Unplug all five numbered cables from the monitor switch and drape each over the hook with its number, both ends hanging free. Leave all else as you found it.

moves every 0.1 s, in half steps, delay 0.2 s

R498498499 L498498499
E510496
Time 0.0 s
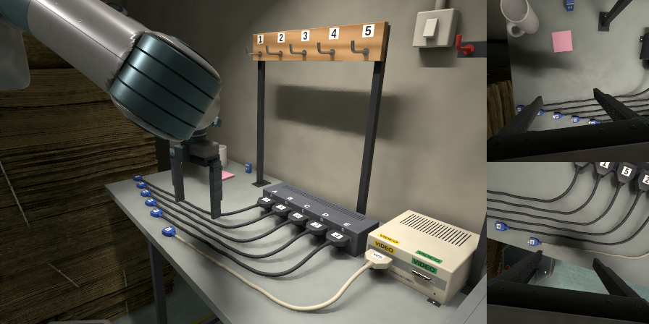C520 R473597424500600500574500432128e479516341 L451588531500600500574500432128e383474557

L496498499 E535485
E566472
E588462
E592461
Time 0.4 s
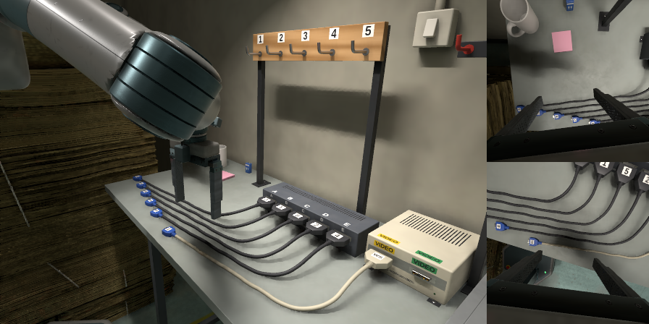C520 R473597424500600500574500432128e479516340 L451588531500600500574500432128e384474557

L497498501 E573469
hold
hold
hold
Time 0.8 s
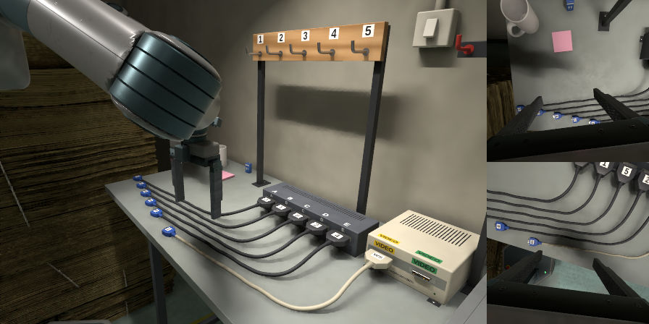C520 R473597424500600500574500432128e479516340 L451588532500600500574500432128e384474557

hold
hold
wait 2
B500498500
B499492499
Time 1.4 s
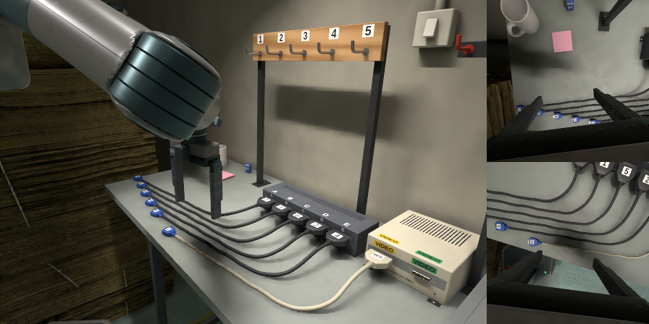C520 R473597424500600500574500432128e479516340 L451588531500600500574500432128e384474557

B498483498
B498474496
B497465495
B496456494
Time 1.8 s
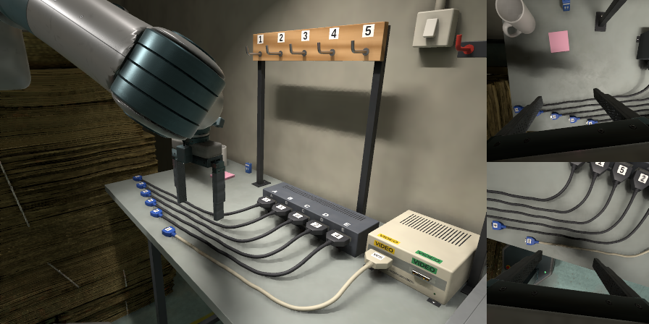C520 R477597419500600500573500432128e483516335 L455588526500600500573500432128e389474552

B496450493
B495445493
R497498500 B495442492
B494439492
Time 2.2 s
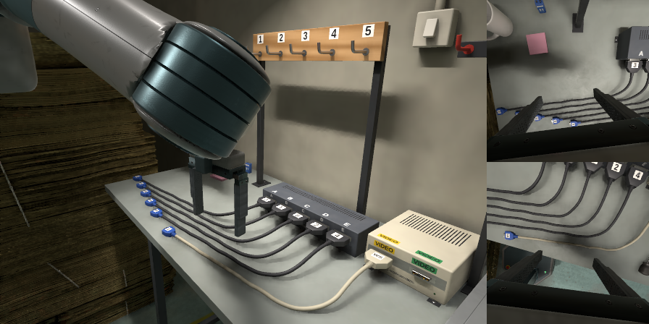C520 R494597397500600500572500430128e495516316 L474588505500600500572500430128e406474535

B494438491
B494438492
B495441492
B495445492
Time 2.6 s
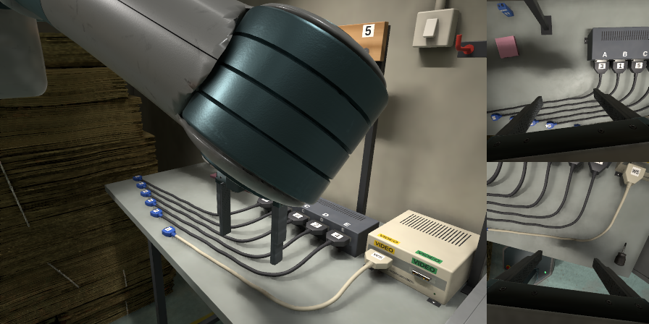C520 R511597373500600500570500428128e510516292 L494588481500600500570500428128e426474514

B496450493
B497456494
B497464495
B497473496
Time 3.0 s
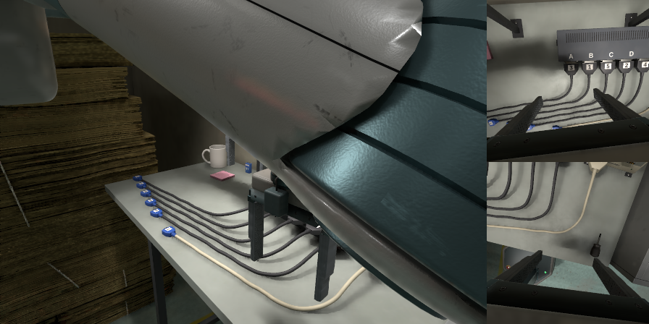C520 R523597356500600500568500427128e522516273 L508588465500600500568500427128e443474496

B498482497
B499491499
hold
hold
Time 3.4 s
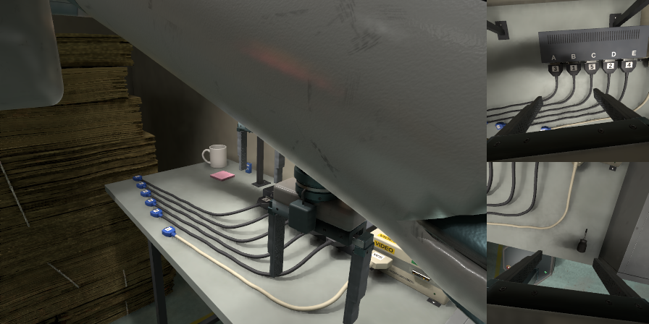C520 R528597348500600500568501427128e527516265 L514588457500600500568500427128e449474489

hold
hold
hold
hold
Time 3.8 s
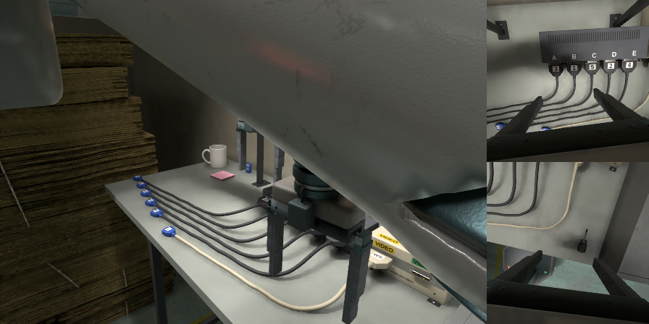C520 R528597349500600500568500427128e527516265 L514588457500600500568500427128e449474488

hold
hold
hold
hold
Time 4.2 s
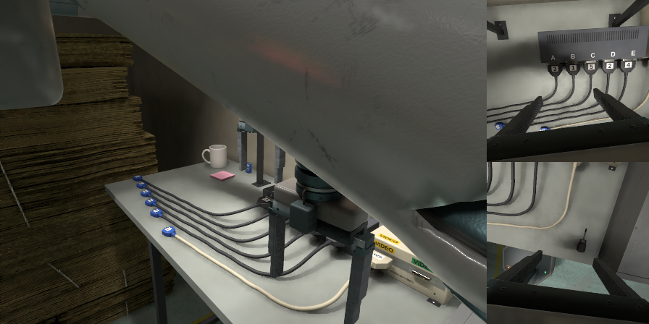C520 R528597348500600500568500427128e527516265 L514588457500600500568500427128e449474488

hold
R496500513500500500460 L490502505500506500460
R493502531501500499460 L481508509500512500460
R489506563503502497460 L466516520500522500460
R487508586503502497462 L454522526500530500460
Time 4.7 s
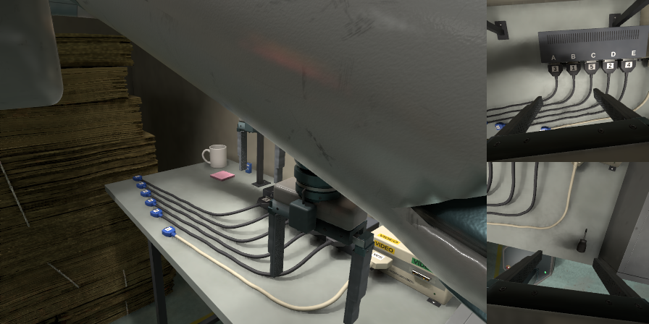C520 R528597351500600500568500427095e527518267 L513588458500600500566500424089e448474489

R484512607503502497500 L445528534500538500460
R481512621501502496500 L439532534499542499464
R480514628503502494500 L437532537500544500500e447534543
R482514630504502496500 L435532536500544500500
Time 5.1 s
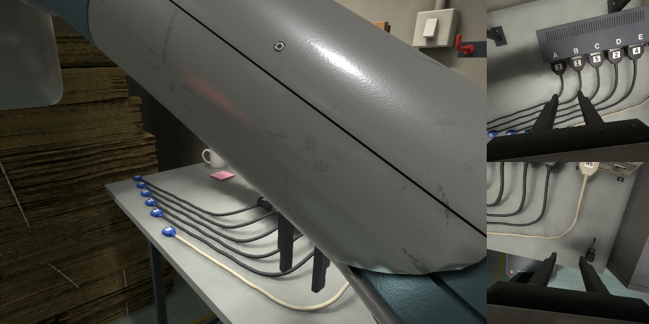C520 R526599365501600502567501426057e527534282 L506593463500600500551500414033e442476495

R480514628504504496500e487570627 L435534536500544500500
R480514628504504496500e497548628 L437532537500544500500e446530535
R480514628505504494500e503530627 L435534536500544500500e441540535
R483514628e506516624 L437534537500544500500
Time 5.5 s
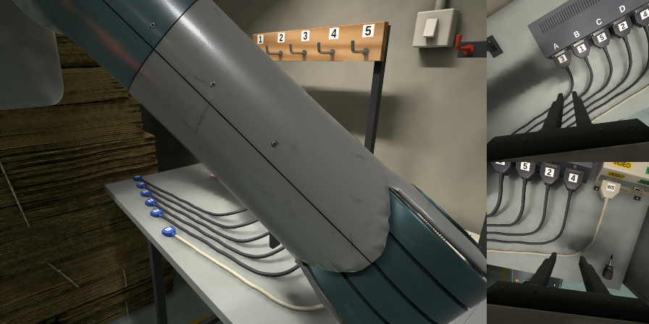C520 R523602389503600503566500424057e526547306 L495599469500600500525500403022e433482503

R482514630505502494500e509504624 L437534537500544500500
R480514628504502496500e500502625 L437534537500544500500e445528528
R482514627505502494500 L437532537500544500500e438540527
R482514627504502496500 L434534537500544500500e440536524
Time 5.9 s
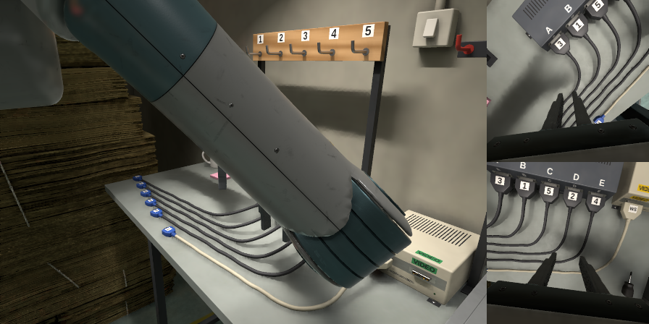C520 R520605413507600505564500423057e528549328 L484605476500600500497500400022e422487509

R480514628505502494500 L437532537501544499500e443530521
R482514627504504496500 L435534536500544500500e439532520
R483514625507504495500 L438532535500544500500e437530518
R483512623 L438534535500542500500
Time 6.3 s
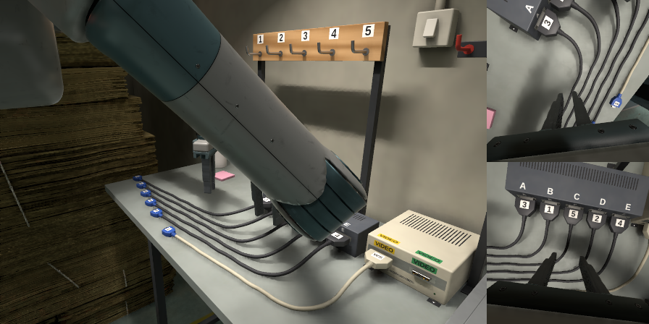C520 R518608436510599507563499422057e523550350 L472612483500600500469500405022e410492513

R484512613507502495500 L443530532501540499500e448522512
R486510598504502496500 L447528528500536500500e448526509
R488510581504502496500 L457522523500530500500e455520508
R492504566e479478565 L466516520500524500500
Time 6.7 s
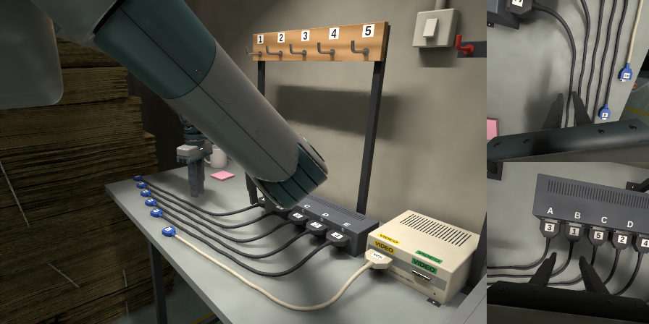C520 R515612460512599509561500421057e516548369 L460619491500600500443500418022e400497516

R494504548e492476547 L475512512501518499500
R497502533504500498500e499478534 L482508508501512501500
R498502517e499486518 L489504503501508501500
hold
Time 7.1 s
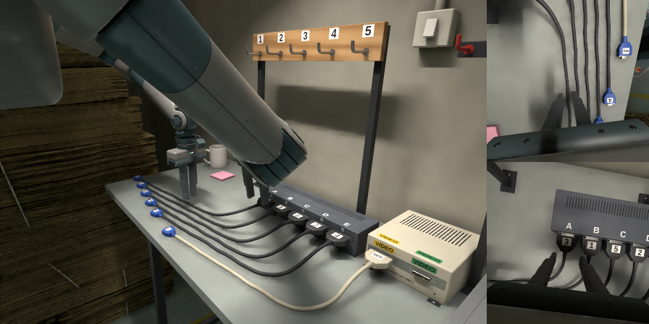C520 R514613471513599510561499421057e513544379 L455622494500600500433500426022e395498517

R500498497 L499498499
hold
hold
hold
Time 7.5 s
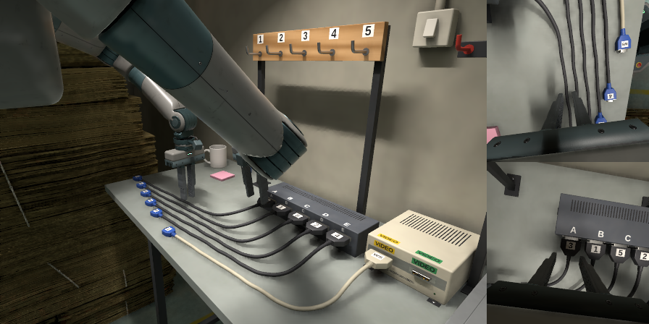C520 R513613472514598511561500421057e514544379 L455622494500600500432500427022e395498517

hold
R501498496 L501496496
R501496496 L500494494
hold
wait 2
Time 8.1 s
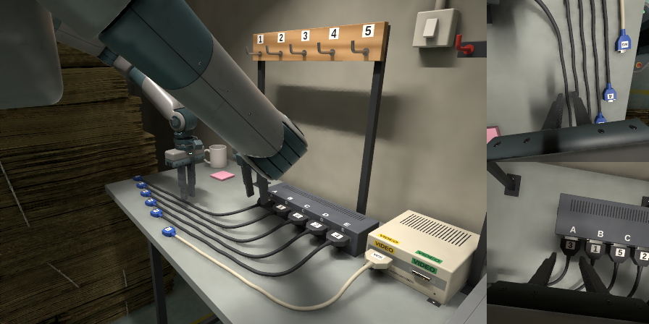C520 R514613471514598511561500421057e514544379 L455621494500600500432500427022e395498517

R501510499 L501506499500504500500
R504522498 L506514500500508500500
R510530501 L507524501500510500500
R516528506500502500500 L507528501500508500500
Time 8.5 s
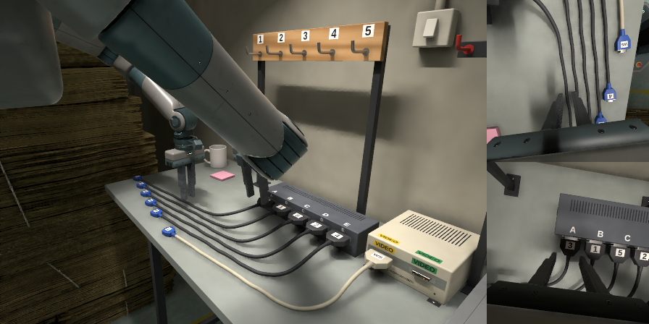C520 R514615471514598511561500421057e513544379 L455623494500600500430500428022e396499517

R520520510 L503530500500506500500
R522510515 L500526497
R519500515 L500514497
R520496513
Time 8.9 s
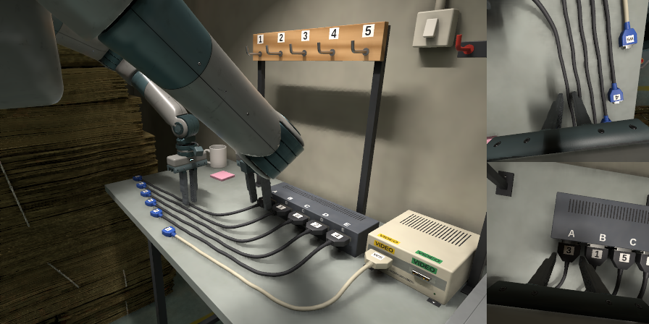C520 R517619473513599510560500420057e512543382 L456628495500600500427499431022e398502515

R513496506
R507498501 L500498497
hold
hold
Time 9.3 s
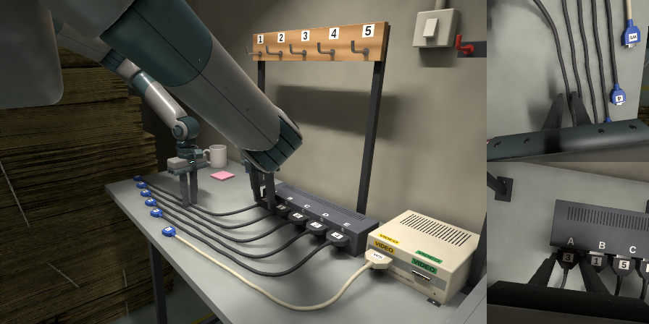C520 R520619475514599510560500420057e512542384 L456629495500600500427500431022e398503515

R500498497500500500460 L500498497501500499478
R500498497500500500460
R500498497500500500490
R500498497500500500490
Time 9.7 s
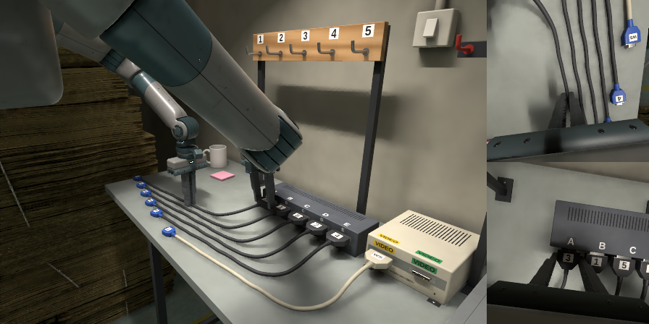C520 R520619475514599510560500420054e512542384 L456629495500600500427500431008e397503515

R500498497500500500490
R494498492
R485498487
R476498478
R468498473 L499496499500500500500
R459502468 L499484499
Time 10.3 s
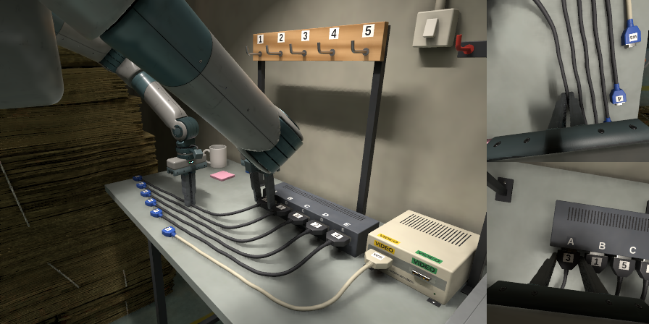C520 R520619475515598511560500420054e513542382 L456629495500600500427500431008e397503515

R465508473e488518489 L498472496
R477524490e480518498 L500458497
R483538501500500500500 L501454499
R487542505 L503454500
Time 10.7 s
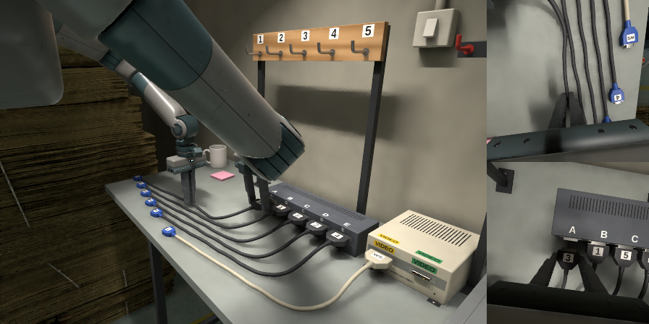C520 R513621471514599510560500420054e511546379 L456625494500600500427500431008e396500516

R487538505 L500460497
R492522500 L500472497
R496508499
L501494496
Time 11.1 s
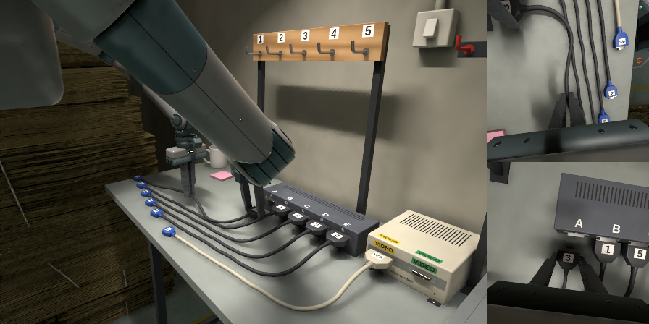C520 R511628472514599510561499420054e508547381 L456619495500600500427500431008e395496518

hold
hold
hold
R499496499500500500512 L503486497501500499500
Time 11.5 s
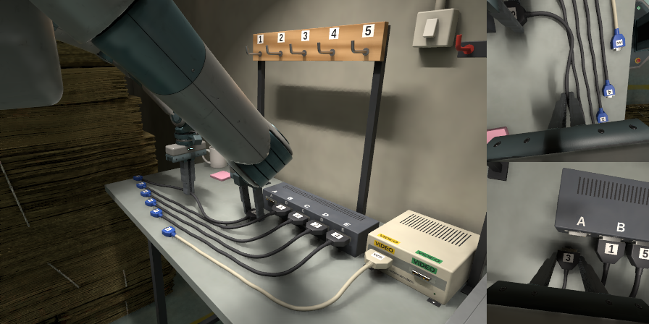C520 R511628472514599510561500421054e508547381 L456618495500600500427500431008e395496518

R500494497 L503474497504500496500e503482503
R500484497 L507454498508502494500
R500470497 L510436498511502491500
R500444497 L513414498515504489500
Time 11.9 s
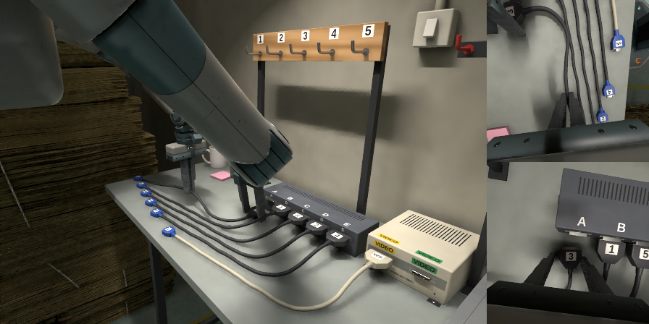C520 R511628472514599510561500421066e508547381 L457614495502600502427503432008e394493519

R498422493e524486495 L514396499518504486500
R496410475e532488480 L517382499522506485500
R492412452e537496463 L520374499523506483500
R486436420e542504439 L523368499523506483500
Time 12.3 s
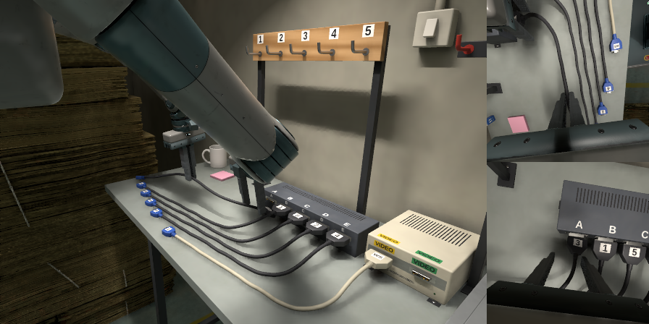C520 R511618472514598510561500421066e512545379 L459600495509599511426514434008e390483521

R482466395e553500421 L524366497523506483500
R479488378e551504408 L527366497523506483500
R476496372 L529368494525506482500
R476498372 L539370490525506482500
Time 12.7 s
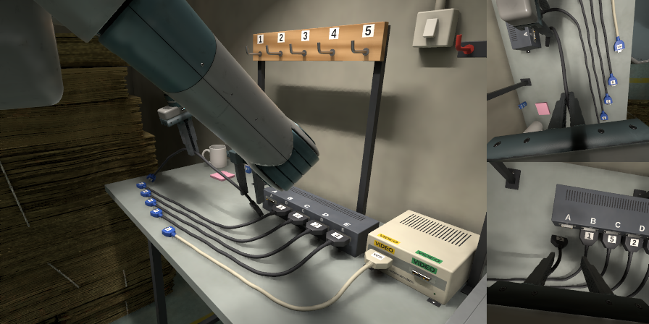C520 R508607455514598511561500421066e521545366 L464573495522594526426534441008e387471522

R476496375 L546372485525506482500e532440489
R479496383 L556374480525506482500e547436484
R481496396e531488425 L563380476525506482500e556438480
R484498420e529482445 L571386470525506482500e565442476
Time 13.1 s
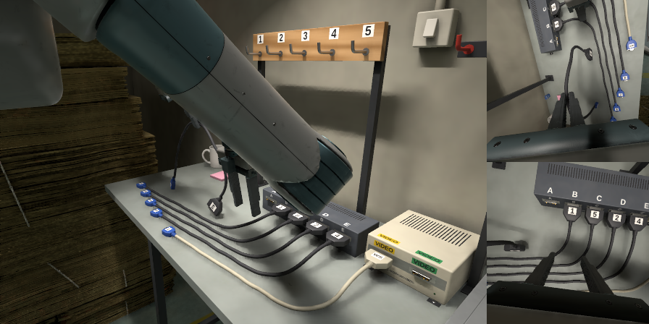C520 R504606436514598511561500421066e526548347 L470553494533587537429548449008e391460520

R489498444 L578390468525506482500e576448470
R493500469 L585398464523506483500e585448464
L587404461522506482500e586450456
R497500494 L594410456522506482500
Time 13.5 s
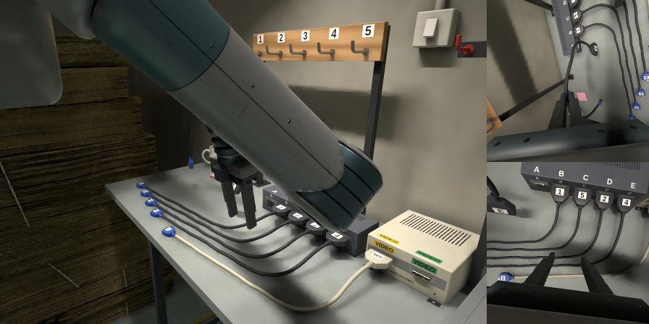C520 R501606423514598511561500421066e529546339 L483533489544576548433563460008e404450515

L596416455520506483500
L597420453520506483500
L593426455519504485500
L586432456518504486500
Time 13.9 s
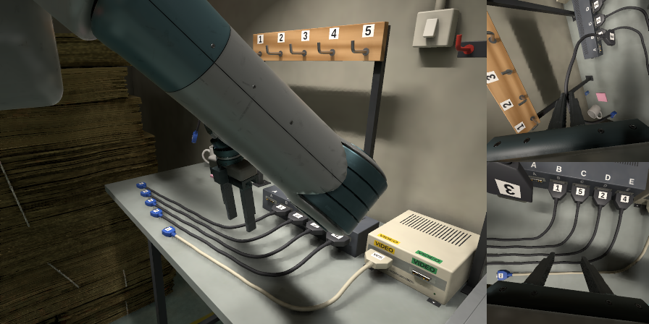C520 R501606422514599510561500421066e529546339 L503515480553563556440575473008e420442506

L577438460516504488500e564474448
L566446466514504488500e552478455
L557452471512504490500e542482460
L547458475511504491500e534486466
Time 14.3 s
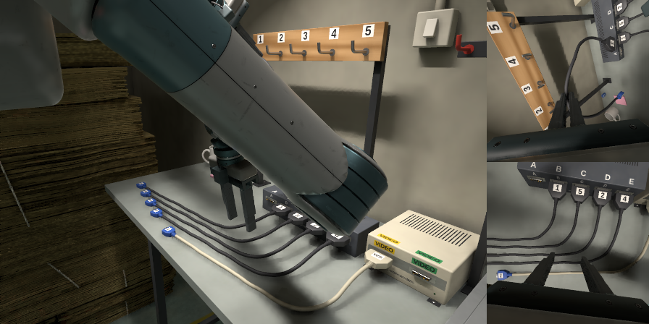C520 R501606422514599510561500421066e529546339 L516505473559554560445581481008e432437496

L537466480510504492500
L528474485
L518482489504502496500
L510488492
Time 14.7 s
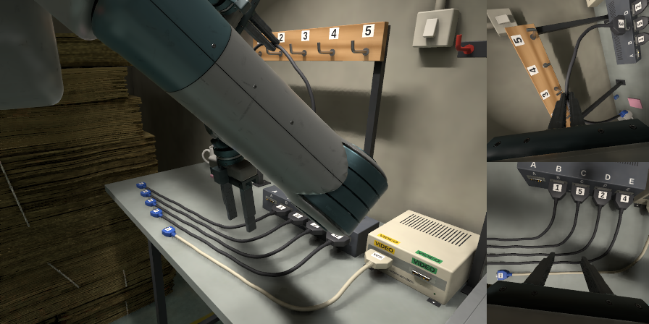C520 R501606421514599510561500421066e529546339 L526498469563547562449585487008e437434490

L503492497503500497500
hold
hold
L496498499
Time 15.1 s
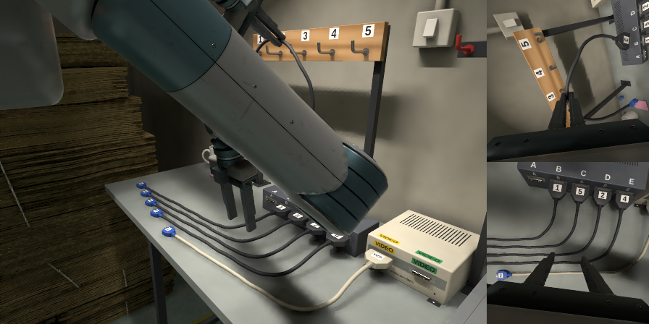C520 R501606422514599510561500421066e529546339 L527497468563546562450586489008e438434489

hold
hold
R497498500 L494498500
R496498502 L493498502
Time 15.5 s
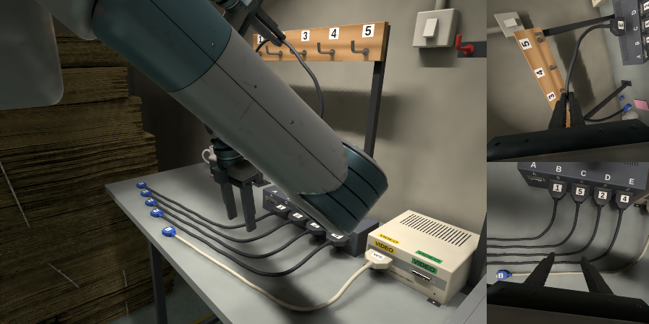C520 R501606422514599510561500421066e529546339 L527497468564545563450586489008e438434489

hold
L494498500
hold
hold
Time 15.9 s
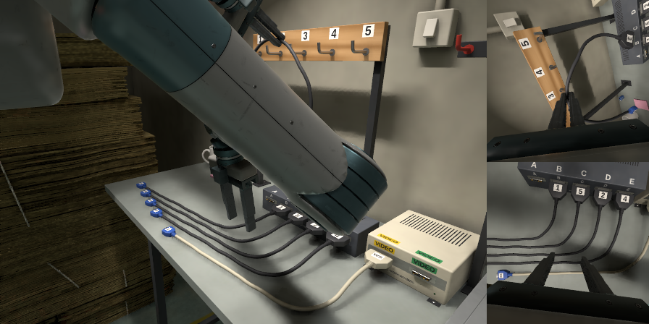C520 R501606422514599510561500421066e529546339 L527497468564545563450586489008e438434489

hold
hold
hold
hold
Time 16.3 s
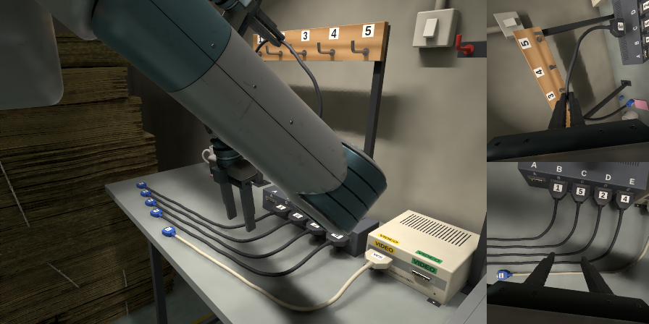C520 R501606422514599510561500421066e529546339 L527497468564545563450586489008e438434489

hold
hold
hold
hold
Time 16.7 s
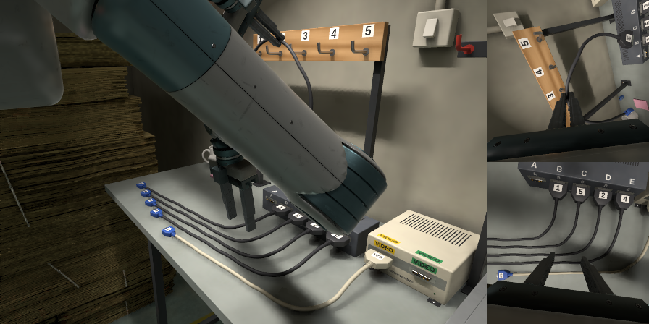C520 R501606422514599510561500421066e529546339 L527497468563545563450586489008e438434489

L506496505
L516496515
L527496524
L535496530
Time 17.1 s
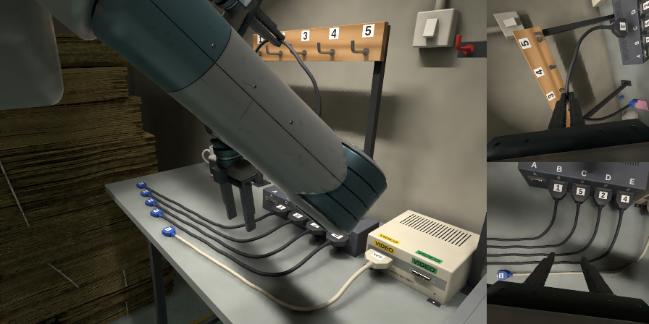C520 R501606422514599510561500421066e529546339 L528497469563545563450586489008e438435489

L538496532
L538496532
L538496532
L537496531e506508500
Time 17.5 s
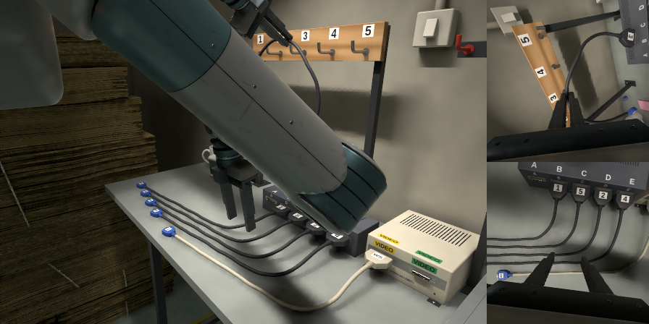C520 R501606422514599510561500421066e529546339 L535497474563546563450586488008e438437490

L537496531e507508498
L538498529e508510497
L535500530
L534506528
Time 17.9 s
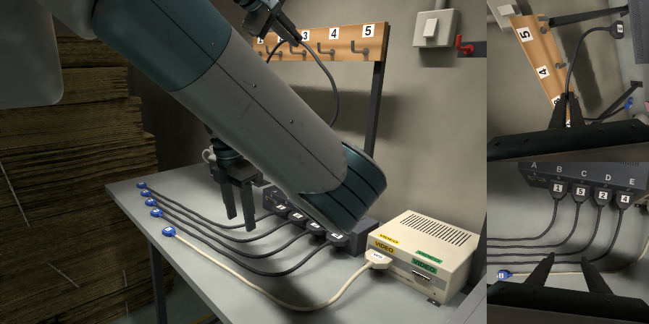C520 R501606422514599510561500421066e529546339 L543497481563546563450586488008e439438490

L525516520
L513526512
L504528504
L499526501
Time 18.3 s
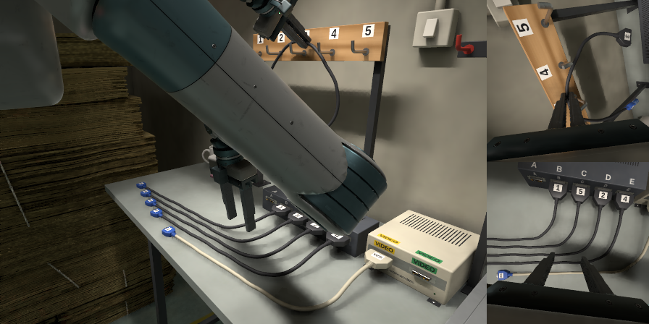C520 R501606422514599510561500421066e529546339 L548499485563546563450586488008e441441490

L497518500
hold
hold
hold
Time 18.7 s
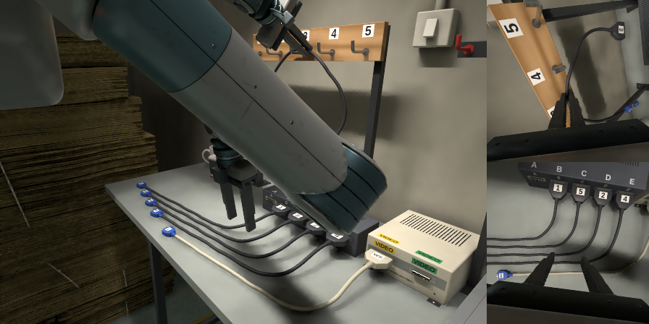C520 R501606422514599510561500421066e529546339 L549504485564545563450586489008e442444490

hold
hold
hold
hold
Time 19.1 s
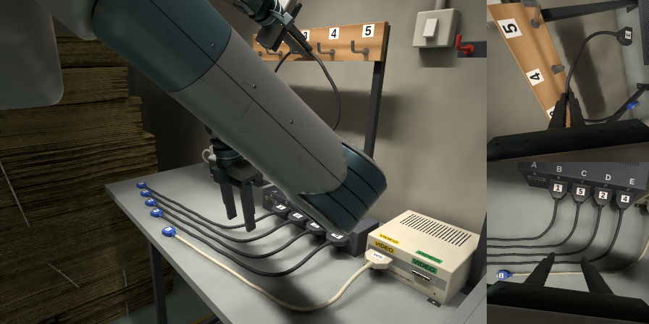C520 R501606422514599510561500421066e529546339 L549504485564545563450586489008e442444490

hold
hold
hold
hold
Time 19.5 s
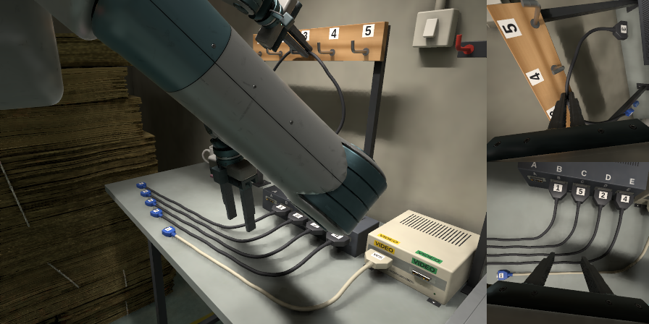C520 R501606422514599510561500421066e529546339 L549504485564545563450586489008e442444490

hold
hold
hold
hold
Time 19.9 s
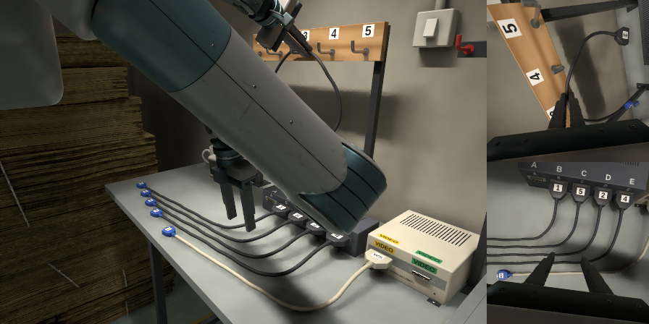C520 R501606422514599510561500421066e529546339 L549504485564545563450586489008e442444490

hold
hold
hold
hold
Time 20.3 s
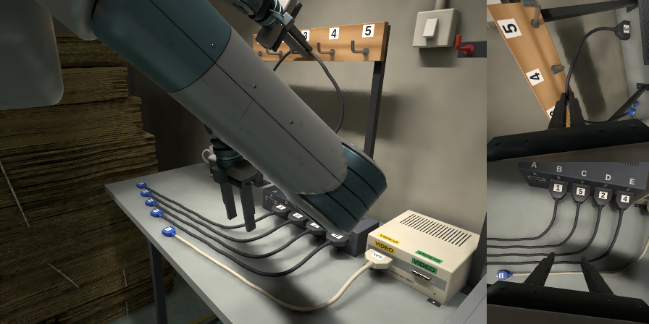C520 R501606422514599510561500421066e529546339 L549504485564545563450586489008e442444490

hold
hold
hold
R497498500500500500491 L497498500500500500514
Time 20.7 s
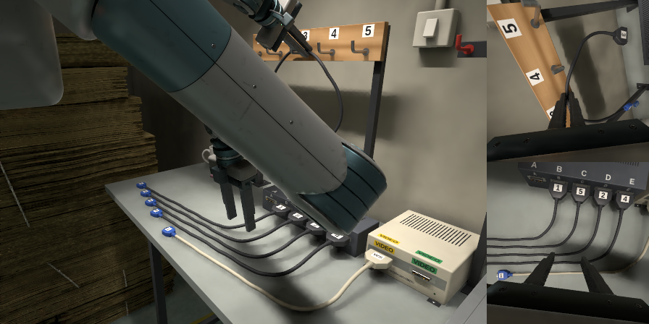C520 R501606422514599510561500421066e529546339 L549504485564545563450586489008e442444490

hold
hold
R499498499
hold
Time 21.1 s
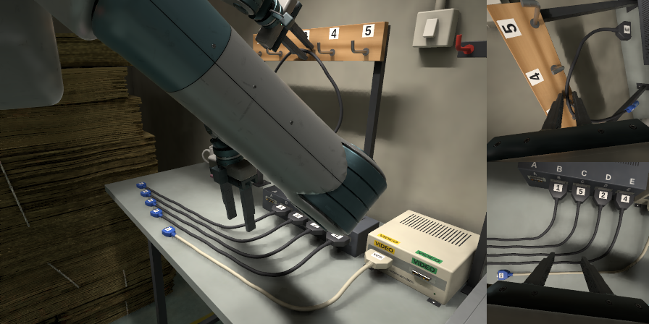C520 R501606422514599510561500421066e529546339 L549504485563545563450586489022e442444490

hold
L491496495
L481492488
L463488475
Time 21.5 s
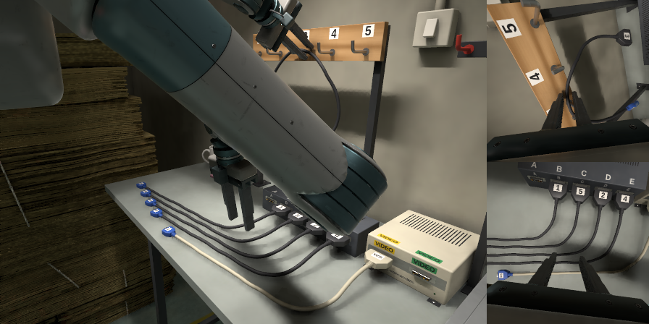C520 R501606422514599510561500421057e529546339 L549504485563545563450586489022e442444490

L446484461e489476501
L427490447499500501500
L411500438
L402524441493498505500
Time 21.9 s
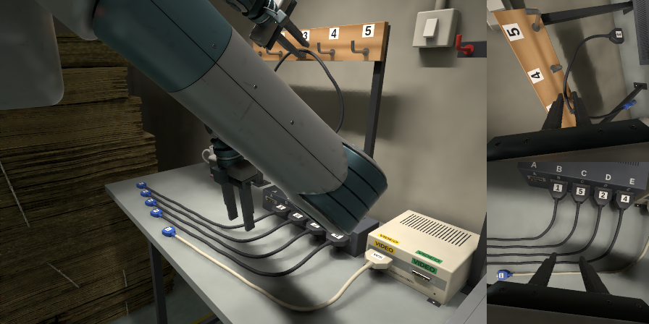C520 R501606422514599510561500421057e529546339 L542502480564545562450586489022e440440491

L403554455485496511500
L412586474480494517500e488534525
L423608492474492522500e486548530
L432620503471492523500e479562538
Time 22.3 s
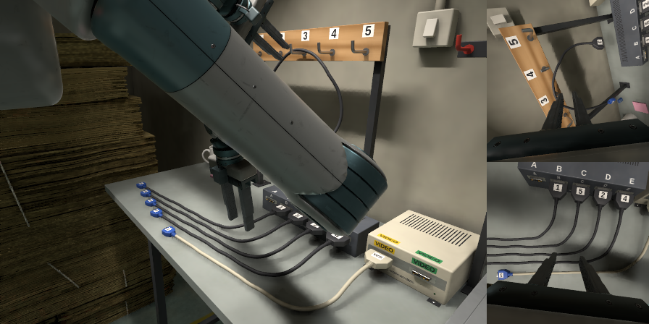C520 R501606422514599510561500421057e529546339 L524510470560553560446582482022e437442494

L437624507470492524500e474566541
L438622508470492524500e471566538
L437622507470492524500e469570537
L437622507470492524500e465570536
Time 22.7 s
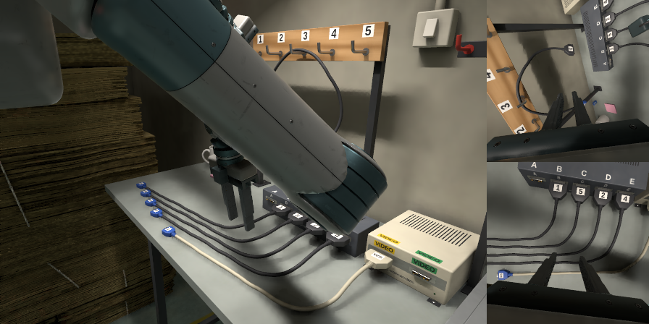C520 R501606422514599510561500421057e529546339 L513532471549571551436569466022e433453500

L438620506470494524500e463568534
L438620506470494524500e459570533
Re500494500 L436616504468494523500e460568529
R502500504 L436618504471492523500
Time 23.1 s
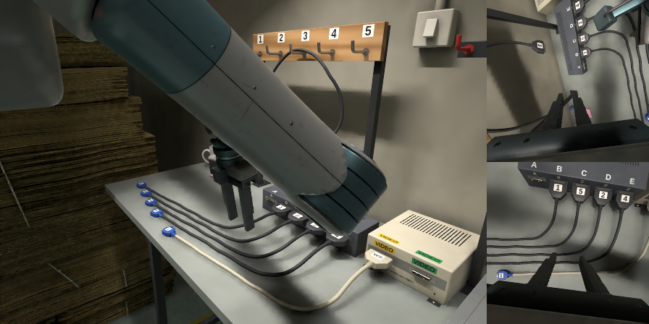C520 R501606422514599510561500421057e529546339 L503552473536584541429553453022e427465506

R508500515 L438616503471494523500
R517506532 L436620504471494523500
R532508551 L438616503468494523500
R543508566 L439614504470492521500e465562512
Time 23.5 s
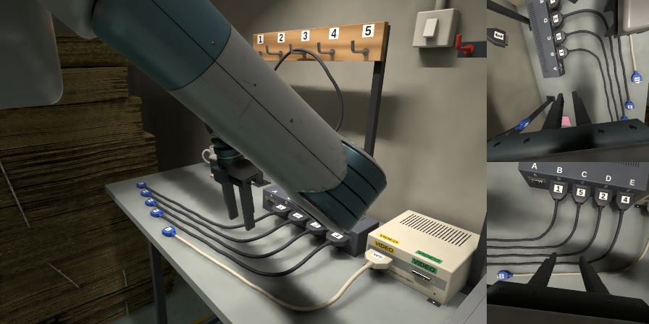C520 R502606423514599510561500421057e529545341 L492573474522594526425533442022e420478511

R547510576 L439612504473492521500
R549510580 L438608503475494518500
R550512578 L438604500481496515500
R549510577e490488559 L439596499486498509500
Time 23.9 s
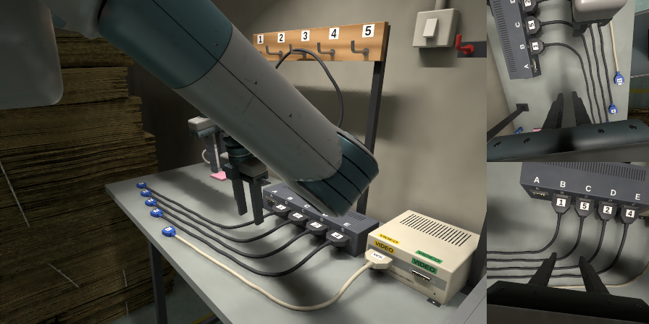C520 R510609436513599510561499421057e530543351 L481595475507599509425511435022e414490512

R547510573e487490556 L443586494492498506500
R541508565 L450572495
R535508554 L457560496
R526504543 L466546496
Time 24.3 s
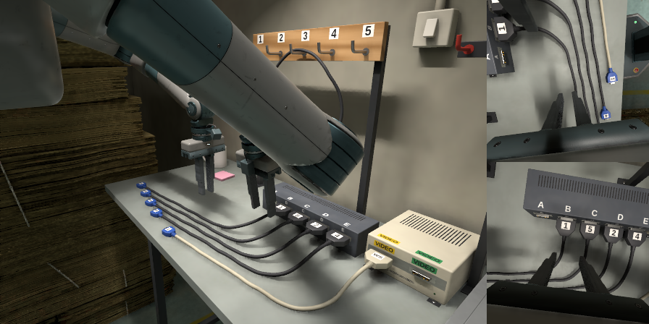C520 R520611451513599509561500421057e528541361 L470614475500600500426500433022e409500512

R520502529 L474534496
R511500518 L484520496
R507500507
hold
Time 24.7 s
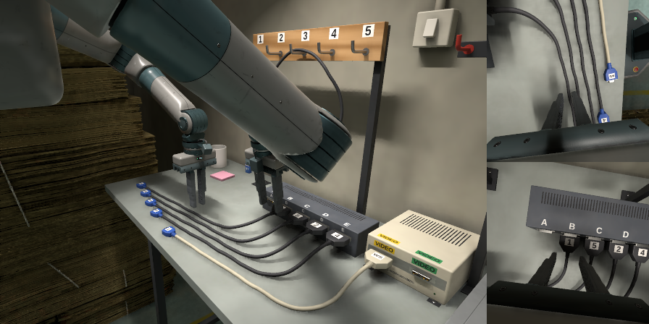C520 R524612457513599510561500421057e527539366 L465621475500600500426500433022e406505512

hold
R499498499
hold
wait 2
L503498497
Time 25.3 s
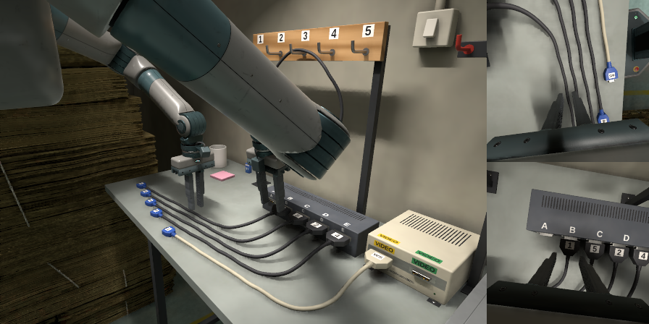C520 R524612458514599510561500421057e527539367 L464621475500600500426500433022e405505512

hold
hold
hold
R501510499 L500506500500498500500
R504522501 L501516501
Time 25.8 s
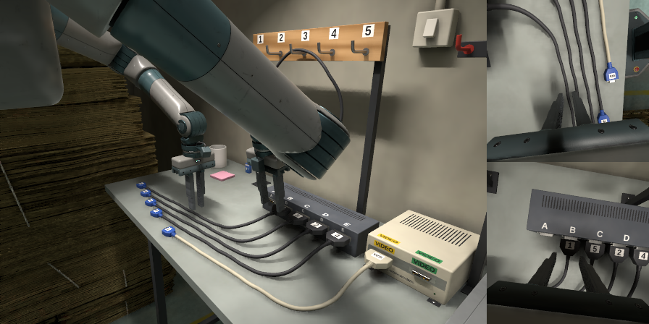C520 R524612458514599510561500421057e527539367 L465621475500600500426500433022e406505512

R507532504 L504526501500496500500
R512532508 L504530501e514518488
R517522511 L503530500
R520510513 L500524500
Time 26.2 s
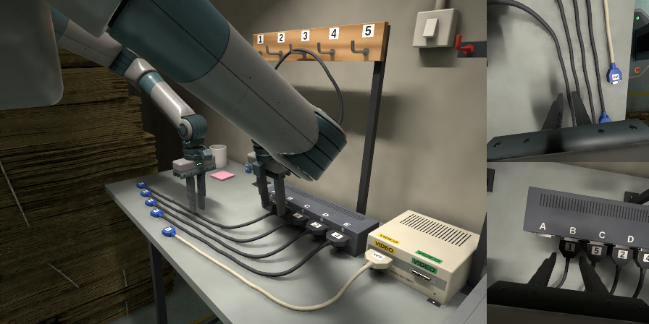C520 R526618459513599510561500421057e525540368 L466626475500600500427500432022e407508511

R522500515 L499514499
R519498515
hold
hold
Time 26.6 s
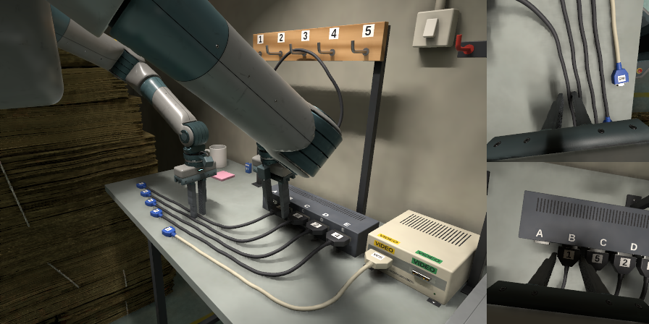C520 R529619462514599510561500421057e525538371 L466629475500600500427500432022e407510509

R501498499
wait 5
R498498496
hold
hold
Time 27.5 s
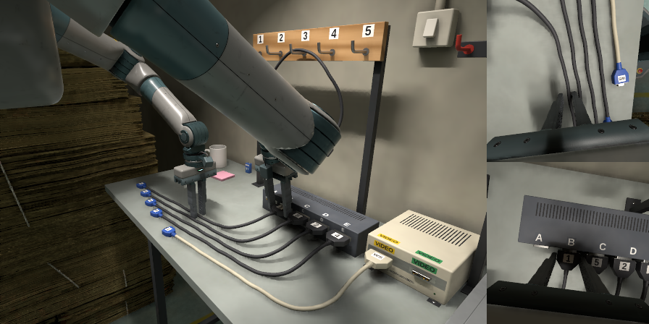C520 R530619462514599510561500421057e525538371 L466629475500600500427500432022e407510510

hold
R500498497500500500460 L500498497500498500478
R500498497500500500460
R500496497501500499460
R500496497501500499490
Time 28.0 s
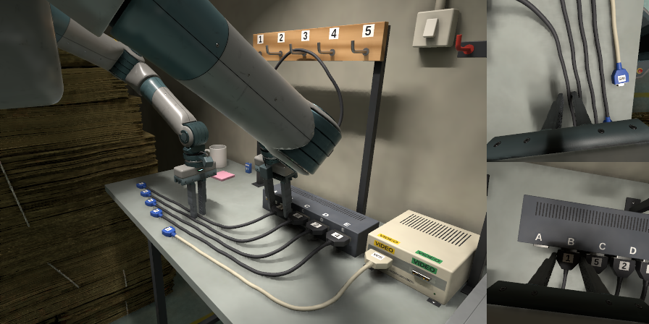C520 R530619462514599510561500421054e525538371 L466629475500600500428500431008e407510509

R500496497500500500490
R493496493500500500490
R485496487 L499498499
R476496478e497514486
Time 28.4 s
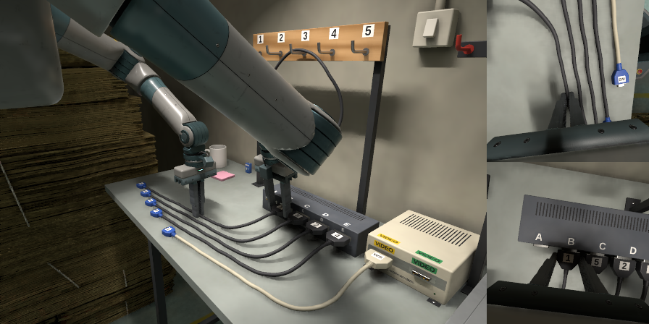C520 R530619462514598510561500421054e525538371 L466629475500600500428500431008e407510509

R468498473 L499496499
R460500469 L497486497
R466506475 L498472496
R475524488 L500460497
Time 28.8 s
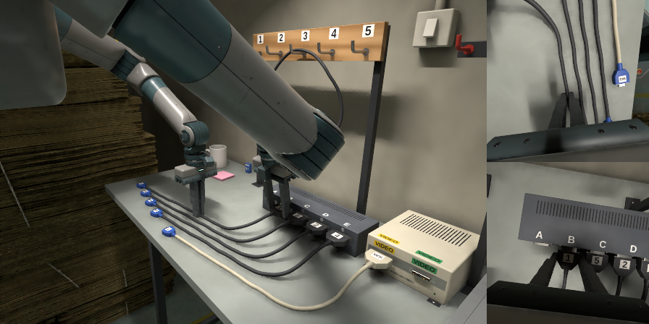C520 R527619460514598511561500421054e525541367 L466629475500600500428500431008e407509510

R482540499 L501454501
R486544506 L500454500
R489536506 L499460499
R490522502 L498472496
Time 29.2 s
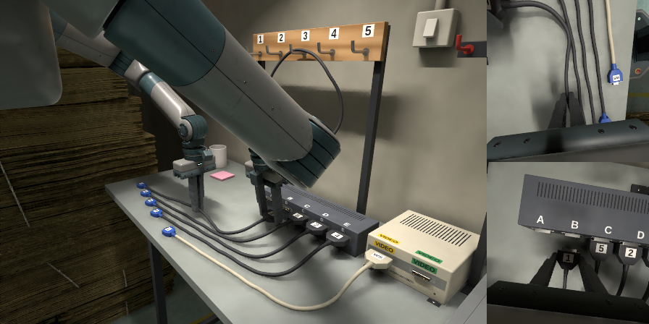C520 R523625458514599510561500421054e522543368 L466621475500600500428500431008e406505512

L500486497500500500500
hold
L500498497
hold
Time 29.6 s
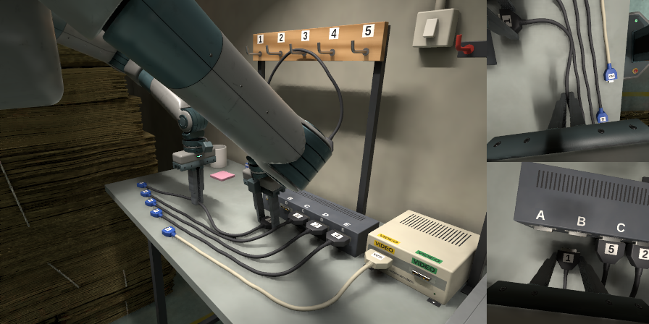C520 R522628458514598510561500421054e521544368 L466618475500600500427500431008e406503513

hold
R499498499500502500512 L501486499501500499500
R499496499 L503474500504502496500e504480504
R499486499 L504454504508502494500e500468508
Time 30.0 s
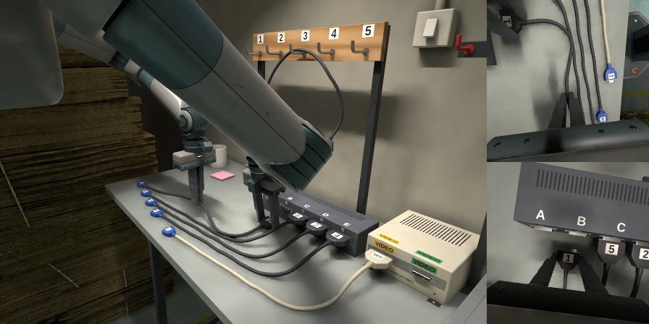C520 R522628458514599510561500421059e521544368 L466617475500600500427500431008e405503513

R500472497 L505436507512502492500
R501448499 L506414508515504489500
R501430496e521482498 L509394508518504486500
R508414488e529476489 L510380509520506483500
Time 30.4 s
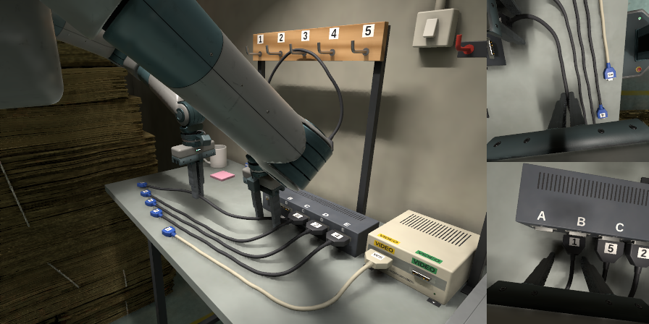C520 R522624458514598510560500420066e522543368 L467607477506600507426509433008e404496515

R516412474e537474477 L512370511523506483500
R536428449e545474454 L513366509523506483500
R549456428e547480434 L513364512523506483500
R556476421e540484426 L515364513525506482500
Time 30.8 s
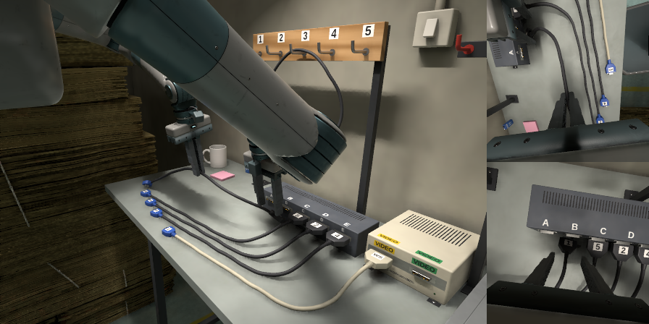C520 R524610455514598511560500420066e529539363 L469585479517597519426526438008e402483518

R550486427e532488432 L516364515525506482500
R538492443 L521364519527506482500
R528496460 L522366523527506482500
R513498480 L525366529526506480500e490424496
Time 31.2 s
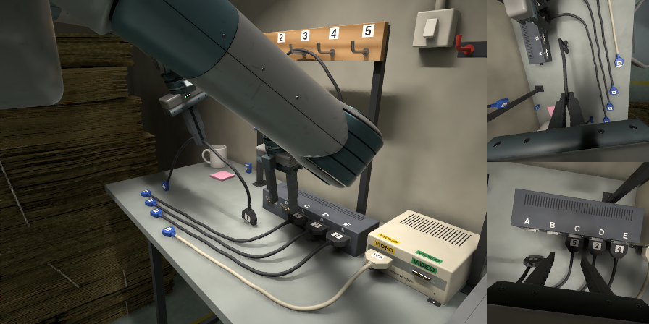C520 R534606442514598511560500420066e535536350 L472560482529590533428543446008e400470519

L528366534527506479500e490424493
L533368538527506479500e483426495
R500496497 L537370542530508479500e485438492
L545374549530508479500e483446492
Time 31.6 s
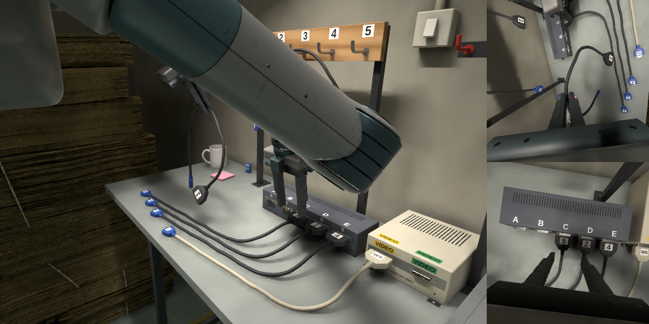C520 R535606439514598510560500420066e536536348 L478536488542579545432560457008e398456518

L551378554529508477500e476450494
R499498499 L552384556529506477500e481458494
L551390554529506477500e479464497
L551402554526506480500
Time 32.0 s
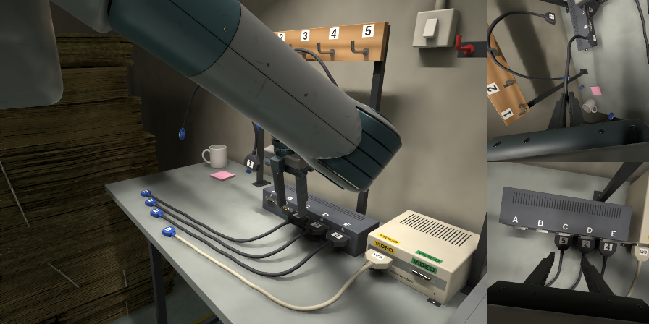C520 R535606439514599510560500420066e536536348 L485517496552566555439573470008e394446517

L552416553523506483500
L553436551518504486500
L556456548512504490500
L556474546
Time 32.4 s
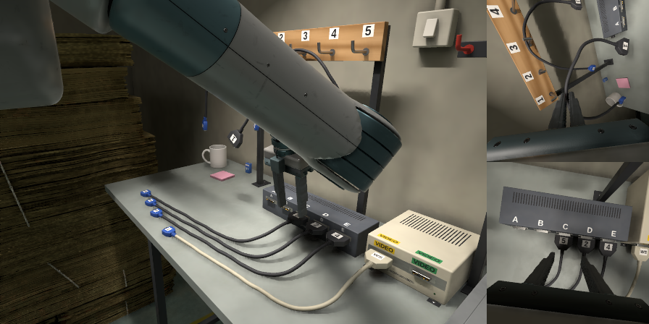C520 R535606439514599510560500420066e536536348 L496499507561549562448584485008e391442516

L551488542e520504496
L546494536e522504496
L543496533e522506496
L542498531501500499500e525508496
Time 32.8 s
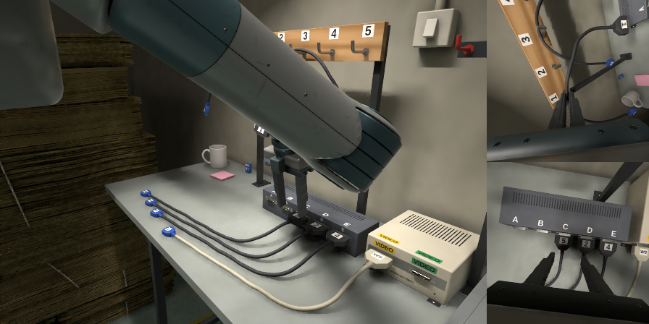C520 R535606439514599510560500420066e536536348 L505496515563546562449585488008e394442516

L542500531
L540504528
L534510525
L523518516
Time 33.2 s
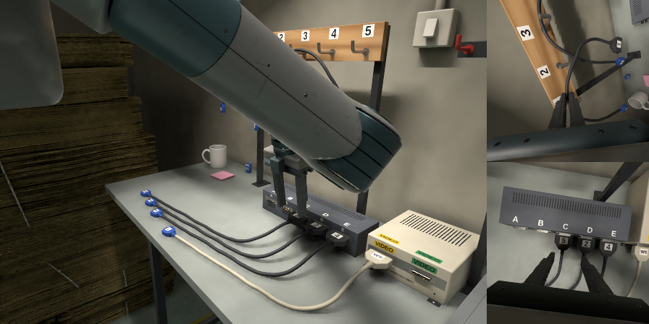C520 R535606439514599510560500420066e536536348 L514497521563546563450586488008e398444515

L513526509
L503528503
L500524500
L499514499
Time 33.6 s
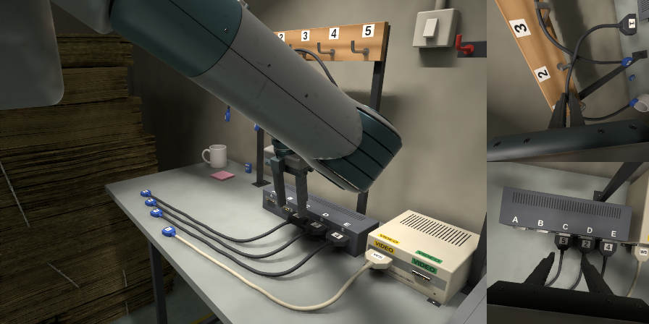C520 R535606439514599510560500420066e536536348 L518502524563546563450586488008e401447515

hold
hold
hold
hold
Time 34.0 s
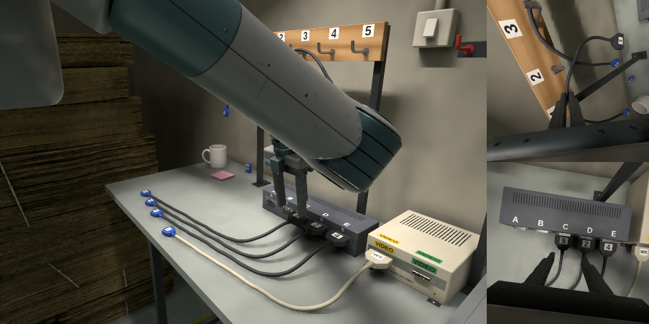C520 R535606439514599510560500420066e536536348 L518504524563546563450586488008e401449516

hold
hold
hold
hold
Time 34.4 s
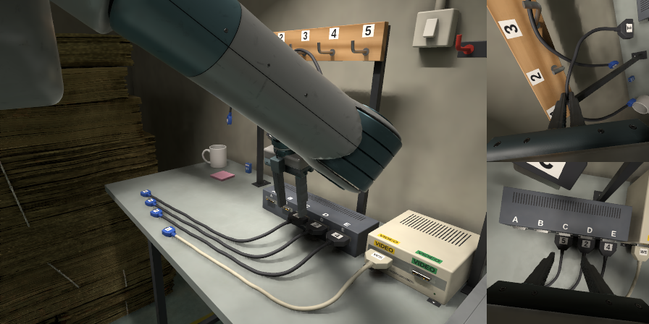C520 R535606439514599510560500420066e536536348 L518504524563546563450586488008e401449516

hold
hold
hold
hold
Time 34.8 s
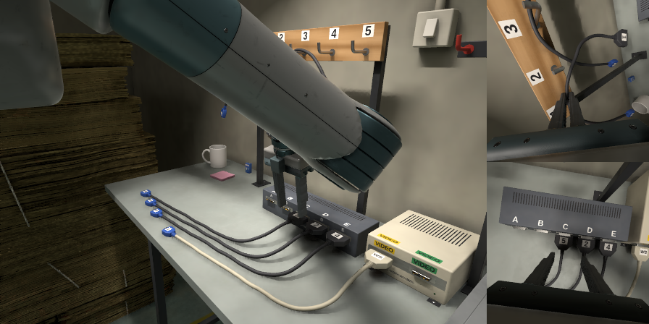C520 R535606439514599510560500420066e536536348 L518504524563546563450586488008e401449516

hold
hold
hold
hold
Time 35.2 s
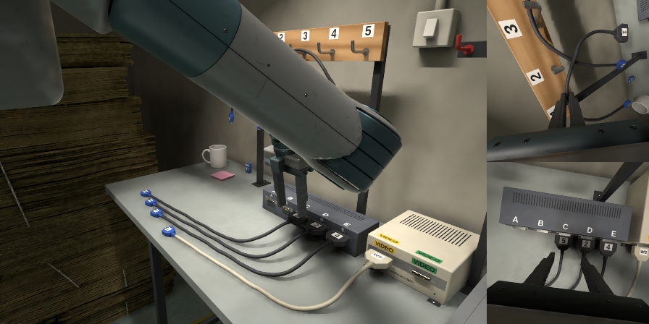C520 R535606439514599510560500420066e536536348 L518504524563546563450586488008e401449516

hold
hold
hold
hold
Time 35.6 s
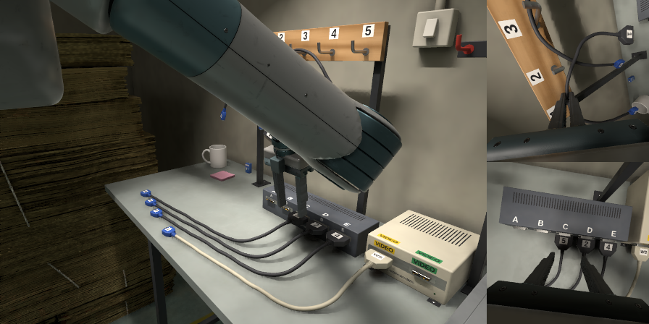C520 R535606439514599510560500420066e536536348 L518504524563546563450586488008e401449516

hold
R499498499500500500491 L499498499500500500514
hold
hold
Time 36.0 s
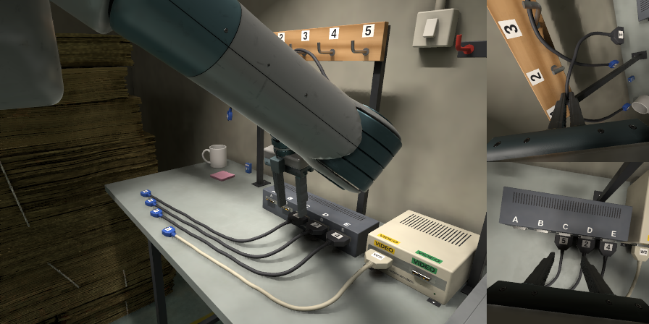C520 R535606439514599510560500420056e536536348 L518504524563546563450586488019e401449516

hold
L496498496
L485494487
L471488476
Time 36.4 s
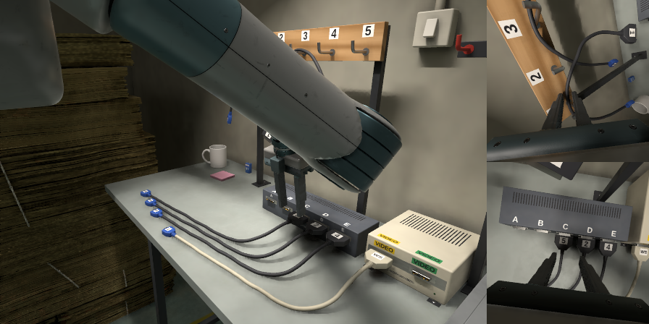C520 R535606439514599510560500420057e536536348 L518504524563546563450586488022e401449516

L449484461e475486504
L431488448e469484504
L415500433499500501500e469488504
L407520424495498506500e476498505
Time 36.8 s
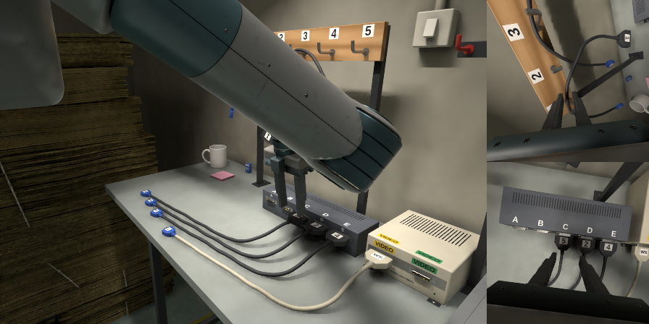C520 R535606439514599510560500420057e536536348 L510502519563545563450586488022e397446516

L420554424486496512500e496512504
L439588428480494517500e520526502
L460616437473492521500e538540500
L473628440468490523500e548548498
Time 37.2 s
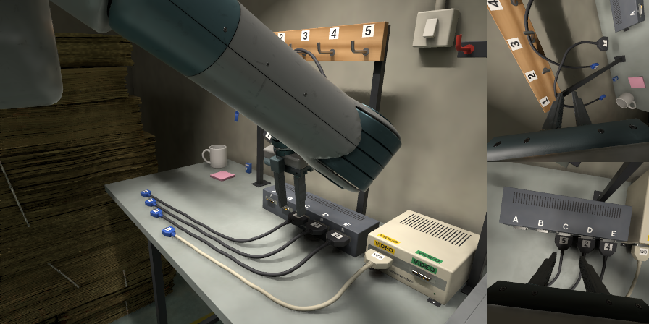C520 R535606439514599510560500420057e536536348 L496510506560553560446582482022e394448517

L479632443467490524500e549552496
L479632443466490526500
L479630443466490526500
L479630443467490524500
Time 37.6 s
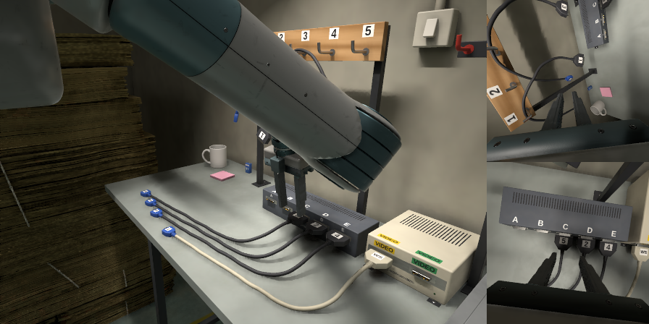C520 R535606439514599510560500420057e536536348 L492531497549569553438570466022e403457517

L479630443467492524500e535566494
L479628443467492524500e536564490
L480626441467492524500
L479626440467490524500
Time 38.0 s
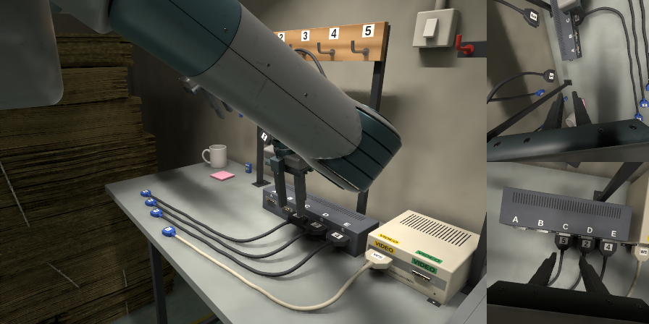C520 R535606439514599510560500420057e536536348 L488558486532587537430548448022e410468515

L479626440467490524500
L477624442467490524500
L477624442468492523500
L477622442470492521500e519580479
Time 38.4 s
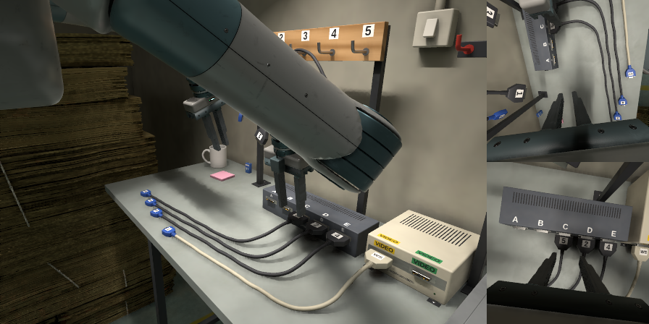C520 R535606439514599510560500420057e536536348 L485581475515597520428525436022e415483513

L476616443474494517500e520578475
R499500499 L476608443479494514500
R497506506 L475598447486496509500
R498514511 L477588452492498506500
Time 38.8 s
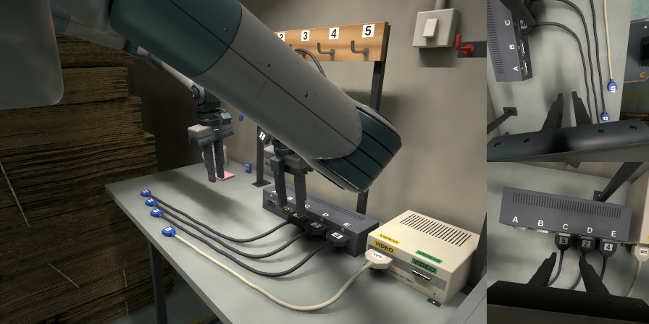C520 R535606439514599510560500420057e536536348 L481603465503600504429505430022e418497509

R497522519 L477574460
R495526520 L480558466
R494522519 L483542474
R496516513 L486528482
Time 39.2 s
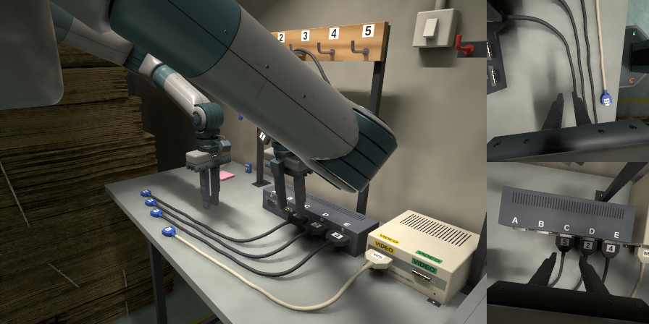C520 R535609441514599510560500420057e535537351 L477616458499600500429500429022e420508504

R499508507 L492514490
hold
hold
R499498499
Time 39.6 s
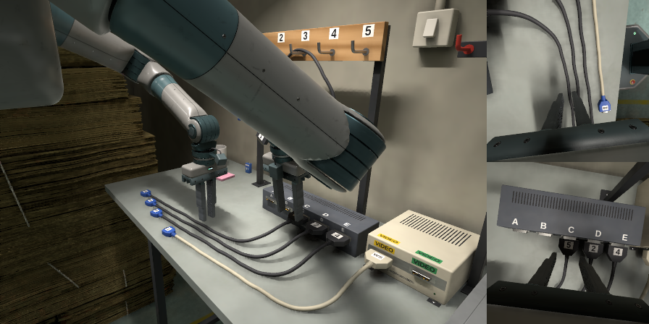C520 R535612444514599510560500420057e533538353 L475621455500600500429500429022e419511503

hold
hold
R499506499 L499504499499502499500
R501516501 L500512500499504499500
R504528504 L500522500500506500500
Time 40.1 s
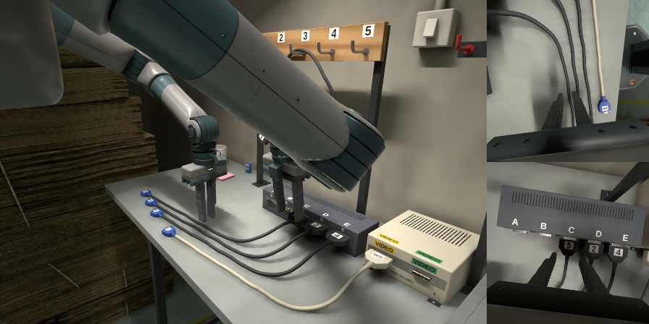C520 R535612444514599510560500420057e533538353 L475621455500600500429500429022e419511503

R509532508 L500528500500506500500e511512488
R513526512 L500530500
R518514516 L500528497
R519504518 L499520499
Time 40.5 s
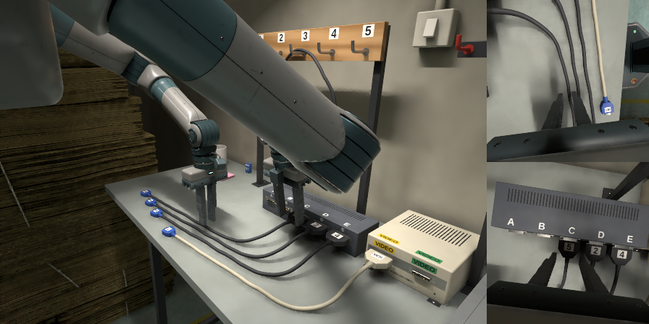C520 R537618445514599510560500420057e532539354 L476626455500600500427500432022e420513502

R521498516
R515496511 L499502501
hold
hold
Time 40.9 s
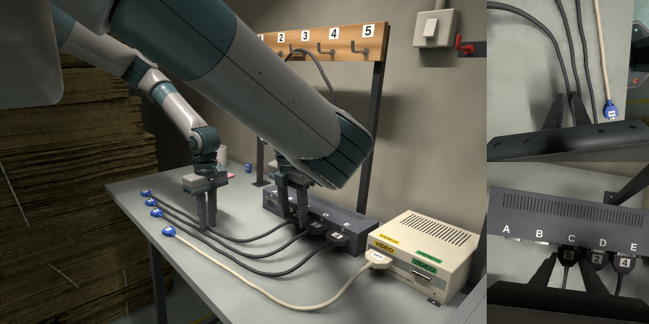C520 R540619448514599510560500420057e532538357 L476629455500600500427500432022e420515501

L499498499
R499498499
R499498499500500500460 L499498499500502500478
R499498499500500500460
R500498497500500500460
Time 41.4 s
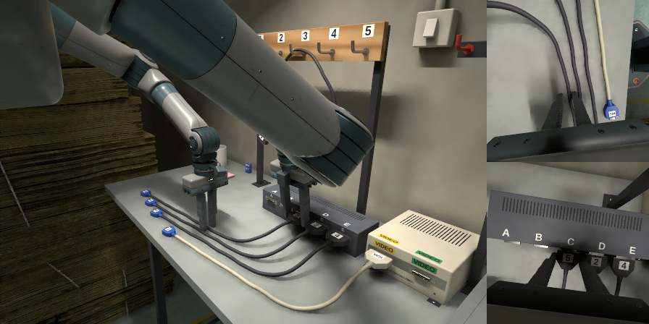C520 R541619448514599510560500420056e532538357 L476629455500600500427500432022e420515501

R499498499500500500490
R499498499500500500490 L499498499
R494498495500500500490
R488498489
R478498483
R471498476
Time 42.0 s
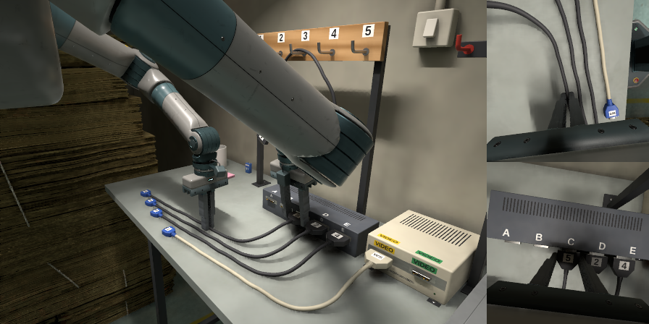C520 R541619449514598511560500420054e532538357 L476629456500600499426500433008e420515501

R462500471e494516483 L499490499
R458504469 L497476497
R471516484 L497464497
R479536497500500500500 L500456500
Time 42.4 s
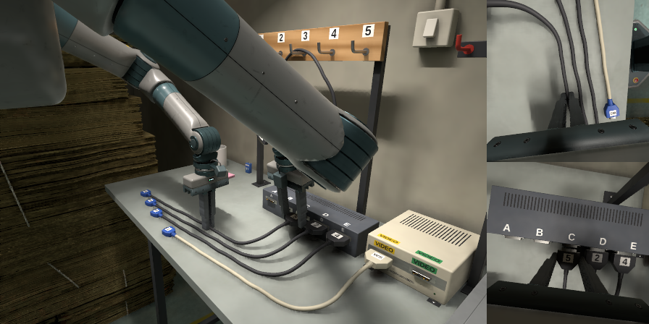C520 R536619445514598511561500420054e531540353 L476628455500600500426500433008e420514501

R485546505 L500456500
R488542508 L500456500500498500500
R489526503 L499466499
R492512500
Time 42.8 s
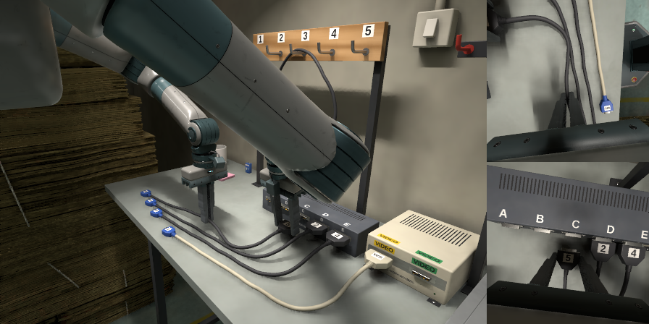C520 R533627445514599510561500421054e528543354 L476620456500600500426500433008e420510504

hold
hold
hold
hold
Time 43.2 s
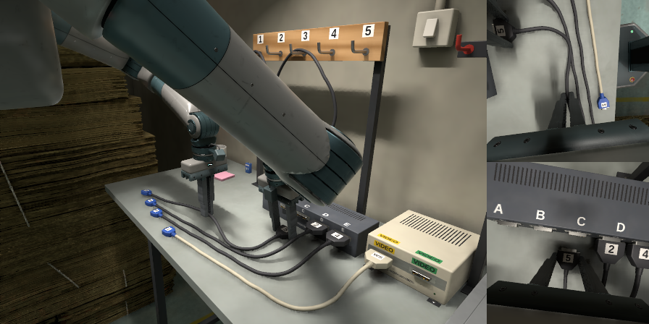C520 R532628445514598511561500421054e528544355 L475618456500600500427500432008e420509504

hold
hold
R497496500
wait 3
R499498499500500500512 L501486499503500497500
R499496499 L504472498504502496500
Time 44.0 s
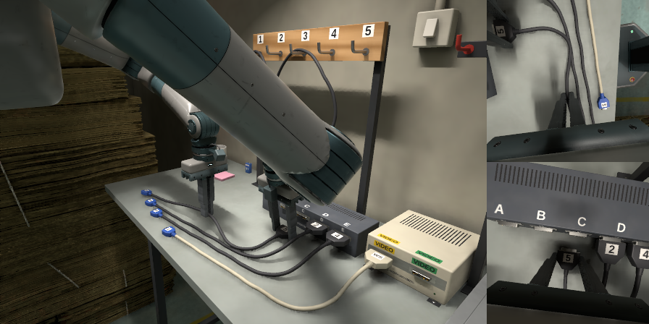C520 R532628445514598510561500421054e528544355 L476618456500600500427500432008e420509504

R499484499 L507452498508502494500e510468507
R499468499 L508436500512502492500
R500444497 L511414499515504489500
R498424496 L515394498518504486500
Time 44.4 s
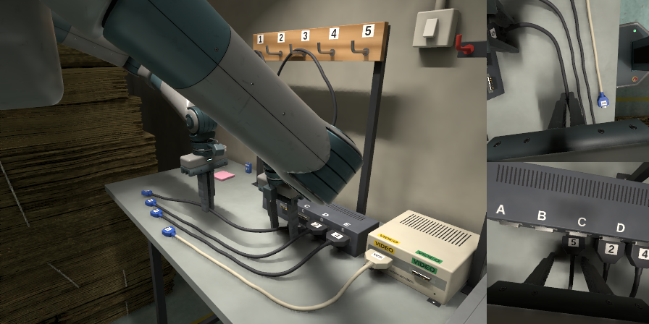C520 R532625445514598511561500421066e528543355 L477609456505600506426507433008e421504505

R495412479 L518378501520506483500
R485412457e528478463 L520370499523506483500e526420504
R475438426e523492437 L523366499525506482500e531416499
R466464401 L524364497525506482500e532412494
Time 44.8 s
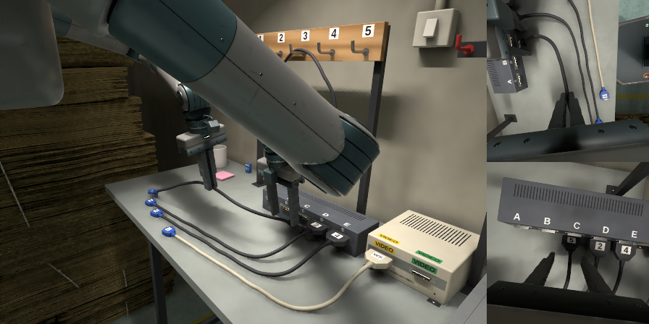C520 R530610441514598511561500421066e533538351 L481587456516597518425523438008e423492507

R462488384 L528364496525506482500
R461494380 L534366493525506482500
R461498380 L542370490525506482500
R461498380 L550372486526504483500
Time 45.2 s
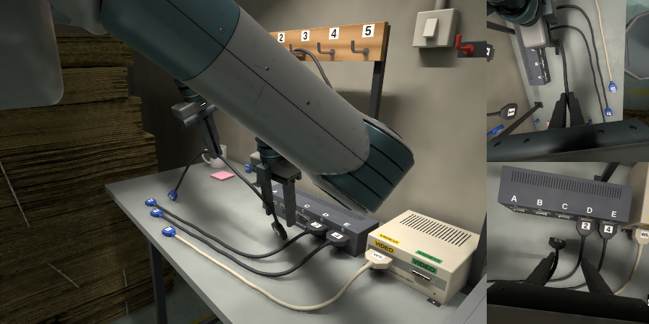C520 R524607421514598511561500421066e536539334 L486563455528591531427541446008e429477505

R459498382 L560376482525504482500e557416452
R461496383 L567380477525504482500
R463496393 L577386472525506482500
R467494405 L582394469523506483500
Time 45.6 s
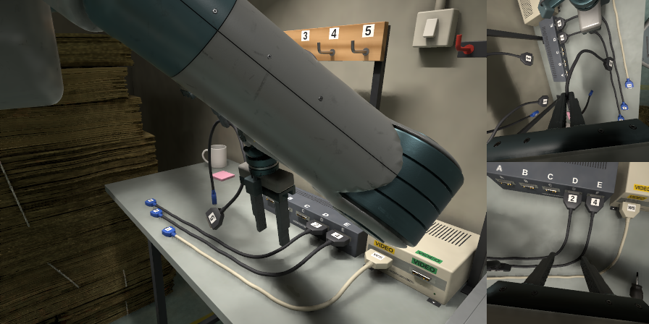C520 R518607402514598511561500421066e537537315 L496544452537583542430555454008e439462498

R474496428 L590402466522506482500
R481498450 L595408465520506483500
R489498474 L599416460520506483500
L603420458519506485500e552458420
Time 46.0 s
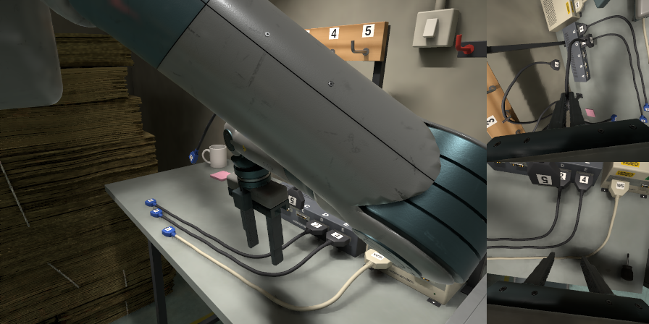C520 R513606388514598511561500421066e536534303 L513526446547572551435567465008e449451485

L604424457518506484500e550464416
L606424456518506484500e546468417
L604426454518506484500e543474417
L603428456518506484500
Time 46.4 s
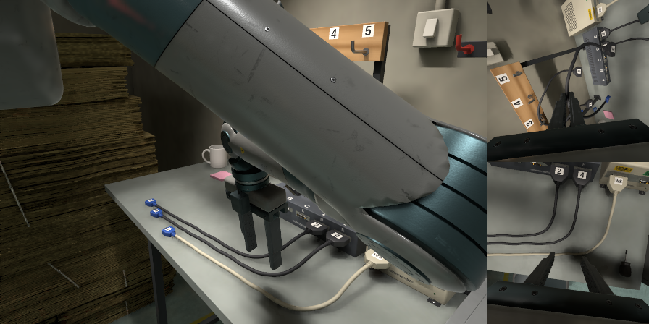C520 R512606387514598511561500421066e536534302 L534511437555560558441577476008e458444471

L600432464516504485500
L597440474515504487500
L589452492512504490500
L580466510511504491500
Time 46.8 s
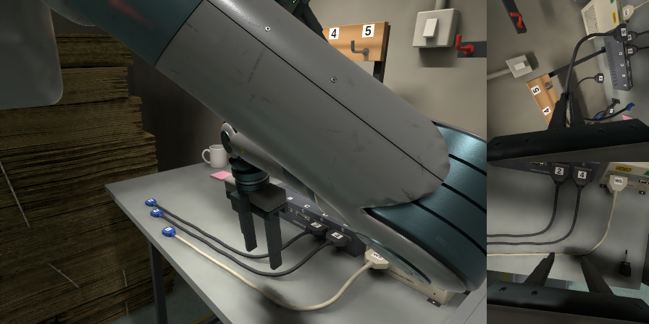C520 R512606387514599511561500421066e536534302 L553499430561550562447583485008e464441456

L569480525
L558490534
L550496537e506516497
L544498538e504514498
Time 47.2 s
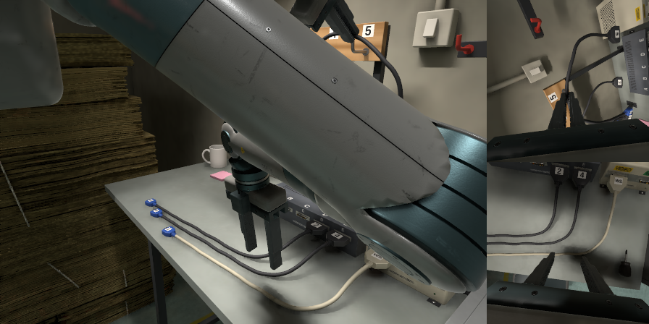C520 R512606387514599510561500421066e536534302 L566496434562546563449585488008e467442451

L541498535e506516497
L540500534e507520495
L537504531e508524494
L533510530e508526494
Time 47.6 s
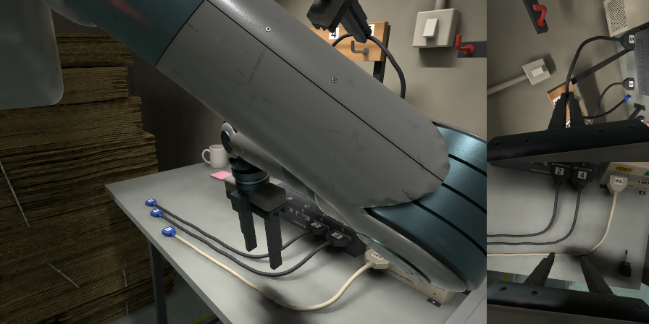C520 R512606387514599511561500421066e536534302 L574497441563546563449585488008e467444451

L524518522e507526495
L512528514
L503528506
L499524501
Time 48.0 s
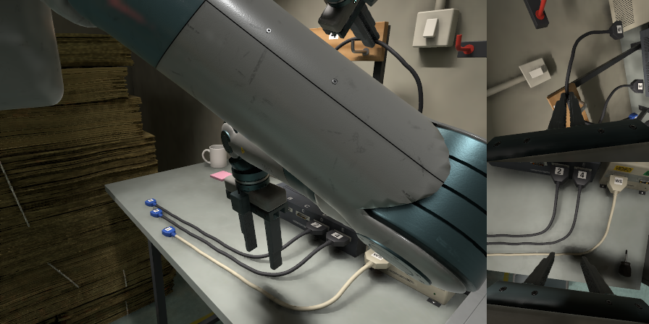C520 R512606387514599510561500421066e536534302 L579501444563546563449585488008e469449450

hold
L496506499
hold
hold
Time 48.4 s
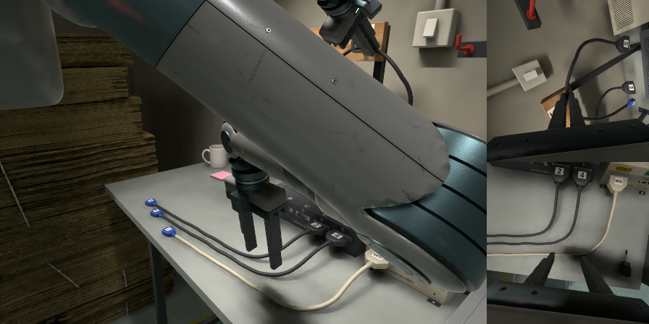C520 R512606387514599511561500421066e536534302 L579504444563546563449586489008e469451450

hold
hold
L494496500
L492496500
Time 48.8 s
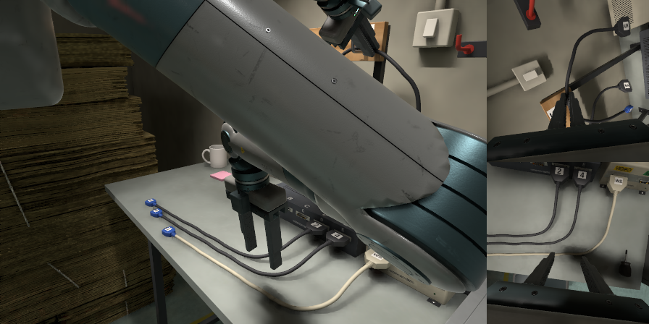C520 R512606387514599511561500421066e536534302 L579504444563546563449585489008e469451450

hold
L493498502
hold
hold
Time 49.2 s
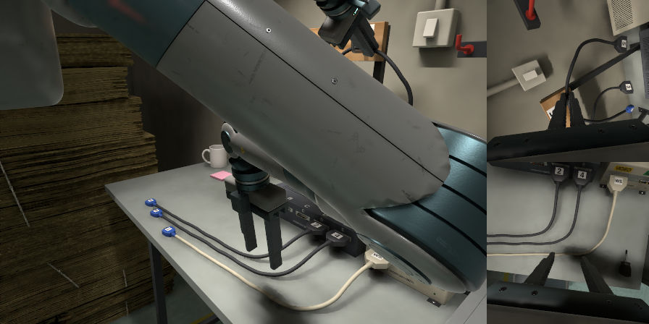C520 R512606387514599511561500421066e536534302 L579504444563546563449586489008e469451450

hold
hold
hold
hold
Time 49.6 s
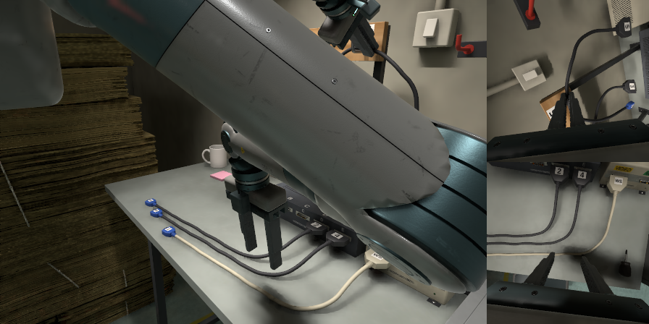C520 R512606387514599511561500421066e536534302 L579504444563546563449586489008e469451450

hold
hold
hold
hold
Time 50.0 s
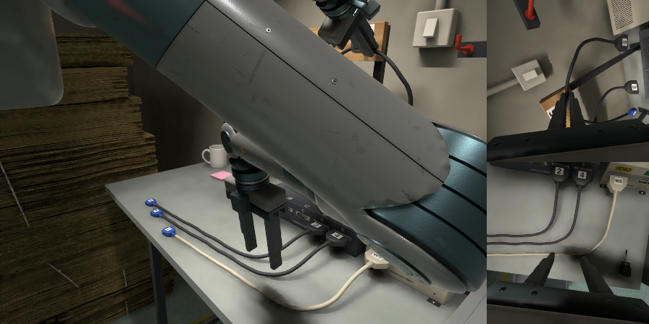C520 R512606387514599511561500421066e536534302 L579504444563546563449586489008e469451450

hold
hold
hold
hold
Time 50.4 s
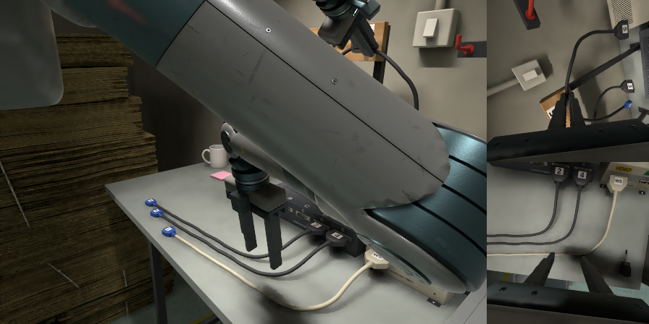C520 R512606387514599511561500421066e536534302 L579504444563546563449586489008e469451450

hold
hold
hold
hold
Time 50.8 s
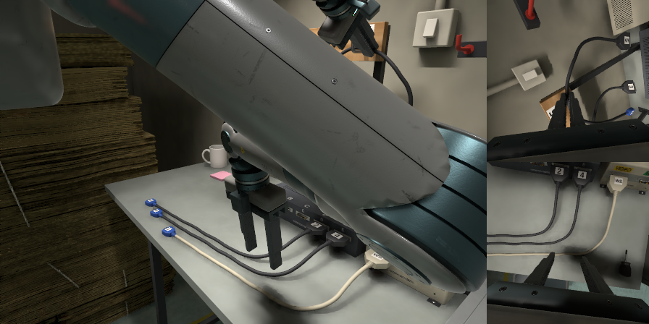C520 R512606387514599511561500421066e536534302 L579504444563546563449586489008e469451450

hold
R497498500500500500491 L496498502499500499514
hold
hold
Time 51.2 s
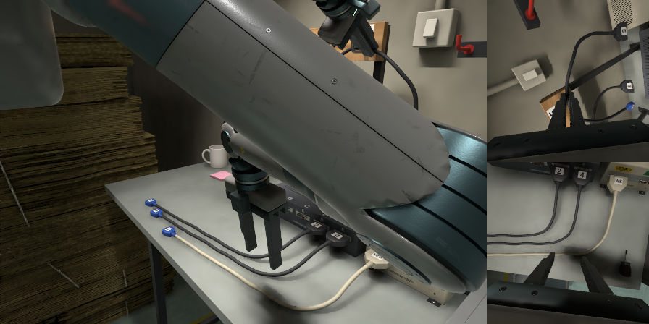C520 R512606387514599511561500421057e536534302 L579504444563546563450586488019e469451451

L496496499
hold
L488494492
L477490484
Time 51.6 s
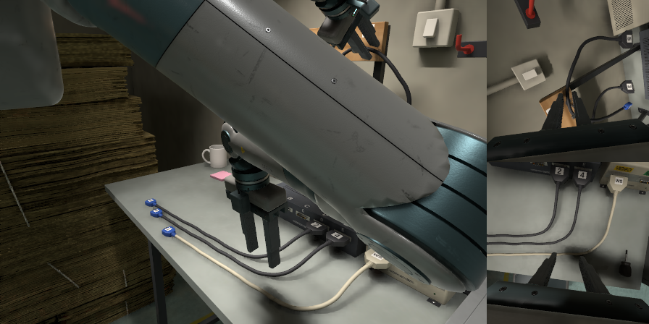C520 R512606387513599511561500421057e536534302 L579504445563546563450586488022e469451451

L458486472
L439486458e492474503
L418494444e492472503
L402504435499500501500e493476502
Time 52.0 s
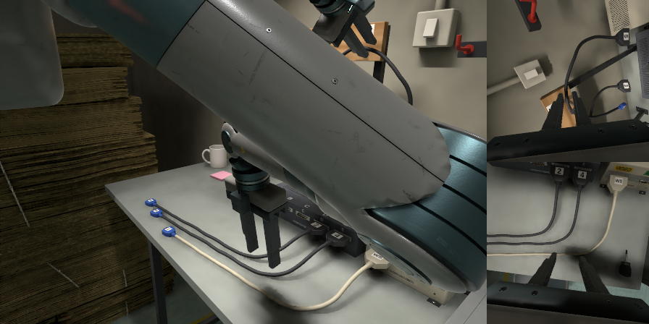C520 R512606387513599511561500421057e536534302 L573502440563546562450586488022e468448452

R497498500 L397532444490496508500
L399562462485494513500
L409594484478492518500
L419612499473492521500
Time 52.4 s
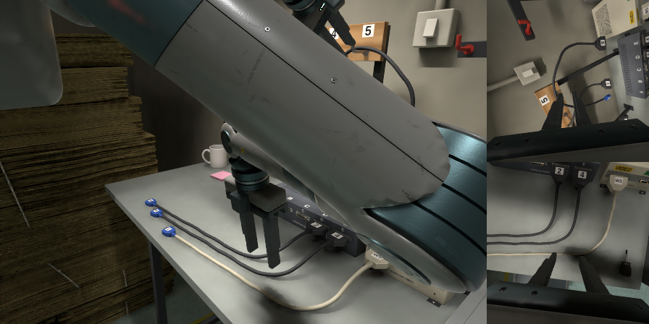C520 R512606387513599511561500421057e536534302 L554509430560552560446583483022e466446454

L424622509470490524500e491562549
L427622509470490524500
L427620509470490524500
L427620506468492523500
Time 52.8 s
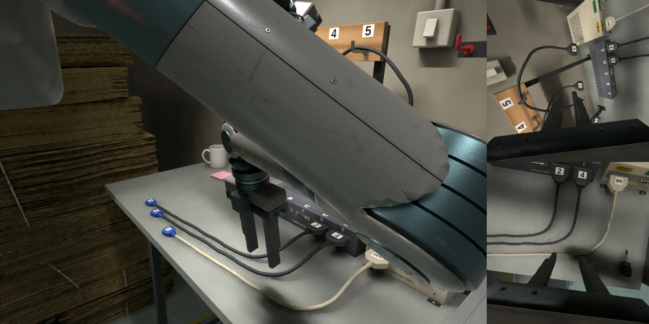C520 R512606387513599511561500421057e536534302 L542528431550568554438572468022e465456463

L427620509468492523500
L427620509468492523500
R503500508 L427618509471492523500e468578550
R512500519e499506513 L428618508471492523500e465576547
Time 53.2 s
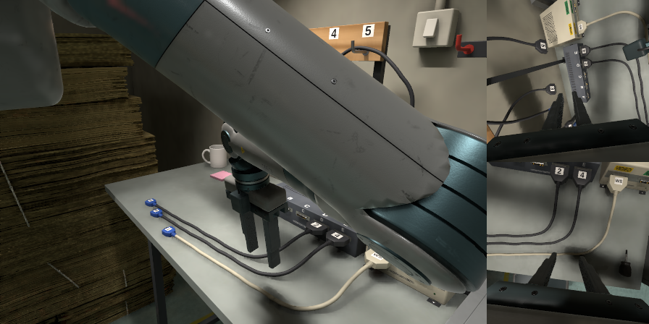C520 R512606387514599511561500421057e536534302 L530550433537583542431555452022e460470474

R526502537 L428616508471492523500e461576546
R539506555 L428618508468490523500e455580546
R549508571 L428616508468490523500
R555508580 L428614508470492521500
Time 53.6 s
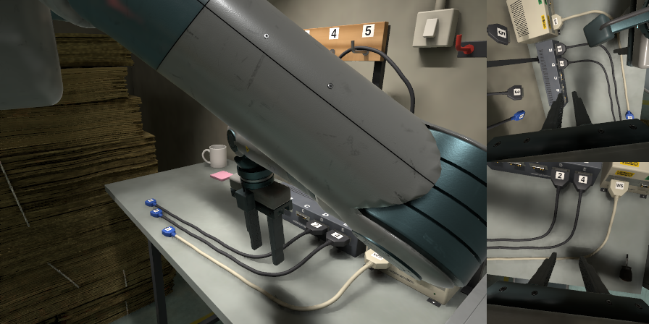C520 R517607392513599510561500421057e536535306 L517572434522594527427535441022e454484482

R556508581 L427612506470492521500
R558508582 L428612505471492520500
R556508581 L428608502475494518500
R556508581 L431602502482496514500
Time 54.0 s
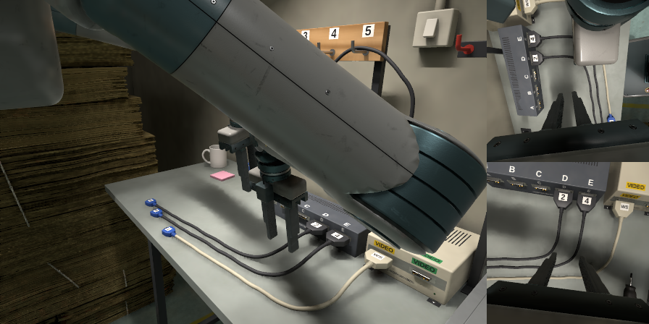C520 R529609409513599510561500421057e538536318 L503596436506599508428510431022e444499489

R556508578 L432592500489496509500e459556512
R553508575 L436584499493498505500
R547506564 L443570497
R538504556 L452558497497500500500
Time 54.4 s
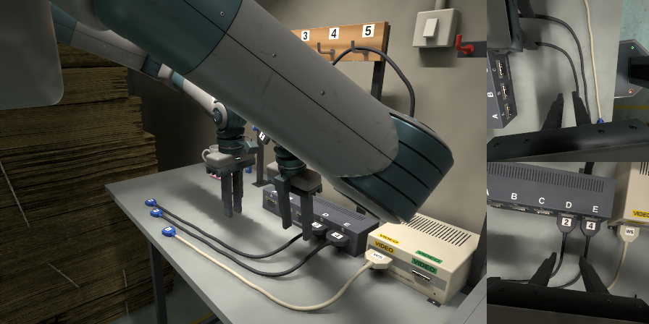C520 R538611421513599510561500421057e539535330 L493611436501600501429501430022e437511491

R529502543 L463544499
R521500530 L473532500
R511500518 L483518498
hold
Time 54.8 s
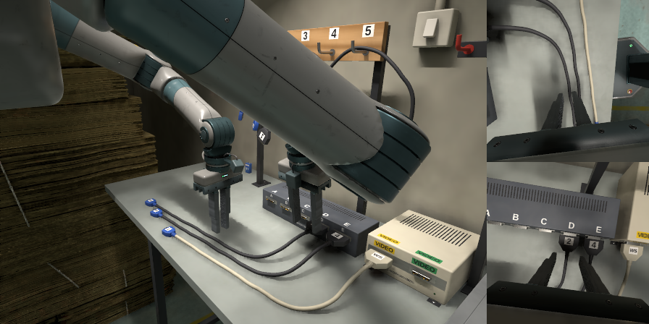C520 R544612430513599510561500421057e539534338 L486620436500600500429500430022e432517492

hold
L497498500
hold
hold
hold
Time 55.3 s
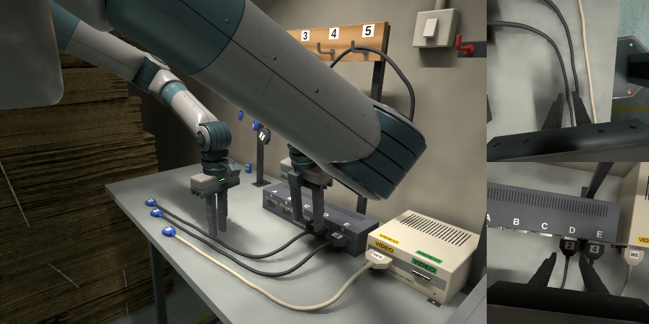C520 R545612431513599511561500421057e539534339 L485621436500600500429500430022e431518492

hold
L500498500
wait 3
R500510500 L501508501
R503522503 L503518503500502500500
R506532505 L500528503
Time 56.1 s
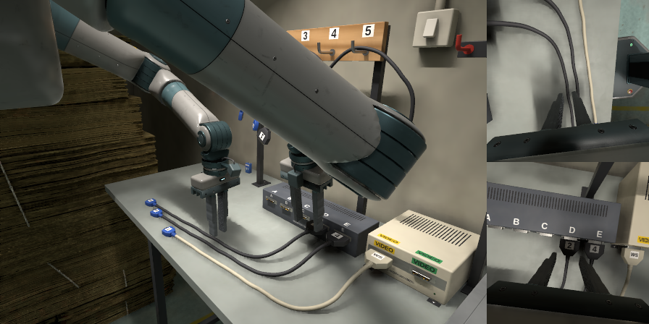C520 R545613431514599511561500421057e539535339 L485621436500600500429500430022e432518491

R510532509e485516516 L500530503500502500500
R515522513 L499528501
R518510516 L499524499
R519500518 L499516499
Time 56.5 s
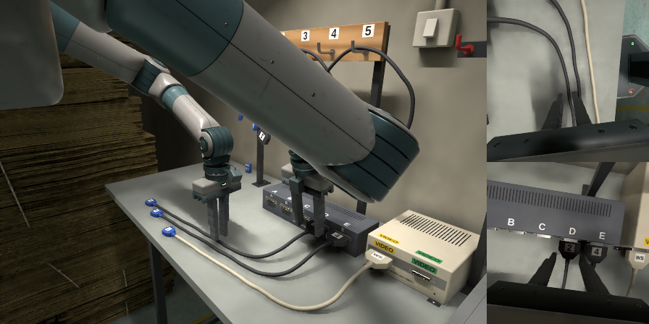C520 R547618432513599510561500421057e537537341 L486626437500600500428500430022e432521490

R519498515
hold
R504496504
hold
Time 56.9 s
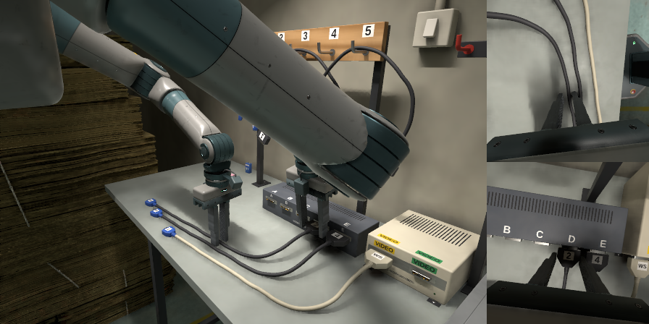C520 R551619435513599510561500421057e536536344 L486629436500600500428500430022e431522489

hold
L497498500
R497498500500500500460 L497498500500500500478
R497498500500500500460
R497498500500500500460
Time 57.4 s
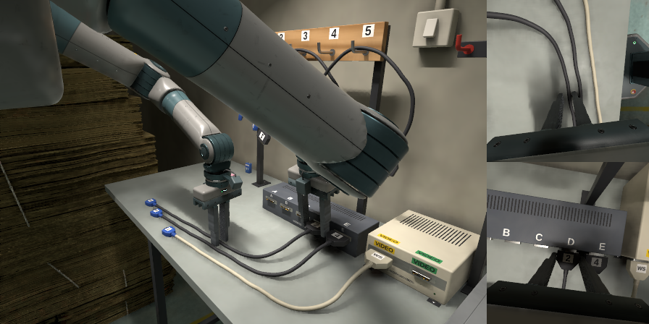C520 R551619435513599511561500421057e537536344 L486629436500600500428500430017e431522489

R497498500500500500490
R496498499500500500490
R490498493500500500490
R484498488
R474498481
R466498475499500501500 L497496500
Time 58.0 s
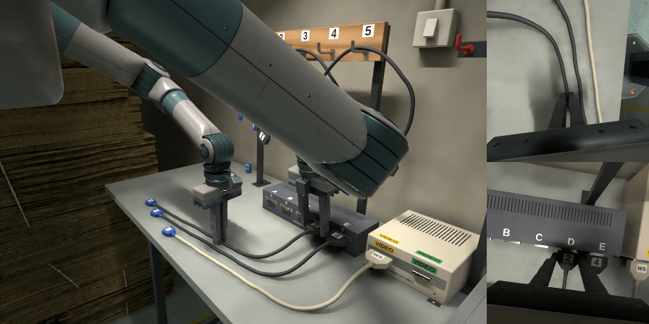C520 R551619435514598511561500421054e537536344 L486629437500600500428500430008e431522489

R458502469 L497484500
R459508474 L496470499
R473524491 L499458499
R482540502 L500456500
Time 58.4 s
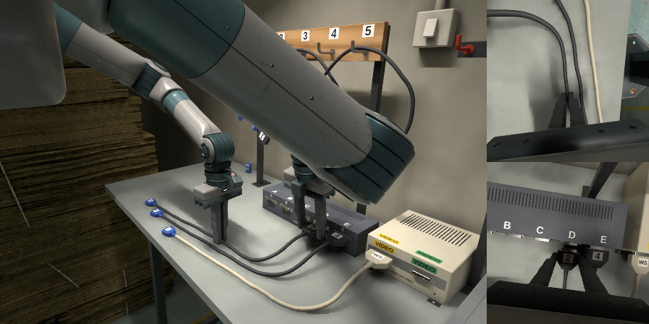C520 R545620431514598511561500421054e536537340 L485627436500600500428500431008e431521490

R486544506 L500456500e506470514
R486536506 L500460500
R490520502 L497472500
R494508500
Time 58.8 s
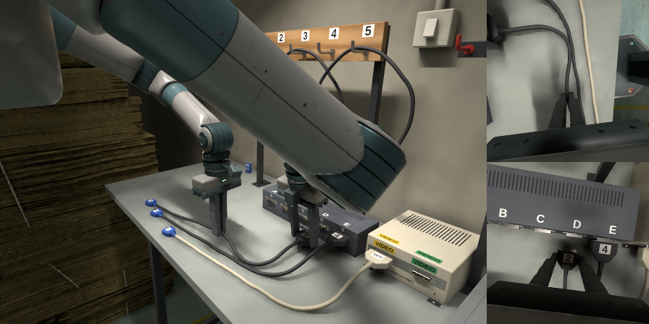C520 R543626431513599510561500421054e534541341 L486620437500600500428500431008e432516492

hold
L499498499
hold
R497496500500500500512 L499496499
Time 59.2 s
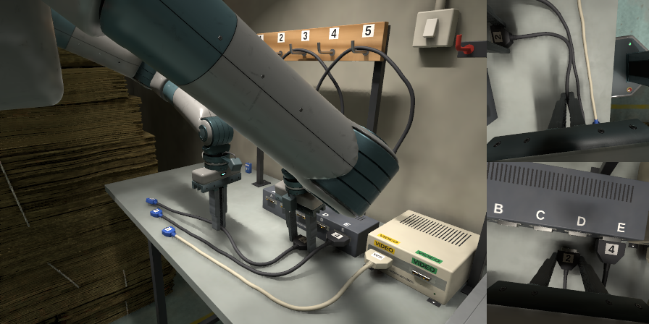C520 R542628432513599511561500421054e533541342 L486618437500600500428500431008e432515493

L500488500503500497500
R497494500 L500474503504502496500
R499482499 L500454506508502494500
R499466499 L503434508511504491500
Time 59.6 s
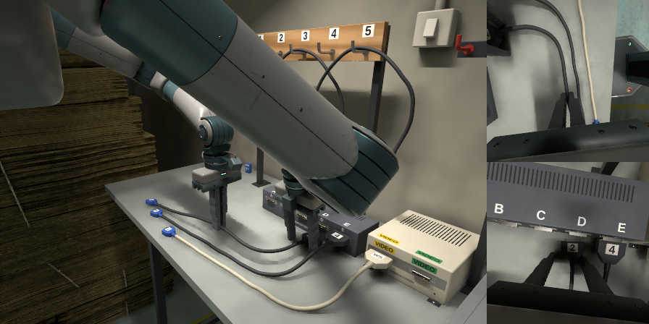C520 R542628432513599511561500421066e533541342 L486616437501600501428502431008e432514493

R499438499 L506412511516504488500
R503416494e521474492 L506394514521504486500
R516408477 L508378515522506485500
R532414453 L508368515523506483500e522412512
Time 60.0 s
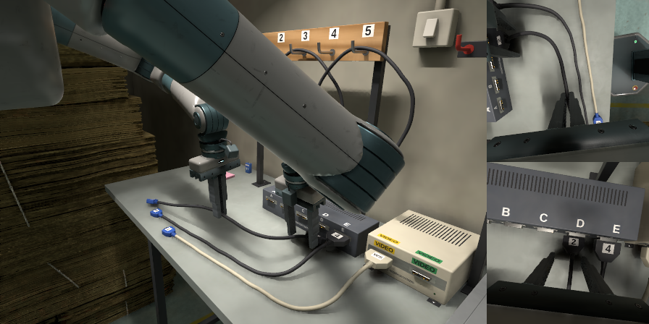C520 R542619431514598511561500421066e536538340 L487602439509599510427513433008e434506496

R553440424 L508364515523506483500e523408507
R565466408 L509364517525506482500e523404505
R568486402 L511364521526506483500
R561492412 L511364526526506483500
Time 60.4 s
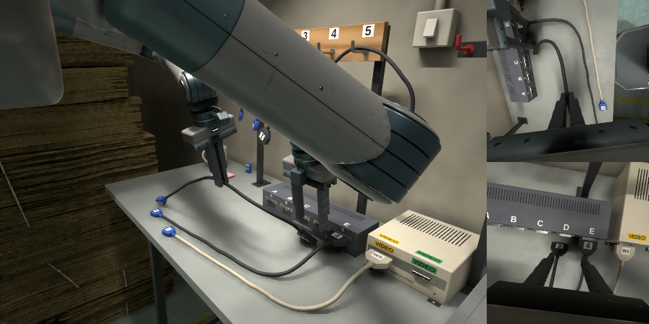C520 R549608422514598511561500421066e542531328 L489581441519596521427528438008e438489498

R546492431 L514364532526506483500
R532494453 L516366539526506480500
R517496475 L518368546526506480500
L522370553527506479500e487404502
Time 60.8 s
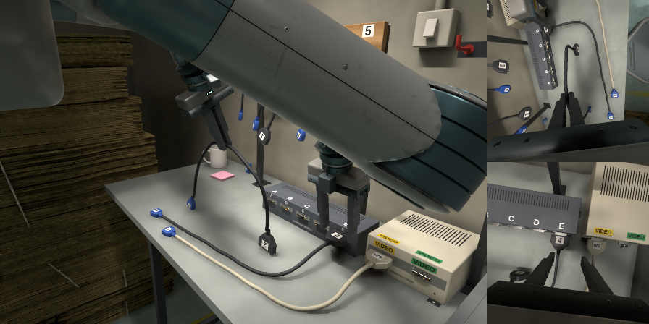C520 R560606407513599511561501421066e544526315 L492554447532587537429548448008e439472498

L525374561527506479500e478406504
L530378568529506480500
L532384575526508480500
R497496500 L533388582526508480500
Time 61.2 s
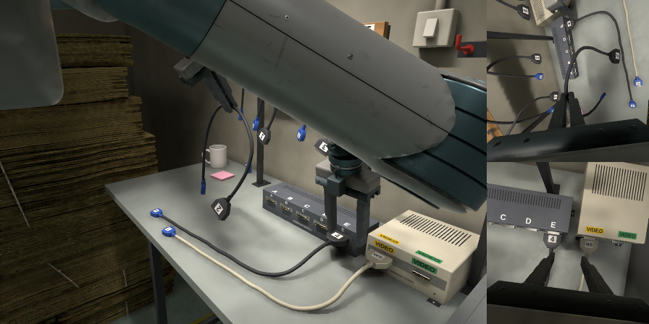C520 R561606405513599511561500421066e544526314 L497531457544575549434564460008e435455499

L535394589526506480500
L537398590527506479500e446450521
L538404586526506480500e448454518
L538414580523506483500e451466518
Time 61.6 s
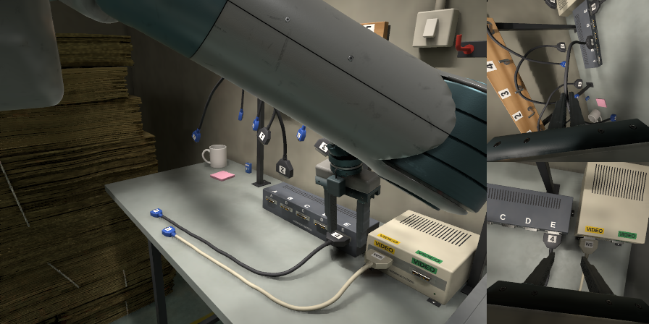C520 R561606405513599511561500421066e544526314 L505512473555561557441577474008e426444503

L540430575518504486500e460478515
L546446569514504488500e471490511
L550464561510502492500
L549478553507502495500
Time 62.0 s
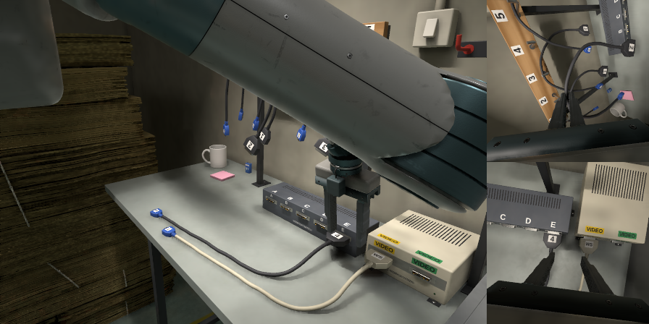C520 R561606405513599511561500421066e544526314 L513499487562549562448584486008e418439505

L547488546
L543496539
L541498535
L540500534e513512498
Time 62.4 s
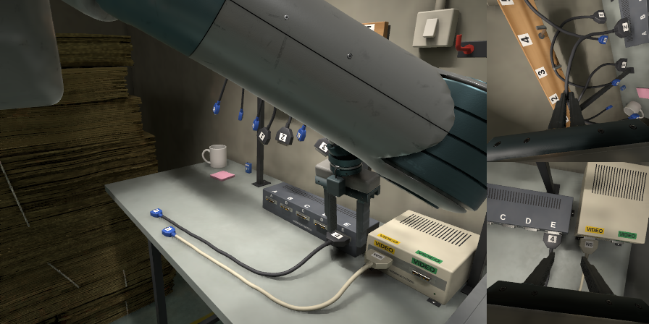C520 R561606405513599511561500421066e544526314 L521496495563546563449585488008e418440506

L538504532e514512497
L534510528e515516498
L522520520e514522499
L512528511e513524501
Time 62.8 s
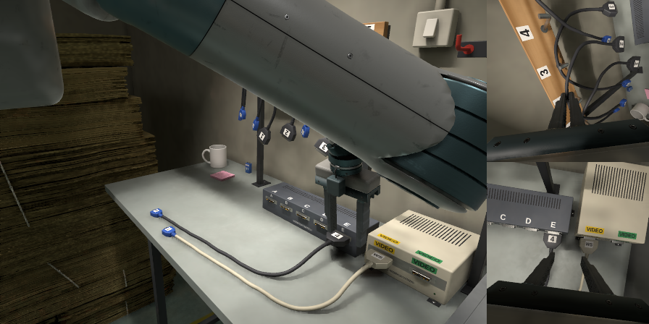C520 R561606405513599511561500421066e544526314 L530498502563546563449585488008e420442505

L502530504
L499524501
L497514500
hold
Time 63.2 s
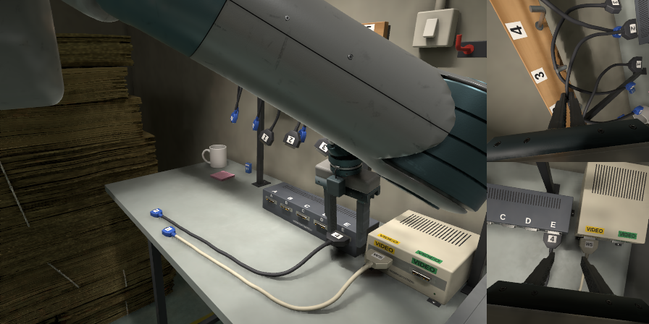C520 R561606405513599511561500421066e544526314 L532502503563546563449585488008e422445506

hold
hold
hold
hold
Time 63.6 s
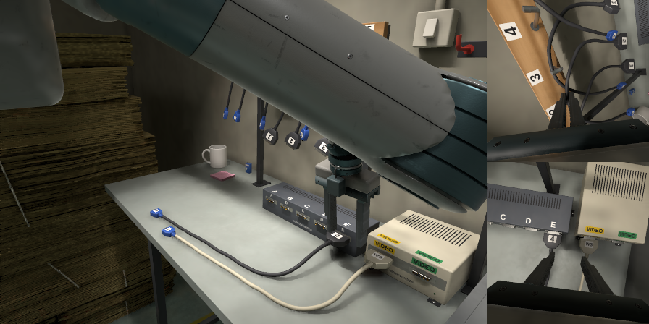C520 R561606405513599511561500421066e544526314 L532504503563546563449586489008e422446506

L496500499
hold
hold
hold
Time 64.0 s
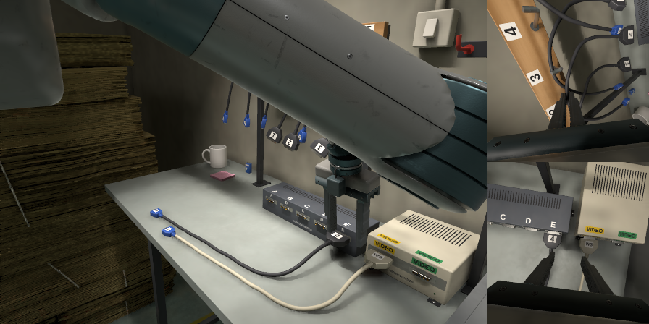C520 R561606405513599511561500421066e544526314 L532504503563546563449586489008e422446506

hold
hold
hold
hold
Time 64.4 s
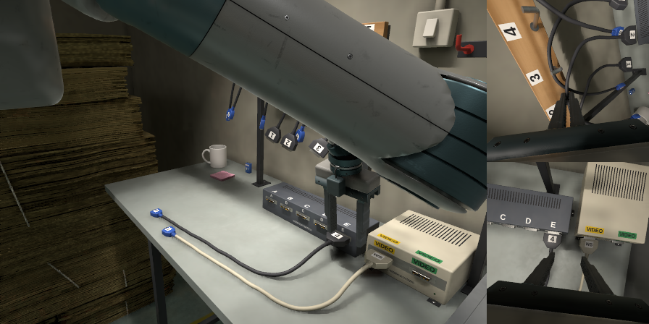C520 R561606405513599511561500421066e544526314 L532504503563546563449586489008e422446506

hold
hold
hold
hold
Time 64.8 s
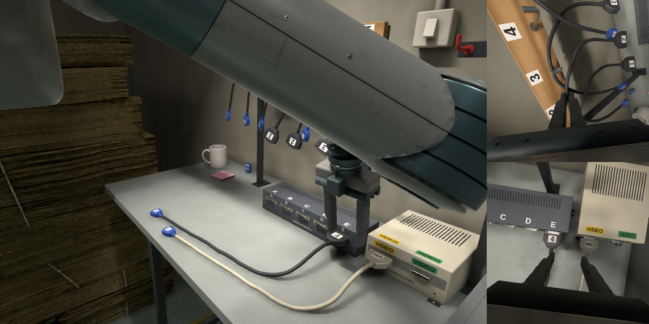C520 R561606405513599511561500421066e544526314 L532504503563546563449586489008e422446506

hold
hold
hold
hold
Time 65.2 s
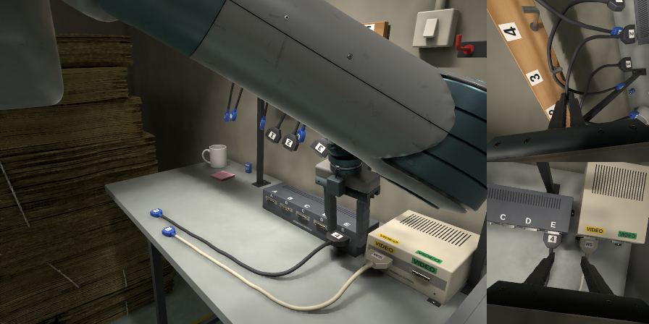C520 R561606405513599511561500421066e544526314 L532504503563546563449586489008e422446506

hold
hold
hold
R497498500500500500491 L496498499499500499514
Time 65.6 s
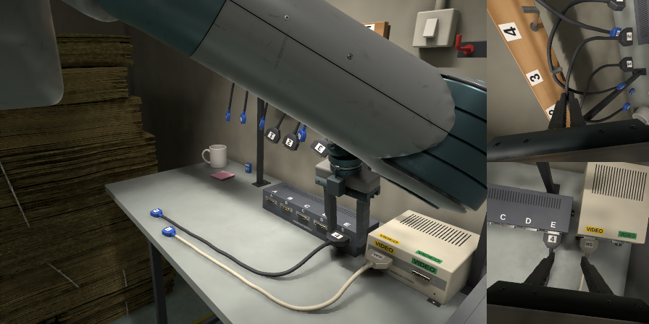C520 R561606405513599511561500421066e544526314 L532504503563546563449586489008e422446506

hold
hold
hold
L493496499
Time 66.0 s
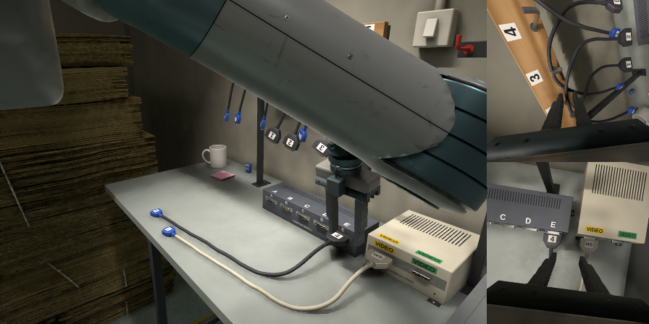C520 R561606405513599511561500421057e544526314 L532504503563546563450586488022e422446506

L483492489
L466488477
L447486463
L428490448e482482505
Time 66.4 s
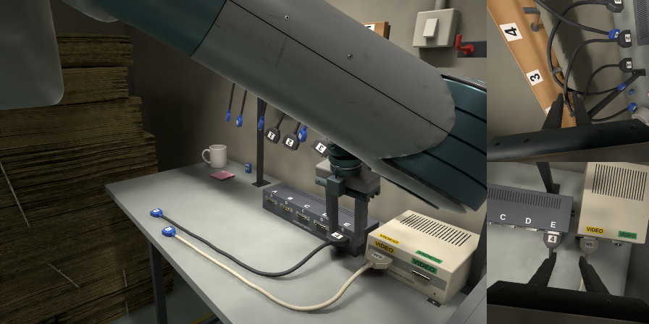C520 R561606405513599511561500421057e544526314 L530503502563546562450586488022e421446506

L412498433499500501500
L409518425496498504500
L423552421488496510500
L444584422481492515500
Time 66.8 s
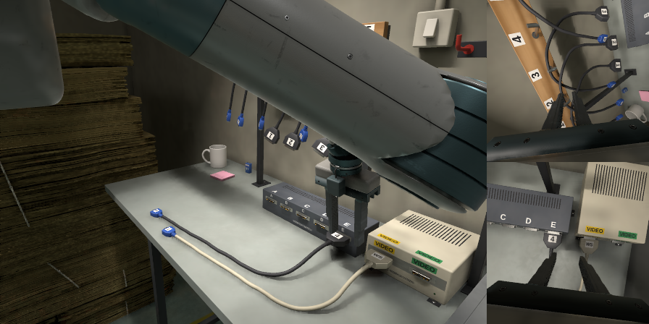C520 R561606405513599511561500421057e544526314 L516503490563547562449585488022e418443507

L467606426474490520500e553548483
L481618429471490523500e557558482
L486620433468490523500e552564482
L484622431468490523500e547572484
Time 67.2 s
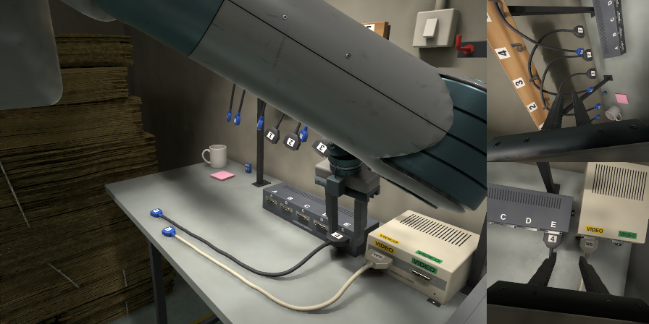C520 R561606405513599511561500421057e544526314 L508518479556559558443578476022e426451504

L484620431470490521500
L484620431470492521500
L484620431470492521500
L485620430468492523500
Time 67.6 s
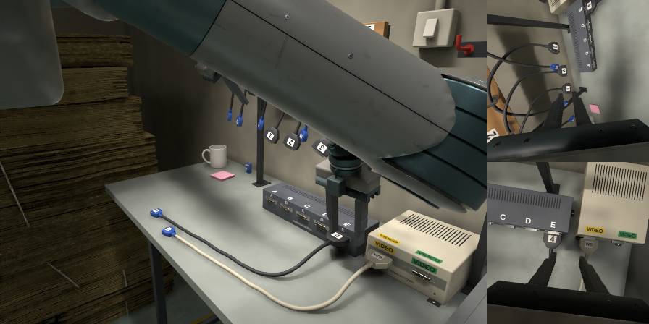C520 R561606405513599511561500421057e544525314 L506540466543576549435563458022e435464501

L485618430468492523500e526584478
Re499504504 L485616430470492521500e523582478
L484616431468490520500e519582476
R496498499 L484616429468490520500e514588475
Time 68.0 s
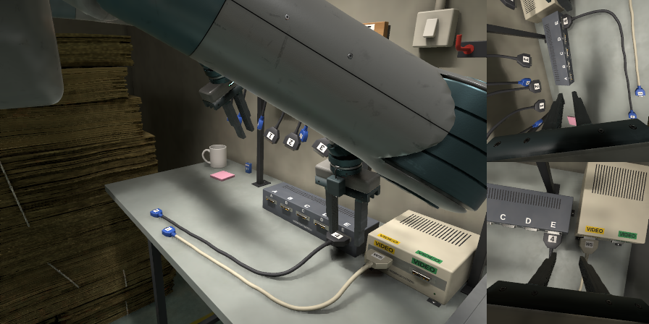C520 R561606405513599511561500421057e544525315 L504562454528589535430544445022e440479497

L485614430468490520500
L485614430470492521500
L485614430471492520500
R496500504 L485608430474492517500
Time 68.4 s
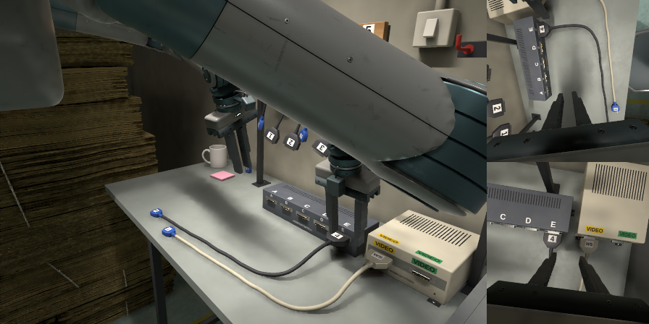C520 R561606405513599511561500421057e544526314 L501586440512598516429520433022e442496492

R492504512 L483604430478494512500
R487510523 L480596436483496509500e505572459
R480516536 L479588440489498506500
R477520544 L481576447
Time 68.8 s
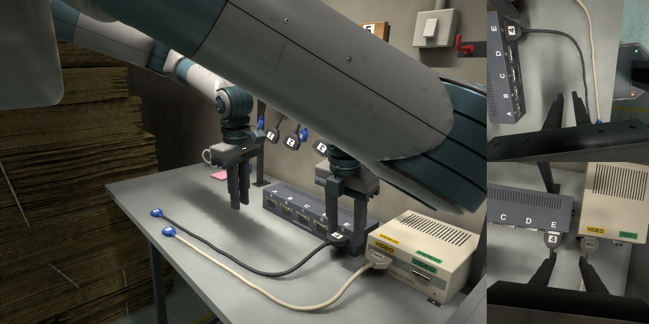C520 R560607407513599511561501421057e543527316 L499606427502600503431503428022e443511485

R475520545 L481564456
R479516538 L484548464
R483512528 L487536472
R488506519 L491522481
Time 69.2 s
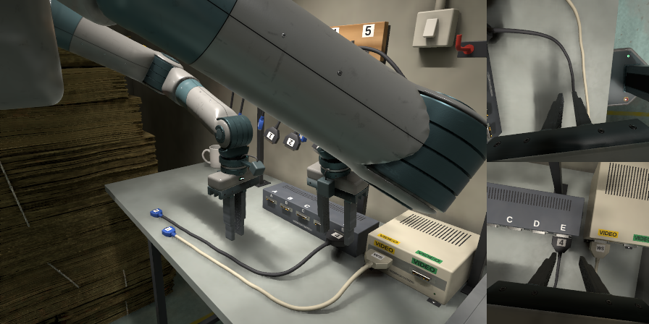C520 R557611415513599510561500421057e542530324 L496618419500600500431500428022e444520478

R493502510
L497502497
hold
hold
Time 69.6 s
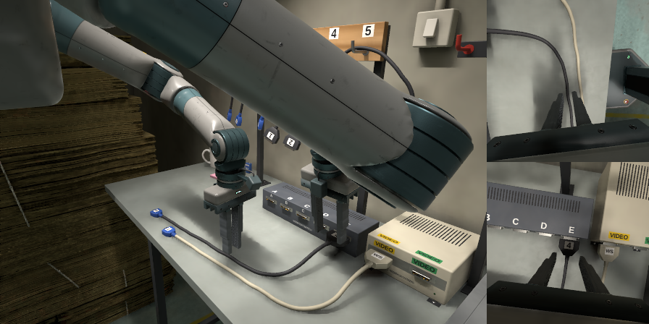C520 R556612417513599511561500421057e541531326 L495622416500600500431500428022e444523476

hold
hold
hold
L499496501
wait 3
R497510500 L499508501
R500522503 L499518501500502500500
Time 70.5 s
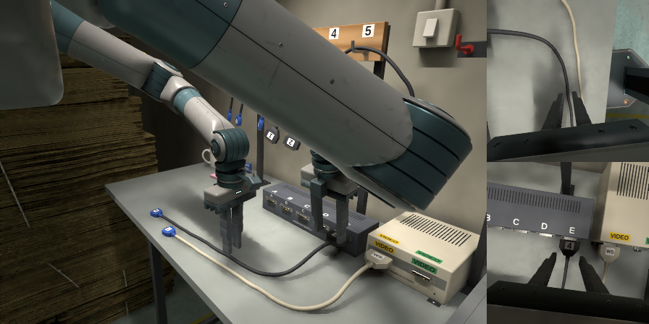C520 R556612417513599511561500421057e541531326 L495621416500600500431500428022e444523476

R505532507 L499528501
R510530509 L499530501
R515522513 L499528501
R516510515 L499524501
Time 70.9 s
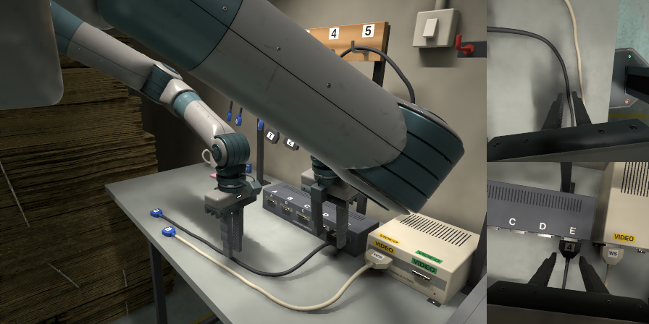C520 R557618418513599511561500421057e540533328 L495626417500600500430500428022e443525475

R518500516 L497514500
R518498516
R512496511
hold
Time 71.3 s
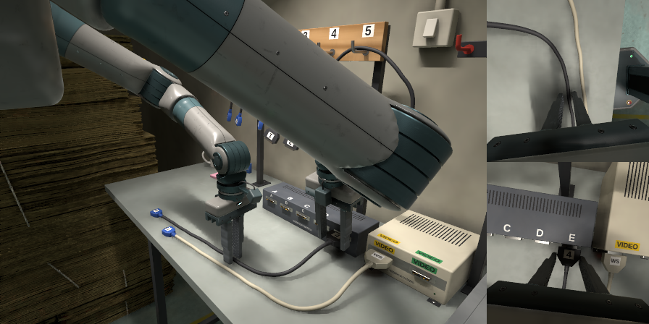C520 R560619421513599511561500421057e540533332 L495629417500600500430500428022e443527474

hold
R499498499
hold
R499498499500500497460 L497498500500502500478
R497498500500500497460
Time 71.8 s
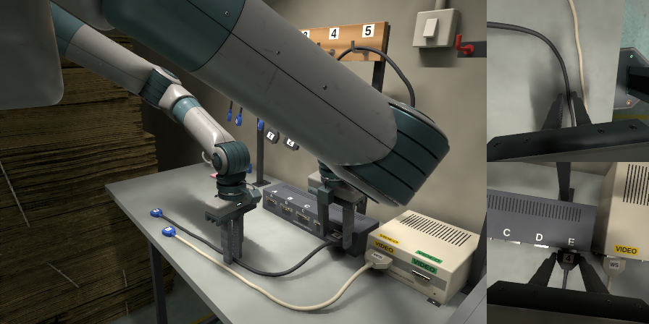C520 R561619422513599511561500421056e540533332 L495629417500600500430500428021e443527474

R497498500500500500490 L497498500500500500500
R497498500500500500490
R496498499500500500490
R490498493
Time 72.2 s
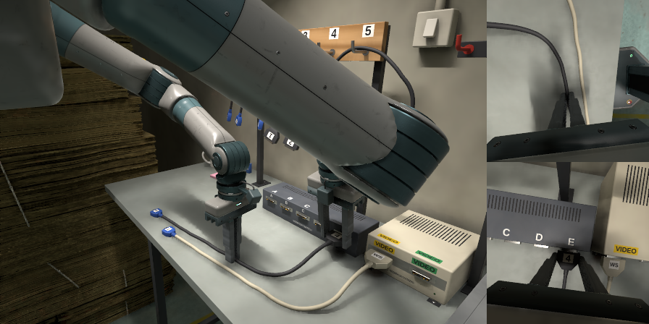C520 R561619422514598511561500421054e540533332 L495629417500600500430500429008e443527474

R481498488
R474498481
R463498475 L499496501
R456500471 L497484500
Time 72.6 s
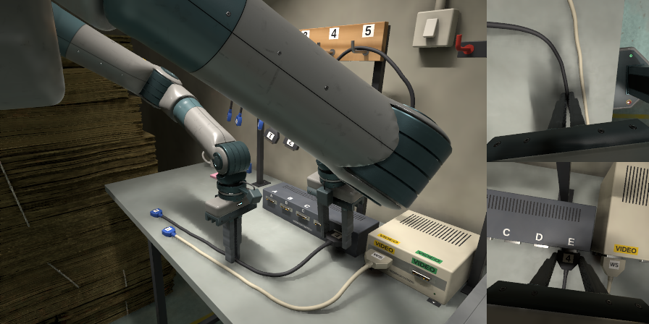C520 R561619421516598512561500421054e540533331 L495629417500600500430500429008e443527474

R462506476 L497472497
R476524491 L499460499e508474512
R482540502 L500456503
R485544508 L500454503
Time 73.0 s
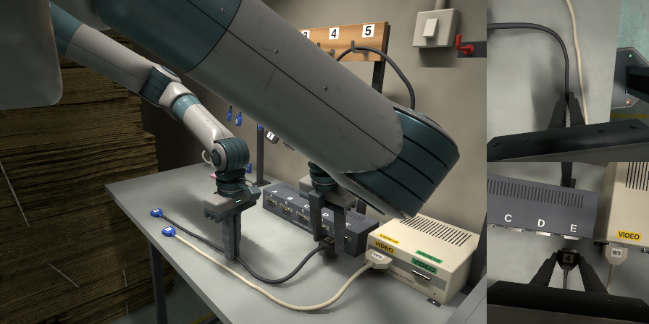C520 R554622417514598511561500421054e539535327 L495624416500600501430501429008e443525475

R488536508 L499458501
R490522502 L499470499
hold
hold
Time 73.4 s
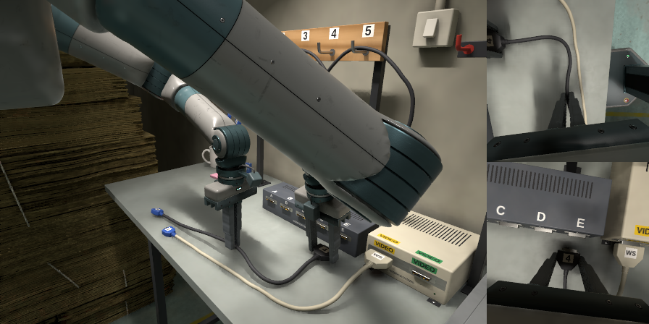C520 R553628418514598510561500421054e537538329 L495618417500600500430500429008e444520477

hold
L499500501
hold
hold
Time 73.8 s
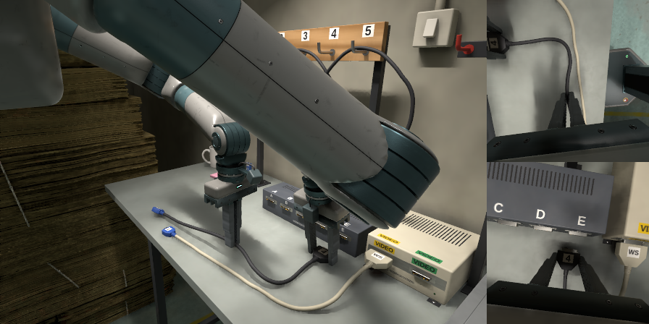C520 R553629418514598511561500421054e537538329 L495618417500600500430500429008e444520477

R496496502
hold
hold
hold
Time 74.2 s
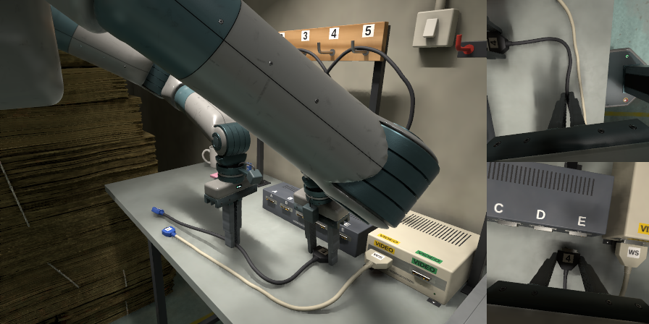C520 R552628418514598511561500421054e537538329 L495618417500600500430500429008e444520477

R497496500500502500512 L499486501501500499500
R497494500 L500474503504500496500
R497484500e499502501 L503452506508502494500
R497468500 L503436506511504491500
R499444499 L507412507516506488500
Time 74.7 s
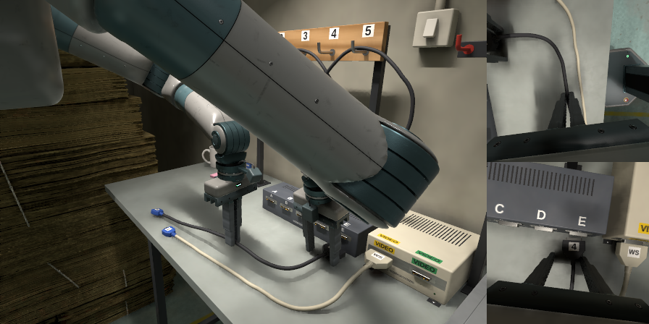C520 R552628418514598511561500420066e537538329 L496615417501600502430502429008e445518478

R503422497 L508396510519506488500e527430509
R511410483 L510380509522506485500e533418506
R522412464 L510370512523506483500e533412503
R542436436 L510366512523506483500e532412497
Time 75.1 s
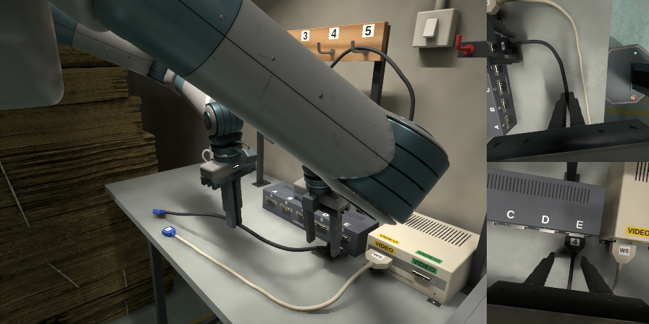C520 R553616418514598511560500420066e540533327 L498597419511599513428517433008e449506480

R557464417 L513364512526506483500e532406494
R566484404 L515366513526508483500e531404490
R568490402 L518364516526508483500e526404489
R565492408 L522366520526508483500e522402488
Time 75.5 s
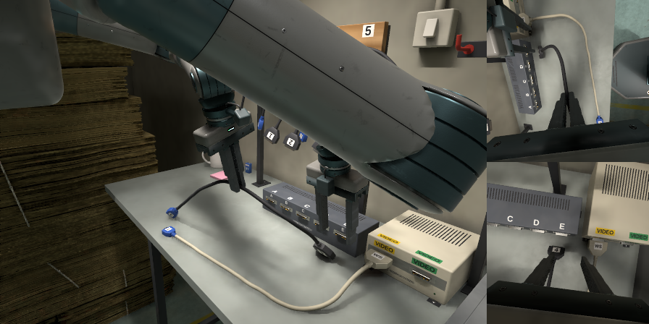C520 R562607404514598511560500420066e544526313 L501573421523594527428535440008e455490479

R557492420 L529366524527506482500e520402483
R542492439 L537368528526506480500e515402481
R528494458 L542370531526506480500
R513496477 L548374536526508480500e503400481
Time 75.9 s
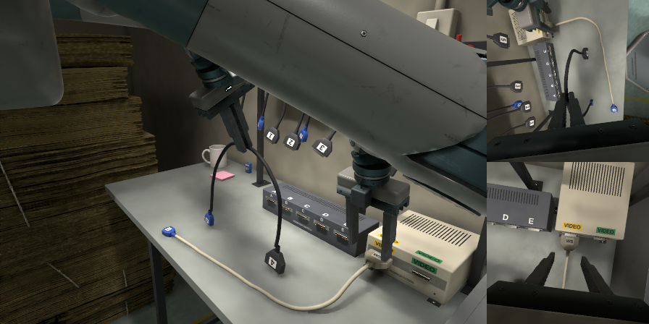C520 R573606389514598511560500420066e544520301 L506549425534585540431552450008e458472477

L554376541529508480500e499376475
L564382545527508479500e493382475
L570388548527508479500e489404479
L576392550526508480500e487430488
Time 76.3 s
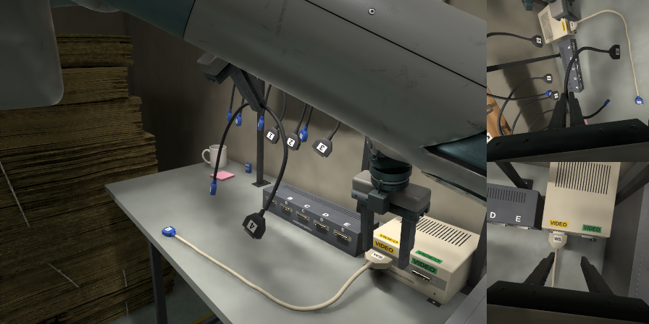C520 R575606386514598511560500420066e544519299 L515529431545574550435565461008e458451473

L576396553526508480500e487442491
L575402552526508480500e488452492
L572412549525506482500e490460491
L569426549519506485500e491474495
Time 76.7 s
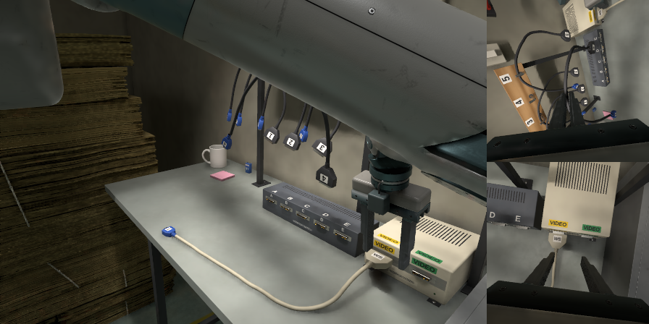C520 R575606386514598511560500420066e544519299 L531508441557558559443579477008e455439471

L569442549515504489500e494484497
L563460549511504491500e499506507
L557478547e503524511
L550490543
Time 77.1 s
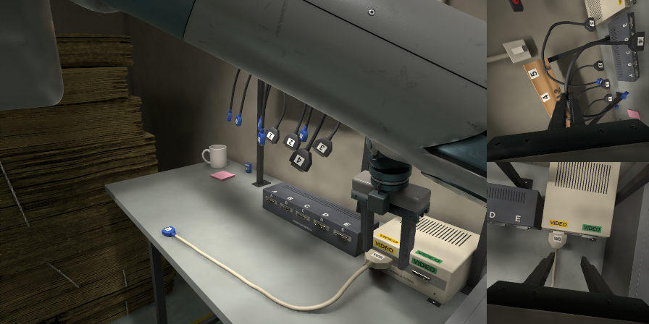C520 R575606386514598511560500420066e544519299 L543498448562548562448584486008e454435471

L546496539
L543498536501500499500
L540500534
L537504531
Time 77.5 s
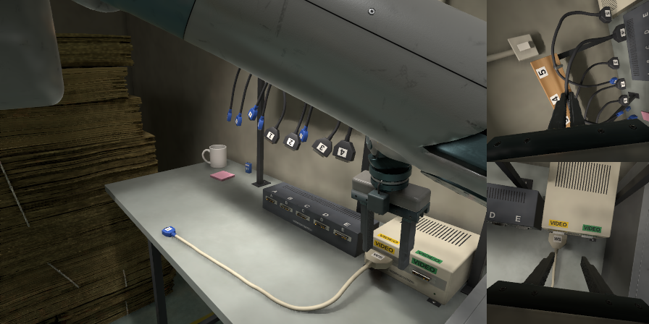C520 R575606386514598511560500420066e544519299 L554496457563546563449585488008e455439473

L531510528
L521520519
L509528511
L502528504
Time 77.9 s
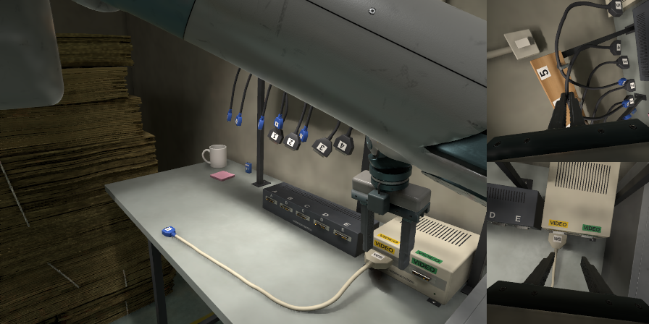C520 R575606386514598511560500420066e544519299 L561499462563546563449586488008e456443473

L499524501e508518497
L497514500e507510495
Le504504496
hold
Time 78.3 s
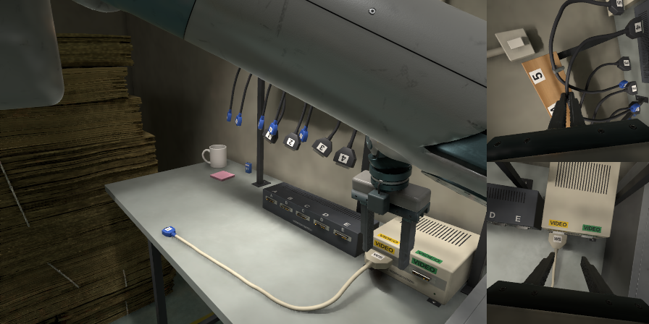C520 R575606386514598511560500420066e544518299 L561504463563545563450586489008e457446473

hold
hold
hold
L496498499
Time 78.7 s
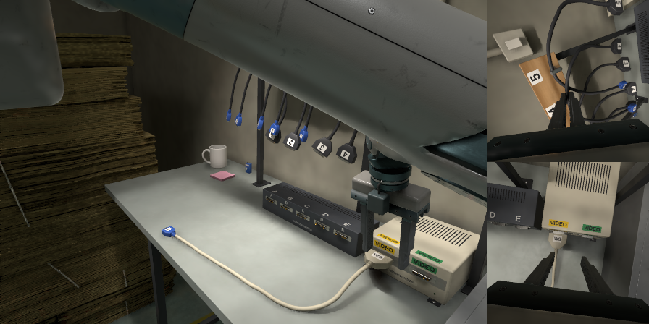C520 R575606386514598511560500420066e544519299 L561504463563545563450586489008e457445473

hold
hold
hold
hold
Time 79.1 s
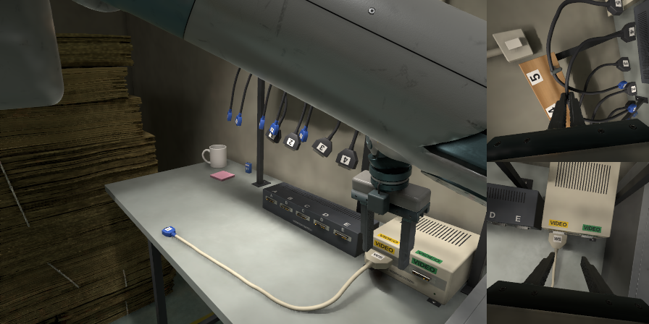C520 R575606386514598511560500420066e544519299 L561504463563545563450586489008e457445472

hold
hold
L494498500
hold
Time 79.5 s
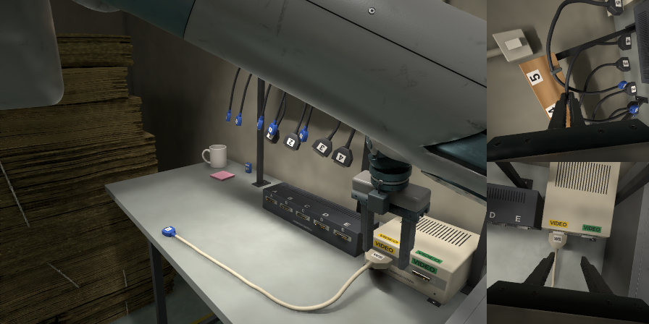C520 R575606386514598511560500420066e544519299 L561504463563545563450586489008e457445472

hold
hold
L496498499
hold
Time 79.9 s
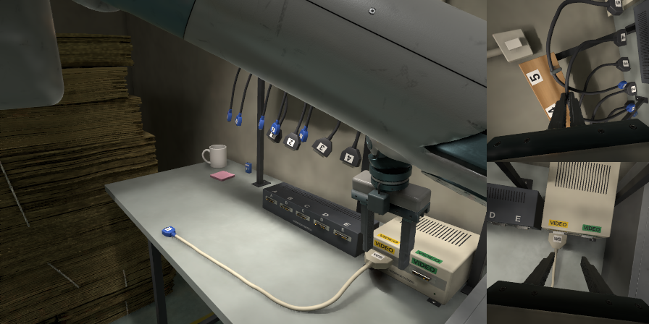C520 R575606386514598511560500420066e544519299 L561504463563545563450586489008e457445473

hold
hold
hold
hold
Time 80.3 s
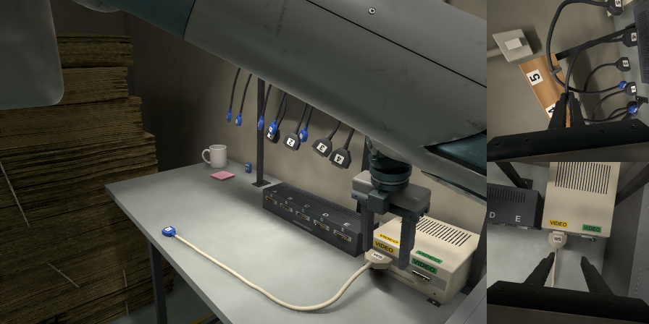C520 R575606386514598511560500420066e544519299 L561504462563545563450586489008e457445473

hold
L496498499500500500522
hold
hold
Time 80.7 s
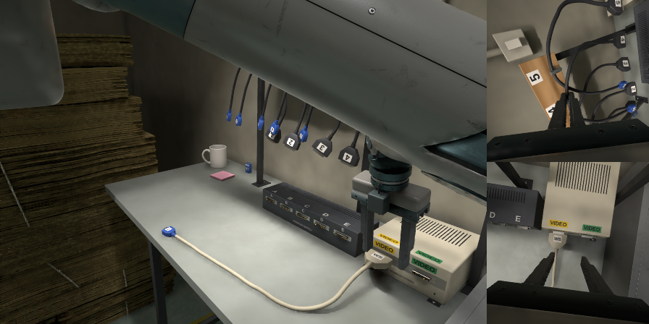C520 R575606386514598511560500420066e544519299 L561504462563545563450586489011e457445472

L496498502
L494498500
L486494495
L475490486
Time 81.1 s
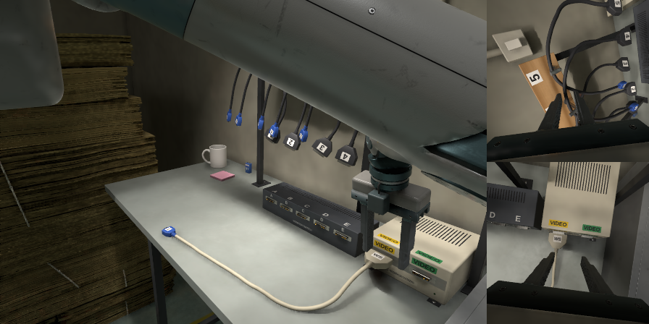C520 R575606386514598511560500420066e544519299 L561504462563545563450586489030e457446473

L460484472
L444484460
L427488447e494480497
L412494439e497480494
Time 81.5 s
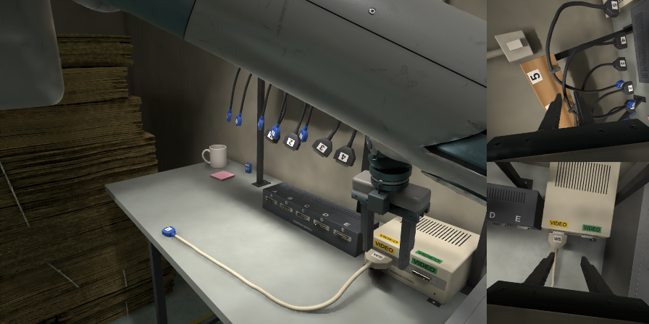C520 R575606386514598511560500420066e544519299 L557502459563545563450586489030e456443473

L405498432e501482490
L403498431e505486486
L411498438e508490483
L421498444e510490477
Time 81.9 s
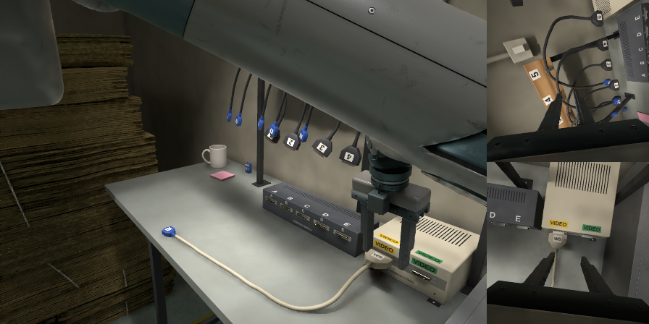C520 R575606386514598511560500420066e544519299 L539502446564545562450586489030e455439472

L439500458e507478474
L456498471e504466469
L475498486e502472477
L487498494e502486489
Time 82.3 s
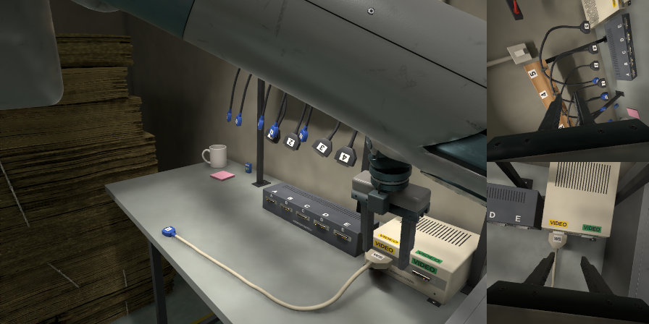C520 R575606386514598511560500420066e544519299 L528502438564545562450586489030e456435467

hold
hold
hold
hold
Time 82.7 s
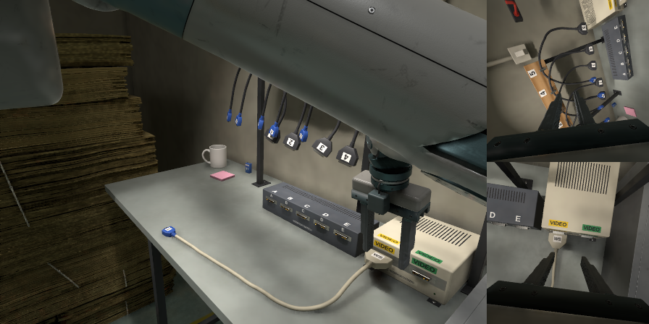C520 R575606386514598511560500420066e544519299 L527502437563545563450586489030e456433466

hold
hold
hold
hold
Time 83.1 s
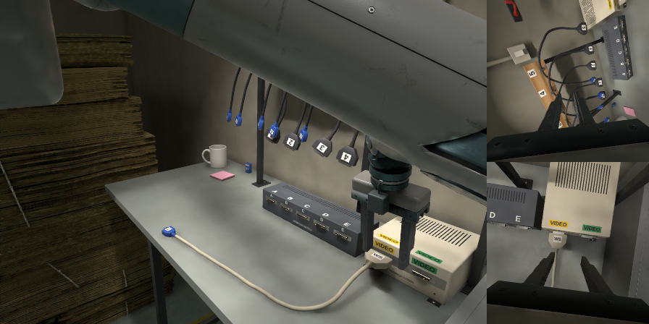C520 R575606386514598511560500420066e544519299 L527502437563545563450586489030e456433466

hold
hold
hold
hold
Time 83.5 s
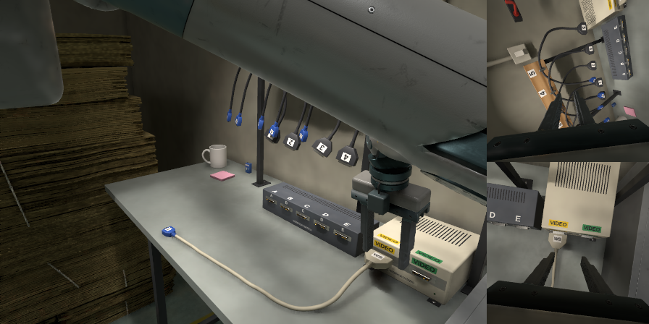C520 R575606386514598511560500420066e544519299 L527502437563545563450586489030e456433466

hold
hold
hold
hold
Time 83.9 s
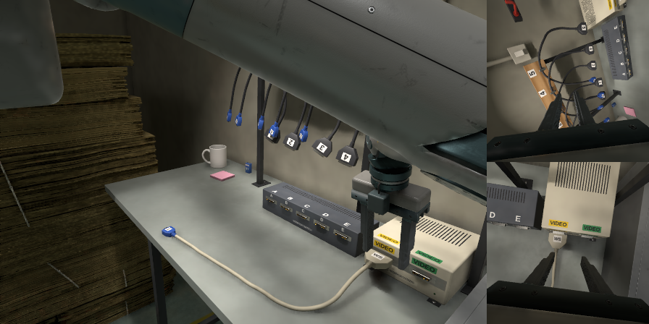C520 R575606386514598511560500420066e544519299 L527502437563545563450586489030e456433466

done
